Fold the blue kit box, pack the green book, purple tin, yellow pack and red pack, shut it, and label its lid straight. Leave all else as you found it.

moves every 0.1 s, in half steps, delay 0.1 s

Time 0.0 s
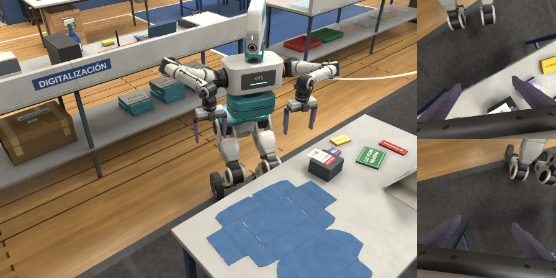C535 R496748601500600500596500528128e446675657 L605745609500600500596500528128e652690666

hold
B500500497
B500500491
B500500482
B500500472
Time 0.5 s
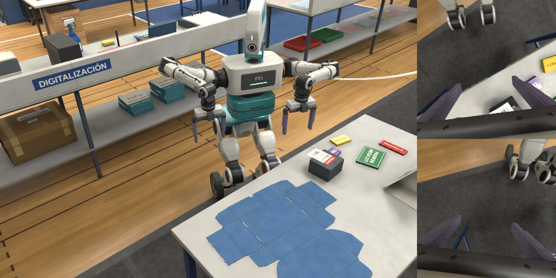C535 R494748602500600500597500526128e445675658 L603745608500600500597500526128e652690664

R498500500 L498500500 B500500463
B500500456
B500500448
R498500502 L498500498 B500500441
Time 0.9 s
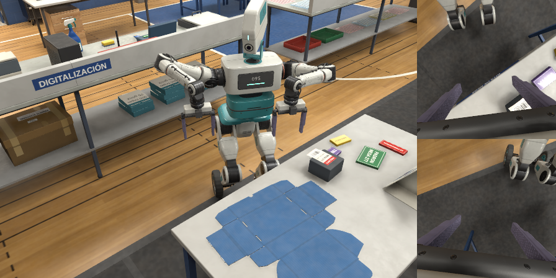C535 R480748610500600500599500514128e438675670 L588745603500600500599500514128e644690654

B500500435
B500500430
B500500426
B500500423
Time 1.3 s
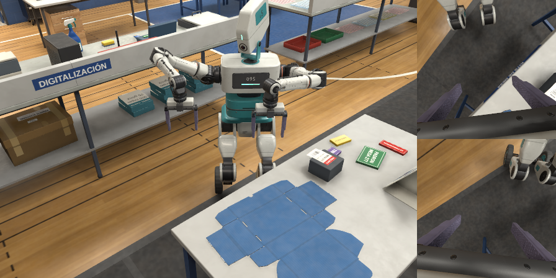C535 R457748628500600500600500494128e430675694 L562745598500600500600500494128e628690638

B500500421
B500500420
B500500420
B500500421
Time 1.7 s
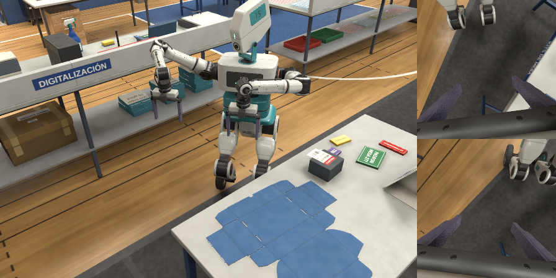C535 R437748654500600500595500470128e426675725 L531745600500600500595500470128e605690623

B500500423
B500500426
B500500431
B500500436
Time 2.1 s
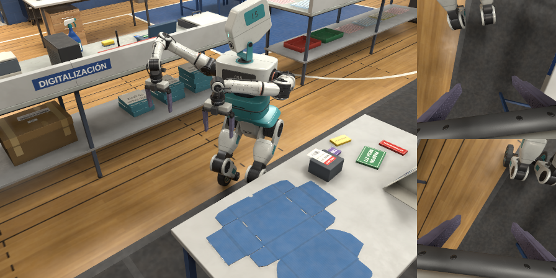C535 R424748684500600500586500449128e429675755 L503745609500600500586500448128e580690614

B500500442
B500500449
B500500457
R500500498 L502500500 B500500465
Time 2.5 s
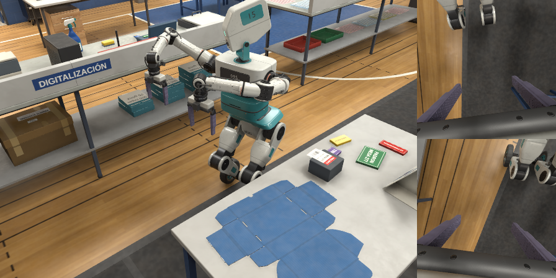C535 R418748706500600500576500435128e437675777 L484745620500600500576500435128e559690611

B500500473
B500500482
R502500498 L502500498 B500500492
B502500498
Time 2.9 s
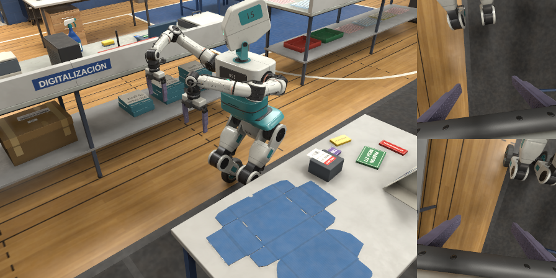C535 R417748716500600500571500429128e442675787 L477745625500600500571500429128e550690611

B508500500
B516500500
B524500500
B532500500
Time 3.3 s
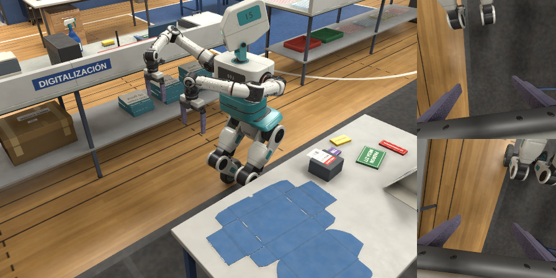C535 R414748713500600500571500429128e439675785 L474745622500600500571500429128e547690609

B538500500
B544500500
B550500500
B555500500
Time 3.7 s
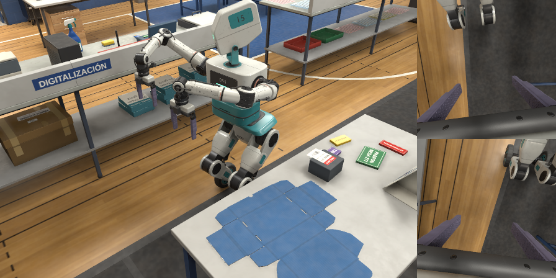C535 R402748700500600500571500429128e428675773 L461745609500600500571500429128e536690597

B559500500
B563500500
B567500500
B569500500
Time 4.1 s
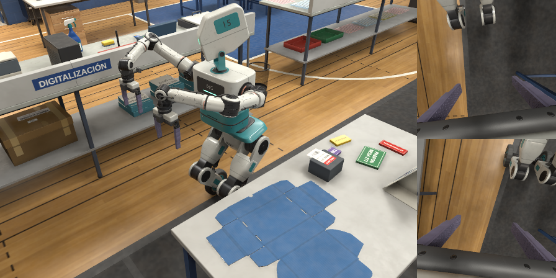C535 R383748681500600500571500429128e410675755 L442745590500600500571500429128e518690579

B570500500
B571500500
B571500500
B569500500
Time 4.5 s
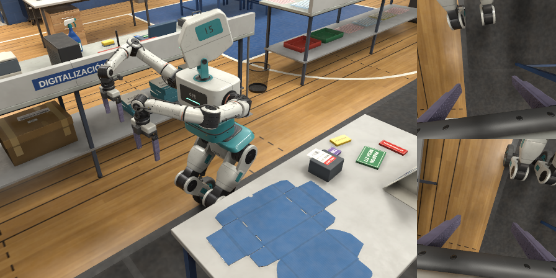C535 R361748659500600500571500429128e388675733 L420745568500600500571500429128e496690557

B567500500
B565500500
B562500500
B558500500
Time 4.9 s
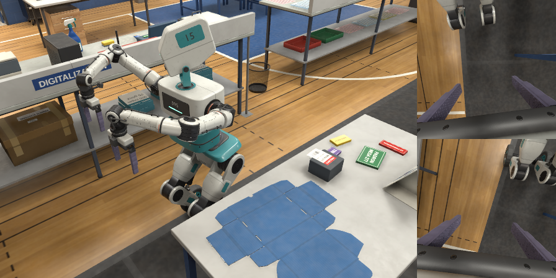C535 R340748638500600500571500429128e367675712 L399745547500600500571500429128e475690536

B553500500
B547500500
B541500500
B534500500
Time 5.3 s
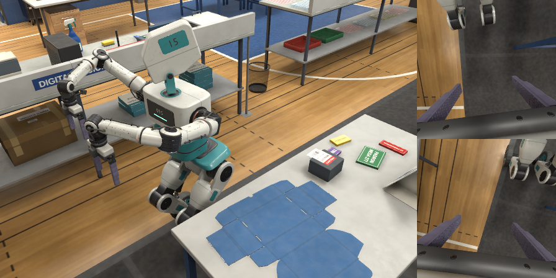C535 R324748623500600500571500429128e350675695 L383745531500600500571500429128e458690519

B527500501
B520500501
B513500500
B506500500
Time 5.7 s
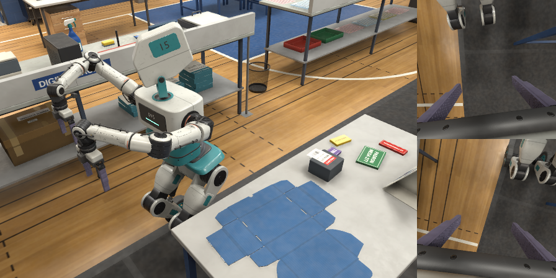C535 R316748614500600500571500430128e341675686 L376745523500600500571500429128e449690510

B501500503
B500500509
B500500517
B500500524
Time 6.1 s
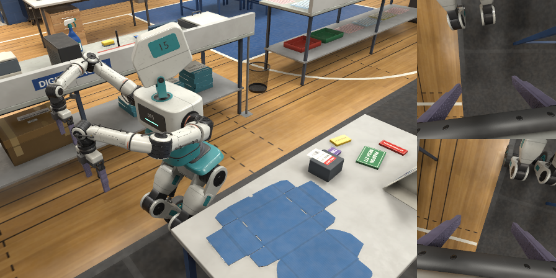C535 R316748612500600500572500431128e339675684 L377745522500600500572500431128e449690509

R500500498 B500500531
L502500500 B501500538
R500500498 B501500545
B500500551
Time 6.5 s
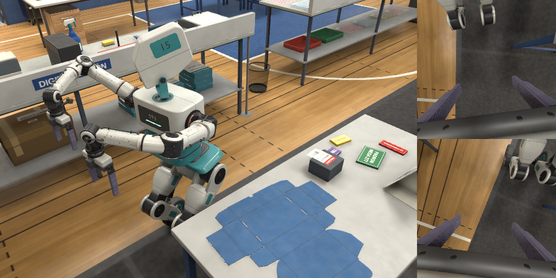C535 R318748597500600500579500439128e334675673 L388745514500600500579500439128e460690509

B500500556
L502498500 B500500561
R500500498 B500500566
B500500571
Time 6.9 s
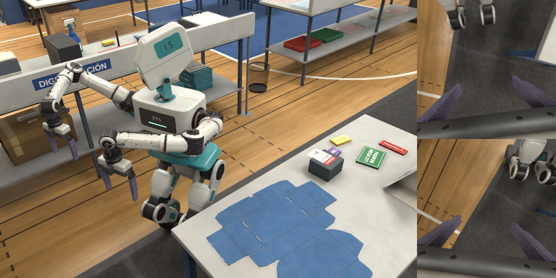C535 R325748574500600500589500454128e327675652 L409745504500600500589500453128e480690512

B500500574
B500500577
B500500579
B500500581
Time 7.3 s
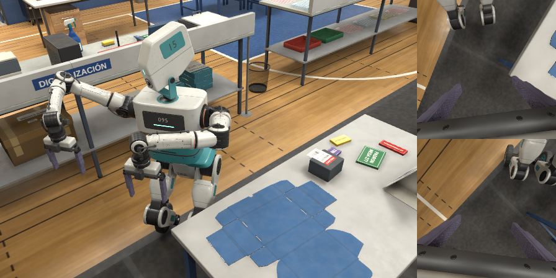C535 R340748546500600500597500475128e324675623 L437745498500600500597500475128e504690521

B500500583
R502500500 B500500583
L502500500 B500500583
R500500500 B500500582
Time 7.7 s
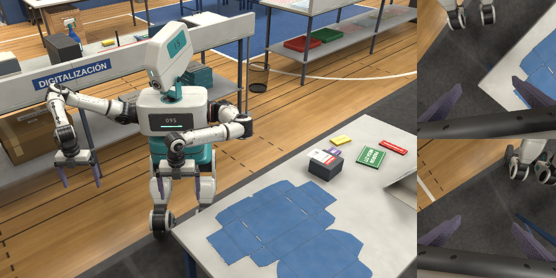C535 R360748523500600500600500497128e329674591 L465745497500600500600500497128e528690537

B500500580
B500500578
B500500576
B500500572
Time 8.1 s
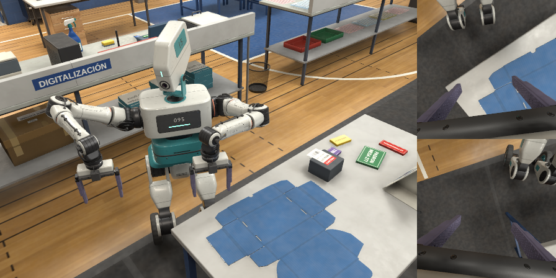C535 R391748501500600500597500525128e341674561 L500745505500600500597500524128e547690558

B500500568
L498500500 B500500564
B500500559
R498500500 B500500553
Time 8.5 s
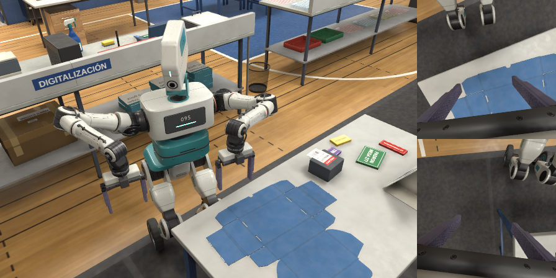C535 R417748491500600500590500544128e356674539 L523745518500600500590500544128e559690580

B500500547
B500500541
L500500498 B500500535
B500500528
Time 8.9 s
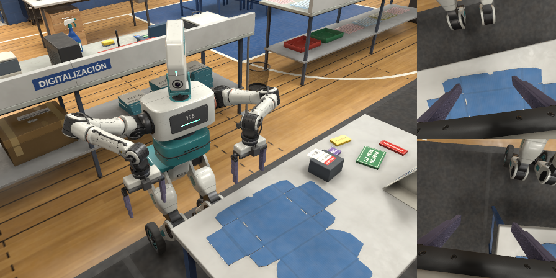C535 R436748487500600500583500556128e370675526 L537745528500600500583500556128e564690596

R498500500 B500500520
L498500500 B500500513
R498500500 L498500498
hold
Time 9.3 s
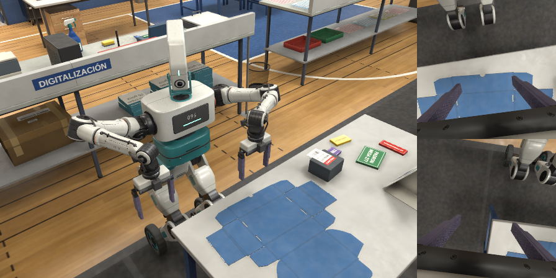C535 R443748487500600500580500560128e376675521 L542745533500600500580500560128e566690603

hold
hold
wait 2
L502500498498502500500
L506500491496508501500
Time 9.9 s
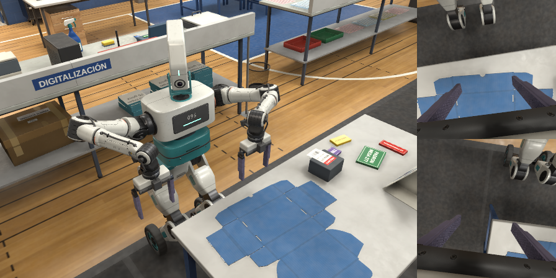C535 R443748487500600500580500560128e376675521 L542745533500600500580500560128e565690603

L513500483494512501500
L518498476490518500500
L524498469487524498500
L532498465485528499500
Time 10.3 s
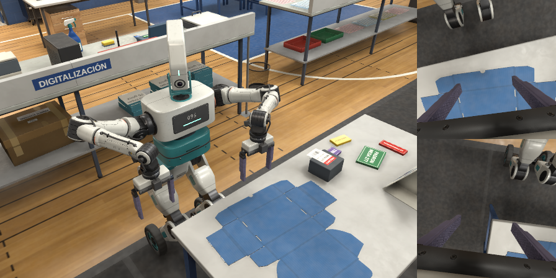C535 R443748487500600500580500560128e376675521 L544745529499600495585503552128e566691603

L539498460481532498500e513522506
L546496456478536494500e516528507
L554496455478538490500e514524508
L561496456479540486500e512522508
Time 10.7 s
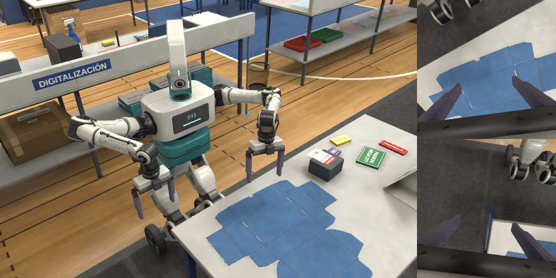C535 R443748487500600500580500560128e376675521 L552744521499598482595506530128e568695604

L569496456478542482500e512522508
L577496458477544478500e514522509
L584496463479544476500e515524513
L592496468482542471500e513528514
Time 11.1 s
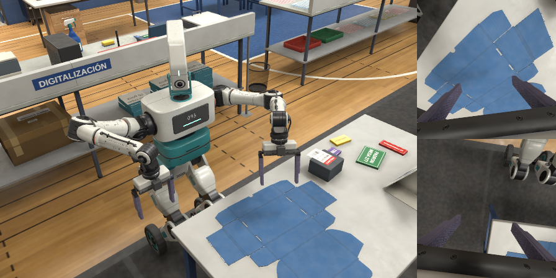C535 R443748487500600500580500560128e376675521 L565743512502595469600498502128e571700606

L595498473483540467500e515530513
L596500481487540464500e515526515
L598504489491538463500e513524514
L597506495493534463500e513524514
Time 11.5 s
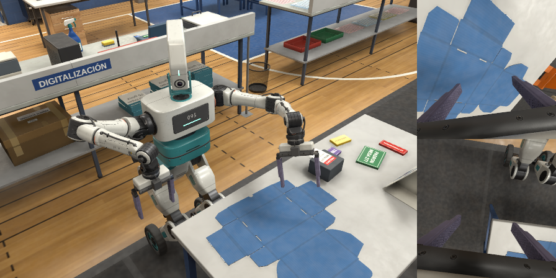C535 R443748487500600500580500560128e376674521 L585743506511589455593475472128e574706608

L594506500497530462500e509528517
L587506505499528464500e509526513
L579508509501526465500e509522517
L574506512502522469500e509516515
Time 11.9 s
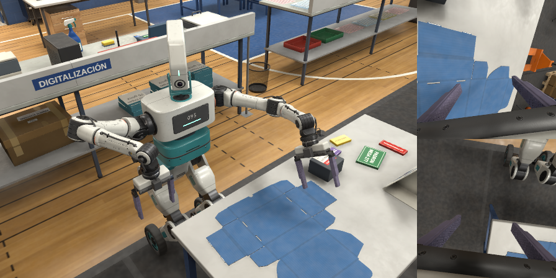C535 R443748487500600500580500560128e376675521 L608744506523582448569448449128e576711611

L563508512505518473500e506514511
L551506512506514476500e505510507
L541506510504512481500e503510507
L530504508502508487500e503508506
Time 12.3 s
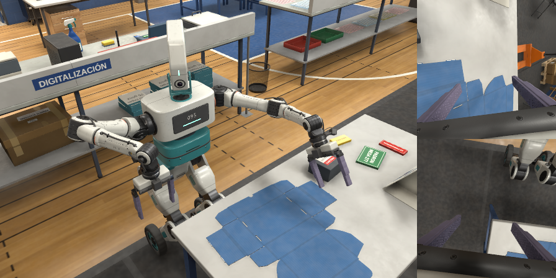C535 R443748487500600500580500560128e376675521 L622746509532578446549438439128e577714613

L517502505501504494500e501508504
L507500503501502496500e500504502
hold
hold
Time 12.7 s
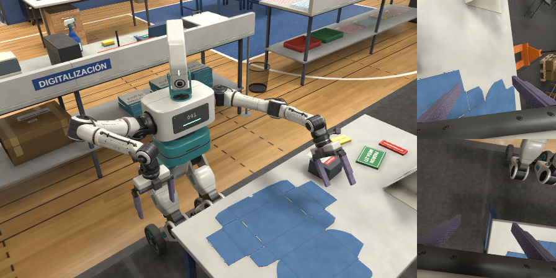C535 R443748487500600500580500560128e376675521 L627746510535577446541436435128e577715614

hold
hold
R498500498
R495498495500504500500
R490496492498508498500
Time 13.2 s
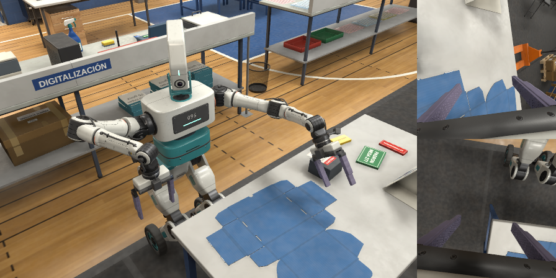C535 R443748486500600500580500560128e376675521 L627746510535577446541436435128e577715614

R483494487495512497500
R476492482495518497500
R471492477495522497500e476506513
R466492474495526495500e472508516
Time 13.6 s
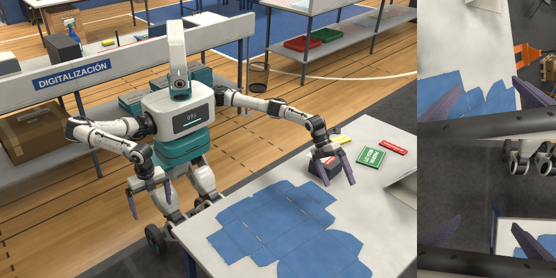C535 R438747483502600497586500551128e372676522 L627746510535577446541436435128e577715614

R462490473495530493500e467514519
R457492470494532491500e463520519
R455496470494534491500
R456498472494538491500
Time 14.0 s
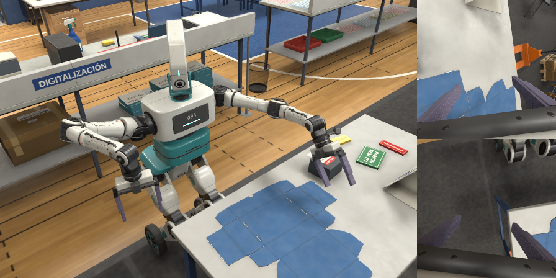C535 R431745477506600493594496533128e365680526 L627746510535577446541436435128e577715614

R456502472496540489500e463536517
R458508474497540486500e465540517
R464514474499542486500e468548512
R473518475501542484500e473554507
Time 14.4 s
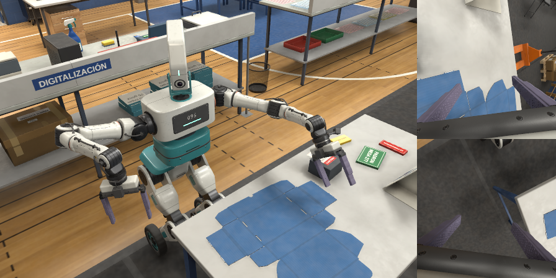C535 R420746471514598486599486500128e357688529 L627746510535577446541436435128e577715614

R481522477503540483500
R492526479503538483500e485562499
R504528479505536483500e493566493
R519528480505534483500e503562483
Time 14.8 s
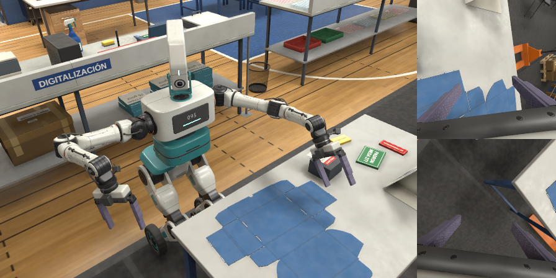C535 R418751465523596483591473470128e352701530 L627746510535577446541436435128e577715614

R531526480505532485500e510558480
R545522479505530485500e519556474 Le502498500
R557516481505526485500e526552468
R570510480505522485500e536544464
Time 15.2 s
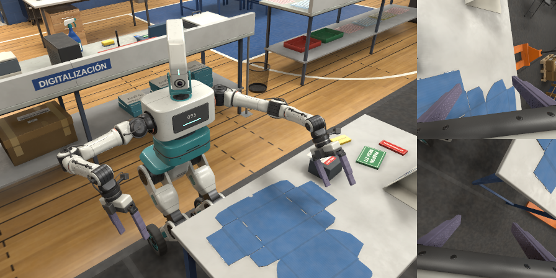C535 R425756461530593481578464448128e354715526 L627746510535577446541436435128e577715614

R576500481504520487500e543534461
R582492484500520490500e549524460
R587484485498518490500e550514462 L500500500
R589476487496514491500e555506461
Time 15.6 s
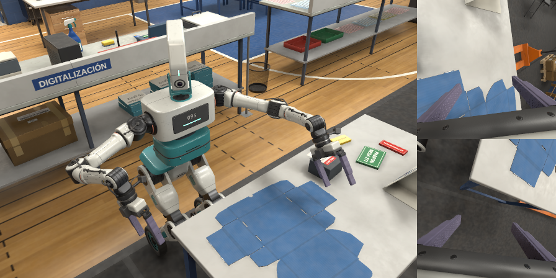C535 R443756457535591478565460436128e364723517 L627746510535577446541436435128e577715614

R588466489495512493500e556498463
R586460491493512493500e558488464
R582454494491512496500e553478469
R577450495489512496500e555472471
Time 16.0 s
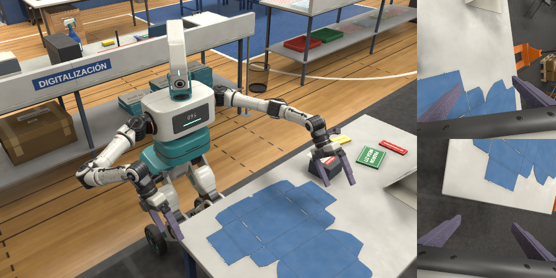C535 R462748455537588471556454431128e377723509 L627746510535577446541436435128e577715614

R571448496489510496500e552470476
R565448500487510496500e549470480
R557446501487510496500e542466484
R551448502487508496500e537466489 Le500502500
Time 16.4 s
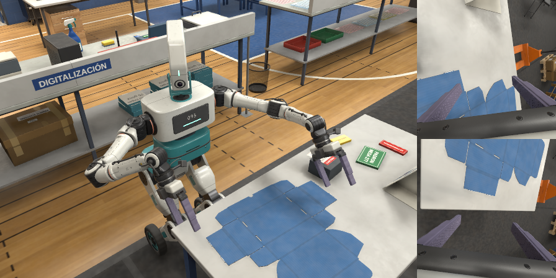C535 R475739455536585462550448431128e389716503 L627746510535577446541436435128e577716614

R543452502487508496500e533470492
R537456503487506496500e529472494
R531460502489506498500e520468498
R525466501491504498500e518476499
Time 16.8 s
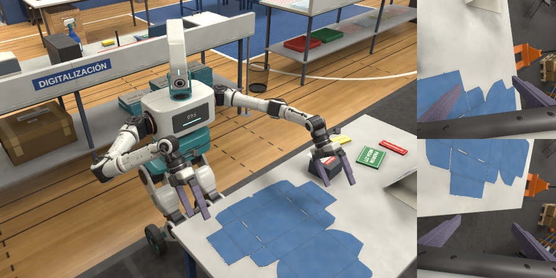C535 R485728455535580452545440433128e397709501 L627746510535577446541436435128e577715614

R519472502491504498500e514482499
R513482502e510486500
R508490500498502498500
R502496500
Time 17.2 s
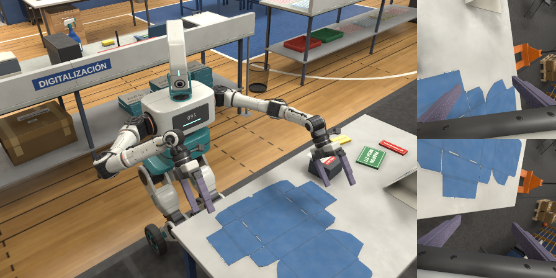C535 R489722456535577447542436435128e400704501 L627746510535577446541436435128e577716614

hold
R500500500
hold
R502502500500500500460 L500500500500500500460
R526522489500500500460 L502504498500500500460
R556550473498500500460 L501508496500500500460
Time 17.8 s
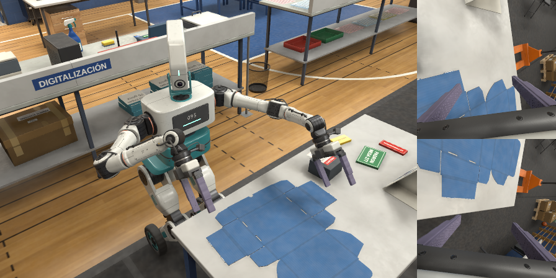C535 R490721456535577446541436435128e400704501 L627746510535577446541436435128e577716614

R571568466 L503514495
R575566465500498500460 L503512495
R575566465500498500462 L503510495498500500460
R575566465e562518502 L503510495498500502470
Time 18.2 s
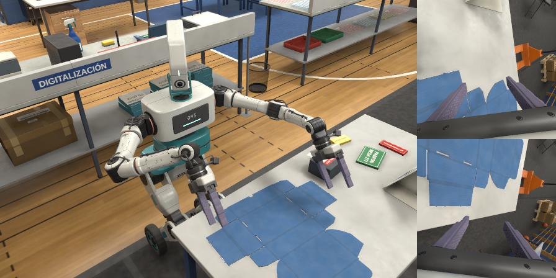C535 R504734449535577446542436435080e412709500 L627748509535577446541436435090e577717613

R573566465 L503514495
R569568466498500498500 L503516493
R555578467 L506540487
R537586470 L511568482
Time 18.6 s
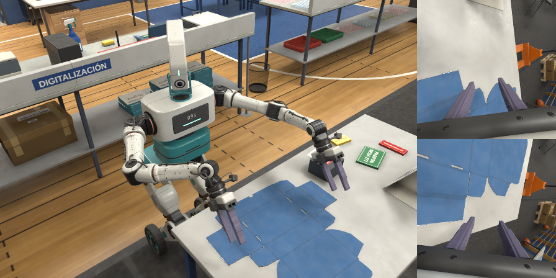C535 R520749442534577446542436435060e427713501 L628751508534577446542436436060e576718612

R519562480 L509556486
R505524493
R500500500 L500498500500498498500
hold
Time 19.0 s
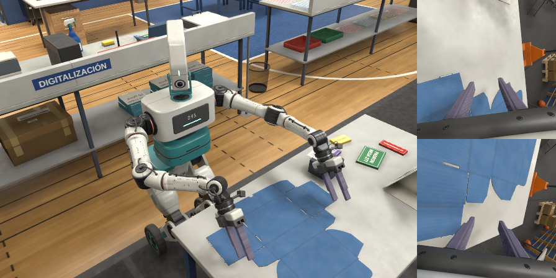C535 R525761438535577446542436436060e433719503 L630761505534577446542436436060e574721609

hold
R496516499 L496514499
R492530500 L493530497e501510504
R494538499 L495538497e500512502
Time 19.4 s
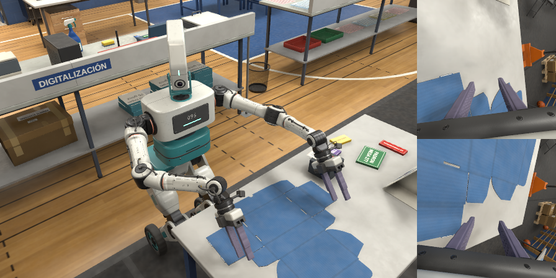C535 R524762438535576446542436436060e432720503 L629762505535576446542436436060e574722609

R494532501 L494534503e503516507
R488520512 L485520519e516518531
R481506526500498500500e466498492 L477506537
R478500535 L472502546500498500500
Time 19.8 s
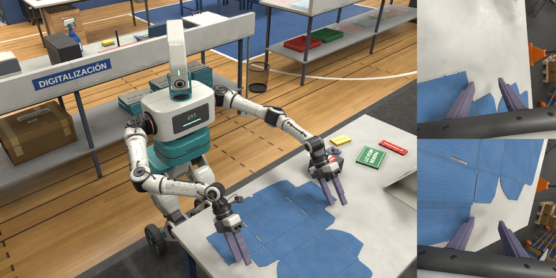C535 R523769439535576446542436436060e429723502 L627769506535576446542436436059e575725612

R477504537500498500500 L470504547
R476504535502496500500 L468506547502498502500
R476504535 L468506547502496502500
R478504535500498502500 L470504547
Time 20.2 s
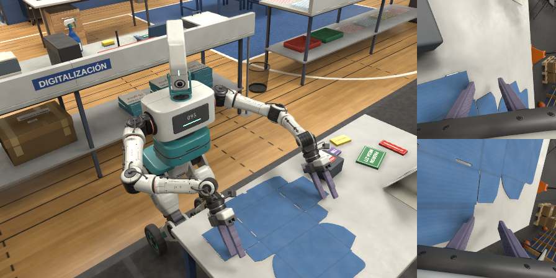C535 R518769446537576446543435437060e420723501 L621769516536576446543435437059e581728625

R478504535500496502500 L470504545500498502500
R478504535 L470506545502498502500
R476504533502498502500 L470506547502496502500
R476504533502496502500 L470506547
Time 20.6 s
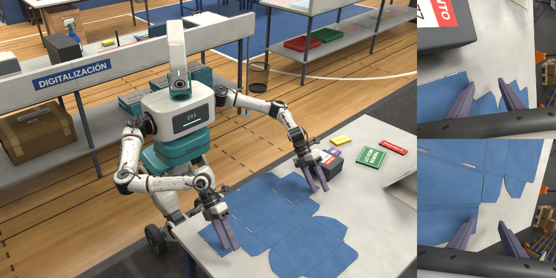C535 R513769454538576447545435438060e414724500 L614769526538576447544435438059e583729636

R478504535e467494500 L470504547502498502500
R478504535500498500500 L470506545502498502500e505492538
R480504532 L474506542500498502500
R487504519502498502500 L483506526502498502500
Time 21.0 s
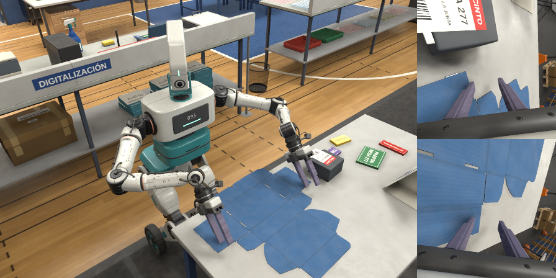C535 R508769461539576448546435439060e407723501 L607768536539576448546435439059e584729645

R495504507502498502500 L494506509
L500506500502500502500
hold
hold
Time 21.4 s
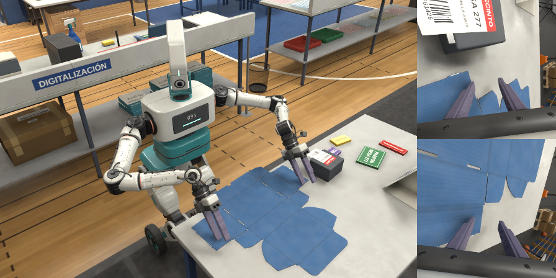C535 R506769464539576449546435440060e405723501 L605769539539576448546435440059e585729648

Le495520497
Le492534491
Le490538490
Le488540490
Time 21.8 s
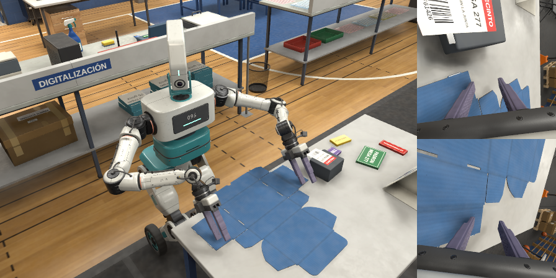C535 R506769464539576449547435440060e405723501 L605769540539576449547436439059e584732648

Le486542489
L502504498e483546487
R501492496 L500488498498498502500e489528484
R503472495 L496462499499496506500
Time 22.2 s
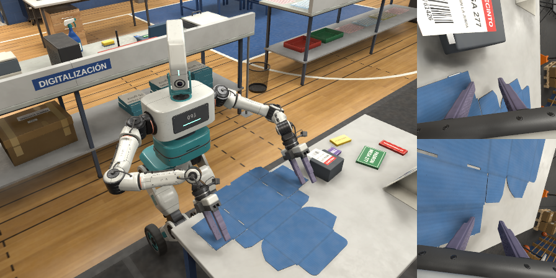C535 R506769464539576449547436439060e405723501 L605768540539577449547436439059e581741645

R503458495506502499500 L478454510496492521500
R498460500514502497500 L450468528492484540500
R493468507526504495500 L433484542488478553500
R486472511533506493500 L424490548489476557500
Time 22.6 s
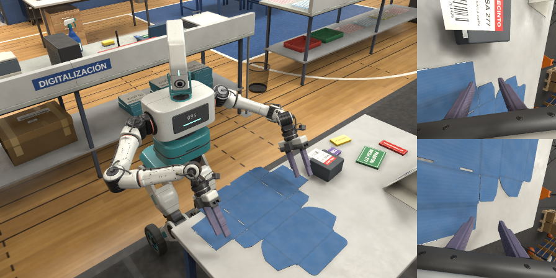C535 R506761464539580454545440434060e406720500 L598761544527581448565445447060e581740645

R484474513539506492500 L420492548489474559500
R485476515541506492500 L419490546488474562500
R485476515541506492500 L419488546488474562500
R483476516541506492500 L420488548490476561500
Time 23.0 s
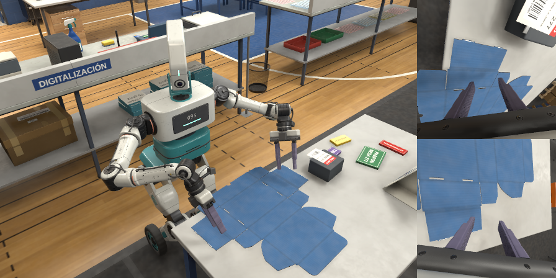C535 R502756467543588478539460417060e404718500 L580759554501582442591476467060e580743655

R483476516541506492500 L419488546488476563500
R485476515539508492500 L423486546488474563500
R487478515537508493500 L433492544489476559500
R486480513537506493500 L442502538488478555500
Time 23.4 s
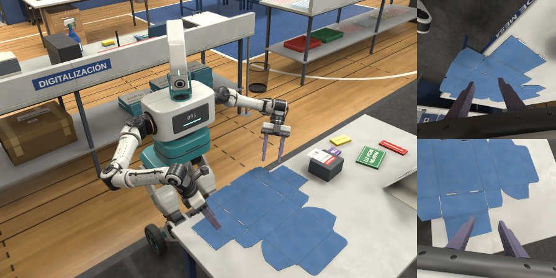C535 R499750471547588502532485406060e404717500 L563756564478571433597517486060e576746672

R486484511538504495500 L450512534488478555500e434552568
R486486513538506495500 L456522533489478557500e411582554
R487486515539506492500 L462530536487476560500e387588549
R486486513541506492500 L466532537488476562500e373580547
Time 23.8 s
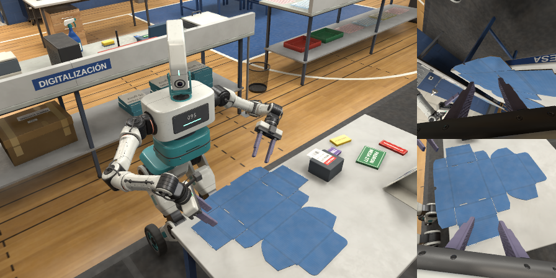C535 R496746473552581525528512405060e406718500 L553759572464551422583556498060e561757687

R486484511541506492500 L468534537489476559500
R486486511539508492500 L470534534489474559500
R486484511539508492500 L470534532489474559500
R486484511542506494500 L472534524489476559500
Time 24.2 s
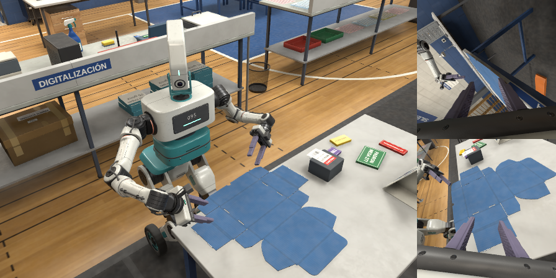C535 R492743476559567545524539411060e407720500 L546766580464525410549587505060e531771697

R488484511541506492500 L477534507489478557500
R488484511539506492500 L483532477488478555500
R483482509539506492500 L486524450492482544500
R485482509541506492500 L485514436497490525500
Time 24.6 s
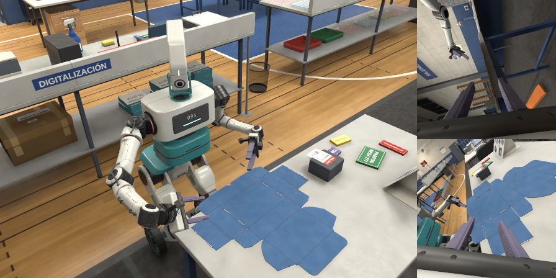C535 R489739478565547560523563426060e409723500 L541773578474503403508600501060e506776696

R485482507541506492500 L485506432498496511500
R485480507541506492500 L484502430
R489484504534506495500 L487500441
R492492502518502497500 L492500469
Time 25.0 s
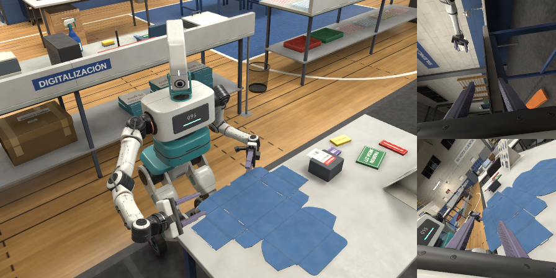C535 R486735480570523568524581447060e408728501 L538775563477499403499600499060e505782687

R498498500506500499500
hold
hold
L503500495
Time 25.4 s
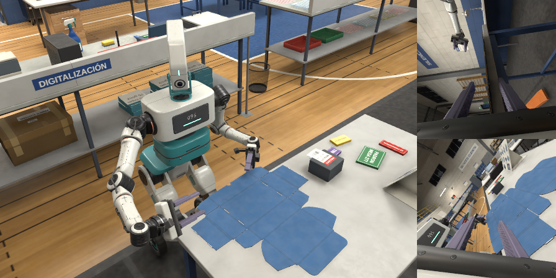C535 R486734480570519568525584452060e408729502 L537775561477499403500600499060e506783685

L504500491
L503500493
L502500498
hold
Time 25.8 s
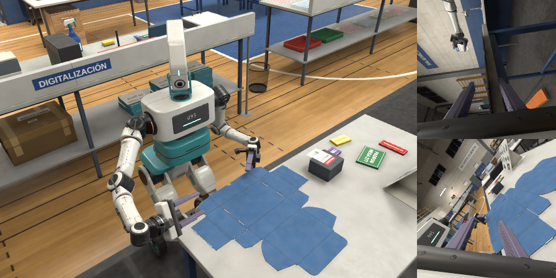C535 R486734480570519568525584451060e408729502 L538775560477500403500600500060e507783684

hold
L500500500500500500460
L500500500500500500460
L500500500500500500460
hold
L500500500500500500460
L500500500500500500466
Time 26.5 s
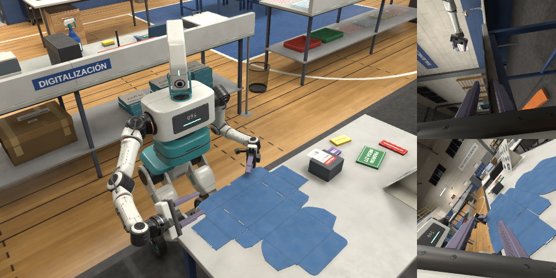C535 R486734480570519568525584451060e408729502 L538775560477500403500600500023e507783684

hold
hold
hold
hold
L493500507489504494500
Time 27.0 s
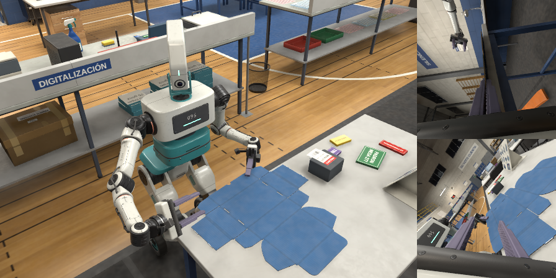C535 R486734480570519568525584451060e408729502 L538775560477500403500600500002e508783684

L487502517477508486500
L486504521472508481500
L483502520472508481500
L483502518472508483500
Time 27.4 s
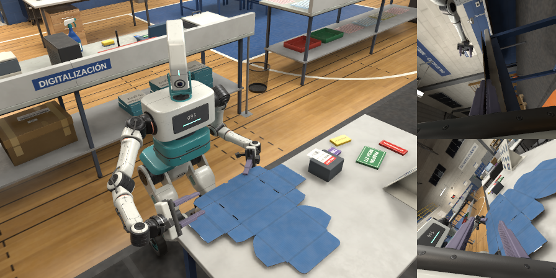C535 R486734480570519568525584451060e408729502 L535776563471488405510598484002e504784682

L485502517472508483500
L485502517472508481500
L485502517472510481500
L485502515472510483500
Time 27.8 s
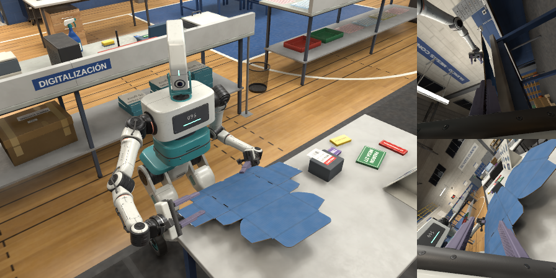C535 R486734480570519568525584451060e408729502 L532776567462474412521591464002e502786677

L485502515474510483500
L483502516474510483500
L484504513475510485500
L491502508484506491500
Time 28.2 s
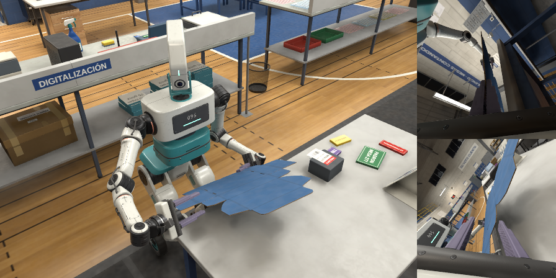C535 R486734480570519568524584451060e408729502 L528777571450463421529578445002e505788672

L496500503
hold
hold
R528506527e481512506
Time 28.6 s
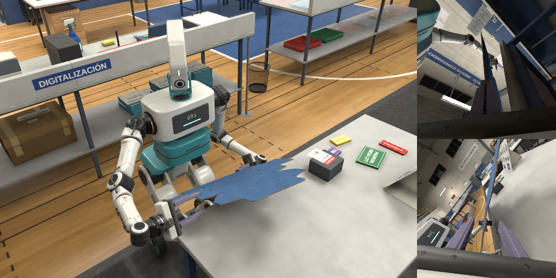C535 R486734480570519568525584451060e408729502 L528777571448461424530575442002e506788670

R555514554e473526509
R563518563
R565518561
R565518561
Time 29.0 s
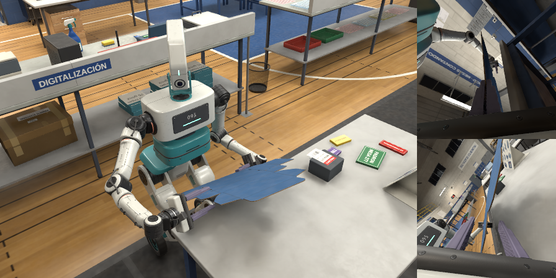C535 R495737489570519569524584451060e404734503 L528777571448462424530575442002e506788670

R560516558
R537510535
R512504512
hold
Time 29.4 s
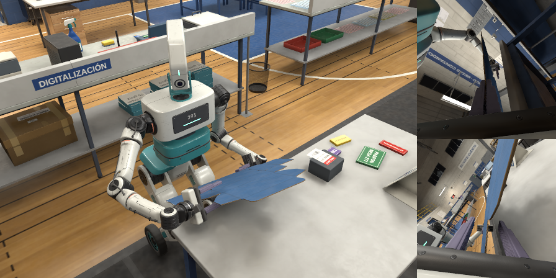C535 R507740500570519569524584451060e405739504 L528777571448462424530575442002e506788670

hold
hold
R500500500500500500460
R500500500500500500460
R500500500500500500460
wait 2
R500500500500500500461
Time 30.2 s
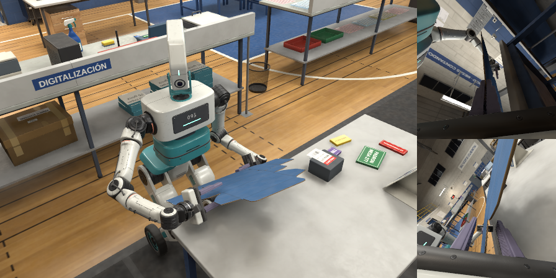C535 R507740500570519568524584451050e405739504 L528777571448462424530575442002e506788670

hold
hold
hold
hold
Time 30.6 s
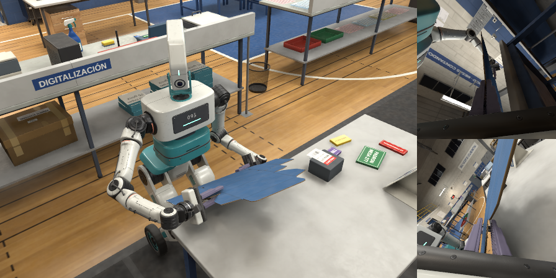C535 R507740500570519568524584451017e405739504 L528777571448462424530575442002e506788670

hold
hold
R501500496495500497500 L498490500519500513500
R504502491491500496500 L496482501541500523500
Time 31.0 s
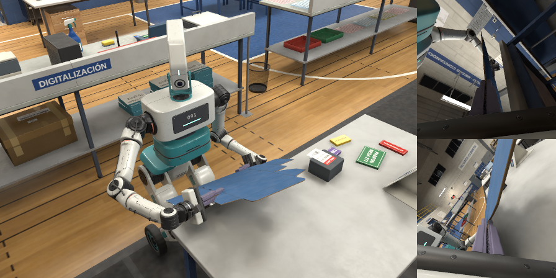C535 R507740500570519568525584451002e405739504 L528777571448462423529577443002e506788670

R506502491489498494500 L496478501550498525500
R508504488486498492500 L500480498550498527500
R508504488484498493500 L502480491550498527500
R508502486482498491500 L504480487552498527500
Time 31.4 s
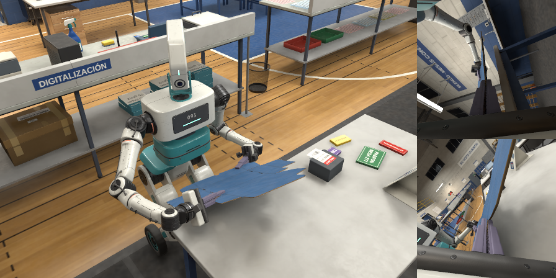C535 R508741497571522567529578445002e408738504 L527772571455484412512596476002e505783683

R510504488484498491500 L504480487552498528500
R512506488484496493500 L504478487552496528500
R514506489484496493500 L505478485552496528500
R514506489486496492500 L507480482550498529500e609474497
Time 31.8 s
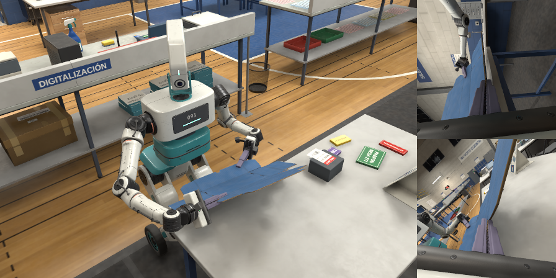C535 R510741494571524566535570437002e411737503 L528768568458510410492599514003e518777693

R514508489487496494500 L508480480551498531500e614476478
R515508491487496494500 L508480480551498531500
R515506493486496492500 L508482478551498531500
R513506493486494492500 L508482478549496531500
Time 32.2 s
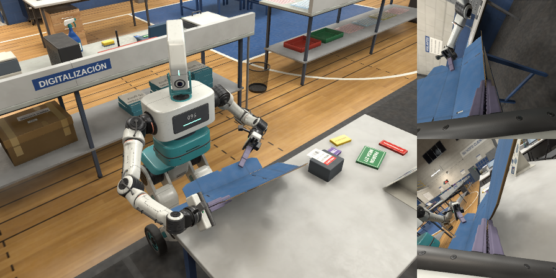C535 R513743492570526566539563433002e416735503 L530763564455534417471582549002e543770690

R512506498486494492500 L508484480549496531500
R510508500487496494500 L509486482549498533500
R509508502489496494500 L507488482547498534500
R509506502489494494500 L507490482547496534500
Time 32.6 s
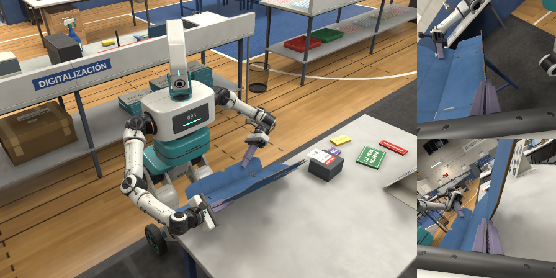C535 R515744491570529566544555429002e420734503 L532760560447551432454550573002e564762675

R509506502488494492500 L508492480547496534500e530488415
R509506502488496492500 L510494480547496534500
R507508503491496494500 L508498480545496534500
R505506505491496494500 L509500482545496534500
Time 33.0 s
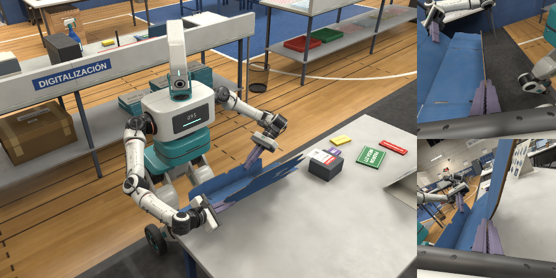C535 R517746491569530566548549427002e422734503 L534759557437559449445513583002e572757656

R505508505490496492500 L509502482545496534500
R505508505490496492500 L509506482545494534500
R505508505493496493500 L509510484545494534500
R503510507490496492500 L508508486541494531500
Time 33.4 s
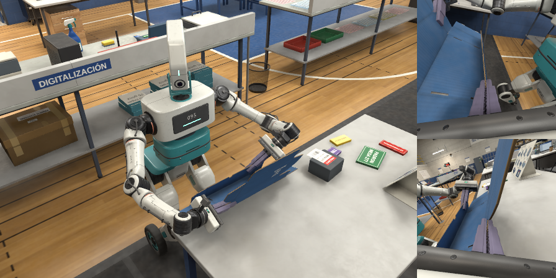C535 R517747491568532566552542425002e422735503 L536760553424557468445470578002e574754641

R502520508483496487500e484508499 L498502498510494510500
R500526510478496484500e476518503 L488498512479494488500
R500530512478496482500e475526507 L483494520465496478500
R500534508476496482500 L485496515463498477500
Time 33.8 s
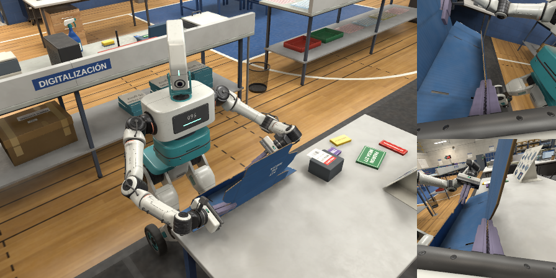C535 R518752493570533563558526423002e420737504 L536761554423555469444463574002e574754640

R497534507478498484500 L486498513463498477500
R496534509481500485500 L489500514463500477500
R497534507483500487500 L488502512463500477500
R497532505488498490500 L488506511463500477500
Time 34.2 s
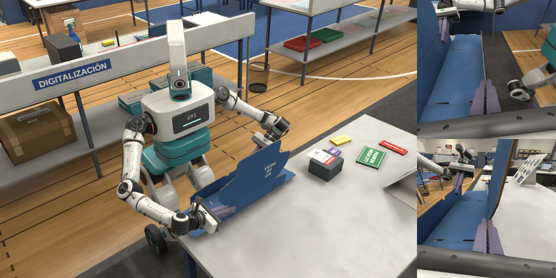C535 R517759494573535559560508420002e414742505 L533761558434559454439494579002e574756654

R499520504493498493500 L493504507475500487500
hold
L500496498
R500500500
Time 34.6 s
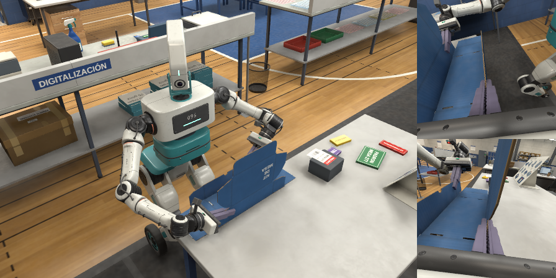C535 R517763495574535557561502421002e412745506 L532762559440559446439510579002e572757662

L498498498498500500532
hold
R500500502500500500500
hold
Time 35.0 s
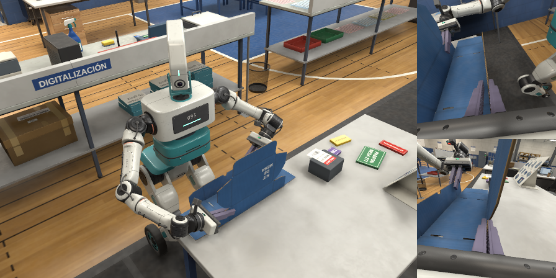C535 R517763495574534558561502421002e412745507 L532762559440559446439510579024e572756662

hold
hold
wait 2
L522482516e502494512
L541462535
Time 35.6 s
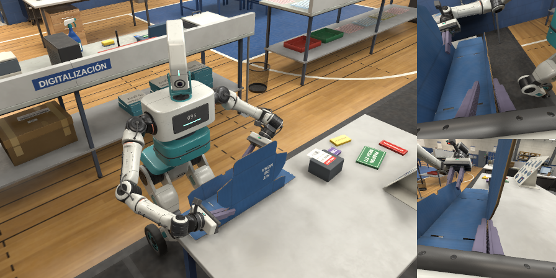C535 R517763495574535558561502421002e412745507 L532762559440558446439510579035e572757662

L549454543
L544458538
L525474524
hold
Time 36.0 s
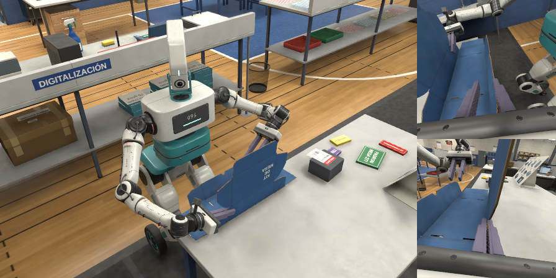C535 R517763495574535557560502420002e412745507 L541753567440558446439511579034e574751668

L500500500
hold
hold
hold
L547510481501496504465
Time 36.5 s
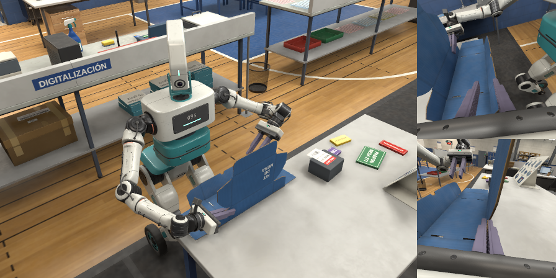C535 R517763495574535557561502420002e412745507 L542752568440558446439510579034e574750669

L596518459503490506500
L612522450505488505500
L607522444505488505500
L602526437505488505500
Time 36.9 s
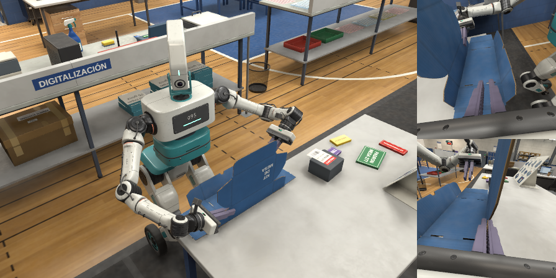C535 R517763495574535558561502421002e412745507 L558755561440557444435507576003e576750662

L597528432505488503500
L582526429502490502500
L564524430502492502500
L532522435502496502500
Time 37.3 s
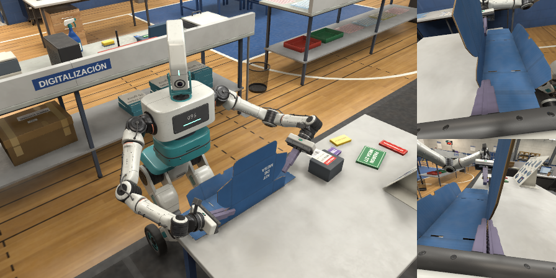C535 R517763495574535558561502421002e412745507 L577760549442557442430502571000e578748645

L499518443502500500500
L473512454502502498500
L459508469500504498500
L459504498500500498500
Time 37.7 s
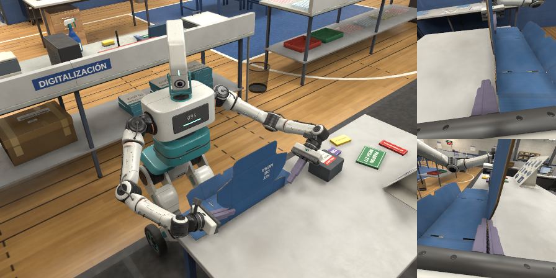C535 R517763495574535558561502421002e412745507 L580764535441557443430499571000e577746632

L460504524500496500500
L458500537500492500500
L452500536500490500500
L444498525500490502500
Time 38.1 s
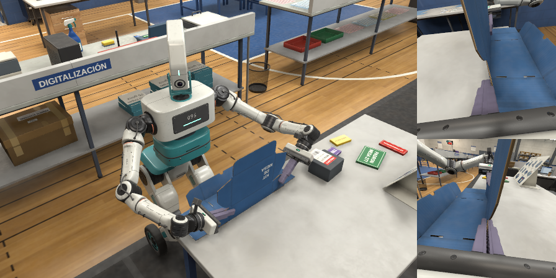C535 R517763495574535558561502421002e412745506 L571765538443557441428500569000e575752640

L439498510500490502500
L440500493500490500500
L441500481500492500500
L448500465500490502500
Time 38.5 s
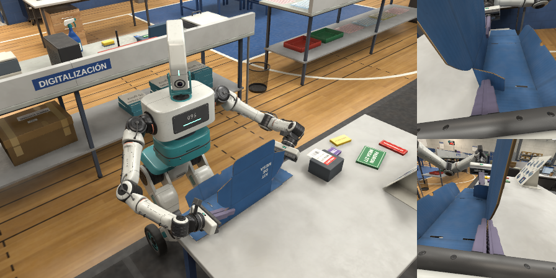C535 R517763495573535559562502422002e413745506 L559764541449557436422500563000e573756649

L458500453500488502500
L472500442498490500500
L487500441498492500500
L495500462500494500500
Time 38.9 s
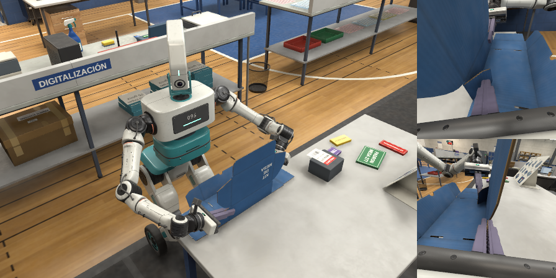C535 R517762495574535558561502421002e412745506 L550765531454557432417500556000e571759644

hold
hold
hold
L516500540500508500500
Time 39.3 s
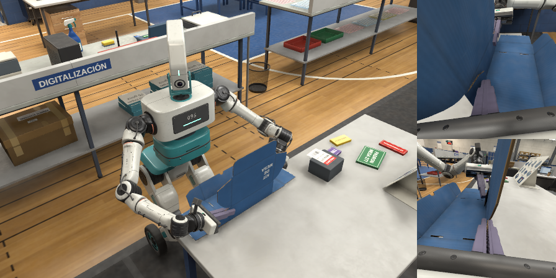C535 R517762495574535558561502421002e412745506 L549765526456557431416500554000e571759640

L529498578500514500500
L537498595500518500500
L535498595500518500500
L533498595500516500500
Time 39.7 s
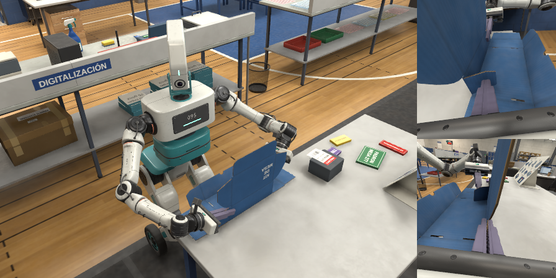C535 R517763495574535558561502421002e412745506 L554764540450557435421500561000e573757650

L527498597500514500500
L519500596
L511500598
L501500598
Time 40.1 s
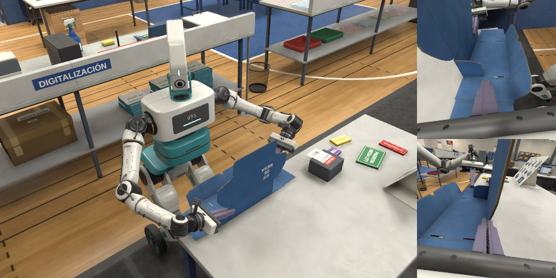C535 R517763495574535558561502421002e412745506 L560764560445557439426500567000e573753667

L488502594
L467506584e463488583
L450510567
L444514535500498502500
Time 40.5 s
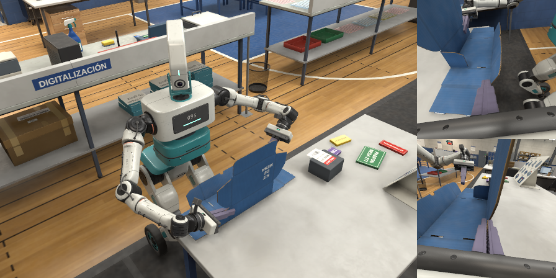C535 R517763495574535558561502421002e412745506 L557764580445557439426501567000e567748687

L446516504502496502500
L451516479502494502500
L460512463500494500500
L486498458500498500500
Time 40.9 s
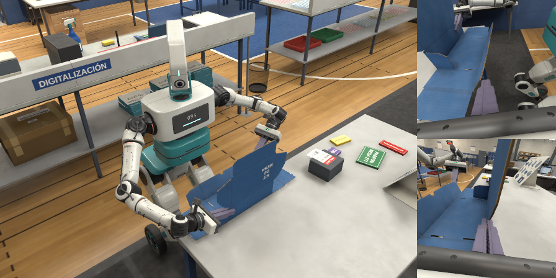C535 R517763495574535558561502421002e412745506 L547767583446557438424500565000e561751693

L510486457500502500500
L521476453500506500500
L518472448500508500500
L507472444498508500500
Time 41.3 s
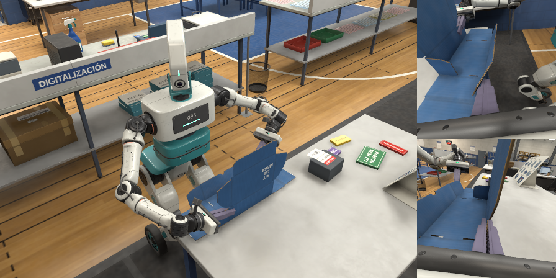C535 R517763495574534557560502420002e412745507 L546766572446557438424500565000e568750684

L495476442498508500500
L479480445498508500500
L466486450498508498500
L452498461500510500500
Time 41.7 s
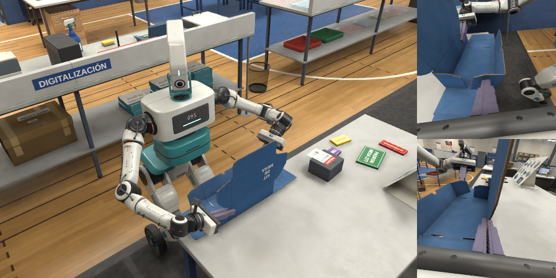C535 R517763495574534557561502420002e412745507 L545760560442557442429499571000e573753667

L443506470500510500500
L440514485498510500500
L442516497498508500500
L464512501500504500500
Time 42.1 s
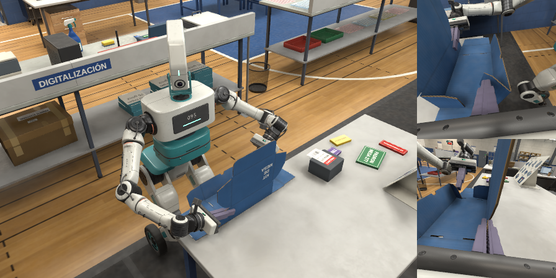C535 R517763495574535558561502421002e412745506 L533761553437557447435500576000e573756657

L492504502
L538492505500496500500
L575486508500490500500
L591494509500486500500
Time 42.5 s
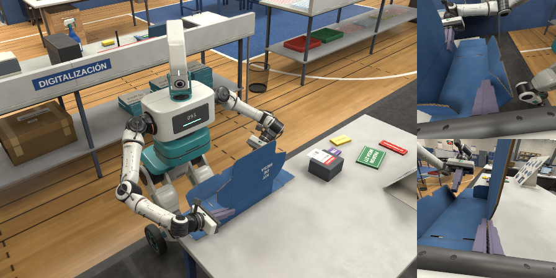C535 R517763495574535558561502421002e412745506 L532762554437557447435500576000e573757657

L590506511498484502500
L579514519491484508500e486504552
L565516530483486516500e473514569
L546512546472488526500e460518585
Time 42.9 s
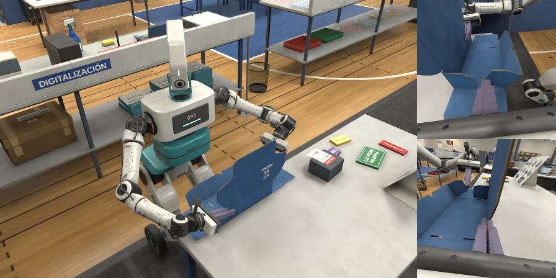C535 R517763495574535558561502421002e412745506 L551762557442554439427500569000e573754666

L531504555465488531500
L518500539474492521500
L507500515
L500498500498500502500
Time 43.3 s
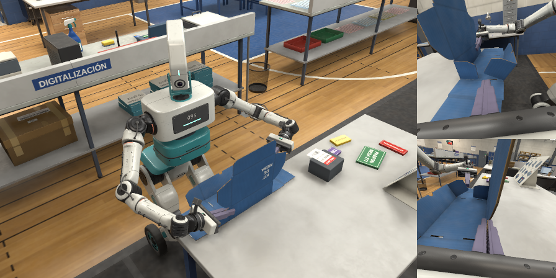C535 R517762495574535558561502421002e412745506 L558764567440528425422500562000e562760682

hold
L498500502500500500540
L483504518500496500540
L466510535502492500540
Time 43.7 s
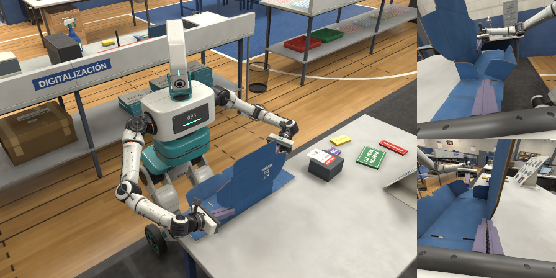C535 R517763495574535558561502421002e412745506 L558764567440527425422500562000e562760682

L458512545502488500540
L458510547502486498540
L459510549502488498540
L457512549502488500540
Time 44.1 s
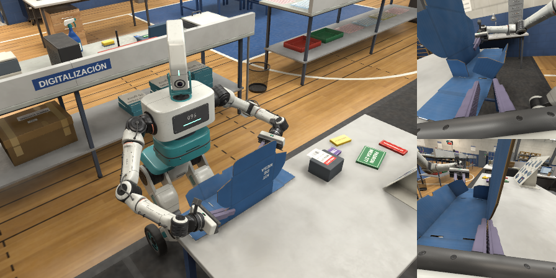C535 R517763495574535558561502421002e412745506 L551766575446528421417500556034e551759696

L460516545502488502540
L465520539502490500528
L475532529498494500500
L483546520496496503500
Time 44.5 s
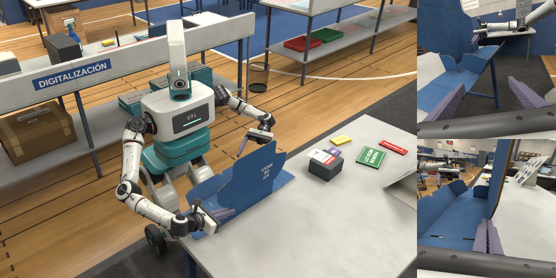C535 R517763495574535558561502421002e412745506 L542769586455530416412500547110e534759707

L495550505496500503500
L503548493496502503500
L513534481496500503500
L517518470
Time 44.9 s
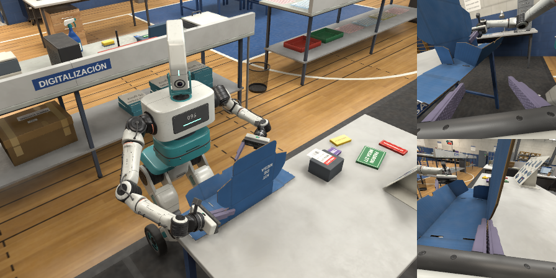C535 R517763495574535558561502421002e412745506 L540778588456527414411500545110e526763707

L519508462
L521502461
L513500473
L506500489
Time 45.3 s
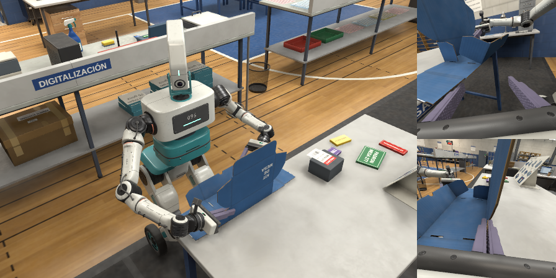C535 R517763495574535557560502420002e412745506 L544782580456525414411500545110e533767701

hold
L500500500
hold
L493482495
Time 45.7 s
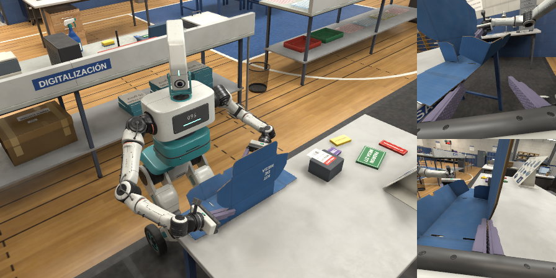C535 R517763495575535557560502420002e411745507 L545782579456525414411500545110e534767700

L488460490
L485450487502502500500
L485448485502506500500
L486448480504512497500
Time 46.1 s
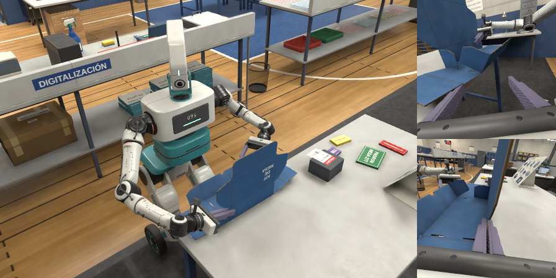C535 R517763494575535557560502420002e411745507 L543775577457526414411499545110e536765701

L487452476507518495500
L486456470508524486500
L490462467506526478500
L488466468502520471500
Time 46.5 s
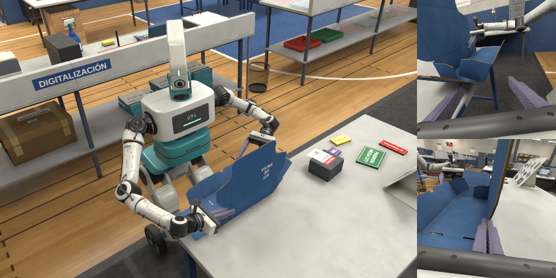C535 R517762495574533558561502421002e412746507 L540764571448535422418503557110e552759695

L482468469497510464500
L482472469494500460500
L486476468492494461500
L497482464492494467500
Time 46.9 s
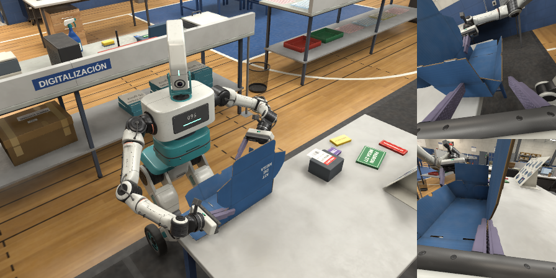C535 R517763495574535558561502421002e412745506 L537758564455548425425525561110e566750687

L510486457492498471500
L516490456493500473500
L518492456493502473500
L508496460501510473500
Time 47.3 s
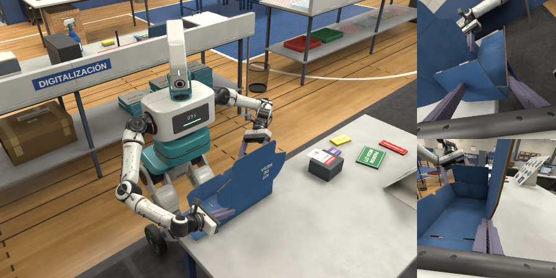C535 R517763495574535558561502421002e412745506 L539755556468552421431545557110e572749678

L497498464509518474500
L490504467522516479500
L485510474535510483500
L486516478540502484500
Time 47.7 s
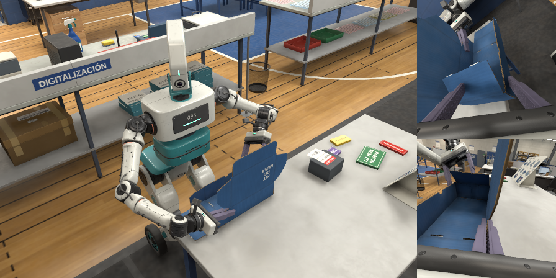C535 R517763494575535556560502420002e411745507 L539755549471567431446548569110e577749660

L486520482542496484500
L489524486544492483500
L492528491541490482500
L493526503541498480500e487452411
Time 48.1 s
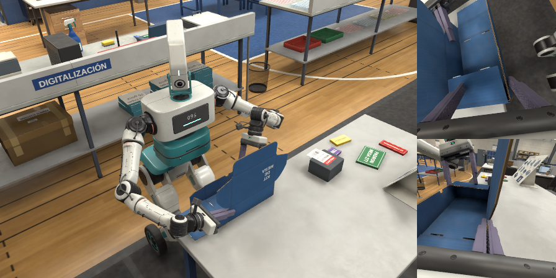C535 R517763494575535556560502420002e411745506 L537758545483588455448531580110e579742633

L491522516545510479500e491432424
L495514525545526479500e494418440
L496510533541540482500e496416458
L506510531530550486500e500422480
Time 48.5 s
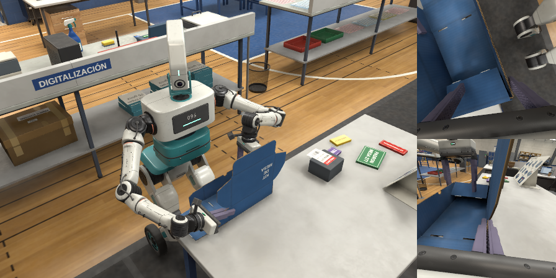C535 R517763495574535558561502421002e412745507 L536762549496599487462511592110e577728616

L517510523519558492500e506434501
L525512513509564496500e511454516
L526512509504566499500e512482522
L518510507500546502500
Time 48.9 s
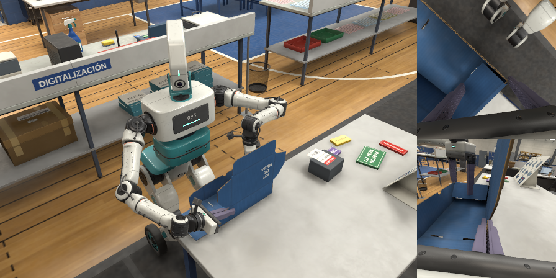C535 R517763495574535558561502421002e412745506 L539764553500600499507501600110e578714615

hold
L500502500502502500500
L500502500
L502502500502500500460
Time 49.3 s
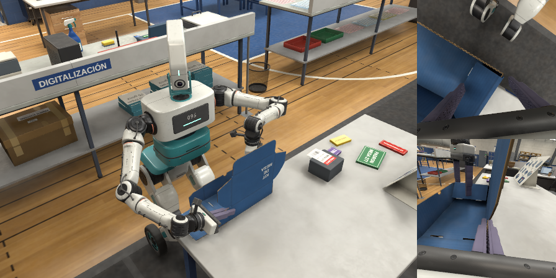C535 R517763495574535558561502421002e412745506 L541765553500600499521501598110e579714617

L509504492500518500460
L517508482500542500460
L524508479502554500460
L526508479500558498465
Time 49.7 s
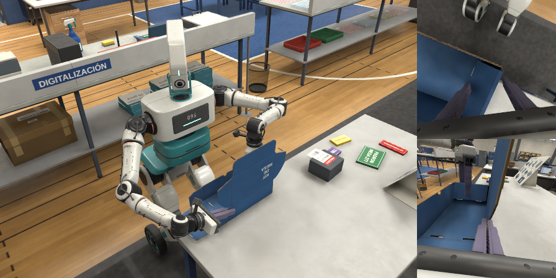C535 R517763495574535558561502421002e412745506 L543766551499600499541501591071e578714616

L524510479500556498500
L522510479500550500500
L519512484500538498500
L512516489500524498500
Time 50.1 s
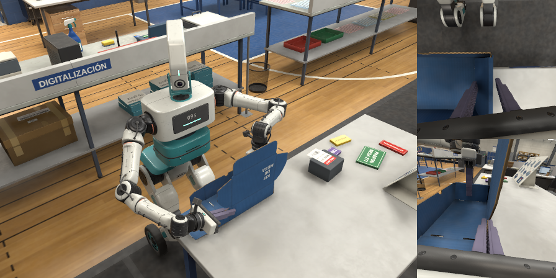C535 R517763495575535557560502420002e412745507 L548767547499600500573501568045e578715615

L507520495500512498500
L502522498
L500518500500500500500
hold
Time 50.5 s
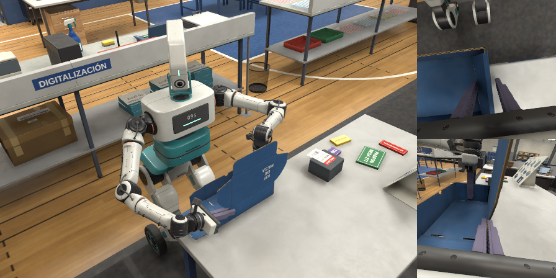C535 R517763495574535557560502420002e412745507 L549772546499600500579501562045e577717614

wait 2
L500500500500500500460
L500500500500500500460
L500500500500500500460
L502500500500500498460
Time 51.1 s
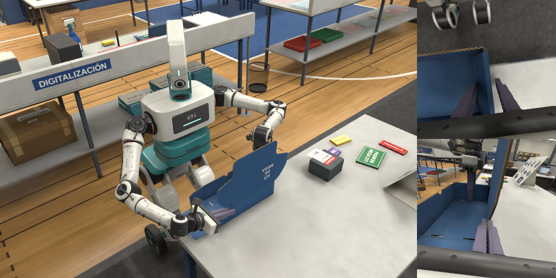C535 R517763495574535557560502420002e412745507 L549772546499600500579501561044e577718614

L504500501500498498490
L500502498502498500492
hold
hold
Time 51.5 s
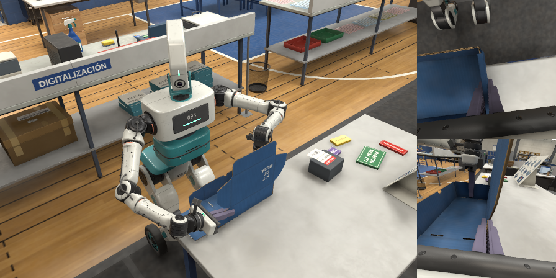C535 R517763494574535557560502420002e412745506 L550772546500600500579500561009e578718615

hold
L495500497498500500495
hold
hold
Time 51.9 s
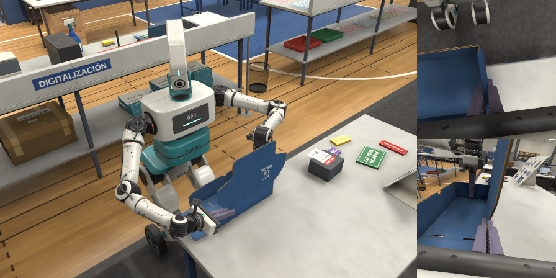C535 R517763494574535557561502420002e412745506 L550772546500600500579500561009e578717615

R503500504500500500533
hold
hold
hold
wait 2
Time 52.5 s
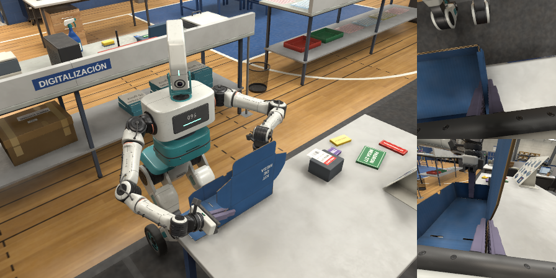C535 R517763495574535557561502420017e412745507 L549772546500600500579500561008e577718615

hold
hold
R471486479
R443474456
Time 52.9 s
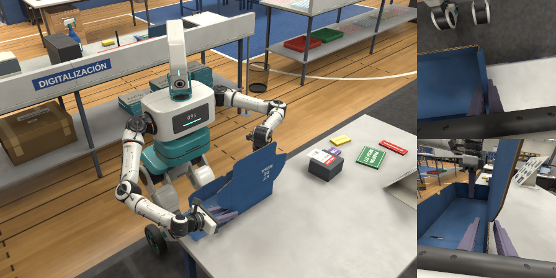C535 R517763495574535557561502420035e412745507 L549772546500600500579500561008e577717614

R432468446
R435470450
R433470450
R438472453
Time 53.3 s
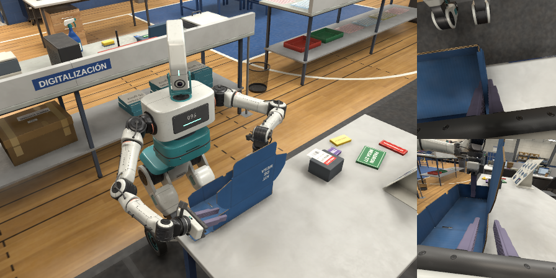C535 R504756484574535557560502420035e408740505 L549772546500600500579500561008e577717614

R462482471
hold
hold
R502500502
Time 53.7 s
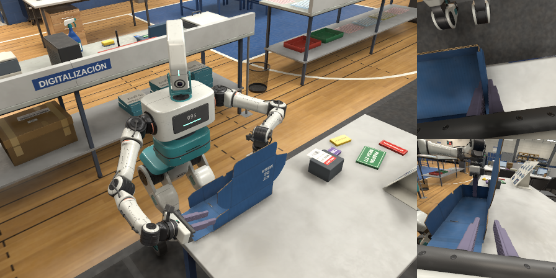C535 R495752478574535557560502420035e407737504 L549772546500600500579500561008e577718614

R502504498498502502465
R498530478487512517500
R499556462478524531500e465486499
R513554473479520529500
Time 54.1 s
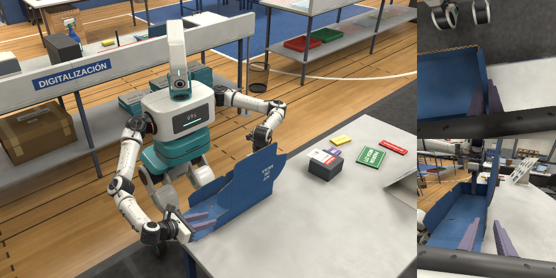C535 R495755476574541553557502418035e405736503 L549772546500600500579500561008e577718614

R532540496485508519500
R546526517492500510500
R545514532496496503500
R522506540500498500500
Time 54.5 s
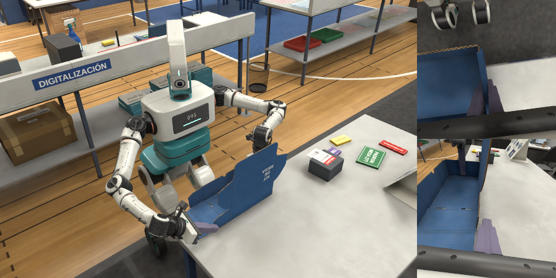C535 R501764474571558541550500414000e405735503 L549772546500600500579500561008e577717614

R494502544500502500500
R477496549500508500500
R476494556502510500500
R490494563502510498500
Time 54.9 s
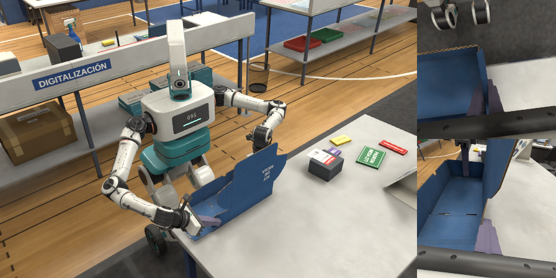C535 R502765484571558539549500413000e397738505 L549772546500600500580500561008e577717614

R504494564500510498500 L502500498500496500500
R520496559500508500500e473494507
R535498552502508500500
R549500541502510500500
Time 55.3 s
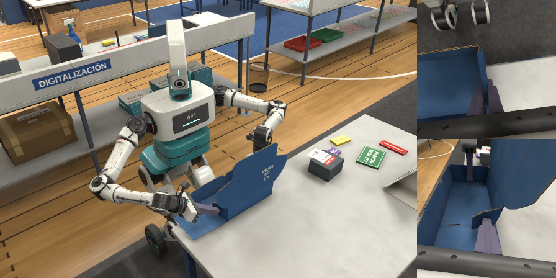C535 R502764497574558533541499409000e386738508 L549772546500600500580500560008e577717614

R557502530500512500500
R563502510500512500500
R561502498500510500500 L498500500
R538502495
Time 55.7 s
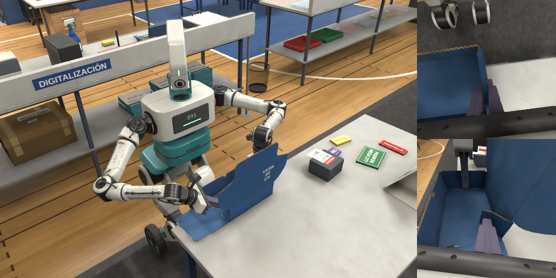C535 R514764503577558527533500406000e392739507 L549772546500600500579500562008e577717614

R514500497500502498500
hold
hold
R459498498500494500500
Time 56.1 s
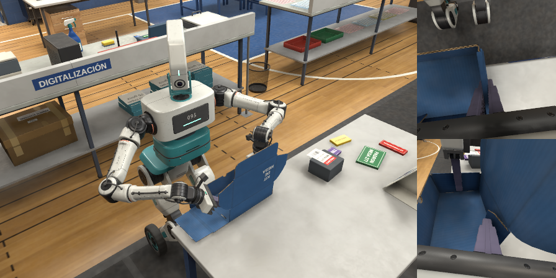C535 R519765503578558525531500405000e396740506 L549772546500600500579500562008e577717614

R418496496500486500500
R403496493500484500500
R403500494500482500500
R404502496500484500500
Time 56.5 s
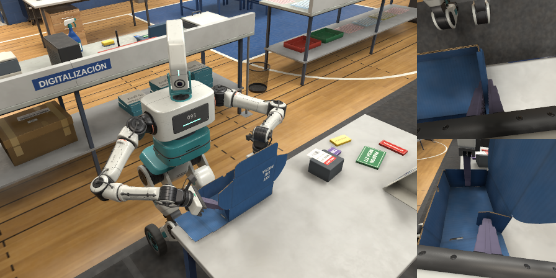C535 R505764502576558531538499407000e386738509 L549772546500600500579500561008e577717614

R402502501500486500500
R404500509
R407500514502496502500
R408502520
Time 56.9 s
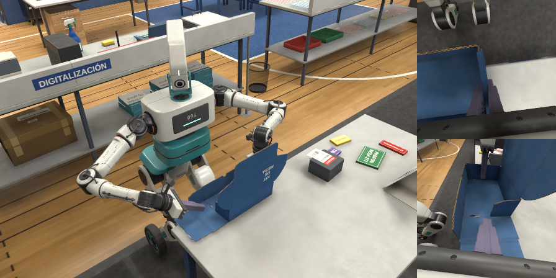C535 R484764502573557537546499411000e371733515 L549772546500600500579500561008e577717614

R413502525
R431504542
R454506558500500500500
R491506559500504500500
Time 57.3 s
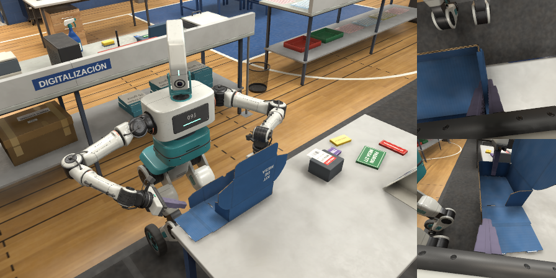C535 R466765508573558538546500411000e356719525 L549772546500600500579500561008e577717614

R524504548500506500500
R541504535502506500500
R547500519
R544498495
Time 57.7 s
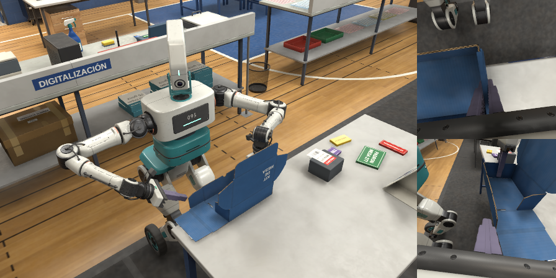C535 R469766518574557535543500409000e353713528 L549772546500600500579500561008e577717614

R541496472500498500500
R544494463500494500500e548560462
R550494466500492500500
R557496477498492500500
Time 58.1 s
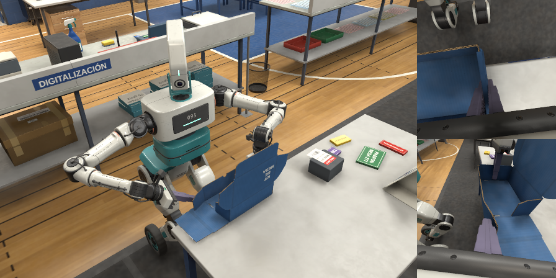C535 R478765514573557536544500410000e360726521 L549772546500600500578500562008e577717614

R560498492498492500500
R561498509500492500500
R557498521500490500500
R548500536500490500500
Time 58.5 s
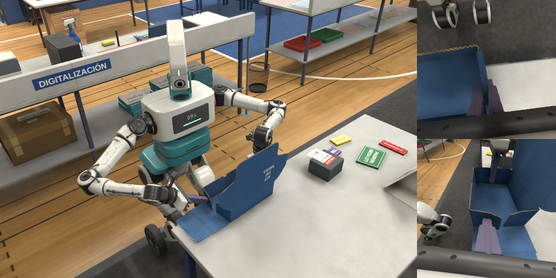C535 R491764513570558542551500414000e375736513 L549772546500600500578500562008e577717614

R538500548500490498500
R524502559500492498500
R512502559500494500500
R503502538500496500500
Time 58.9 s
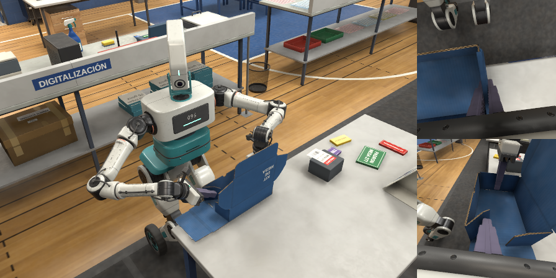C535 R499764522567558547557500418000e383740510 L549772546500600500579500561008e577717614

R497502507
R487500464500504500500
R476496431500510500500
R462496422500514500500
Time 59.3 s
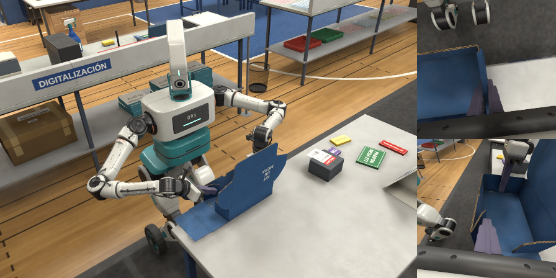C535 R499765524567558547558500418000e382740511 L549772546500600500579500561008e577717614

R453500426502516498500
R444500442506516489500
R437502461512514477500
R433502479519512464500
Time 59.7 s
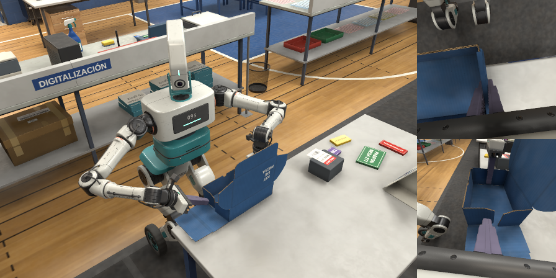C535 R489764508574554540548500412000e372736515 L549772546500600500579500561008e577717614

R435500488520512455500
R460498492513508471500
R487498496504502489500
hold
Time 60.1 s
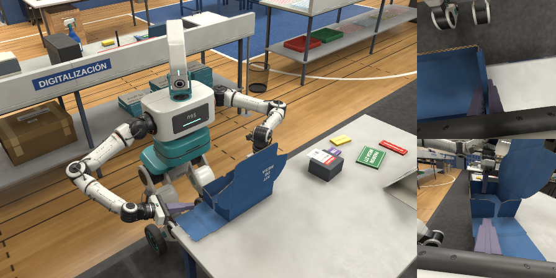C535 R476764505588529538540500408000e359732524 L549772546500600500579500561008e577717614

hold
hold
R500500502
Re501520506
Re502536512 Le502494502
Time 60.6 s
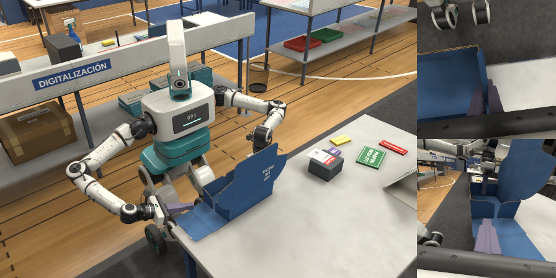C535 R476764505588528539541499409000e359732524 L549772546500600500579500561008e577717614

Re505542513
Re507542513
Re509544515
Re514550518
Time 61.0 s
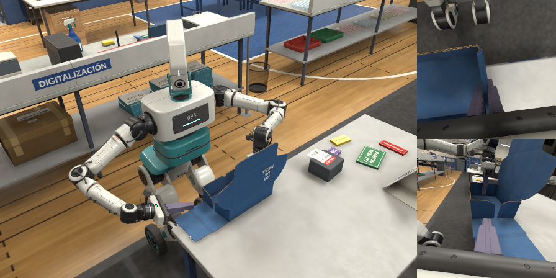C535 R476764505588528539541499409000e360740527 L549772546500600500579500561008e577717614

Re518554519
R498502500500500500540e518552519
R487506517500504502540e492530532
R475508540500510502540
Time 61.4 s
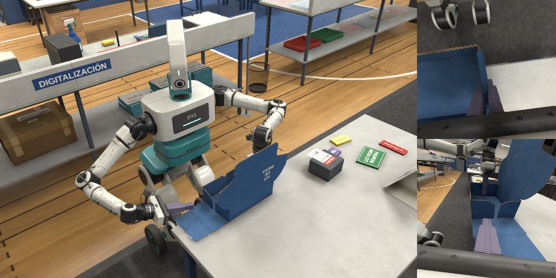C535 R476764505588528539541499409000e363751531 L549772546500600500579500561008e577717614

R467510551500512502540
R465510552500512502540
R463512552498512502540
R463514552498512502540
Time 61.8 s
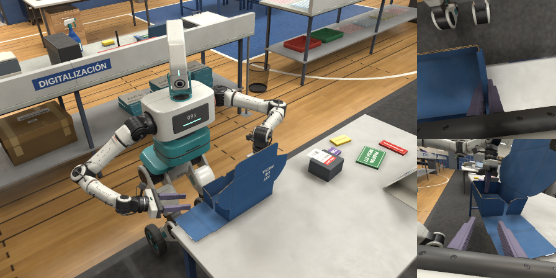C535 R469766515590529531533500405067e353750544 L549772546500600500579500561008e577717614

R469516549500510500523
R472522542502508500500
R479534529502506498500
R487546517501504496500
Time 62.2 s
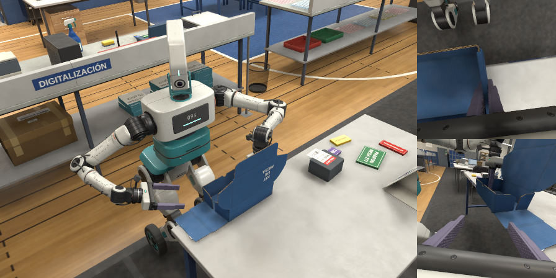C535 R462770525593530523524500403110e346752563 L549772546500600500579500561008e577717614

R497550505501500496500
R505546495501498496500
R517532482
R526516477
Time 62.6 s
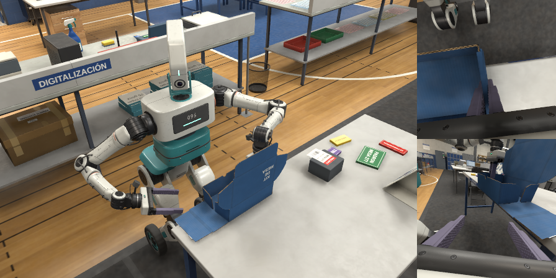C535 R461780526594527522523499403110e348757568 L549772546500600500579500561008e577717614

R531506472
R531502472
R520500480500502500500
R509500492
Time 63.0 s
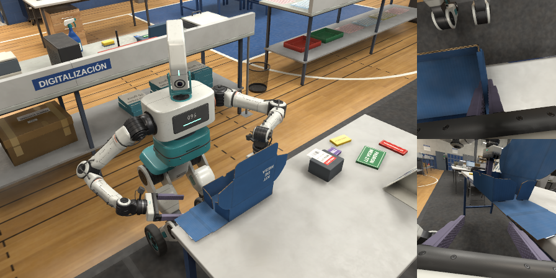C535 R467782521594526522523500403110e352760560 L549772546500600500579500562008e577717614

hold
hold
R507478505
R514454509
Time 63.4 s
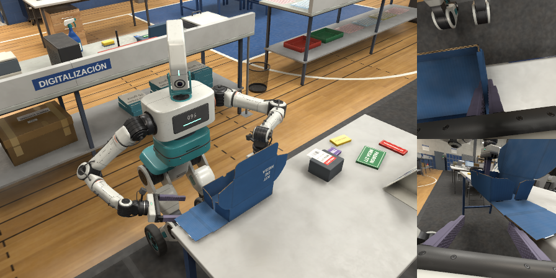C535 R469782520594526521522500403110e353760559 L549772546500600500579500562008e577717614

R517446513500498502500
R518450511500494502500
R524452506497488505500
R527454501496484509500
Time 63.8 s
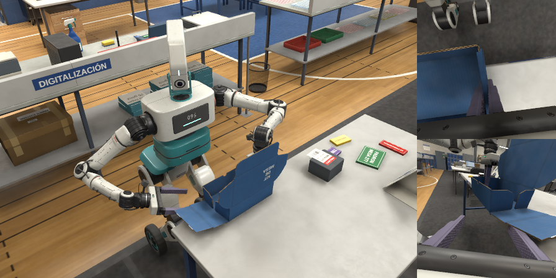C535 R472772522593528523524500403110e351756555 L549772546499600499579501562008e578717615

R531462492492482510500
R535472483489482508500
R538478476487482507500
R540482474483486505500
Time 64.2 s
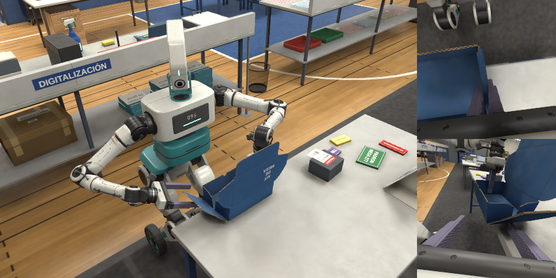C535 R479764520587536533536497407110e356749537 L549772546498600499579502561008e578717615

R541480480478492502500
R541478492472498503500
R536478505464504503500
R531476510458508502500
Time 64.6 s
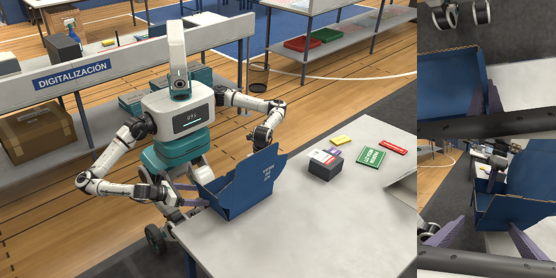C535 R487760516584545532543485411110e365747526 L549772546499600500579501561008e578717615

R525478513453506501500
R524482510453500501500
R524488510461490508500
R527494511471482516500
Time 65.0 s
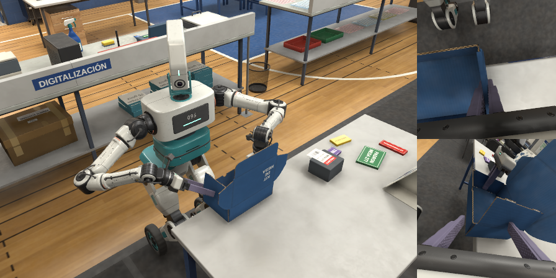C535 R493756519584553512540456420110e366742522 L549772546500600500579500561008e577717614

R529504513483484528500
R527512513491490538500
R522516510495498546500
R518520509495504550500
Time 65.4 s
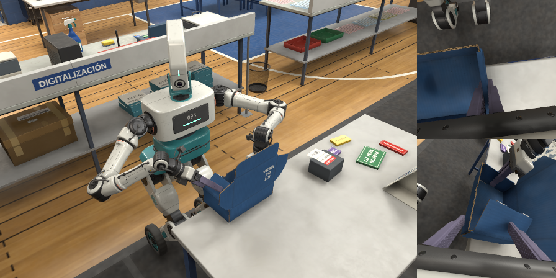C535 R499756521571570510556453432110e385745512 L550772546500600500578500562008e577717614

R514526508495508550500
R507528505495508548500
R499526504493500548500e599458485
R489524506492488551500e583438486
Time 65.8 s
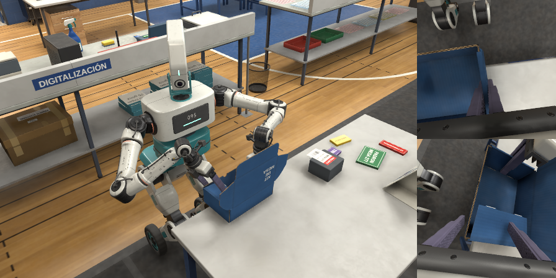C535 R502760522543590503565471430110e411738504 L549772546499600501578500562008e577717614

R479522508494472552500e569420489
R472516503495458548500e549416492
R474510493497446535500e524426495
R479510486498438521500e499438496
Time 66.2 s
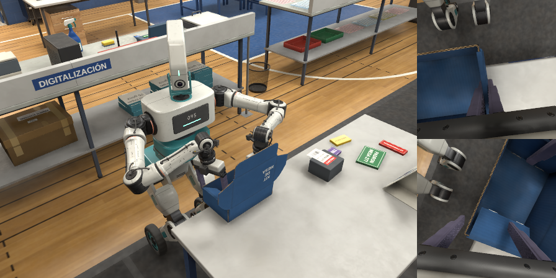C535 R498763522509600499584492446110e425722501 L549772546500600500579500561008e577717614

R482512479500434508500e481450496 Le503498504
R485514476501438504500e477476496
R491508483502462502500e487496498
R497504494502486500500e494500499
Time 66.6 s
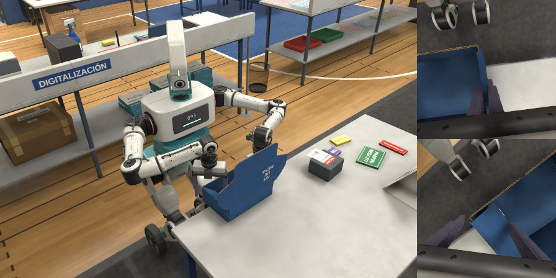C535 R494765518500600499600500490110e423712501 L549772546500600500579500561008e577716614

R500502500
hold
R502502498500498502460
R506504489498476502460
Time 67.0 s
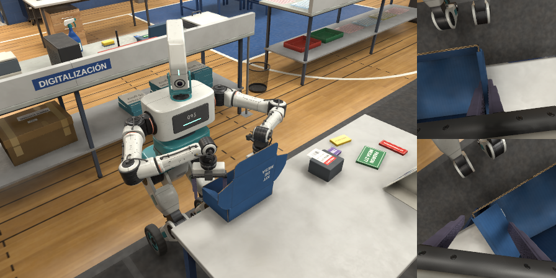C535 R494765517501600500600499497110e422712500 L549772546500600500579500561008e577716614

R512508477498454502460
R515508471500444502500
R515508471500444502460
R513508471498448500471
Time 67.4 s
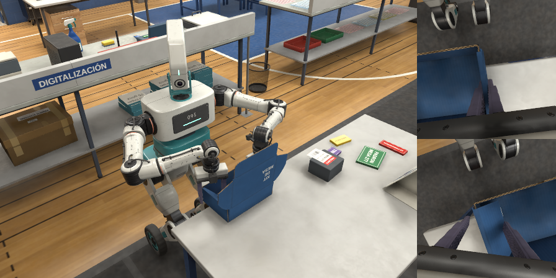C535 R496767513500600500597500526074e424713501 L549772546500600500579500561008e577716614

R513510473498452500500
R510512478498464500500
R506516487498478500500
R503520493500490500500
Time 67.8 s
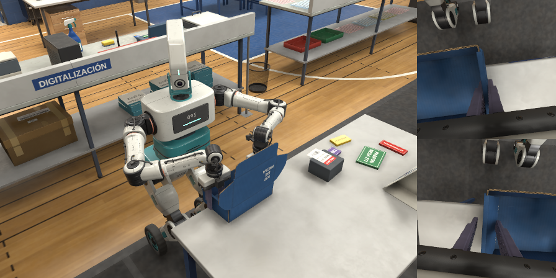C535 R499769508500600500582500558045e426714501 L549772546500600500578500562008e577716614

R502522498
R500516498
R498506500498500500500
R500500500
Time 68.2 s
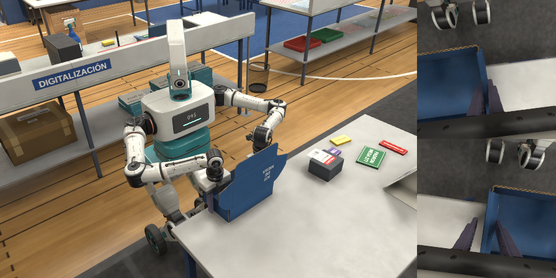C535 R500772507500600500579500561045e426716501 L549772546500600500579500562008e577716614

hold
R500500500500500500460
R500500500500500500460
R500500500500500500460
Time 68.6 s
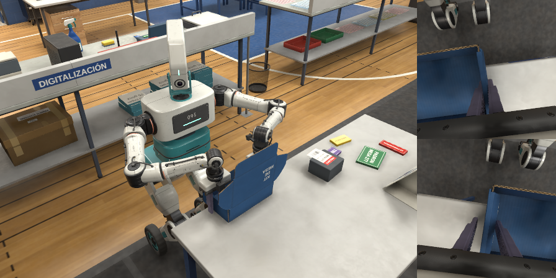C535 R500773507500600500579500562045e426716501 L549772546500600500579500562008e577716614

R500500498500500500460
R495500495
hold
hold
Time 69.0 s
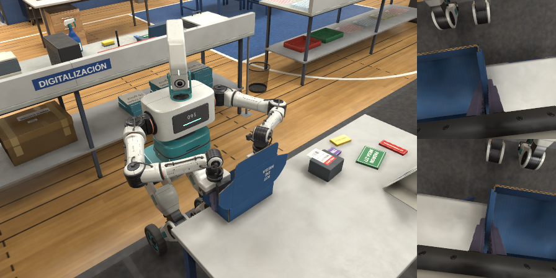C535 R500773507500600500579500562009e426716501 L549772546500600500579500562008e578716614

hold
R498486509500502500500 L499486504
R495472515e498482498 L496474511500502500500
R493466518e498478498 L494466513e502492502
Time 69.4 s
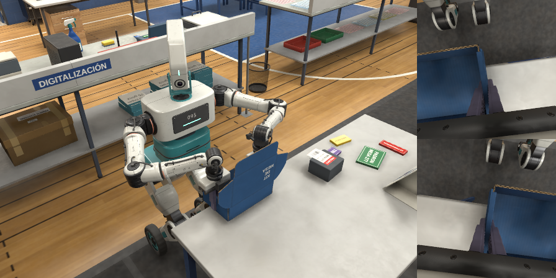C535 R499771508500600500579500561008e426715501 L549770546500600500579500561008e578716615

R495470515500502500500 L496470511500502500500e503490504
R498482509 L499482506
L498494502
hold
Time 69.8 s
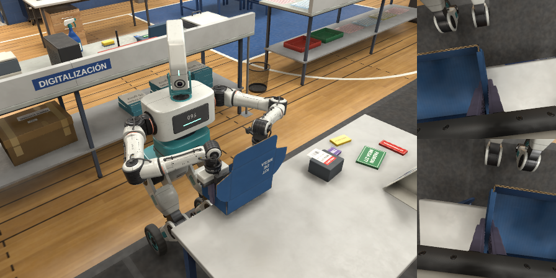C535 R498765511500600500580500560008e425712501 L549765548500600500580501560008e578713616

hold
B499500501
B493500508
B480500521
R501498504 B466499537
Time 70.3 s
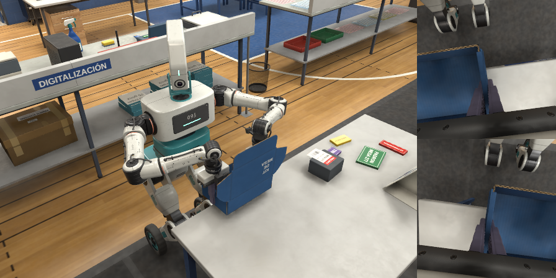C535 R498766512500600500579500561008e426712502 L549765550499600500579500561008e578713618

L499496504 B454498550
L501498504 B446497560
R502498502 B441496565
B439496567
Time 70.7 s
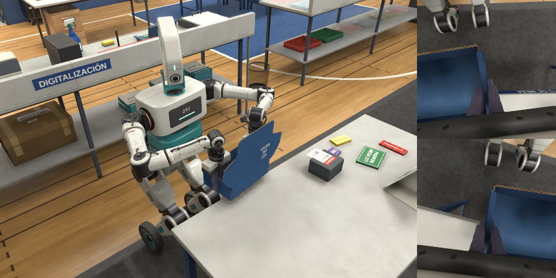C535 R502766534500600500570500572008e431712513 L546765579499600500570501572008e565713650

B442497564
B448497558
L500500498 B457498548
R500502498 B468499536
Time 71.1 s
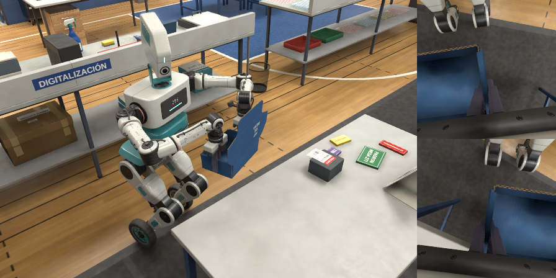C535 R501765564500600499554501584008e436712530 L536765617500600499554501584008e541714690

L499500496 B482499521
R500502498
R499502496 B507500498
B516500495
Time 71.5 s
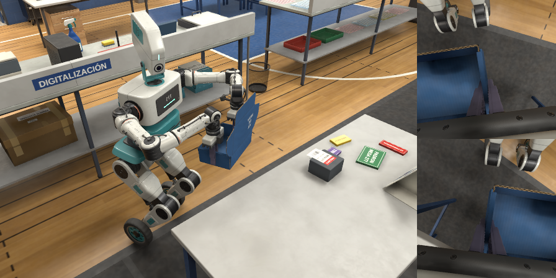C535 R499765575500600499548501588008e437712536 L530765630500600499548501588008e530714703

B524500494
B531500492
B539500490
B546500489
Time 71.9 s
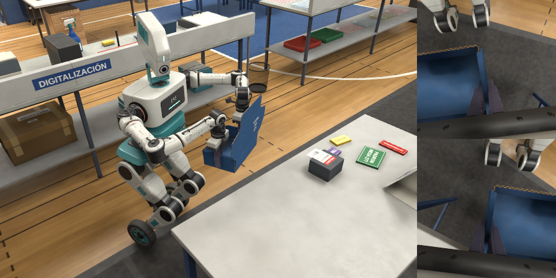C535 R505765569500600500550500587008e443712531 L536765624500600500550501587008e539713696

B552500488
B557499486
B561499484
L500500498 B565499483
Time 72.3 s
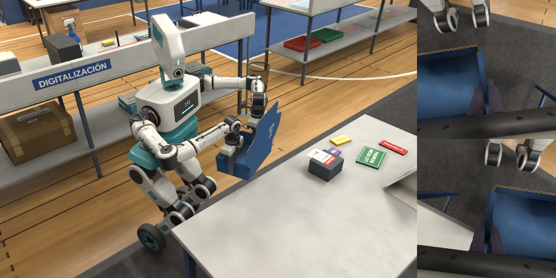C535 R522765554500600500553500585008e458712518 L556765607500600500553501585008e560713680

B568499483
B569499483
B569499483
B569499483
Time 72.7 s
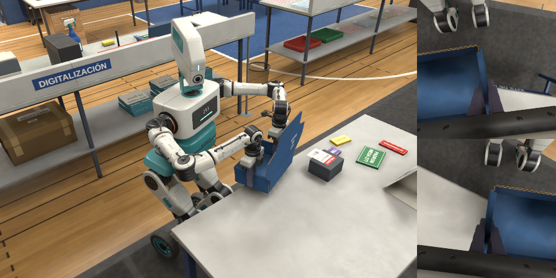C535 R542766533500600500558500582008e475712501 L578765584500600500557501582008e586713657

B567499484
B564499484
B560499485
B555499486
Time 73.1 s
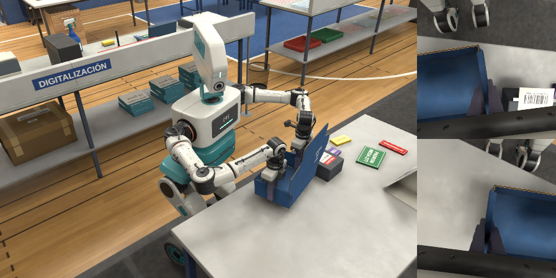C535 R561766511500600500562500579008e493712483 L600765560499600500562501579008e611713633

B549499488
B543500489
B536500491
B528500493
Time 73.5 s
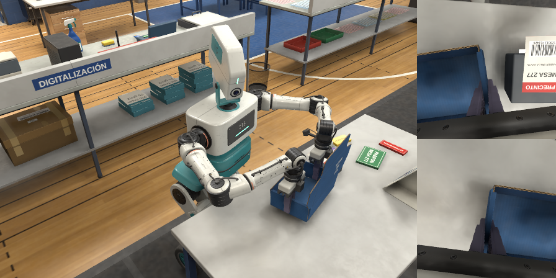C535 R574766494500600500565500576008e505712469 L615765542499600500565500576008e629713614

B519500495
B511500497
hold
hold
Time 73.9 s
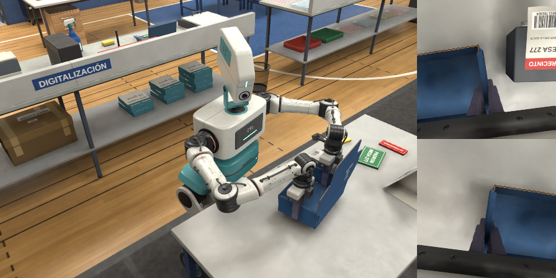C535 R579766487500600500566500575008e510712463 L621765534499600500566500575008e637713606

hold
hold
hold
R500512500 L500514502
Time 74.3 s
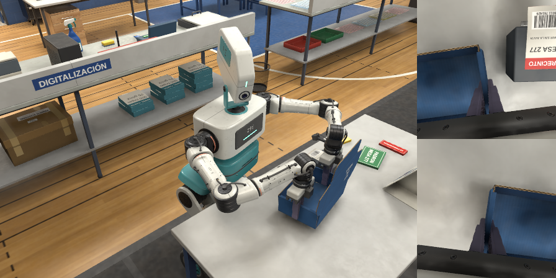C535 R579766487500600500566500575008e510712463 L621765534500600500566501575008e637713606

R500526500 L500528502
R502532502 L500534502
R502528500 L500530502
R502516500 L500518502502502498500
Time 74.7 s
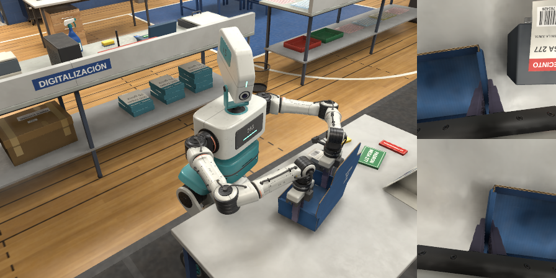C535 R579770487499600500566501575008e510714463 L621770534499600500566501575008e637716607

R500506500
hold
hold
R502506500500502498504 L500512500500502498504
R502514500 L500520500
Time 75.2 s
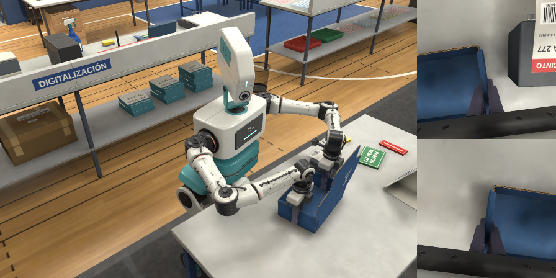C535 R579772487500600500566500575008e510715463 L621772534500600500566500575008e637717607

R502522500 L500528500
R502528500498500498500 L500534500
R500532500 L498538500
R500538500 L496544501
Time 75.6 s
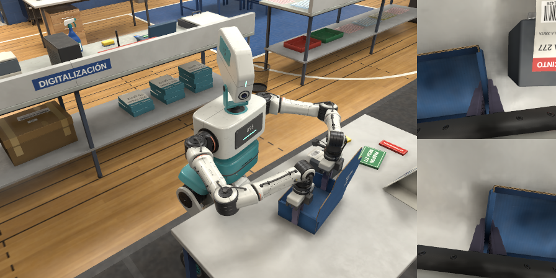C535 R580773487500600501566500575009e510716463 L621773534500600500566500575009e637717606

R500540502 L496544501500502502504
R498538502502500502504
R498536502502500502500
hold
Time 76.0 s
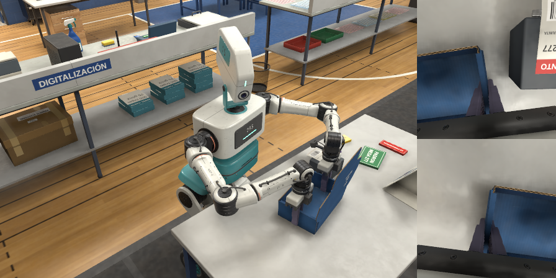C535 R580774487501600499566500575009e510716463 L621774534501600499566500575009e637718607

R498534502
hold
hold
R498514502503500504510 L496512501503500504510
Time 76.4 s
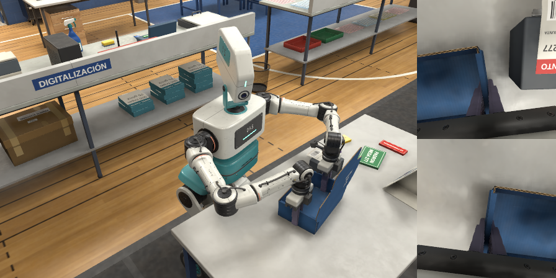C535 R580774487501600499566500575009e509717463 L621775534501600499566500575009e637719607

R498500502503500504509 L496498501503500504509
R502488500 L496494501
hold
hold
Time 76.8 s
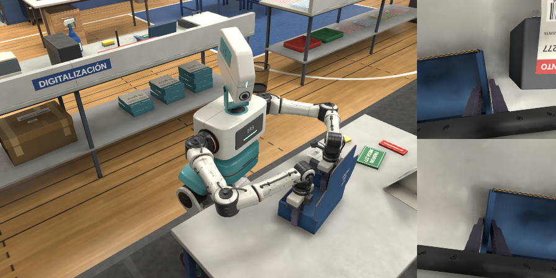C535 R580774487500600500566500575019e510717463 L621774534500600500566500575019e637718607

hold
hold
hold
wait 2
R498502502
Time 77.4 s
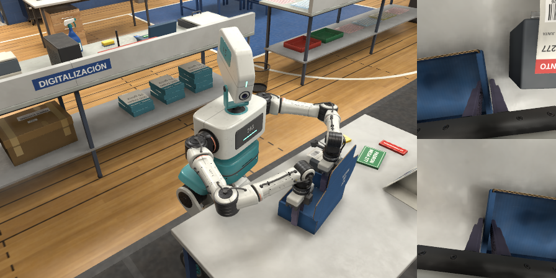C535 R580774487500600500566500575018e510716463 L621774534500600500566500575018e637718607

hold
hold
hold
R500458500 L500458500
R500416500e504482501 L500416500e498450492
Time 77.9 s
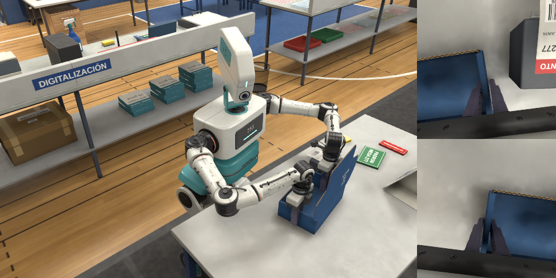C535 R579774488500600500566500575018e510716463 L621774534500600500566500575018e637718607

R500398500e505432505 L500396500e497420494
R500410500e503418506 L500408500e491412498
R500440500e501448506 L500442500e494444499
L500482500
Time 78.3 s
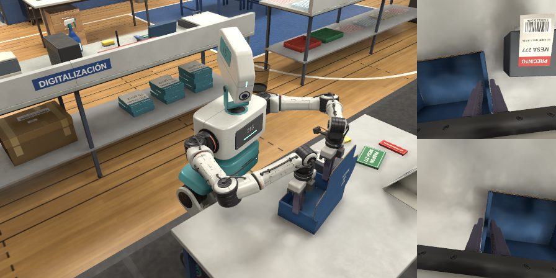C535 R580754487500600500566500575018e511704464 L621754534500600500566500575018e636703606

hold
hold
R502500502500500500482 L498502498500500500482
R504502501 L497504496
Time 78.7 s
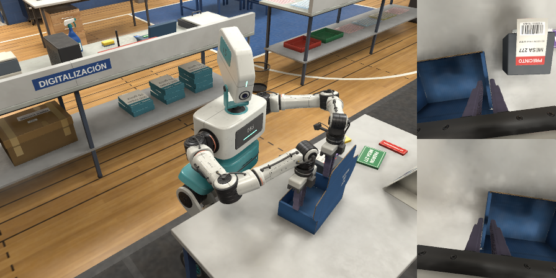C535 R579752488500600500566500575018e511702464 L621752534500600500566500575018e636701606

R505504503 L497504496
R503506504 L497506496
R503512504 L497510496
R502518502 L500516498
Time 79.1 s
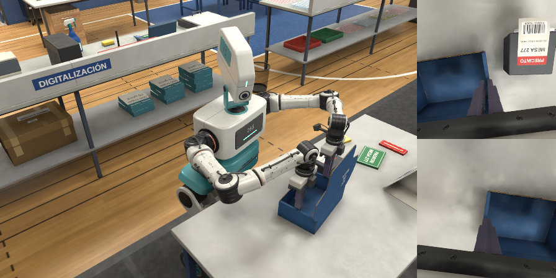C535 R580752488500600500566500575000e512703464 L620752534500600500566500575008e635702605

R500520500 L500520500
R498518500 L500520500
R500518500 L500520500
R500524500 L500526502
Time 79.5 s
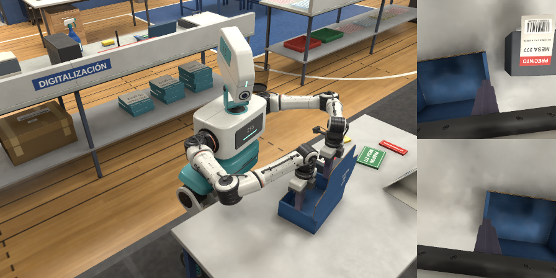C535 R580756488500600500566500575000e511704464 L620755533500600500566500575000e636703605

R498524500 L500526502
R498524498
hold
R498516498 L502518502
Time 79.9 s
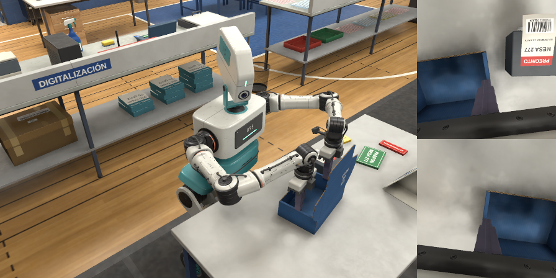C535 R581756489501600500566500575000e511705464 L620756533501600499566501575000e636703605

R498480498 L502482502
R498444500e500450508 L500446502
R500446500e493446507 L498446500
R498476502e499476504 L498476500
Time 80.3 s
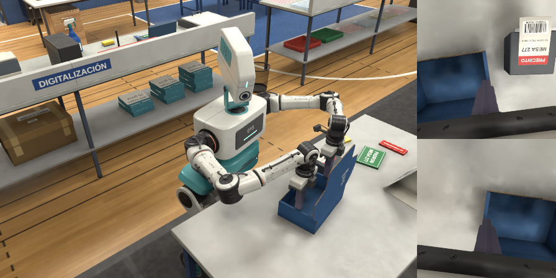C535 R580751488499600500566500575000e511700464 L620751533500600500566500575000e635701605

hold
hold
R448492496 L543492532500524500540e506478542
R396486490 L588486562500550500540e513478577
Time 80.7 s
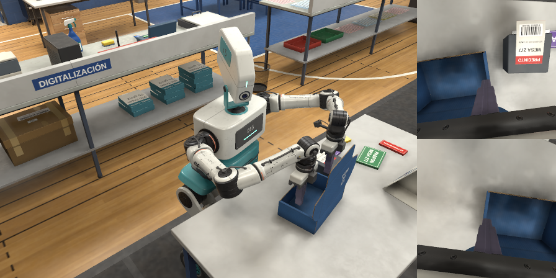C535 R580748488500600500566500575000e511697465 L620748533500600500566500575000e635700604

R373482488e379488473 L604480575500558500540
R373482488e377484485 L604484575500558500540e508498572
R373484488e378498493 L604486573500556500540e503492567
R373484488 L602490574500556498540e501496557
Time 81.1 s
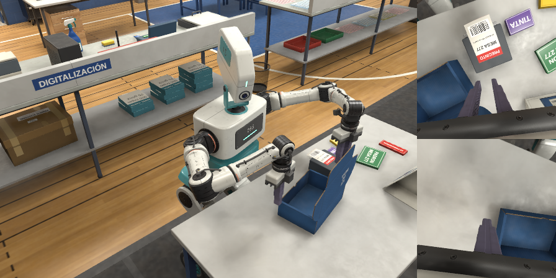C535 R556744486501600500566500575000e488696460 L641744548499600500590501543038e637697621

R373482488 L602500572502558498540
R382484490 L602516572502558498540
R426492494 L599530570500556498530
R473498497 L599540570500554498500
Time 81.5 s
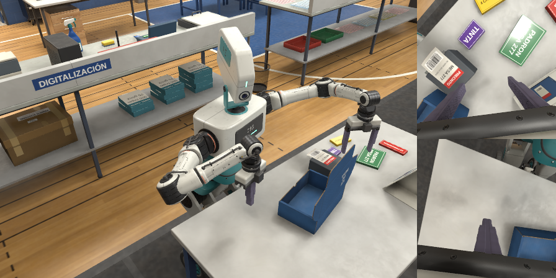C535 R529741483501600500566499575000e462699461 L663744564499600500600501502118e637698632

L601548570502554498500
R500500500 L599548568502554498500e500512510
L597548567500554498500
L590542564500550498500
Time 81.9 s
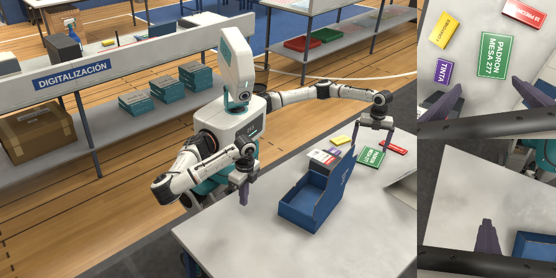C535 R526741483500600500566500575000e459700462 L684754580499600500592501461127e638703636

L557528540502532498500
L521510512
hold
hold
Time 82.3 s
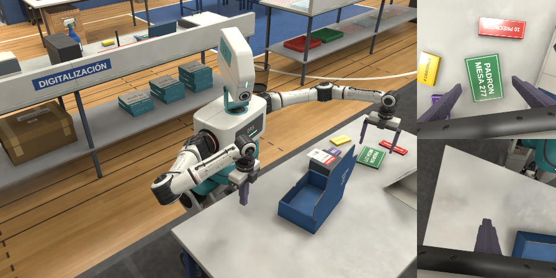C535 R526740483500600500566500575000e460700462 L696760589499600500580501440127e638705634

L496526499
L492550500500498498500
L494554501
L496544499
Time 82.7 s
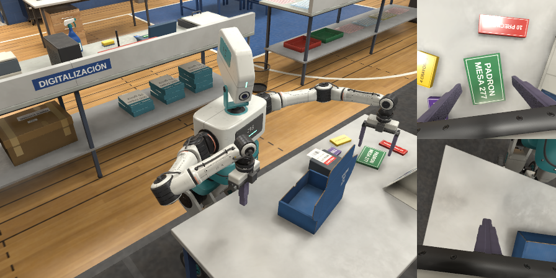C535 R526741483500600500566500575000e459700462 L696765589500600500581500441127e638707636

L498538498
L500534500
L500520500
hold
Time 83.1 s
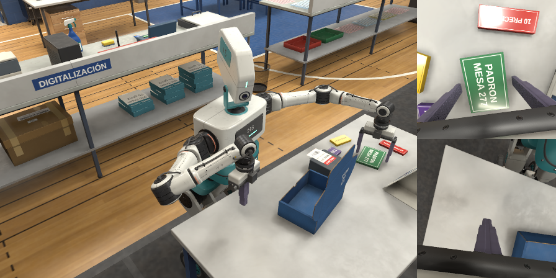C535 R526741483500600500566500575000e459700462 L695774589500600500581500441127e638711638

L500500500
hold
hold
hold
L500500500500500500462
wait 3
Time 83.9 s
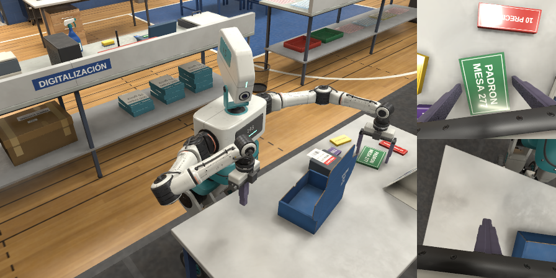C535 R526741483500600500566500575000e459700462 L695775589500600500581500441127e638711638

hold
hold
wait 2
L500466500e500478498
L498432498
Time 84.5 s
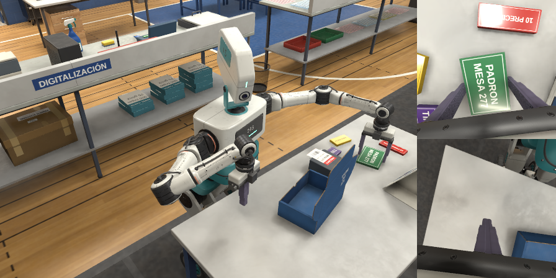C535 R526741483500600500566500575000e460700462 L695775589500600500581500441104e638711638

L482414489
L462420481
L430442465
L401468450500500502500
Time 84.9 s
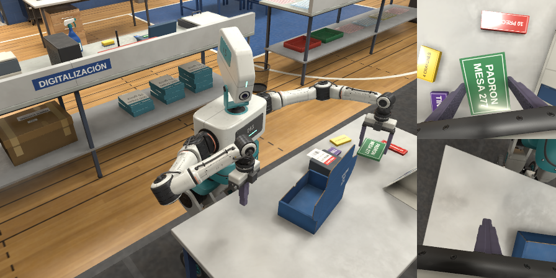C535 R526741483500600500566500575000e459700462 L691759587501600500581499441104e637705638

L389482444
L387484443e500490498
L385484443e500484490
L385484441
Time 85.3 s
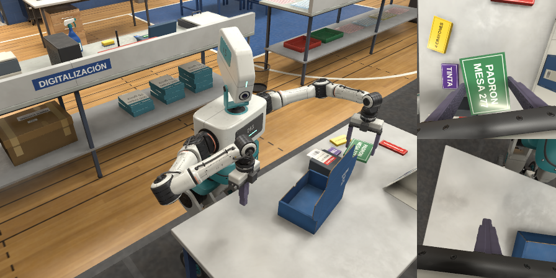C535 R526741483500600500566500575000e459700462 L672754577501600500581499441104e637703641

L385484441
L387484441
L390486436
L396488427500502502500e500480429
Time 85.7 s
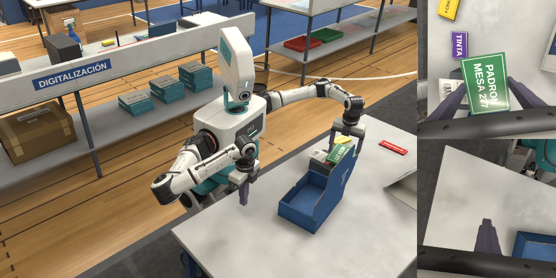C535 R526741483500600500566500575000e459700462 L644750563501600500581499441104e637701635

L406492416500504502500e496478415
L415496407498504502500e489480404
L419498400498506502500e482486398
L423498399498506500500e473488395
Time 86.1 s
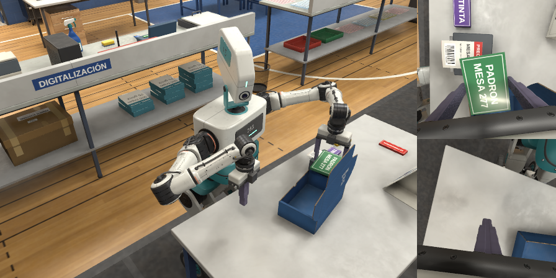C535 R526741483500600500566500575000e459700462 L623748545500600501580500440104e637696616

L423500397498506500500e463488393
L425502398498506500500e456492399
L431508408498506500500e451496408
L444514423498504500500
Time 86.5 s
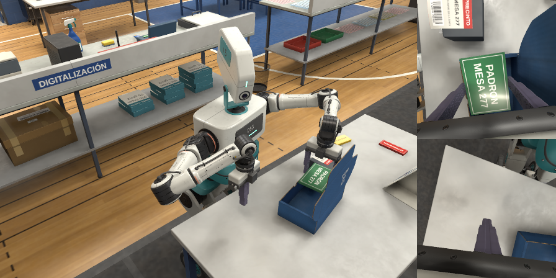C535 R526741483500600500566500575000e460700462 L607748522500600501577501436104e629694592

L469510455
L491504485498502498500
hold
hold
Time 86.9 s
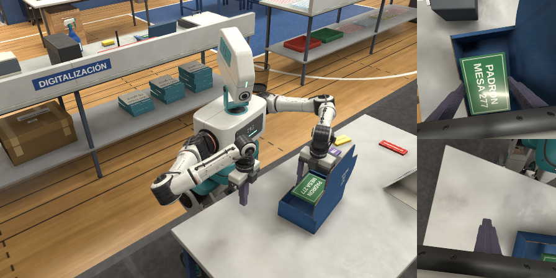C535 R526741483500600500566500575000e460700462 L599750511500600500575500434104e622694582

hold
hold
L505528495
L511558492
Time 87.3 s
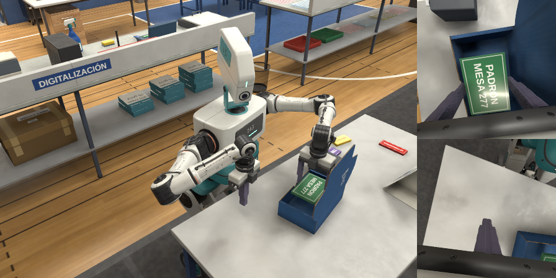C535 R526741483500600500566500575000e459700462 L599750511500600500575500434104e623694582

L509570492
L504566497
L500558500
L500548500e504518501
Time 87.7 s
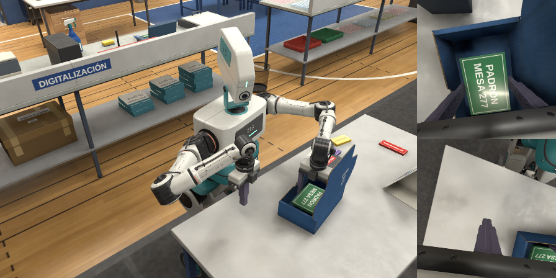C535 R526741483500600500566500575000e459700462 L600766510500600500575500434104e624702581

L500540500
L500532500
L500518502
hold
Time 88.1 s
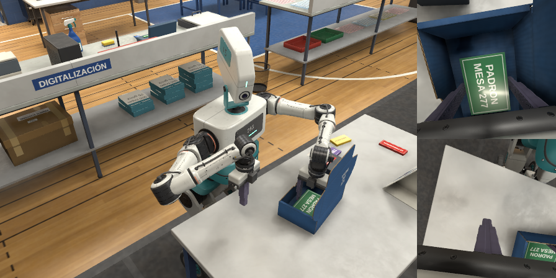C535 R526741483500600500566500575000e459700462 L601774510500600500575500434104e625706581

L500498500
hold
L500500500500500502510
L500500500500500500509
hold
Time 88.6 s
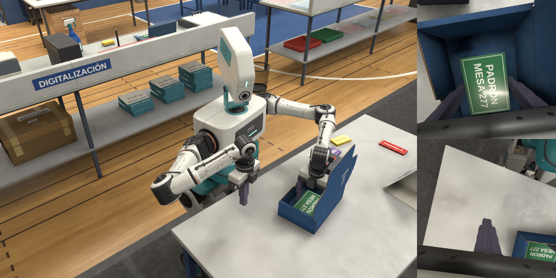C535 R526741483500600500566500575000e459700462 L601774510500600500575500434104e625706581

L498498500500500500500
hold
L500500500
hold
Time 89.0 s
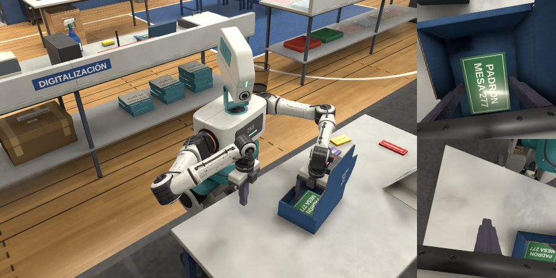C535 R526741483500600500566500575000e459700462 L600774510500600500575500434113e625706581

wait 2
L498466502
L496430503
L496414503
L499420506e492456502
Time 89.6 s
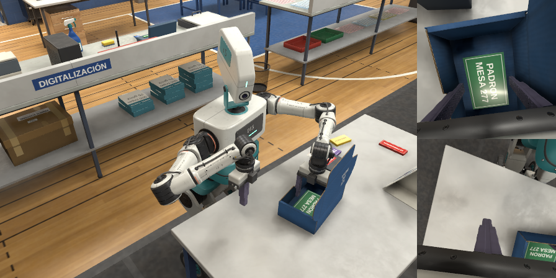C535 R526741483500600500566500575000e459700462 L600766511500600500575500434113e625703582

L507428517e501460516
L517438533e512468530
L529454555500502500500e526478552
L543468573
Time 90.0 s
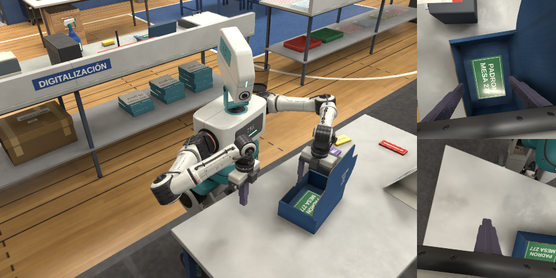C535 R526741483500600500566500575000e459700462 L602750515500600500575500434113e625695585

L552478588502504502500
L556482597502504502500
L558486601502504500500
L560488600e524506603
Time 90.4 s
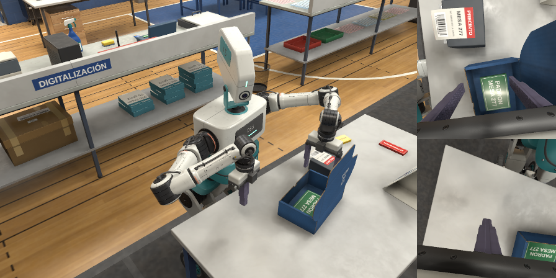C535 R526741483500600500566500575000e459700462 L610745530500600500574500432113e633694603

L558494599502504500500e516506603
L558502599e510514602
L558516597502504502500e504522603
L557528595e498530602
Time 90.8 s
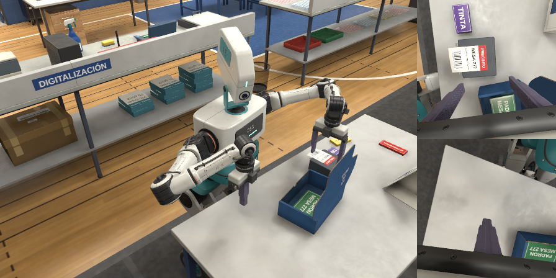C535 R526741483500600500566500575000e459700462 L625743555500600499572499430113e637696627

L555534595502502500500
L555538595502504500500
L555540593
L557540593502502500500
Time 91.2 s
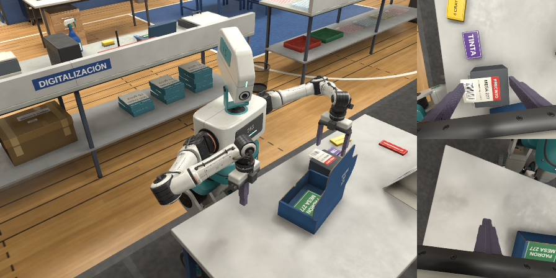C535 R526741483500600500566500575000e459700462 L635749574500600500570500429113e635703649

L557540593500502500500
L552536588500504500500
L531522555
L510506518502500498500
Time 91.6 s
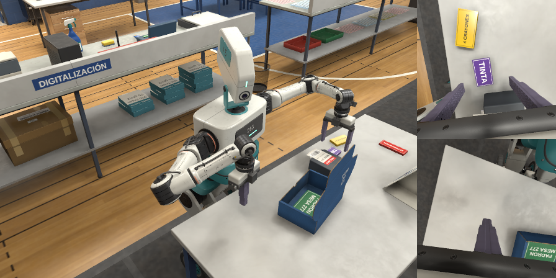C535 R526741483500600500566500575000e459700462 L649759596499600499568500427113e627710666

L500500500
hold
L500504500500500500464
L498526498500498500500
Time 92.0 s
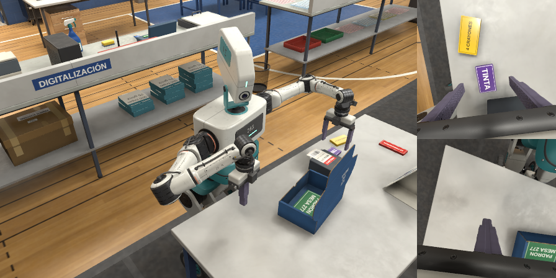C535 R526741483500600500566500575000e459700462 L650760599500600500568500427113e626710668

L495548497
L495550497
L498544498
L500538500
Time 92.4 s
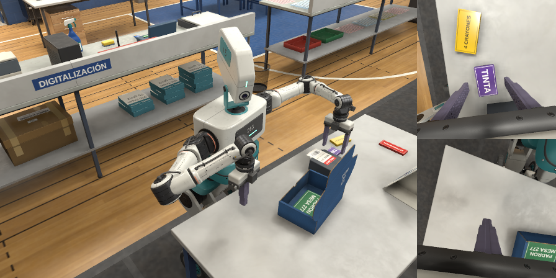C535 R526741483500600500566500575000e459700462 L649768598500600500569500427079e626712669

L500534500
L500520500
hold
hold
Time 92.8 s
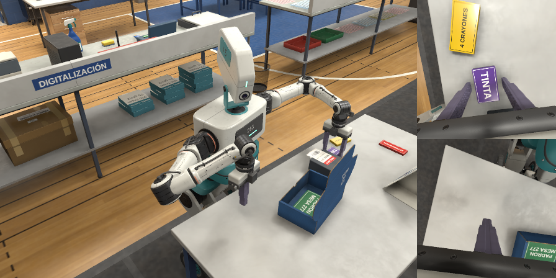C535 R526741483500600500566500575000e459700462 L649775598500600500569500427077e625713669

L500500498500498500462
hold
L500500500
hold
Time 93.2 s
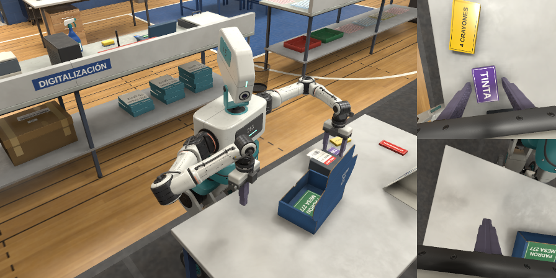C535 R526741483500600500566500575000e459700462 L649775598500600500569500428077e625713669

hold
hold
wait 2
L500468500
L500432498e502482491
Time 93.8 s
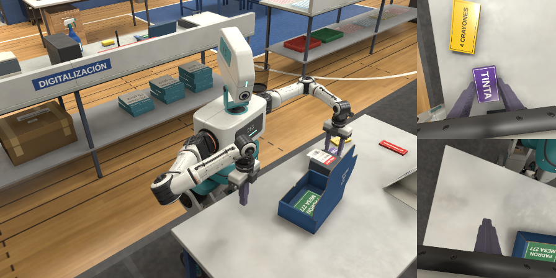C535 R526741483500600500566500575000e459700462 L649775598500600500569500428055e625713669

L495410487500502498500e511476482
L490404471502506498500e520472466
L480416441501510496500
L471428412499512494500
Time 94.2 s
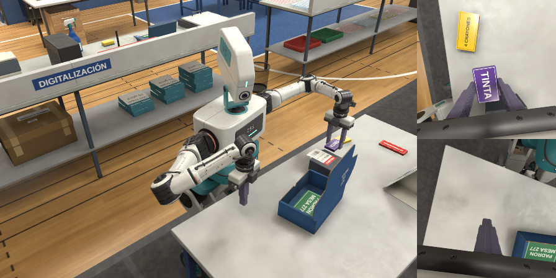C535 R526741483500600500566500575000e459700462 L648757595501600500568499426055e628708665

L467436403498512492500
L465442403498510492500
L454476409500496498500
L444510413500480502500e514484414
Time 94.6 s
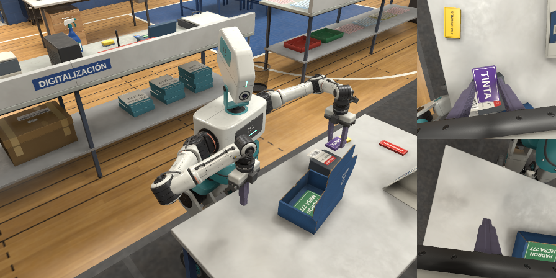C535 R526741483500600500566500575000e459700462 L641743575507600499561495421055e635701646

L438522410501480504500e507482413
L433516405499486504500
L429510400499490504500
L431510397499494504500
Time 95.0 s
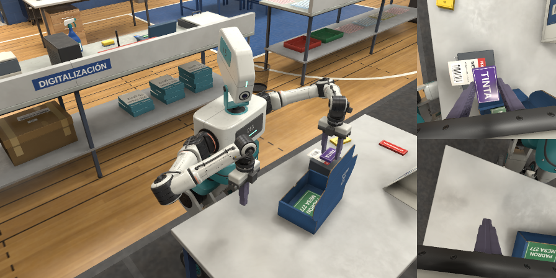C535 R526741483500600500566500575000e460700462 L628745555505600501571498429055e637697626

L431508397497496505500
L431508399497494505500e473490401
L439514408
L451518424498496502500
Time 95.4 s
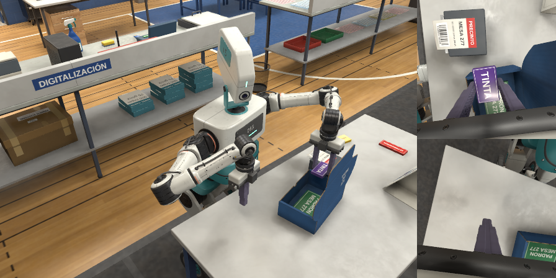C535 R526740483500600500566500575000e459700462 L613747533501600501574500433055e633695602

L471514457
L491504485
hold
hold
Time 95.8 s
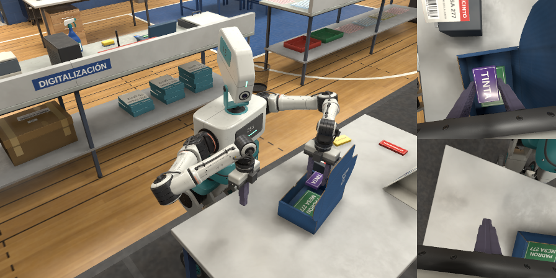C535 R526741483500600500566500575000e459700462 L606750522500600501575501434055e629696592

hold
hold
L507534495
L513568491
L509578492
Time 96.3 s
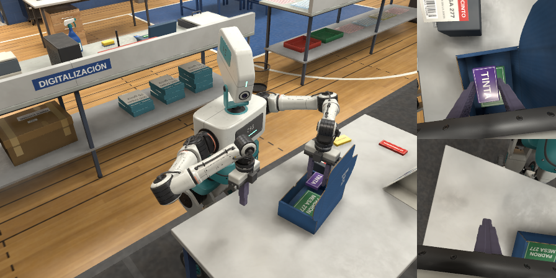C535 R526740483500600500566500575000e459700462 L607753522500600500575500434055e629697592

L502568498e507528507
L500556500
L500542502
L500524500
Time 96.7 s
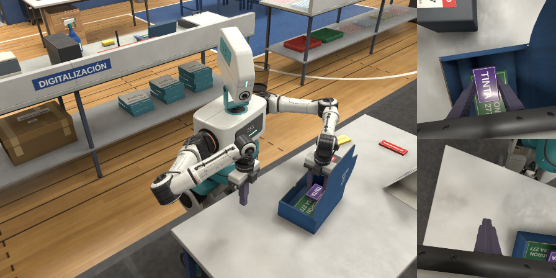C535 R526741483500600500566500575000e459700462 L608768521500600500575500434055e631704592

hold
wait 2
L500498500500500500522
hold
hold
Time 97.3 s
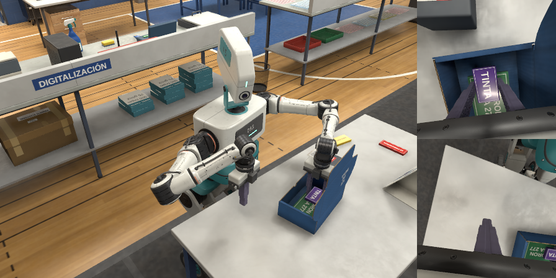C535 R526741483500600500566500575000e459700462 L608771521500600500575500434055e631706592

hold
hold
hold
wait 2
L498472502
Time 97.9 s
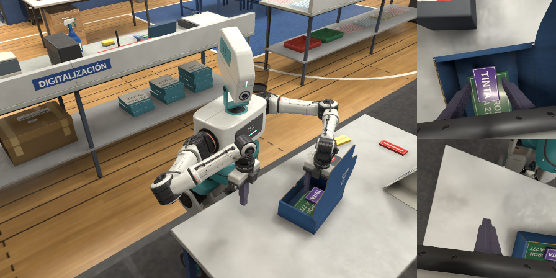C535 R526741483500600500566500575000e459700462 L608771521500600500575500434077e631706592

L496442503
L496428503
L496430503
L498430502e492460502
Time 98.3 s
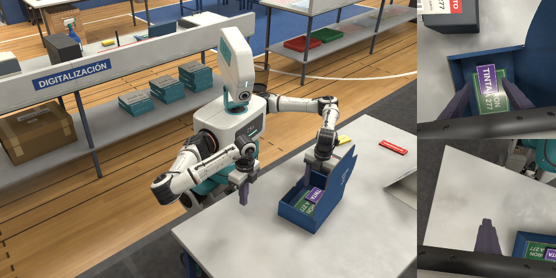C535 R526741483500600500566500575000e459700462 L607759521500600500575500434077e630701592

L496436503
L496460503500500500500
hold
hold
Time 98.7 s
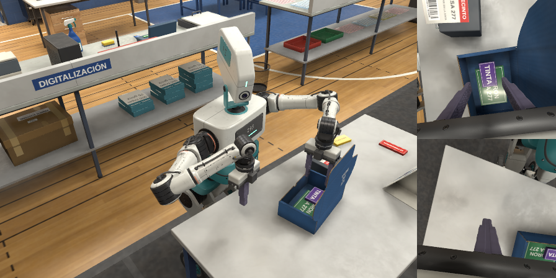C535 R526741483500600500566500575000e459700462 L606748522500600500575500434077e629695592

hold
L527494544496486501540
L553488585494472501540
L565486603492466502540e539502625
L563486602492466502536
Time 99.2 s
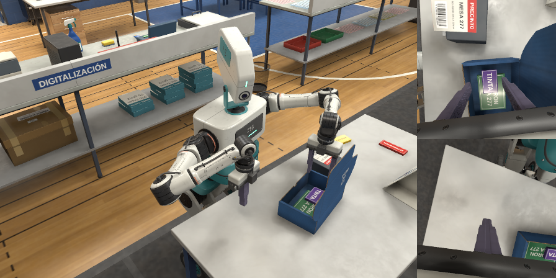C535 R526741483500600500566500575000e459700462 L612747531500600497582499442087e633695603

L563486602492464502500
L565486603492464502500
L563488604494466501500
L563490602494466501500e486518617
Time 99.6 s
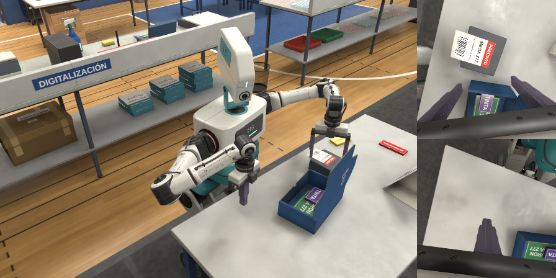C535 R526741483500600500566500575000e459700462 L624744550500600491593496463123e637698631

L562500600494466501500e477520612
L562512600494468503500e469526610
L562522600494468503500
L560530598494468501500
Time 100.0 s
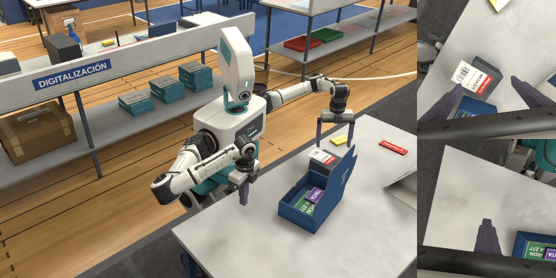C535 R526741483500600500566500575000e459700462 L639744575502599485599496491123e632703656

L560534598494468499500
L562534596494466501500
L562536596494466501500
L562536596494468501500
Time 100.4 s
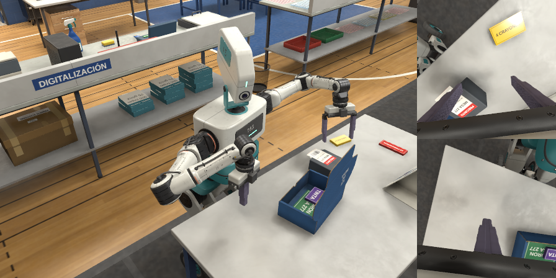C535 R526741483500600500566500575000e459700462 L652751597505598480599498516123e621710675

L562536598494468499500
L557534593494470499500
L536520558496482499500
hold
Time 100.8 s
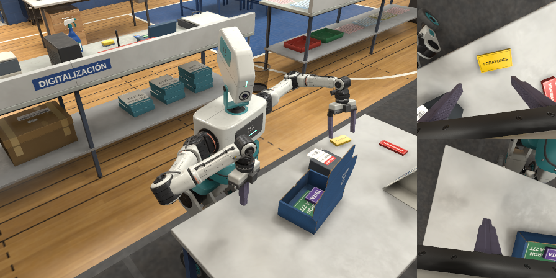C535 R526741483500600500566500575000e459700462 L665759618510597477592500539123e609714687

L500500500502498500500
hold
hold
L510500518500498500500
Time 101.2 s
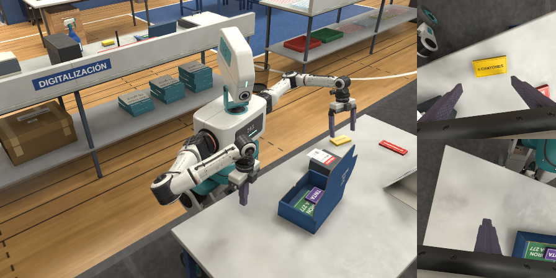C535 R526741483500600500566500575000e459700462 L667759620511597477591500542123e608714688

L517500537500496500500
L512500530
hold
hold
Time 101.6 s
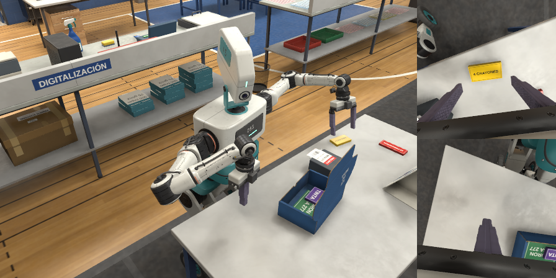C535 R526740483500600500566500575000e459700462 L669759626511597477590500544123e606714689

L504524499e498508500
L506550499
L506552497
L503542495
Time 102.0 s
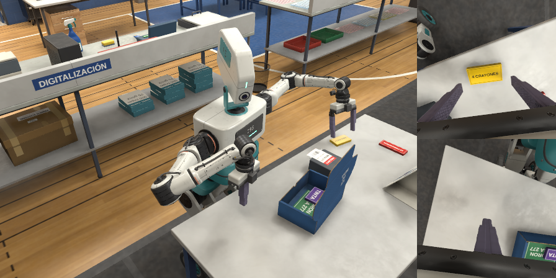C535 R526741483500600500566500575000e460701462 L670765626511597477590500543123e606715689

L501538496
L502534498
L502520498
hold
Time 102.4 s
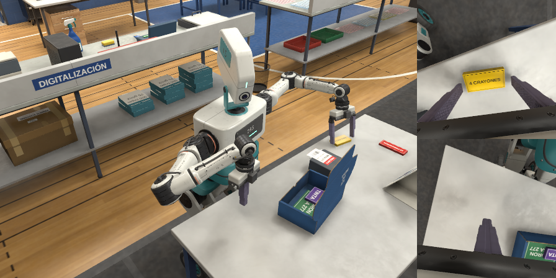C535 R526741483500600500566500575000e460701462 L670773625511597477590500543123e606715689

hold
hold
L498500500500500500462
hold
L500500500
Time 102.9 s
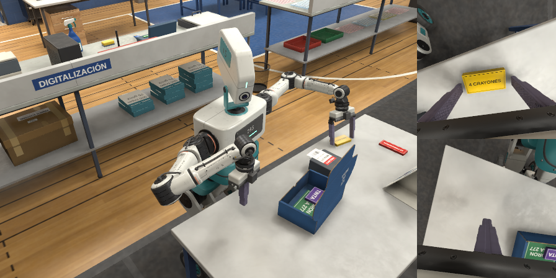C535 R526741483500600500566500575000e460701462 L670774625511597477590500543123e606715689

hold
hold
hold
hold
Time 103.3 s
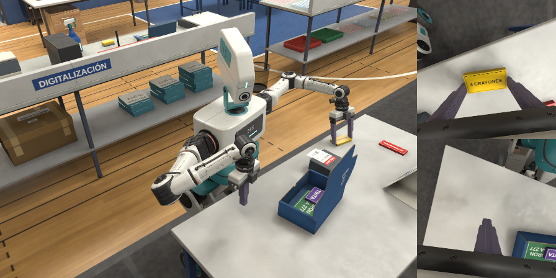C535 R526741483500600500566500575000e460701462 L670774625511597477590500543099e606715689

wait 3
L500468500
L500434498500502500500
L491416487500504500500
L482416471500508500500
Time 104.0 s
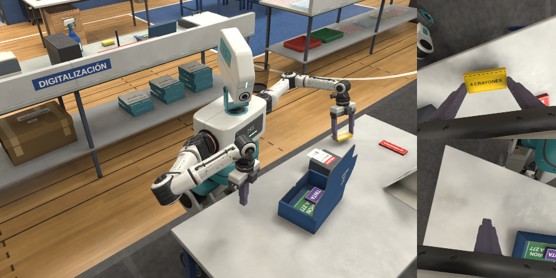C535 R526741483500600500566500575000e460701462 L670765624511597477590500543099e606714689

L461436438500516500500
L442460411500524502500
L436472400500528502500
L433474399500528500500e542484455
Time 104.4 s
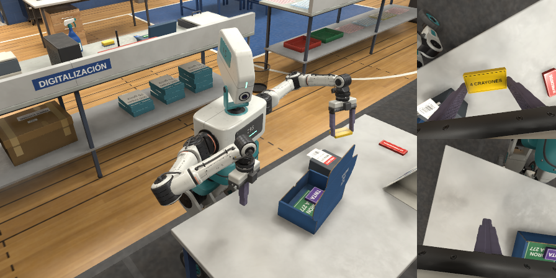C535 R526741483500600500566500575000e460701462 L660752609508597476595500530099e613713684

L433472397498526500500e543478449
L433472397498528502500e546476442
L433474399498528502500e546472434
L433474399498528500500
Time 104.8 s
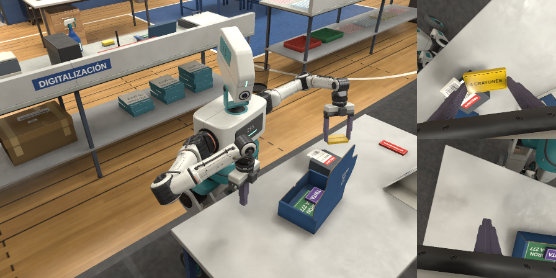C535 R526741483500600500566500575000e459700462 L646746587502597475600500509099e623709673

L433474399498528500500
L433478399500528500500
L433486399500526500500
L433494399498526500500e524474406
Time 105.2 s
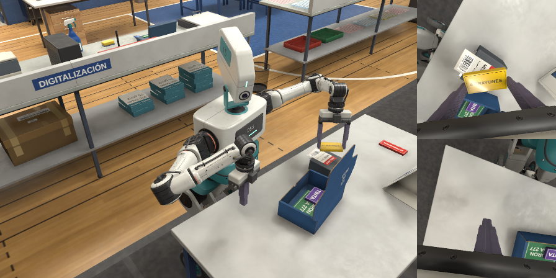C535 R526741483500600500566500575000e459700462 L631741564497597475599500488099e633703654

L433504399498528500500e518478403
L433508397498528500500e513488398
L433514397498528500500e504488393
L433514399498528500500
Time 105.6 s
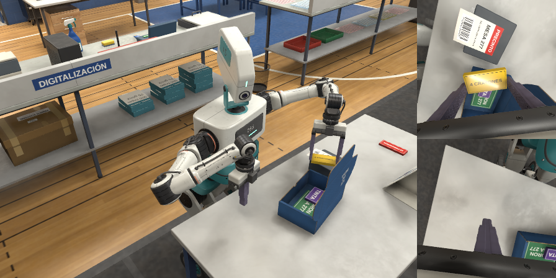C535 R526741483500600500566500575000e459700462 L619742545492597476595500470099e637698631

L433512399498528500500
L433512397498528500500
L435514397498526500500
L435514399496526501500e462500397
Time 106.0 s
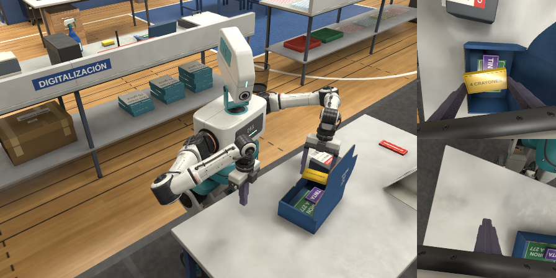C535 R526741483500600500566500575000e459700462 L604745522487597479587501450099e635697606

L442518410496524499500e458500408
L453522426498520498500e461508426
L473516456498512500500e475508456
L493506485
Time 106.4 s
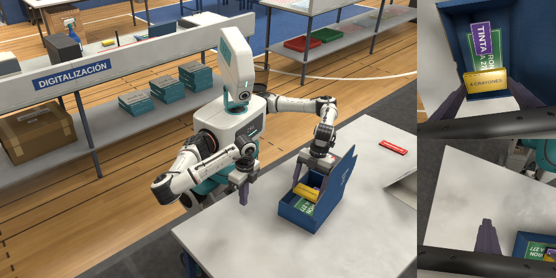C535 R526741483500600500566500575000e459700462 L590750501483597482575501434099e626698585

hold
hold
hold
hold
L507532495
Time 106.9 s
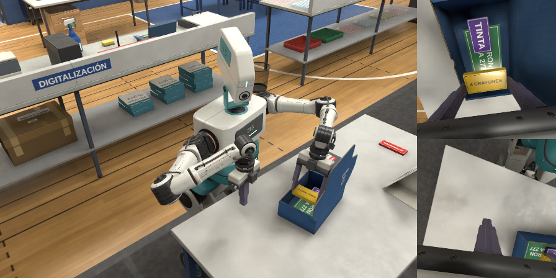C535 R526741483500600500566500575000e459700462 L590750501483597481575500434099e625698584

L513566491
L509576492
L504566497
L500552500
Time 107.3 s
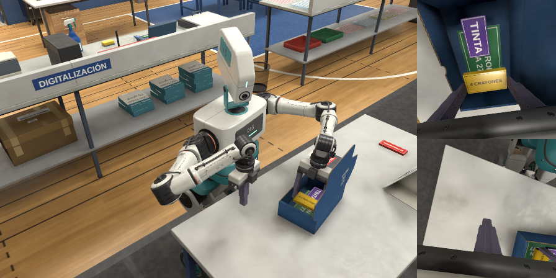C535 R526741483500600500566500575000e459700462 L592761499482597481575501434099e626705583

L500542502
L500522500e503506504
L500506500e500496500
hold
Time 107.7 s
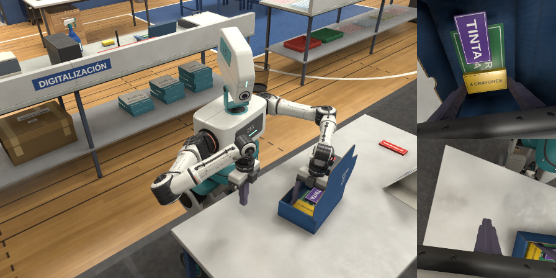C535 R526741483500600500566500575000e459700462 L592770499483597481575501434099e627709584

L500500500
L500498500500500500525
L500500500
hold
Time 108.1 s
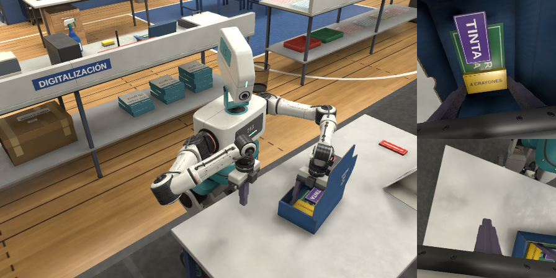C535 R526741483500600500566500575000e459700462 L592770499483597481575500434099e627709584

hold
hold
hold
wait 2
L498464502
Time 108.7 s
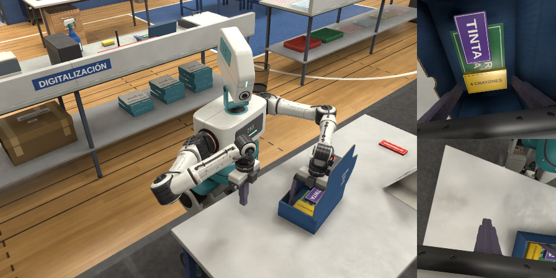C535 R526741483500600500566500575000e459700462 L592770499483597481575500434124e627709584

L497426505
L500414508
L505424515498496500500
L520440531496490501500e518468539
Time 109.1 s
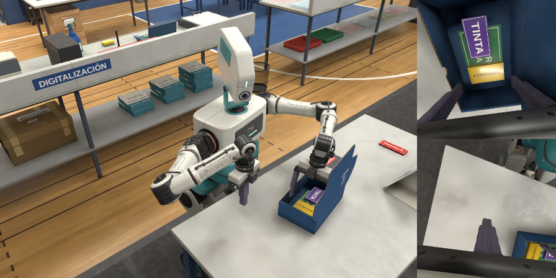C535 R526741483500600500566500575000e459700462 L591758500483597481575500434124e626703584

L536456550496486501500e528472562
L553474571494480501500
L566488585492476500500
L573494592490474500500
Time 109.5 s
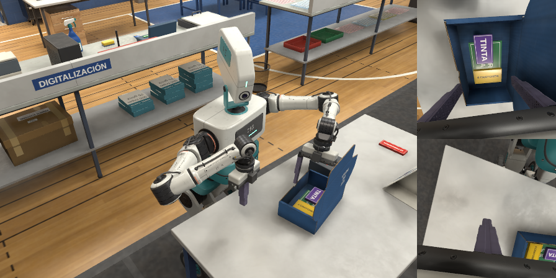C535 R526741483500600500566500575000e459700462 L599748511485596475582498443124e632698598

L573496594490472502500
L573496594492472502500e514512632
L576496595492474502500
L576496595492474500500
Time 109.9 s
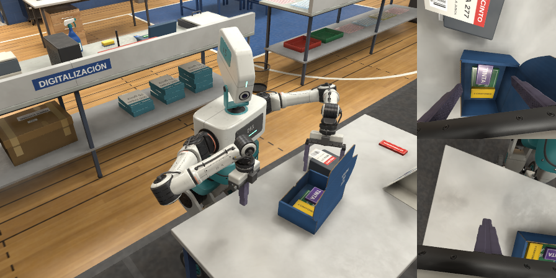C535 R526741483500600501566500575000e459700462 L612746529491593465591494459124e638701626

L576496595492472500500
L576496595492472502500
L575496593492474502500
L580498588492474500500
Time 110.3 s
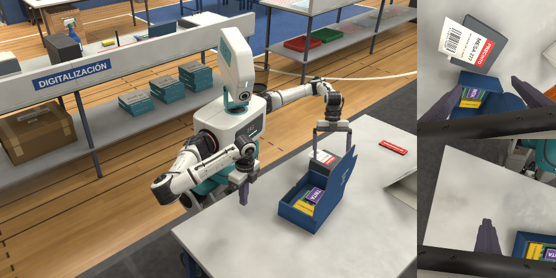C535 R526741483500600501566500575000e459700462 L631745553500590456598492482124e633706654

L587502581492472500500
L595508571492472500500
L602514562492474500500
L606518555492476500500
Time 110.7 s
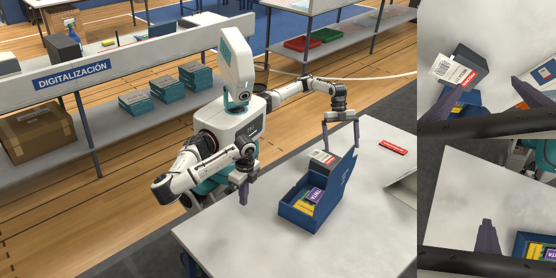C535 R526741483500600500566500575000e459700462 L650745571509586451600491503124e623711672

L610520552492474500500
L612520551492474500500
L612520550492474500500
L612520550492474500500
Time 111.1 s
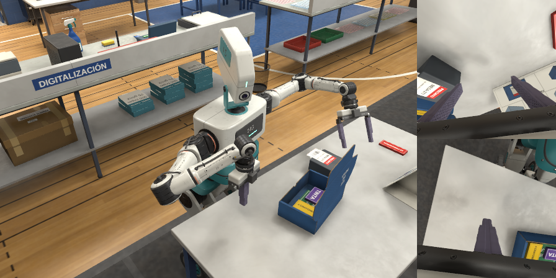C535 R526741483500600500566500575000e459700462 L670749581517584448598493520124e619712677

L614520549492474500500
L614520549491474498500
L612520550491474498500e515498483
Re498498500 L612518550489474498500e520494476
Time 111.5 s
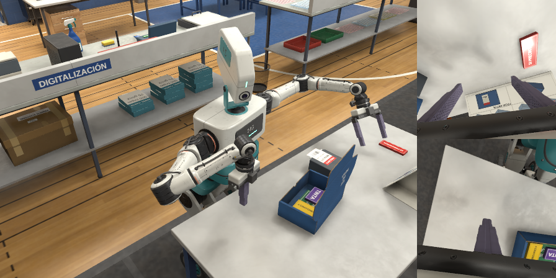C535 R526741483500600500566500575000e459700462 L698754594528580446591495541124e621713676

L614520549489474498500
L614518549491474498500
L605520547494474499500
L567510528496484499500
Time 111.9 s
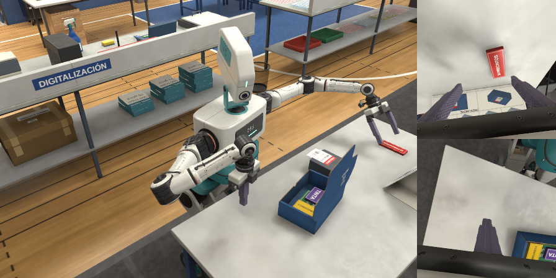C535 R526741483500600500566500575000e459700462 L722758606538576447582499557124e626713668

hold
L503498495500498498500
hold
L500504498500500500460
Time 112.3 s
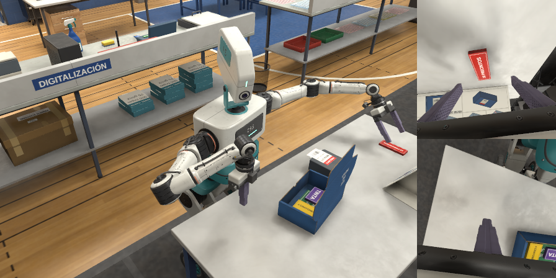C535 R526741483500600500566500575000e459700462 L731760610542574448578500563124e629714663

L497522493500498500460
L495542485500498500460
L497546484
L502538487
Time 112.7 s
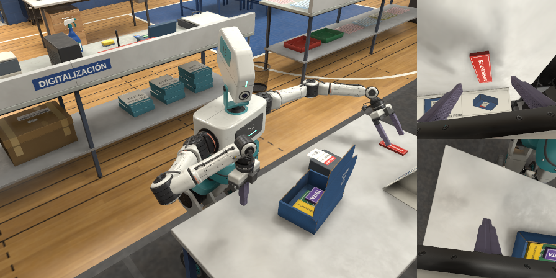C535 R526741483500600500566500575000e459700462 L730765608543574449577500564124e629715663

L506532489500500500461
L506530491
L503518495
hold
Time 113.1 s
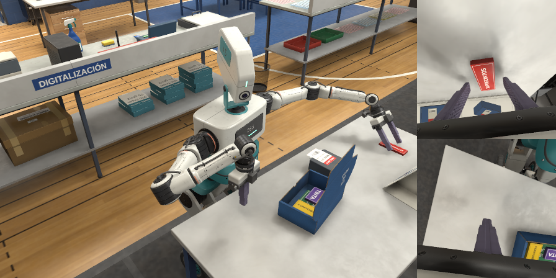C535 R526741483500600500566500575000e459700462 L731772606543574448577500564084e630718661

L500500500
hold
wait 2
L500500500500500500462
hold
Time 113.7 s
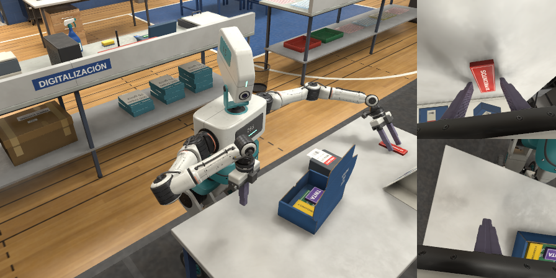C535 R526741483500600500566500575000e459700462 L731773606543574449577500564068e630718661

hold
hold
hold
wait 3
L500468500
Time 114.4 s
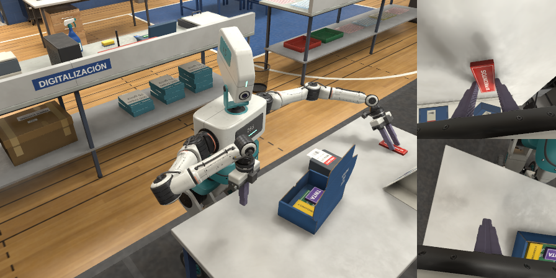C535 R526741483500600500566500575000e459700462 L731773606543574449577500564043e630718661

L498436498
L486416492500502500500
Re498500500 L468420484500508500500e491472518
L434448466500518500500
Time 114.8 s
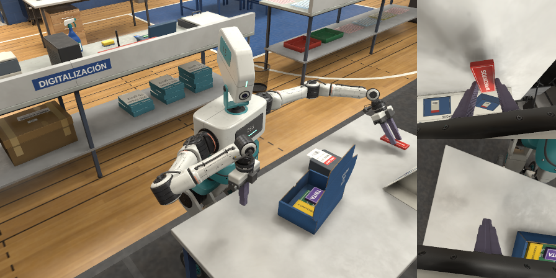C535 R526741483500600500566500575000e459700462 L730762605542574448577500563043e630715662

L404478447500526500500
L390494440498530500500
L385496441498532502500
L385496441498532502500
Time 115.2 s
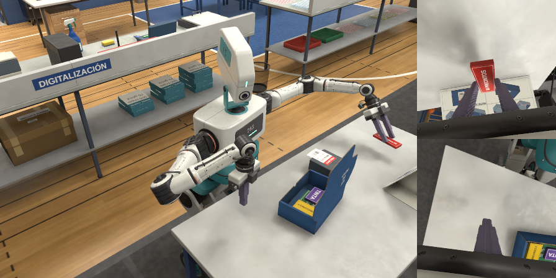C535 R526741483500600500566500575000e459700462 L712754595534574442587499550043e624713671

L385496441500532502500
L385496441500532502500
L384494439498532502500
L385494441498532502500
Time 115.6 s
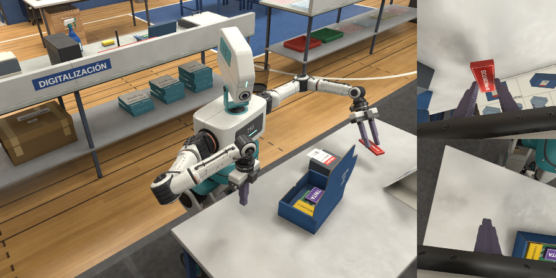C535 R526741483500600500566500575000e459700462 L687753582520575436596499529043e620713676

L387494441500532502500
L388494438500532500500
L391496434498532500500
Re498500500 L396494427498532502500e524494469
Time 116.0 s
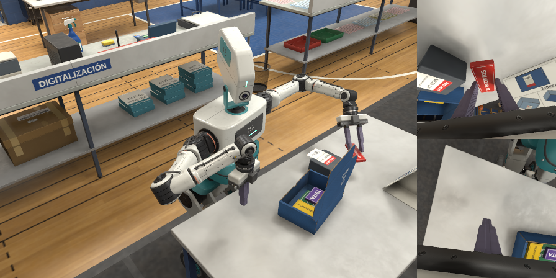C535 R526741483500600500566500575000e459700462 L662752569504575434600499506043e620713676

L401494422500532502500e534490455
L405492419500532500500
L407496418500532500500
L408494416498532500500
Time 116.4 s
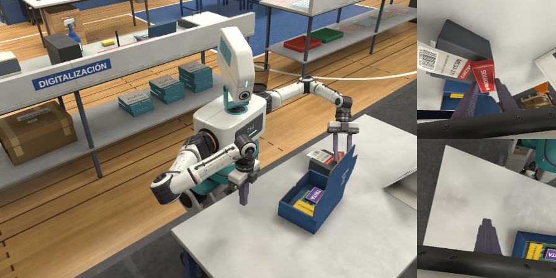C535 R526741483500600500566500575000e459699462 L640751552488575435598500482043e627712667

L408494416498532502500
L408494416498532502500e533488406
L408494416500530500500
L411492418500530498500
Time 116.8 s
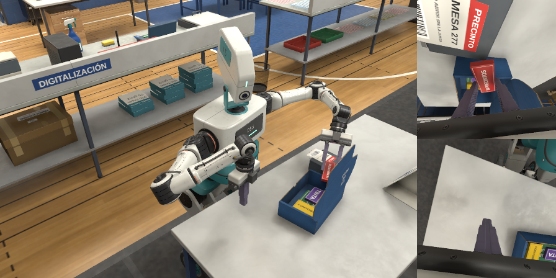C535 R526741483500600500566500575000e459700462 L620750533472574440591501458043e636711648

L411494420498530500500
L421502428498528500500
L433508440498524500500e498498419
L461506465e497498454
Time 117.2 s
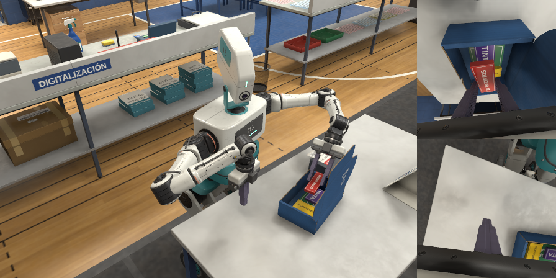C535 R526741483500600500566500575000e459700462 L601749515459575448579500439043e639710624

hold
hold
L502500502500500500500
L502502500
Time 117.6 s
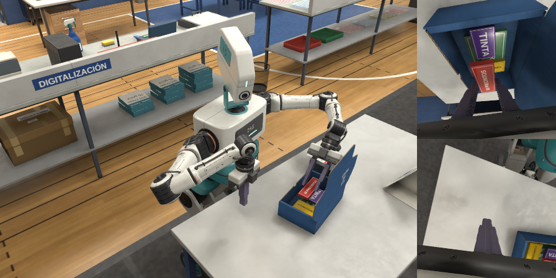C535 R526741483500600500566500575000e459699462 L596750511456574449576500435043e639710618

L507510495
L511522492
L507544493
L504562497
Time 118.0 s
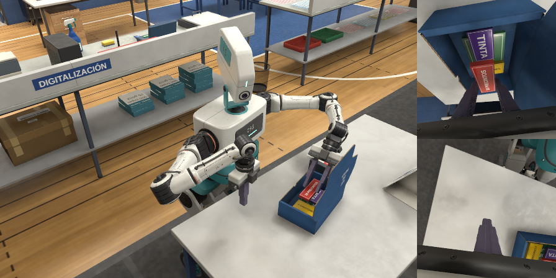C535 R526741483500600500566500575000e459700462 L597751510456574450575500434043e639711617

L500560500
L500546502
L500524500
hold
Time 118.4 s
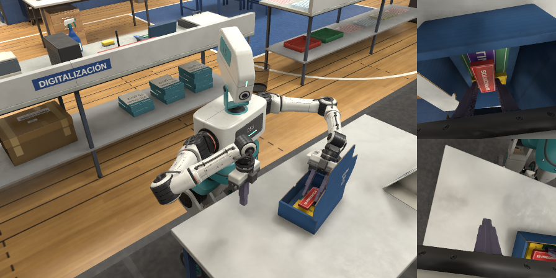C535 R526741483500600500566500575000e459700462 L598764510456574450575500434043e639717618

hold
hold
hold
L500500500500500500526
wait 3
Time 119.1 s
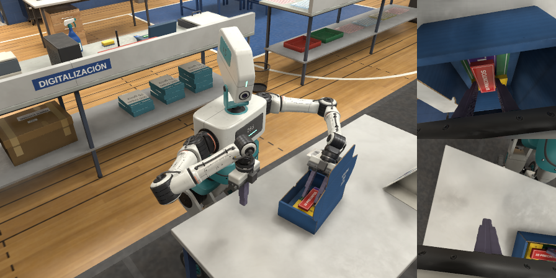C535 R526741483500600500566500575000e459700462 L598765510456574450575500434043e639718618

hold
hold
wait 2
R535484491500476500540 L498462502
R572470482500450500540e569472489 L499426506e500460502
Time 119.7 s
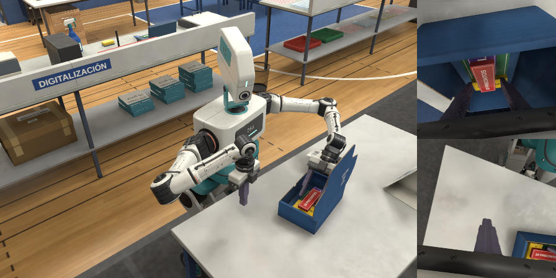C535 R526741483500600500566500575000e459700462 L598765510456574450575500434069e639718618

R588466479500442500540e577454495 L507416517502500498500e502450508
R585466477500442500540e572450502 L514420530506502497500e499456515
R585464477500440500537e571450509 L530422547509502494500e499456525
R587466477502440498500e570450515 L547428564512500489500
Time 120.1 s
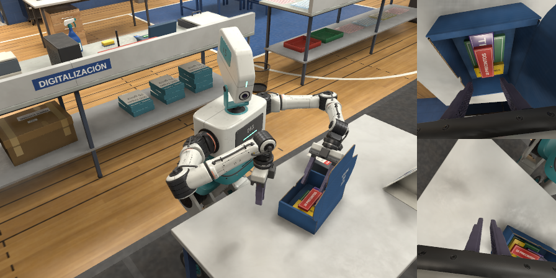C535 R543734479499600501531499595030e475691461 L599748513457576451575500434069e639709620

R587464477500440498500e573456518 L558432576514500489500
R585464477500442498500e578458523 L563434581516500489500
R585466477500442498500e579464527 L565434583518502486500
R585466475500440498500e580466533 L565434583518502486500
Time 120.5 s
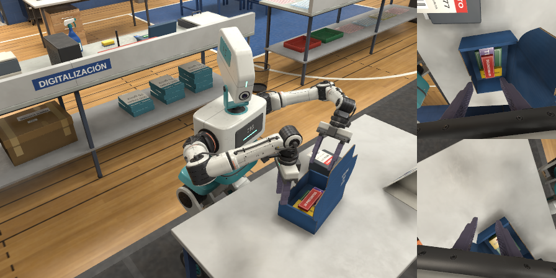C535 R562726474498600502487498599045e492681465 L611733529464583459576500434069e638699628

R585464475500440498500e588468542 L564436579518500486500
R585464477500442498500e593480547 L562440569518500486500
R579468478498446498500 L556454538520502486500
R571472478498452498500 L548468507519502484500
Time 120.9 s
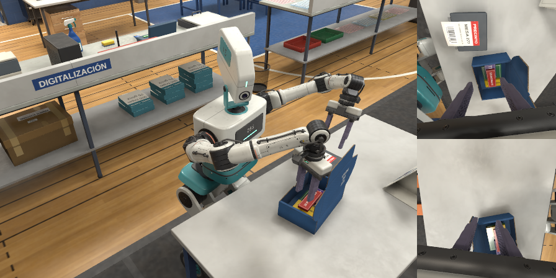C535 R580718469498600503445496583045e511675474 L624719546472591469575501434069e635692633

R554480483500464498500 L546480475521500482500
R527492493500482498500 L549492439524500479500e472448389
R507498495498494498500 L545498418526500479500e454444370
L538500421524500479500e445458374
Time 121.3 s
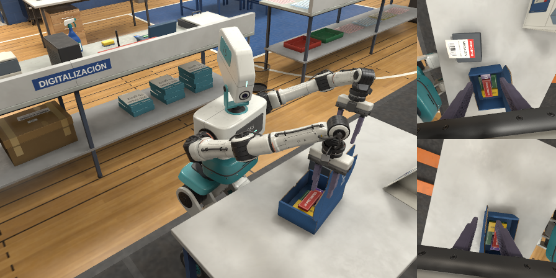C535 R591714467497600503425496566045e527676484 L635714542483597485575503434069e632682617

L535502430519500480500
L531504439515500483500
R500500500 L517504464510500488500
L506502487
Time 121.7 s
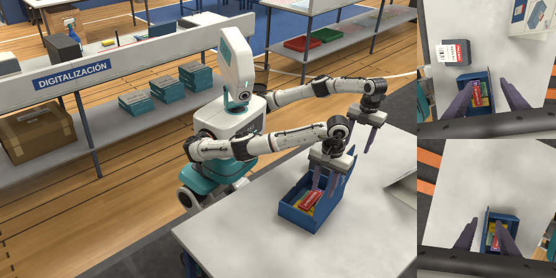C535 R591714466498600502425497566045e527676484 L642713528494600499575504434069e620676590

hold
hold
hold
R500502500500500500490 L500504500500500500466
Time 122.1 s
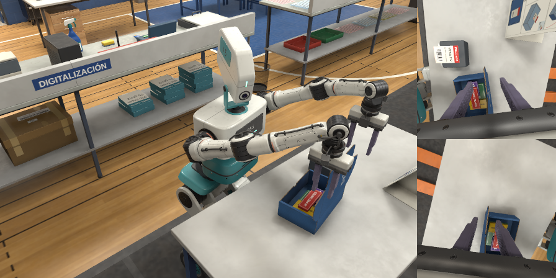C535 R591714466498600502425497566045e526676484 L643713525498600502575503434069e618676587

R498516502 L500518502
R498532502 L500532502
R500538502 L500538500
R501538504 L500538502
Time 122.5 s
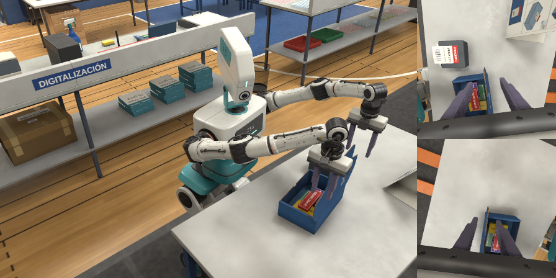C535 R591716466498600501425498566045e524677481 L643716526498600502575503434068e620678589

R499538504500502498500 L500538502498500500500
R498534502e482508483 L500534502
R500522502 L498522502
hold
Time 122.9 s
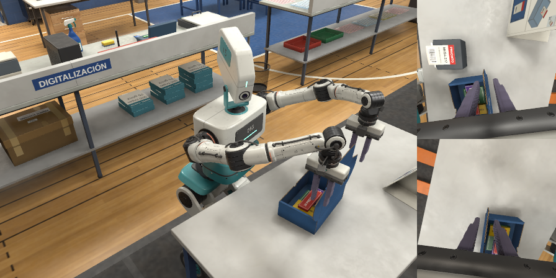C535 R591725467499600501425498566035e521680477 L643725526498600501575502434035e624682593

hold
hold
hold
R500500500500500500465 L500500500500502500465
hold
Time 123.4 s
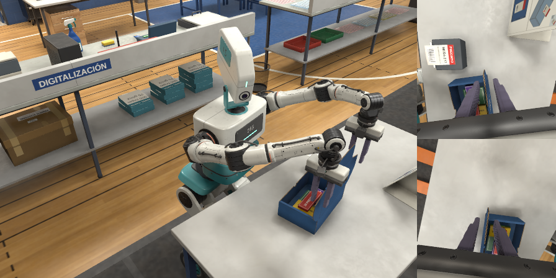C535 R591726467499600501425498566035e521680477 L643726526498600501575502434035e625682594

hold
hold
hold
hold
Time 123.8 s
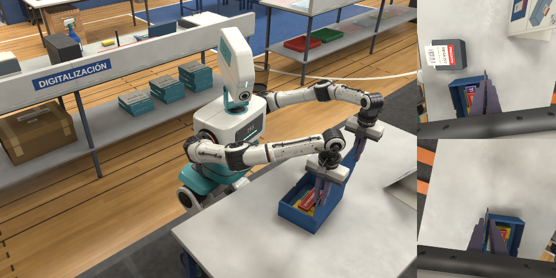C535 R591726467499600501425498566003e521680477 L643726526498600501575502433002e625682594

hold
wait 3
R502498498
hold
hold
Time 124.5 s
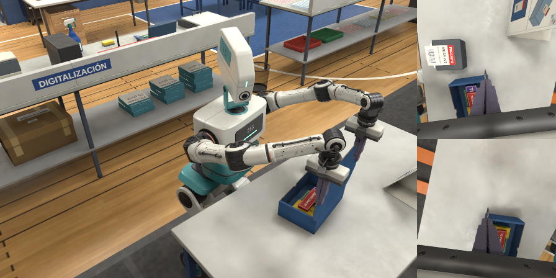C535 R591726467498600501425498566002e521680477 L643726526498600501575502433002e625682594

hold
R497498505500524500500 L496500503500474498500e500490508
R492498510498548500500 L491500504500450498500
R492498514498558498500 L487500505500442498500
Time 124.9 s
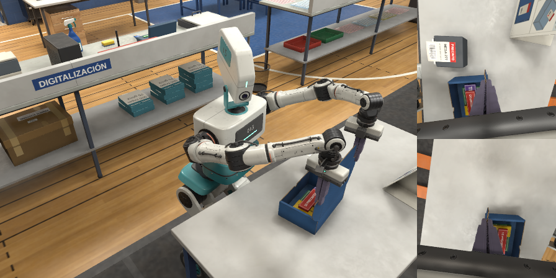C535 R591726467498600502430498571002e521680477 L643726526498600501579502439002e625681594

R494498513498558498500 L484500503500442498500
R499498515500558498500e490488500 L486500501500442498500
R501498516500558498500e493486503 L485500499500442500500
R503500516500558498500e494488503 L485500495500442500500
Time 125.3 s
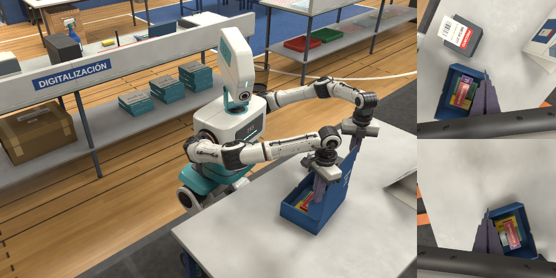C535 R590726470500600500472500596002e518678476 L640726527500600500599500484002e626680598

R507500515499558496500 L484502493498442498500
R509500515497558494500 L486502491498442498500
R511500514497558494500 L488502488496442499500e494488501
R513500514498558492500 L487502486495442497500e492486502
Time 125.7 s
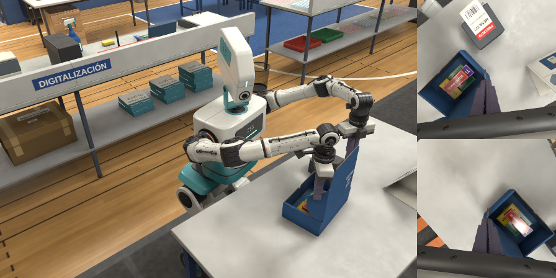C535 R591726474502600498516501599002e517676477 L637726525502600498596499528002e625679598

R513502514498556490500 L487504486493444497500e494488503
R515504513496556489500 L487504484491444496500
R515506513495554485500 L487506486487446494500
R509512513488542478500e464480493 L486514491481458487500
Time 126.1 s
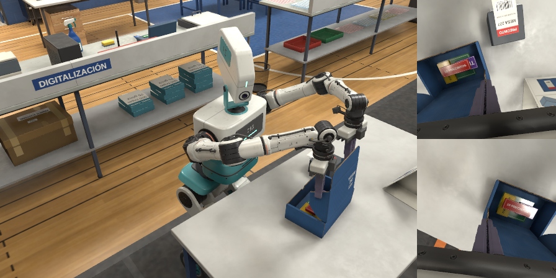C535 R594727477507600494556501583002e516674477 L634727522507600494575499566002e624676599

R502520512480530471500e445478488 L487520496473470479500
R498530509472516463500e431484483 L490530502468484470500
R495538507465506458500e432488485 L493538505464494462500
R493544505463502458500 L493544507464498460500
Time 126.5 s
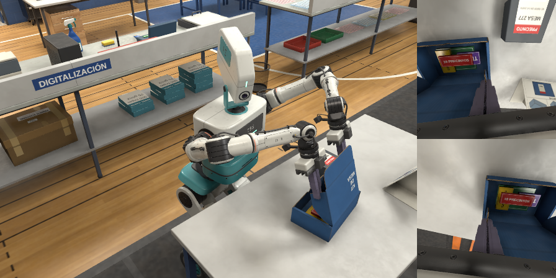C535 R594732479528592474571498571002e505670475 L632732522529592475562502579002e626674610

R493548505463502458500 L493548507464498460500
R493552503463500458500 L495552507465498458500
R495550505466500462500 L495548507466498462500
R497530507481500475500 L494528503479498478500
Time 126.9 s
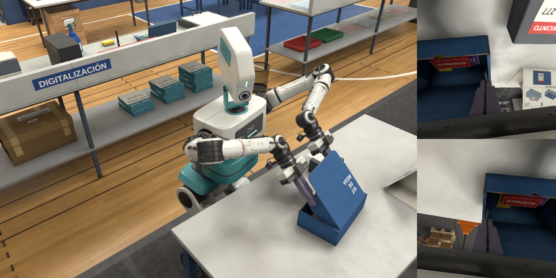C535 R592743480555568451569496572002e497670473 L630743523555568452563504578002e629675619

R499510504 L498508500493500493500
L500498498
R500500500500500500500
hold
R500500500500500498518 L500498498500500500518
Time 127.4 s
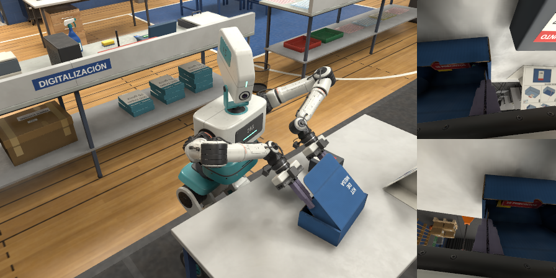C535 R592745480559562448569495572002e500672472 L630746524559561447563505577002e630678617

hold
hold
hold
R502500500 L500500500
hold
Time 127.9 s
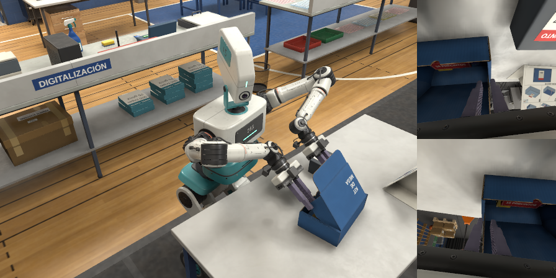C535 R592745481559561448569494572020e500672472 L630745523559561447563505577020e630678617

hold
hold
R487488509 L490490510
R477478519e483478509 L480478520e490480510
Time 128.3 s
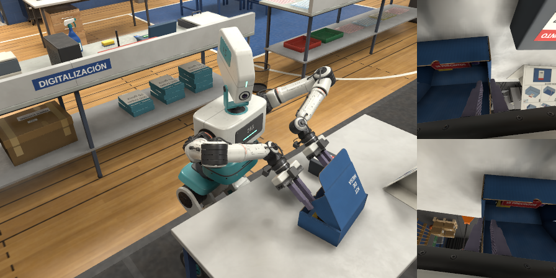C535 R592745481559561448569494572020e500672472 L630745524559561448563505577020e630678617

R474472523 L474472523
R478474523 L476476521
R486486513 L486486513
hold
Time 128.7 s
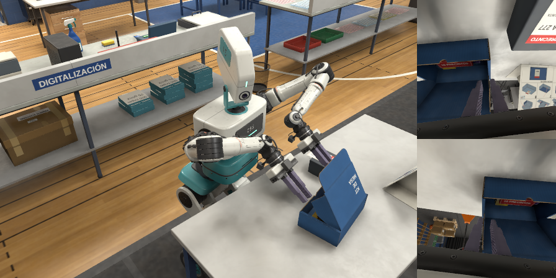C535 R587740485560561448569494572020e497668474 L624740528559561447563505577020e628674620

hold
hold
R488502492522500500525 L506502509501502506480
R475506485542502498500 L514502520502502512500
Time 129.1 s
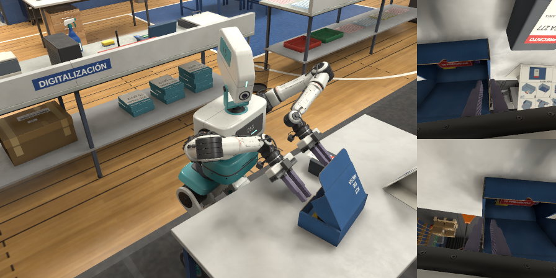C535 R586740486559562449569493572020e496668474 L624740529559562447563506577020e628673620

R469506479550502496500 L515500524502504512500
R472506481550502496500 L517502523502504512500
R475502485552502496500 L517504523502504512500
R477498486552502496500 L518502521503504514500
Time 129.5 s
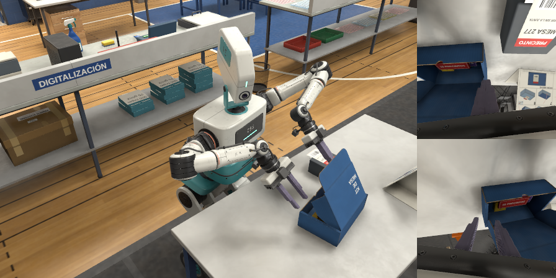C535 R580741481560575474570465563045e475678466 L628740534551568447565510576000e630677632

R483492487554502496500e438548494 L519500515505504513500
R492486489556502495500e456542496 L520496506503506516500
R501478494556502495500e477534496 L518494499503506516500
R509470496558502495500e491528494 L521492492503506516500e499504515
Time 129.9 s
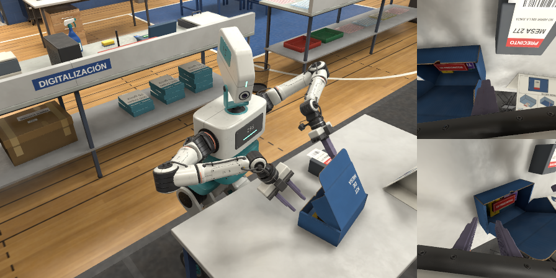C535 R577738479563577506569441541045e461689464 L632740536541574446566516573000e630681642

R511464496560502494500 L521490484503506518500e498498502
R511464496562502494500 L522490479503506518500
R514462497562502494500 L523488473504506520500
R513460495560500494500 L524484465504506520500
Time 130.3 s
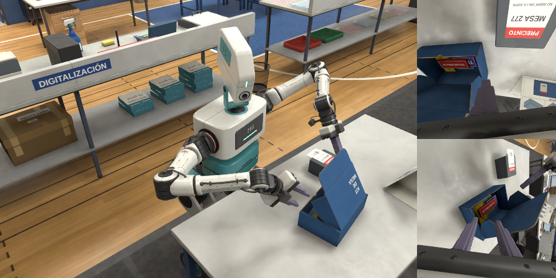C535 R580731477566565538567426509045e461696462 L637738533528580447567523570000e630682643

R513458495560500494500 L525484460504508520500
R513458493562502494500e522540488 L525484460504508520500
R513456491562502496500e524552487 L525482460504508520500
R512458489560502496500e522560490 L525480460504508520500
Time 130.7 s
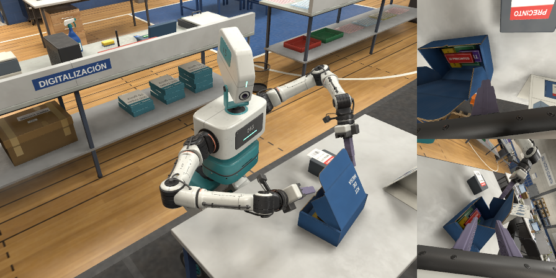C535 R582722476568543559565427479045e465702460 L642734525514584448567530568000e632683635

R515458493556502495500e523568491 L525482462504506522500e501502471
R518464499550502494500e524576495 L525482462504506520500e501506443
R527478513534502495500e526562499 L525482460504506520500e499510431
R536494526518502499500e526542499 L523484461504506520500
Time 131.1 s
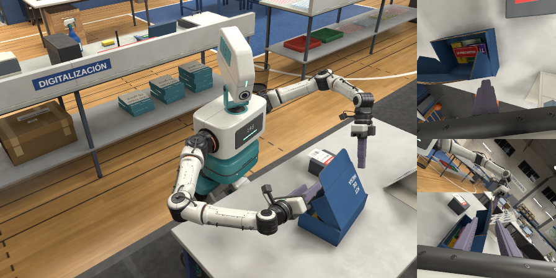C535 R586713475570511570562442447045e471716458 L648730516496587451565540565000e633683623

R525496524506500499500e518524500 L516488478502504512500
Re504510501 L505496493
hold
R500500500
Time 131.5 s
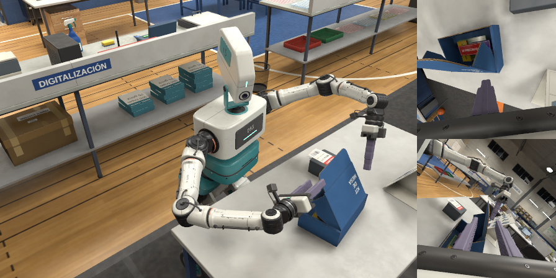C535 R590712478570507571562444445045e475723458 L650728512487587453563544564000e632685612

hold
hold
R526502519500502500500e515514501
R548504536e533524502
R536504528
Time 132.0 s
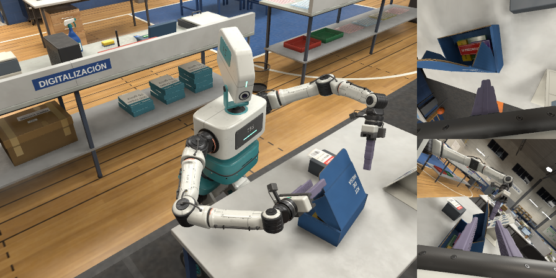C535 R592713480571507570561444444045e476724458 L650728512488587452563544564000e632685613

R512500508
hold
hold
R500500500500500500460
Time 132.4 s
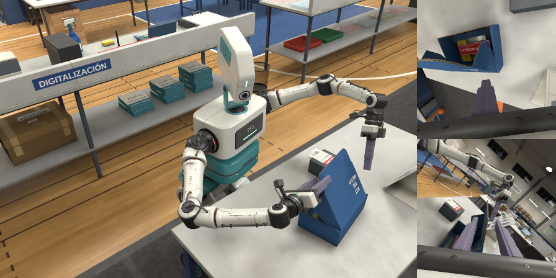C535 R597713483571507570561444444045e480726458 L650728512488587452563544564000e632685613

R500500500500500500460
R500500500500500500460
hold
R500500500500500500474
hold
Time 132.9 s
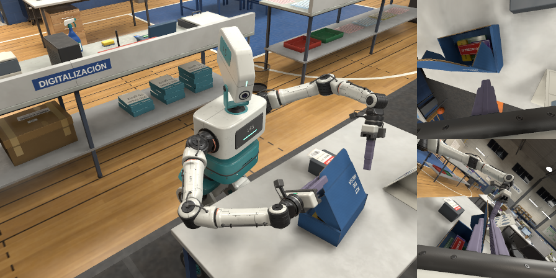C535 R597713483571507570561444444004e480726458 L650728512488587452563544564000e632685613

hold
hold
hold
hold
R490514510479500478500e487534507 L485504485501502506500
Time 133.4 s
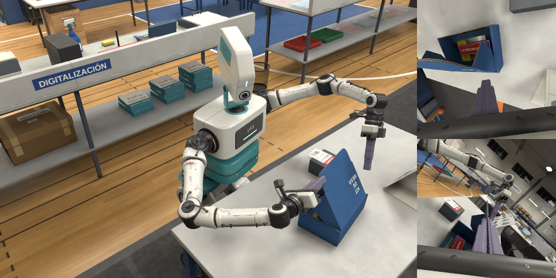C535 R597713483571507570561444444002e480726458 L650728512488587452563544564000e632685613

R479526518459500455500e476564515 L471508467502506512500
R475536519451500446500e476574521 L466510460503506514500
R479536516448500445500e478562521 L466510462503504514500
R483536518448500445500 L464512462503506514500
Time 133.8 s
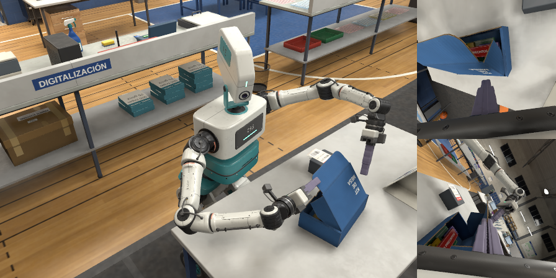C535 R593718487573505568543419460002e476736461 L645729506480587454562547563000e631686606

R485538515448500445500 L464510462503506514500
R488540512448500445500 L466510464503504514500
R490538510448500445500 L467510466501504514500
R493538507448500445500 L469510467500506512500
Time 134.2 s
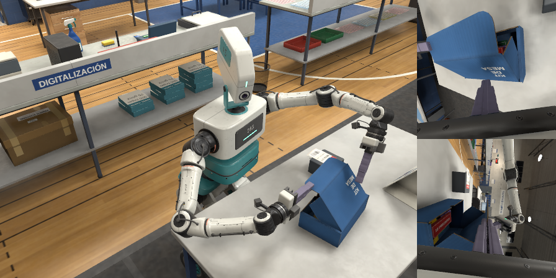C535 R590727490574500567499400500002e471747466 L637732497468585457559553561000e628690594

R497540505449500447500e505540524 L472508471502504512500
R500540502449500447500e510538522 L475508476502504510500
R502538500447500445500e519540525 L478510482502504508500
R504536497447500445500e523538526 L481510487501502506500
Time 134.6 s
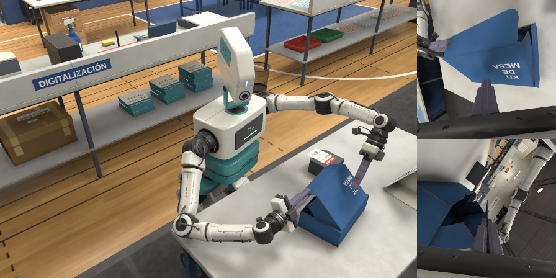C535 R589735491573495568461415536002e472757471 L631734491459582460556557560000e624693584

R504534497452500450500e525532522 L484508491501502504500
R500500500500500500500 L500500500500500500500
hold
hold
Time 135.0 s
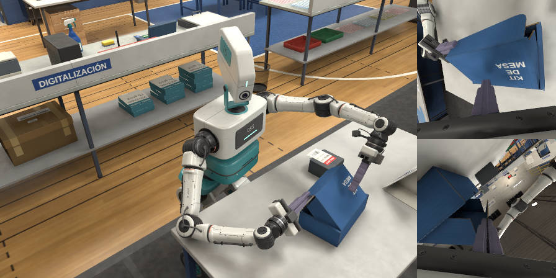C535 R589738490572493569449428547002e474761474 L629735490458581460556558560000e623694581

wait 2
R498500498500500500500
hold
Re495490493
Re492484489
R500500500500500500500e500500500
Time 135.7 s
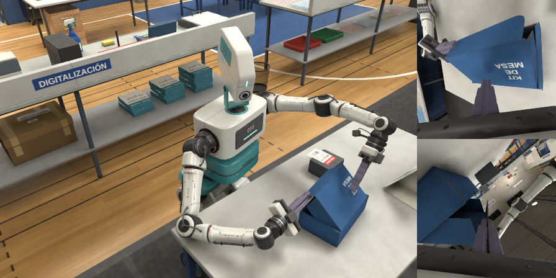C535 R589738490572493569449427546002e474760474 L629735490458581460556558560000e623694582

hold
hold
hold
R500502502e500498502 Le503496504
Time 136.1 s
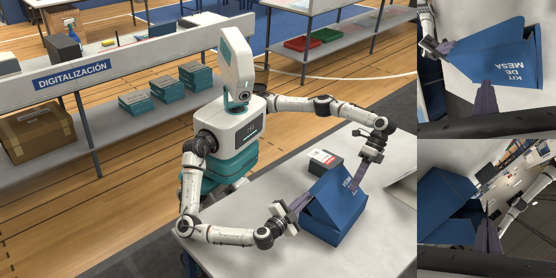C535 R589738490572493569449427546002e473760474 L629735490458581460556558560000e623694582

Re501492504 L500502500e505492505
Re499488506 Le507490507
R500502500e500484508 Le510488508
Re502480510 Le510484508
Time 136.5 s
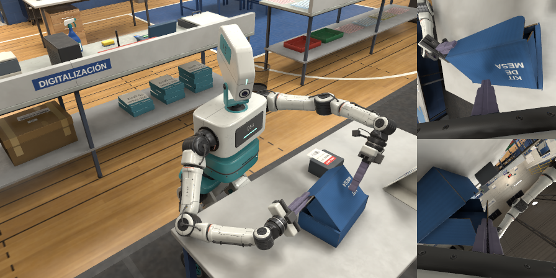C535 R589738490572493569449427546002e473759474 L629735490458581460556558560000e623693583

Re502476510 Le510482508
Re502474510 Le510480508
Re502472510 L500502500e510478508
Re502472510 Le507478507
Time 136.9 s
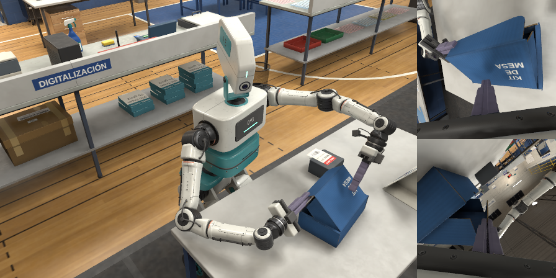C535 R589738490572493569449427546002e473754476 L629735490458581460556558560000e626689584

Re502472510 Le507480505
Re504472509 Le507480505
Re504472509 L500500500e505478505
Re504474509 Le505480503
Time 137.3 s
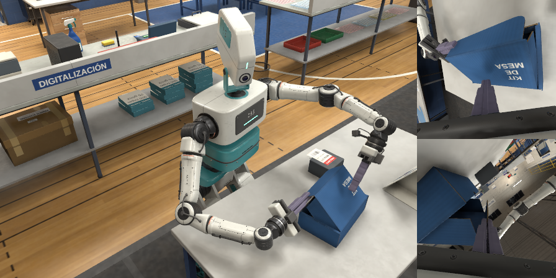C535 R589738490572493569449427546002e474748479 L629735490458581460556558559000e627684585

R500500500e505478507 Le505484503
Re503482506 Le502488502
Re503486504 L500498500e502490502
Le500492502
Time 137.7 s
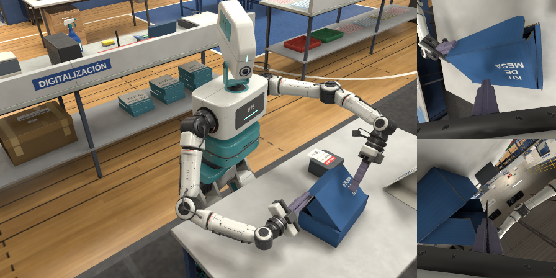C535 R589738490572493569449427546002e475743481 L629735490458581460556558560000e628680586

hold
hold
R504510501482500483500 L496502501
R505518503468500470500 L493504503
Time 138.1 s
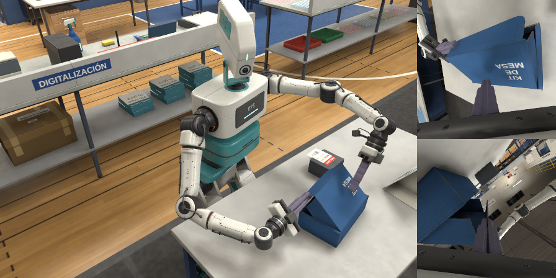C535 R589739490572493569448429547002e475742481 L629735490458581460556558560000e628679586

R505512503475500476500 L493508503500500502500
R501502504493500495500 L493508503
R495494507516498519500 L492506502
R490486510534498538500e471480485 L493506503
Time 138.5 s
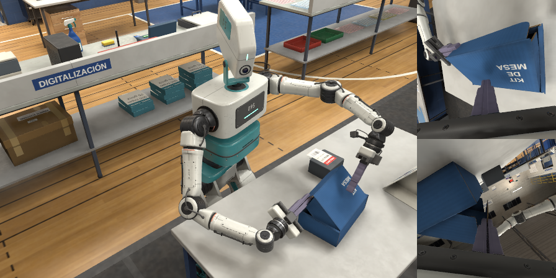C535 R589741490572492569441440554002e477744483 L627736491457581460555558560000e629680587

R488480511539498545500 L491506504
R489476508542498547500 L493508503500500502500
R493474507542498547500 L491508504
R495474505539498543500 L492506502
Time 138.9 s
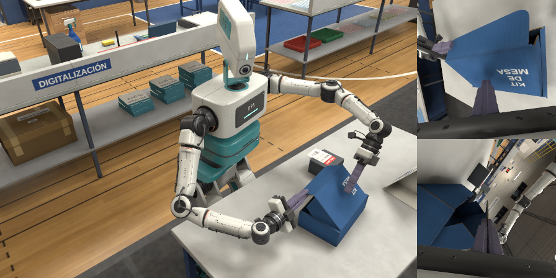C535 R587736492574496567467410530002e470739480 L625738491456581461555559560000e630680589

R496484503523498526500
R498494500508498509500
L500500500
hold
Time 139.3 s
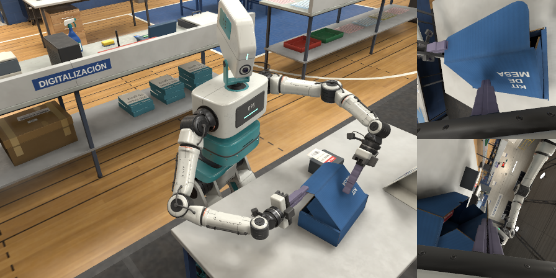C535 R587733493574497567483403516002e468736477 L625739491456581461555559560000e630681589

R500500500498498500528
hold
hold
hold
hold
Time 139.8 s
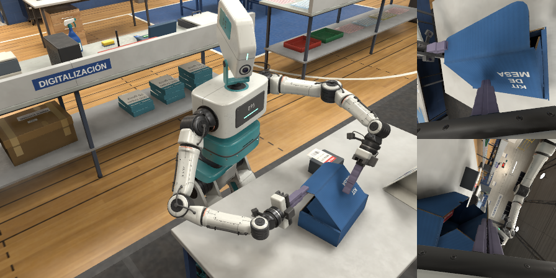C535 R587733493574498567483403516008e468736477 L624739491456581461555559560000e630681589

hold
hold
hold
R476502480
R455502468496496501500e473478489
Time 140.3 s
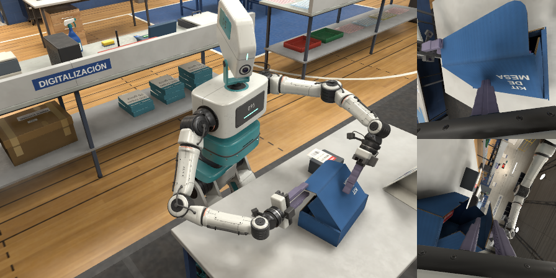C535 R587733493574498568483403516030e468736477 L625739491456581460555559560000e630681589

R455498486482488500500
R467494517465478501500
R477494551449466502500
R484492572437456502500
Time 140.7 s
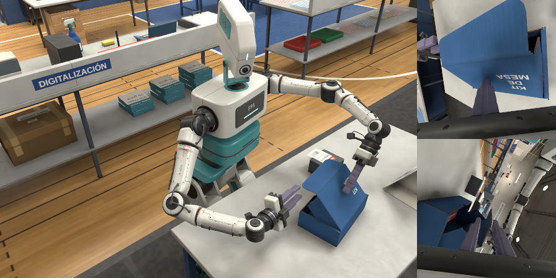C535 R578733491568508573481406528030e465730473 L625739491456581461555559560000e630681589

R491492577431454501500
R496494572431454501500
R509496566431454501500
R524498561431454501500
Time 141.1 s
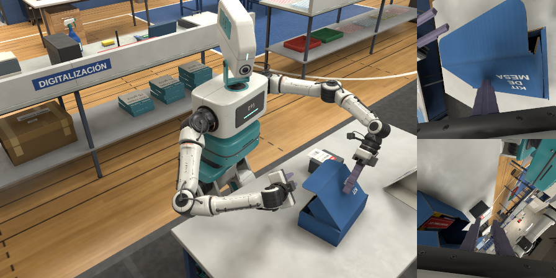C535 R576731507541547578466429561030e477721466 L625739491456581460555559560000e630681589

R537502556431454503500
R546502550431454501500
R552500547431454501500
R551498543435458500500
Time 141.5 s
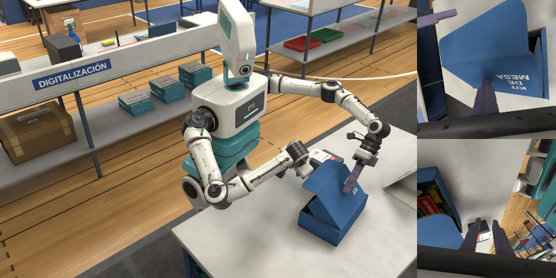C535 R583732519516583553441465573030e507708465 L624739491456581461555559560000e630681589

R532498526459474500500
R510498508
hold
hold
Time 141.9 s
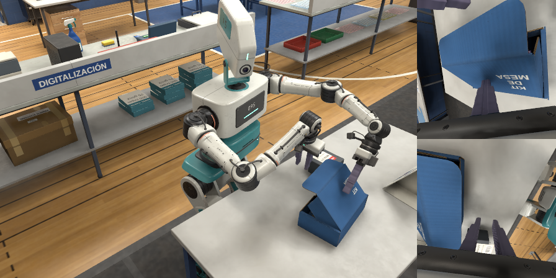C535 R590731525507596527427487567030e526697472 L625739492456581460555559560000e630681589

R509514492 L498500502
R519526482 L497500505
R522530479500498500500 L497502505
R521526482
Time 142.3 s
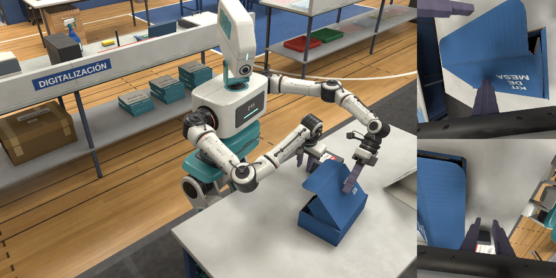C535 R592734523508596528427486567030e526699472 L624738492456581460555559560000e630681590

R516532487
R512538489500500498500 L498502502
R514540487497502494500
R517538484492502491500 L498504502
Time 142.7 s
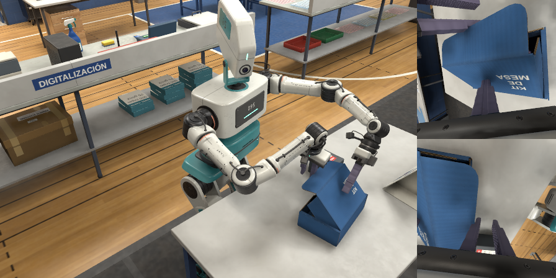C535 R595741520507596528426487566029e526702473 L624738492457581460555559560000e631681591

R520536480492500491500
R524534477492500491500 L496504503
R528532474492500489500
R528528474490500490500 L497506505
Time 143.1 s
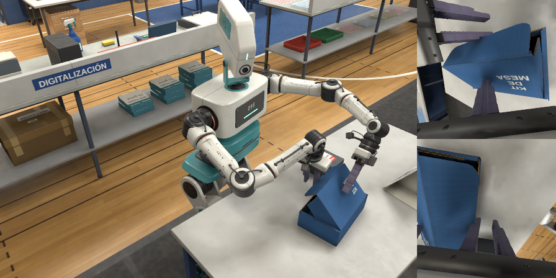C535 R599749516513596523426495567029e524705473 L624739492457581460555559560000e631681591

R520528480492500491500e495502497 L493508507
R514530487493502493500 L492512510
R507532493492502491500 L490514510
R501534496494500491500 L490516510
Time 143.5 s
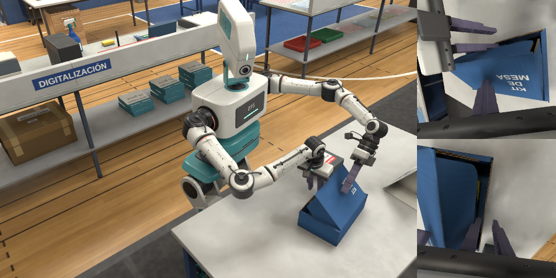C535 R604756513520597517426503567029e523707473 L623740493457581460555559559000e631681592

R502534498495500493500 L490518510
R502534498493500493500 L490518510
R502536498493500493500 L490518510
R502532498495500493500 L490516510
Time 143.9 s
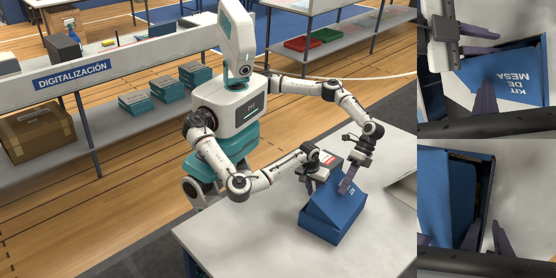C535 R604763512526596512426512567029e520711472 L621743495457581460555559560000e632682594

R500520500 L495510505
R500508500498500498500
hold
L498502500
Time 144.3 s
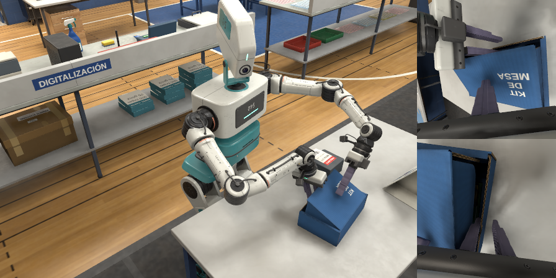C535 R604768512529595509427516566029e519713472 L620745496457581460555559560000e633683596

hold
R500496498
R495478497 L498504500
R489458494
R482448491 L498508502
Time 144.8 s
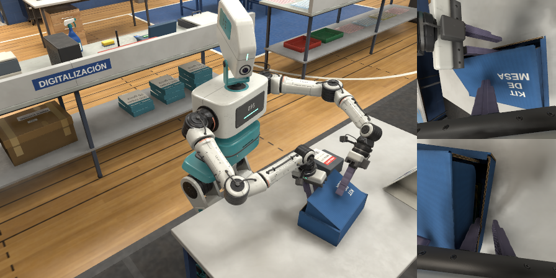C535 R603766512529595508427516566029e518712472 L620745496456581460555559560000e633683596

R475450487 L496510503
R465456476 L497516505
R448462465 L497520505
R430468455 L497524505
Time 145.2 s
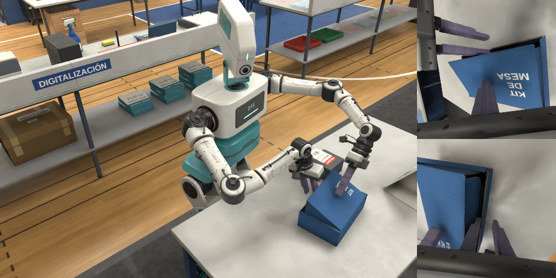C535 R598756509529595509427516566030e514708468 L620746496456581460555559559000e633684596

R416476445 L497526505
R408482445 L497524505
R407482443 L499524504e502504502
R407482441 L499524504e500502502
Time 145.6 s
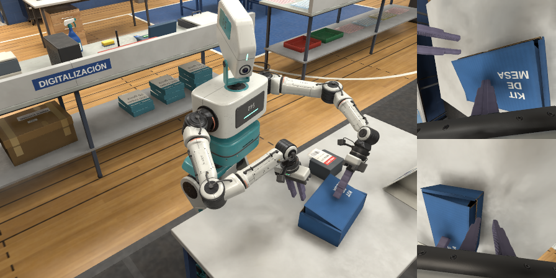C535 R581751498530595508427517566030e496706461 L619750497456581460555559560000e633686596

R412484446 L499522504
R445490468 L499516504
R482496489
R498500500
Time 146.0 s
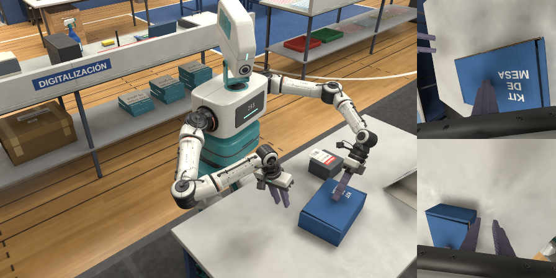C535 R564747487530595508427517566030e475702459 L618753497456581460555559559000e634687597

hold
R496498499500504502500 L500502502
R478488494503524506500 L505480503501504496500
R459476490506546509500 L515460501500510488500
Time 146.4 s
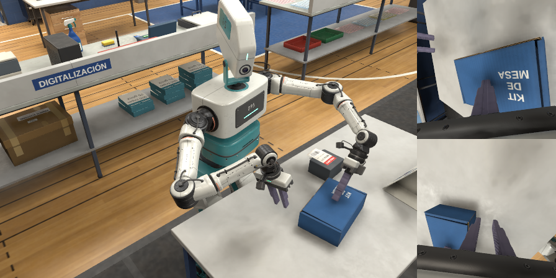C535 R563747487529595508428516567030e475702459 L618753497456581460555559559000e634687597

R449472490506558511500 L538464488495524474500
R447472488506560511500e473472499 L563486478495536464500
R447474488506558511500 L571494476496540460500
R447472488507558513500 L567486487494540458500
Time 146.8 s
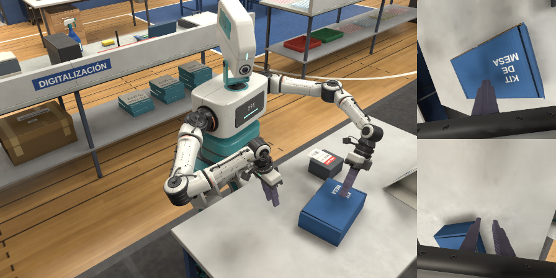C535 R553741485524597502459509591030e469697459 L627748495464587465573549547000e631683591

R445472490507558513500 L551468512494540458500e497460507
R447472490506558511500 L534452540494538458500e517440548
R446472492506558511500 L519436564494538460500
R446472492507558513500 L506430580495536464500
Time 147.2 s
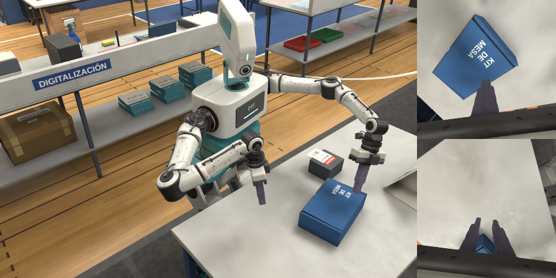C535 R541735482516599498501502600030e464693460 L638741498483594469595524520000e630675591

R447472492507558513500 L497430590495532466500
R447472490506558511500 L491440587497528472500
R446472492506560511500 L490464555499518484500
R449474492506556511500
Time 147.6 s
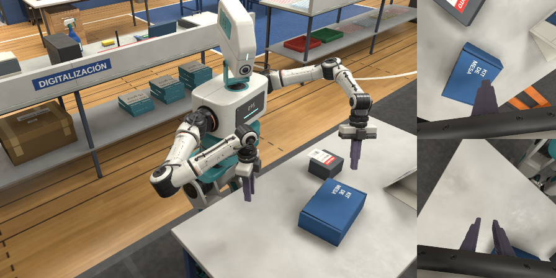C535 R530729480506600497544500590030e459689461 L638727516500595468600498495000e635663613

R470484494503534507500 L500502500
R491496498503510504500 L500502500502500502500
hold
hold
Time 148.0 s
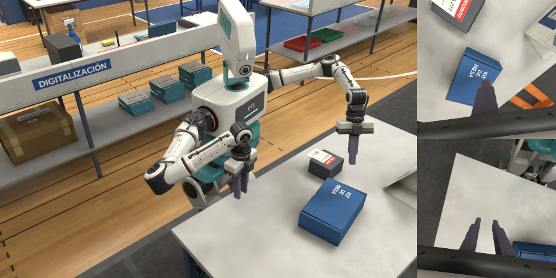C535 R523725479501600500566500575030e456688462 L637725518501595468600496492000e635662615

R500500500
hold
B496500502
B485500508
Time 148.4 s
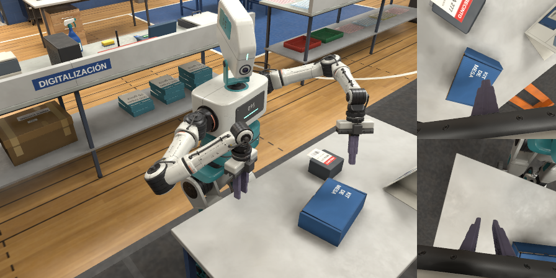C535 R523725479500600500566500575030e456688462 L637725519501595468600496492000e635662615

B470500517
B456499524
L499496504 B447499529
B444498531
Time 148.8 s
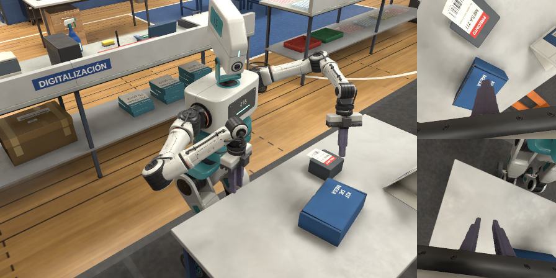C535 R518725490500600500562500579030e453688467 L630725535503595469600496498000e624662628

B447498530
B454499525
B466500519
L502502498 B481500511
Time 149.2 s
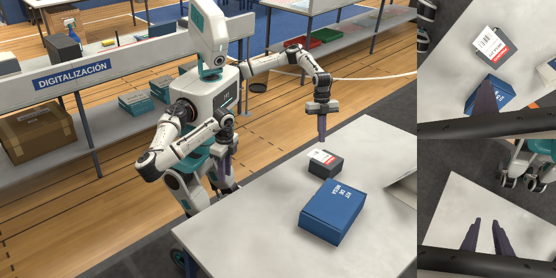C535 R509725505500600500555500584030e446688477 L616725559506595469600496506000e602662652

hold
hold
hold
hold
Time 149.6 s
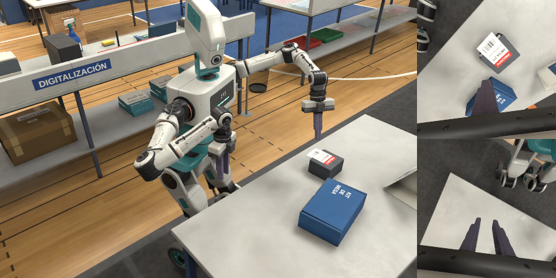C535 R508725506500600500554500584030e445688478 L615725562506595469600496507000e597662657

hold
hold
R545506471496496491505 L496512521501516484535
R591512444492490481500 L492524544501532465500
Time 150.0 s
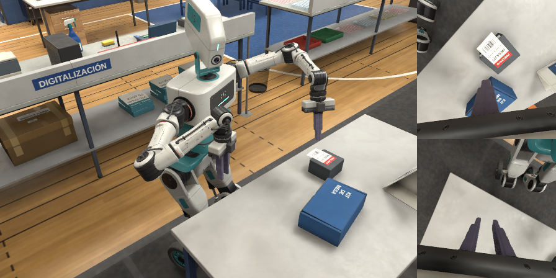C535 R508725506500600500554500584030e445688478 L615725562506595469600496507000e598662657

R609514434490488480500 L492528553500538459500
R609512434490488478500 L490526551501538461500
R609512432489488476500 L490526551503538461500
R609512432489488476500 L489524549503538461500
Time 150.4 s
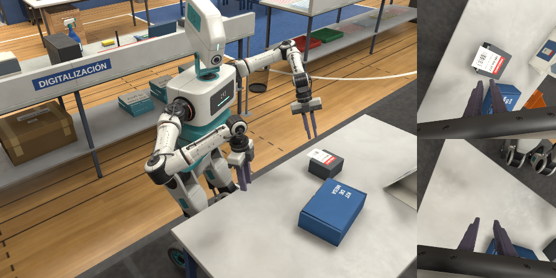C535 R532728491517598494546497589035e453691478 L612731574526590465591465478027e597663671

R609512434490488478500e541512500 L489524549503540461500
R611512433487488476500e537510501 L489526549503538461500
R611510431487488476500e539510503 L487524549501538461500
R609510432489488476500 L486522543501536463500
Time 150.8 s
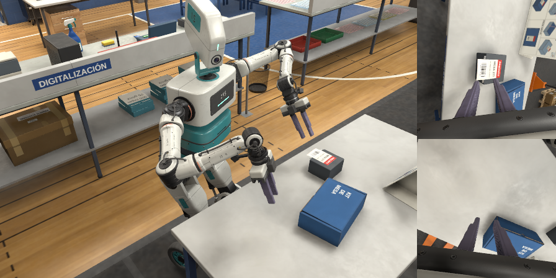C535 R556731477533594490537497593035e462694478 L610737585541580456566441454035e594668685

R609508434489490476500 L491514526502522477500
R609510434487490476500
R609510434487488476500 L502500500
R602510439489488476500 L502500500500500500500
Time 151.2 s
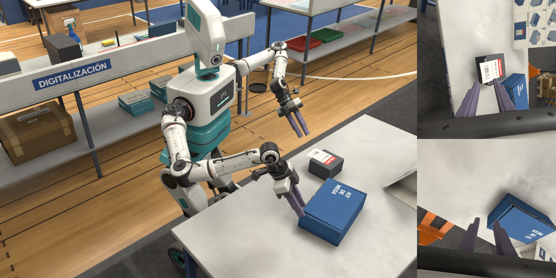C535 R579734462549586487528498596035e474697479 L608739589545574451550433445035e590674695

R564504461
R522500486
R504496497497500496500
hold
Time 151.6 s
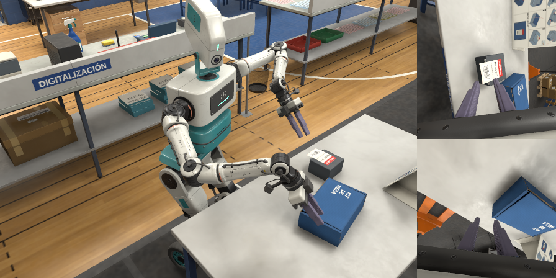C535 R590735456556582486524500597035e482699482 L608739589545574451550433445035e590674695

hold
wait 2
R502498500 L502500500
hold
hold
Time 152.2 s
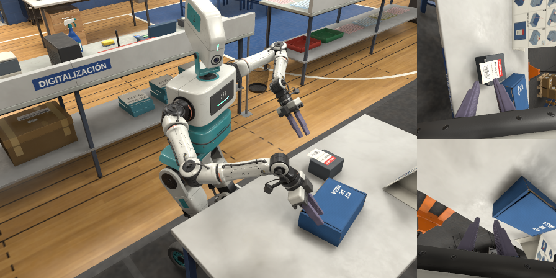C535 R591735456557581486524500597035e482699482 L608739589545574451550433445035e590674695

hold
L507520497488500488500
L513538493473500477500e493564526
L513544493468500474500e491582528
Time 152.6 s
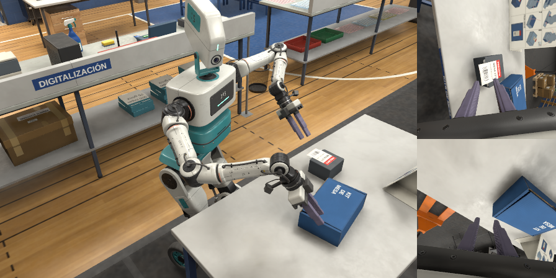C535 R591735456557581486524500597035e482699482 L610742589550568447546427450035e590676696

R500500500e498496498 L515542493468500472500e486582521
L514540489470502473500e489572514
L516536489478502480500
L515530485485502487500
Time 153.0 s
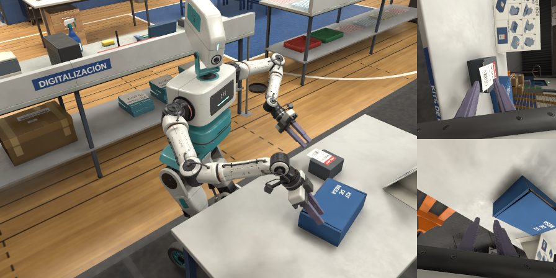C535 R591734456557581486524500597035e482698482 L613751587561544434530410467035e588693700

L519520480493500493500
L520514478497500496500
L520512476
L517512480
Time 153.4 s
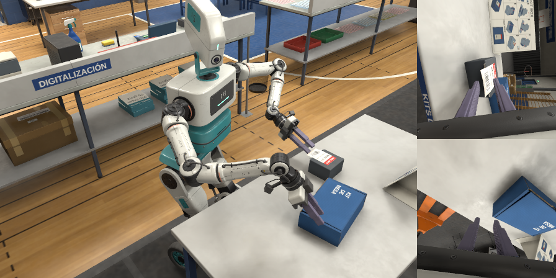C535 R591735456557581486524500597035e482698482 L617755582562537431525407472035e589698696

L508506490
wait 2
L500500500
L502500500500500500465
hold
L500500500
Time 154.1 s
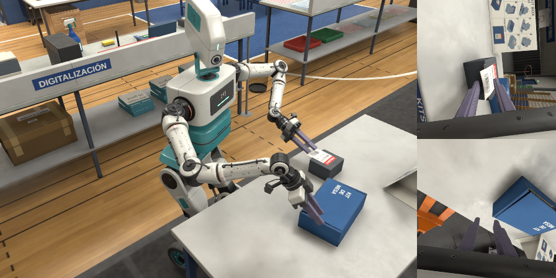C535 R591735456557581486524500597035e482698482 L619756581562538432525407472035e591699693

hold
hold
hold
hold
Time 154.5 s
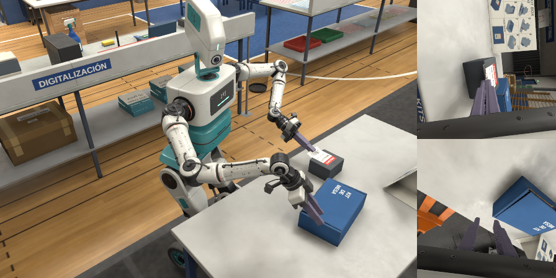C535 R591735456557581486524500597035e482698482 L619756580563537431525407472000e591699693

hold
L502484498
L505466495
L510456488
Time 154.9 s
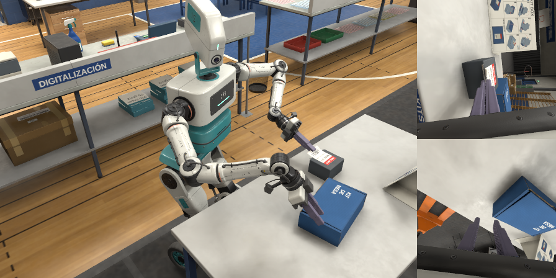C535 R591735456557581486524500597035e482698482 L619754580562538432525407472000e591699694

L511456486
L513450485
L511456486
L513454485e506476497
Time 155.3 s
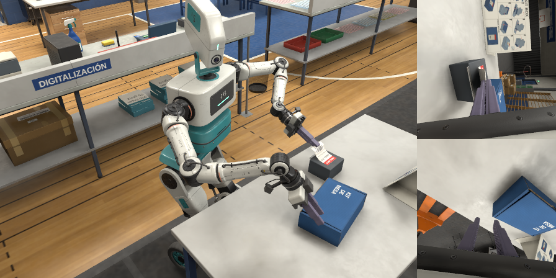C535 R591735456557581486524500597035e482698482 L622745577562538432525407472000e592695693

L512452488e505472495
L504442491
L502438489
L502446471500498500500
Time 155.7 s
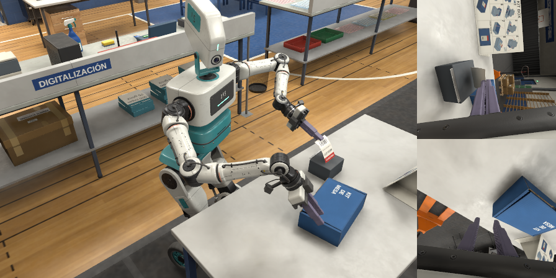C535 R591735456557581486524500597035e482699482 L624734574562538432525407472000e592689692

L499460445500498502500
L502476414503496504500
L503488391505494503500e536482373
Re498500500 L503494379505492503500e527482358
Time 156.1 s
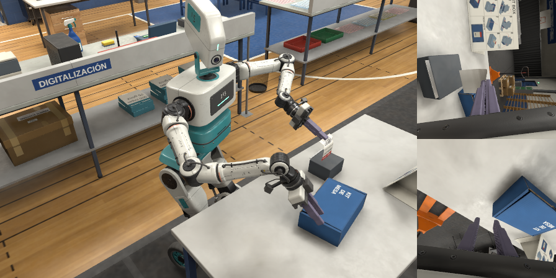C535 R591734456557581486524500597035e482699482 L625726560563540433528408471000e598685680

L503494377503492504500e511488359
Re498494500 L501494378503494504500e496490364
L501498378505494505500e485494369
L502494375503494504500e473494371
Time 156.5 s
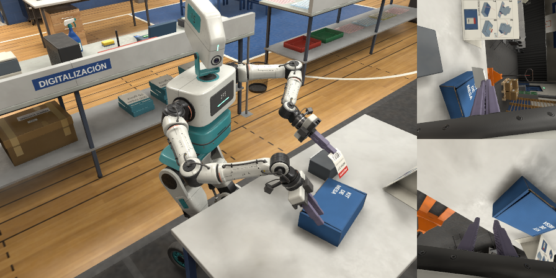C535 R591734456557581486524500597035e482699482 L626725533565544438532410470000e601682650

L502496375503494504500
L503494377503494504500
L501498380503494504500
L503502389503496504500
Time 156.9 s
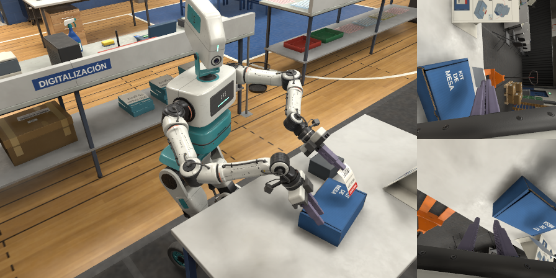C535 R591735456557581486524500597035e482699482 L626724506567548443536412469000e593682621

L502508408502496502500
L503506444
hold
hold
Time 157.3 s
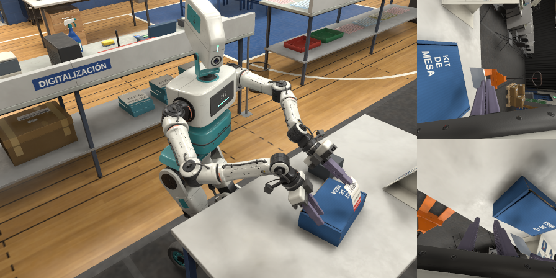C535 R591735456557581486524500597035e482699482 L626725489568550446539413468000e578685601

hold
hold
hold
L482514512500502502500
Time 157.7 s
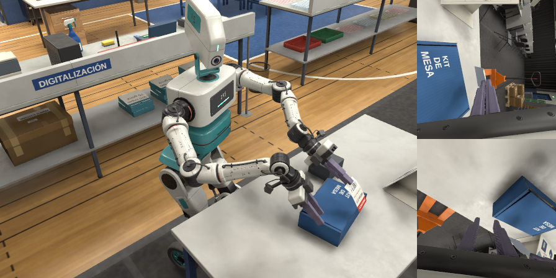C535 R591735456557581486524500597035e482699482 L627725490568550445538413469000e578686601

L466526523e523500524
L461530528500502500500e523502524
L462530526e518502521
L471532520500502500500
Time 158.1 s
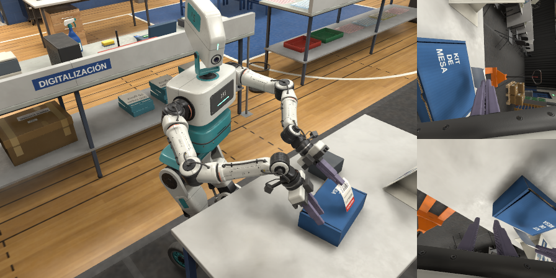C535 R591735456557581486524500597035e482698482 L619730494566550444538413468000e582686605

L484528511
L489530508
L491526506
L491524508
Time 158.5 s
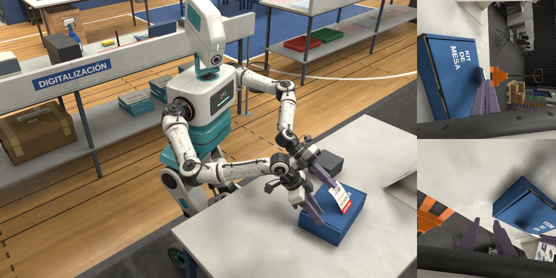C535 R591735456557581486524500597035e482698482 L616737497566550444538413468000e584688607

L488524511
L488524511
L490524510
L490526510
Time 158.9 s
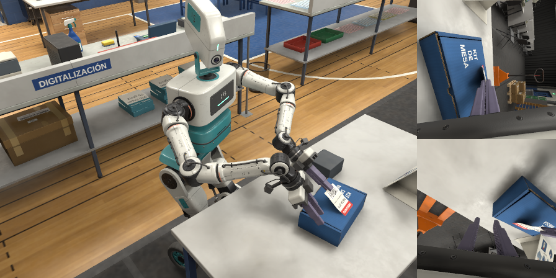C535 R591735456557581486524500597035e482698482 L613742499566550444538413468000e584691608

L489526508
L491526508
L491526508
L493528507
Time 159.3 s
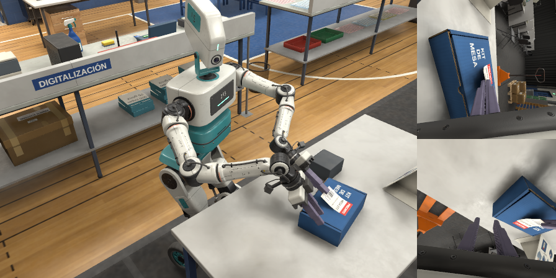C535 R591735456557581486524500597035e482698482 L611748501566550443538413468000e585694609

L495524505
L496516503
hold
hold
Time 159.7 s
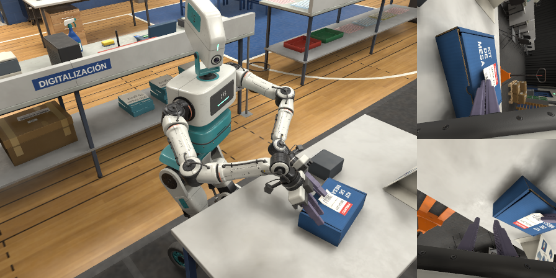C535 R591735456557581486524500597035e482698482 L610752502566550444538413468000e584697609

hold
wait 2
L498498500
hold
hold
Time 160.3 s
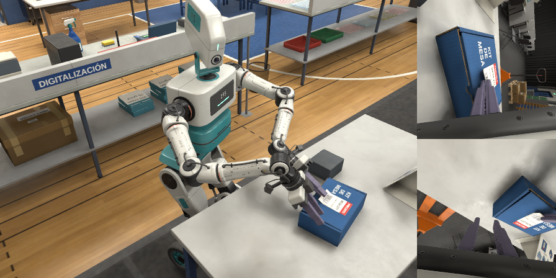C535 R591735456557581486524500597035e482698482 L610752502566550444538413468000e584697609

hold
L500498500500500500512
hold
hold
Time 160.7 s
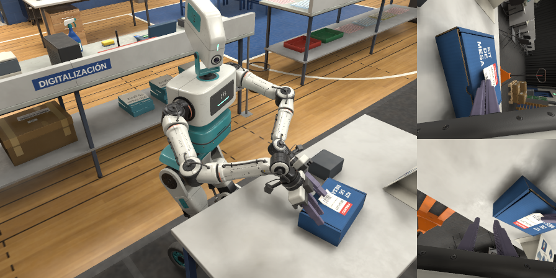C535 R591735456557581486524500597035e482698482 L610752502566550444538413468000e584697609

hold
hold
hold
hold
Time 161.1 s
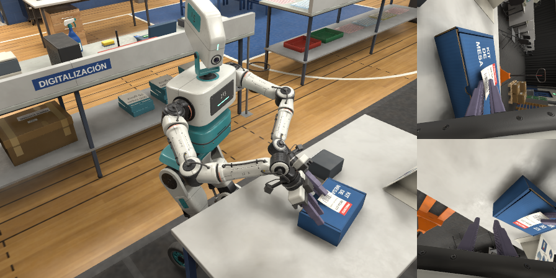C535 R591735456557581486524500597035e482698482 L610751502566549444538413468012e584697609

hold
R536510530500502500500 L484500511e505490505
R572520557 L472498524
R587522571 L479492531
R585520569500502500500 L503482534
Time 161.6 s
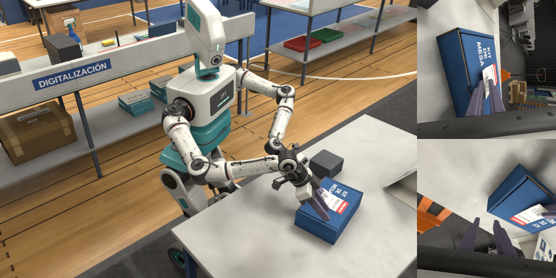C535 R598737462557581486525500597035e488699484 L607751504566550443538413468012e585696610

R583522569 L532470541
R580524568498502498500 L563464549
R571528560498502498500 L584460553
R559532552 L594460553e537462572
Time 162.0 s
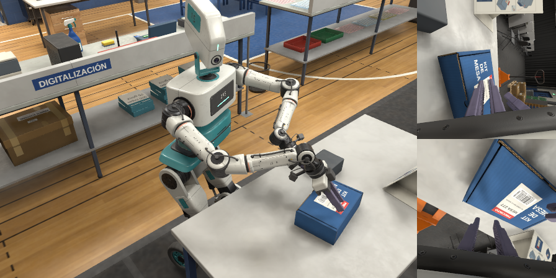C535 R618743479556581485526500597035e505700494 L615744515566550444538413468012e592692620

R543536541e535504534 L600462552
R528538531 L603466549
R516538519 L607466546
R504536509 L598470542
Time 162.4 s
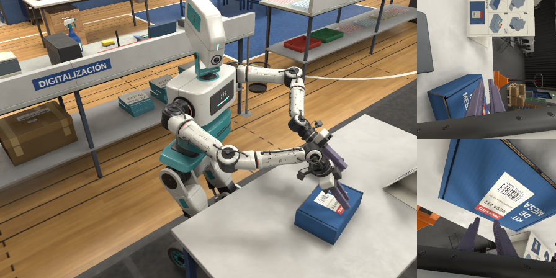C535 R627751487556581484526500596035e514701502 L637736526566550444538413468012e598685635

R493506507 L560480527
R482482514 L520492508
R472482524
R467498527 L498500498
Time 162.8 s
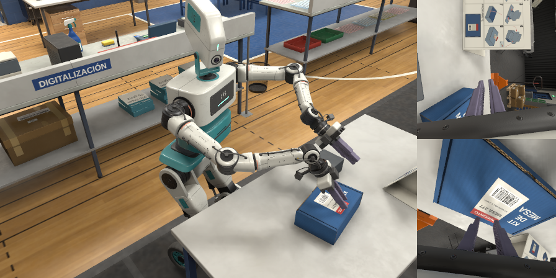C535 R625751490557581484526500596035e512703501 L648733531566550443538413468012e600683642

R476516521
R488524512
R490504510
R483480516
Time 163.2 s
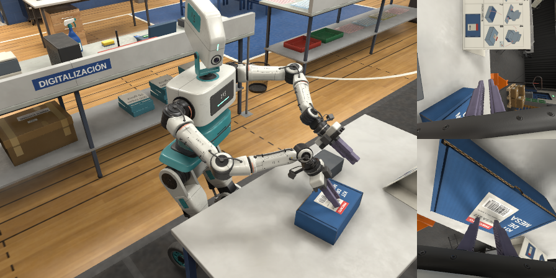C535 R620754494557581484526500596035e507707498 L648733531566550444538413468012e600683642

R472482524
R465498529
R476518521e479506488
R489524508
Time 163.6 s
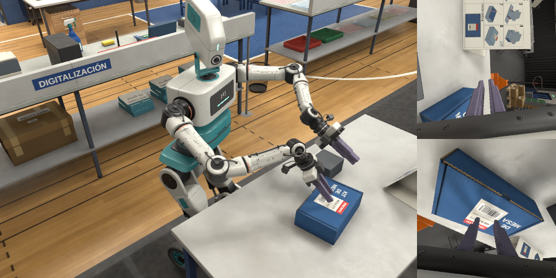C535 R614752499557581484526500596035e503707495 L648733531566550444538413468012e600683642

R496500503
R498472502
R500458500
R500460500
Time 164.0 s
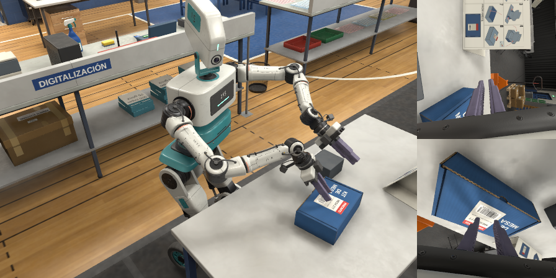C535 R613750500557581484526500596035e502707494 L648733531566550444538413468012e600683642

R500476500
hold
hold
hold
hold
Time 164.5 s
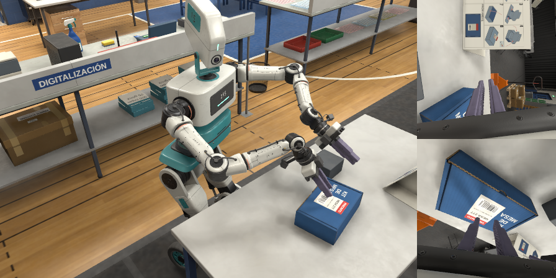C535 R613746500557581484526500596035e503704494 L648733531566550444538413468012e600683642

R469484476500500500540 L526470530500500500540
R437466451500500500540 L547446554500500500540
R424458444500500500540 L535456542500500500540
R424462446500500500540 L511486514500500500540
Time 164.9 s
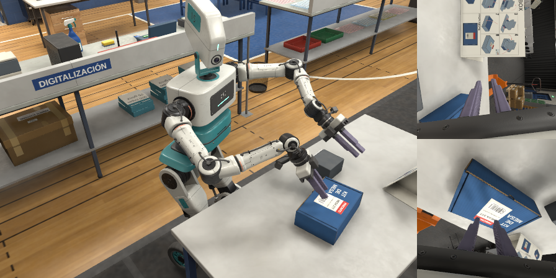C535 R604741493557581484526500596035e497703489 L654726538566549444538413468035e601680648

R425464441502500502540 L502500500500500500534
R425460441502500502540e425476470
R424458444500500500540
R431464448500500500526
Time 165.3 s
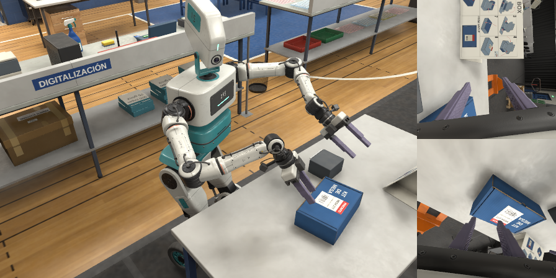C535 R588732480557581484527500596065e481700482 L654725538566550444538413468080e601679650

R457480470500500502500
R486492491
hold
hold
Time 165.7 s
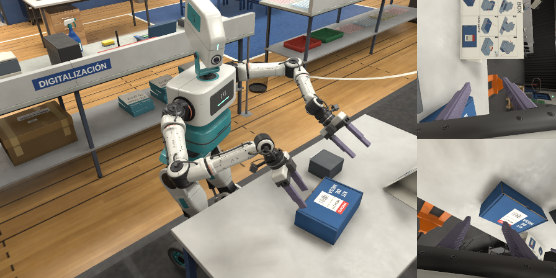C535 R580728475557581485527500596080e471698479 L654725538566550444538413468080e601679650

hold
hold
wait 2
R536524530500500500460
R573546561500500500460
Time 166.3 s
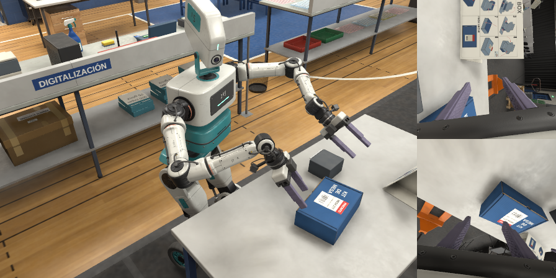C535 R581729475557581484527500596080e472697479 L654725538566550444538413468080e601679650

R588556576500500500460
R584552573
R574550567500500498460
R565550561500500498479e561516533
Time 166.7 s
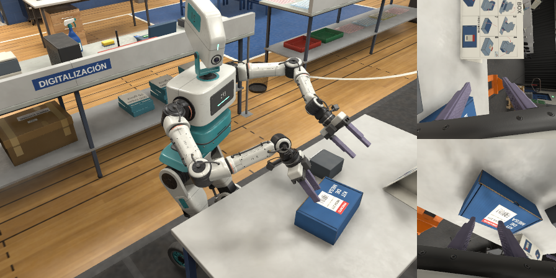C535 R597739489556581485527500596056e488703485 L654725538566550444538413468080e601679650

R548550550
R534546536
R518544519
R508540509500500500500
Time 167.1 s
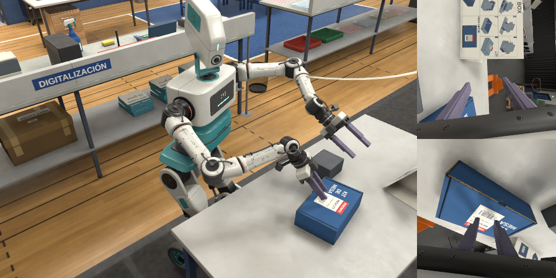C535 R609751501557581485527500596035e499707492 L654725538566550444538413468080e601679650

R501524504
hold
hold
hold
R498476498
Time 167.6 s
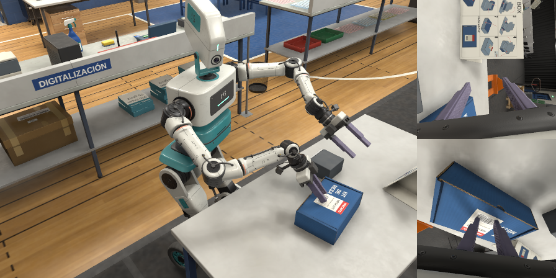C535 R609755501557581484527500596036e499709493 L654725538566550444538413468080e601679650

R495452495
R480440480
R462446463 L500500500
R444452442
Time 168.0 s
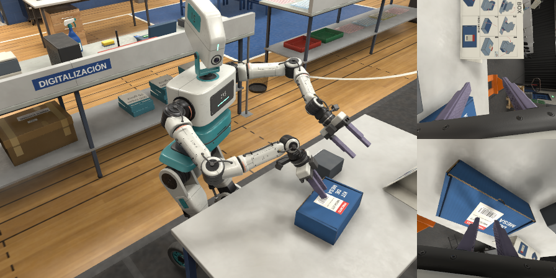C535 R607747500557581484527500596035e498706491 L654725538566550444538413468080e601679650

R429456430e429476461
R425456427e424476464
R425456427e427478471
R425458427e424478476
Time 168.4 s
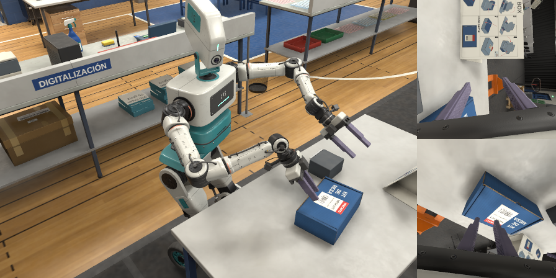C535 R593736485557581484527500596035e484701483 L654725538566550444538413468080e601679650

R429460430
R457476457
R485492487
hold
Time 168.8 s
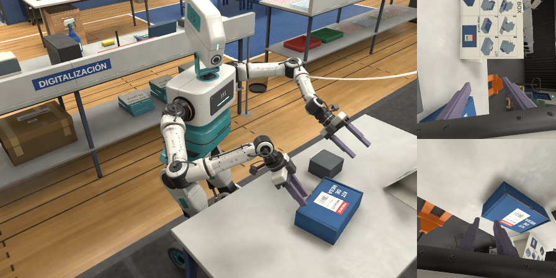C535 R579728472557581485527500596035e470697479 L654725538566550444538413468080e601679650

hold
hold
hold
hold
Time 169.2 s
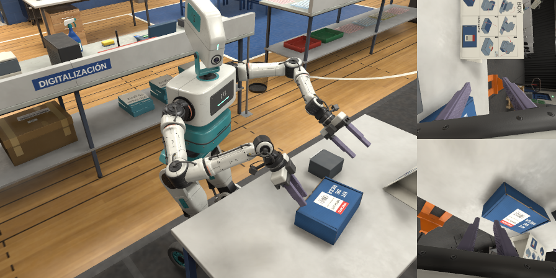C535 R579728472557581485527500596035e470697479 L654725538566550444538413468080e601679650

hold
hold
hold
hold
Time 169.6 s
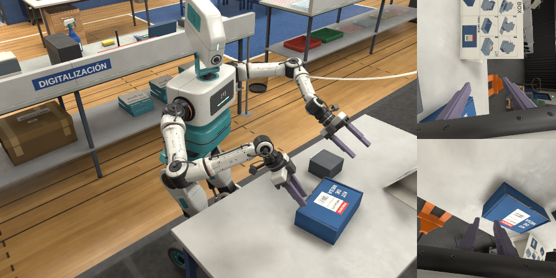C535 R579728472557581484527500596035e470697479 L654725538566550444538413468080e601679650

hold
hold
hold
hold
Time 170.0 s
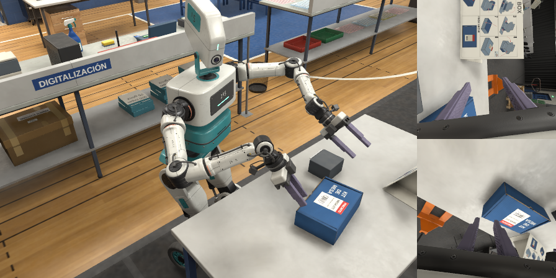C535 R579728472557581484527500596035e470697479 L654725538566550444538413468080e601679650

done
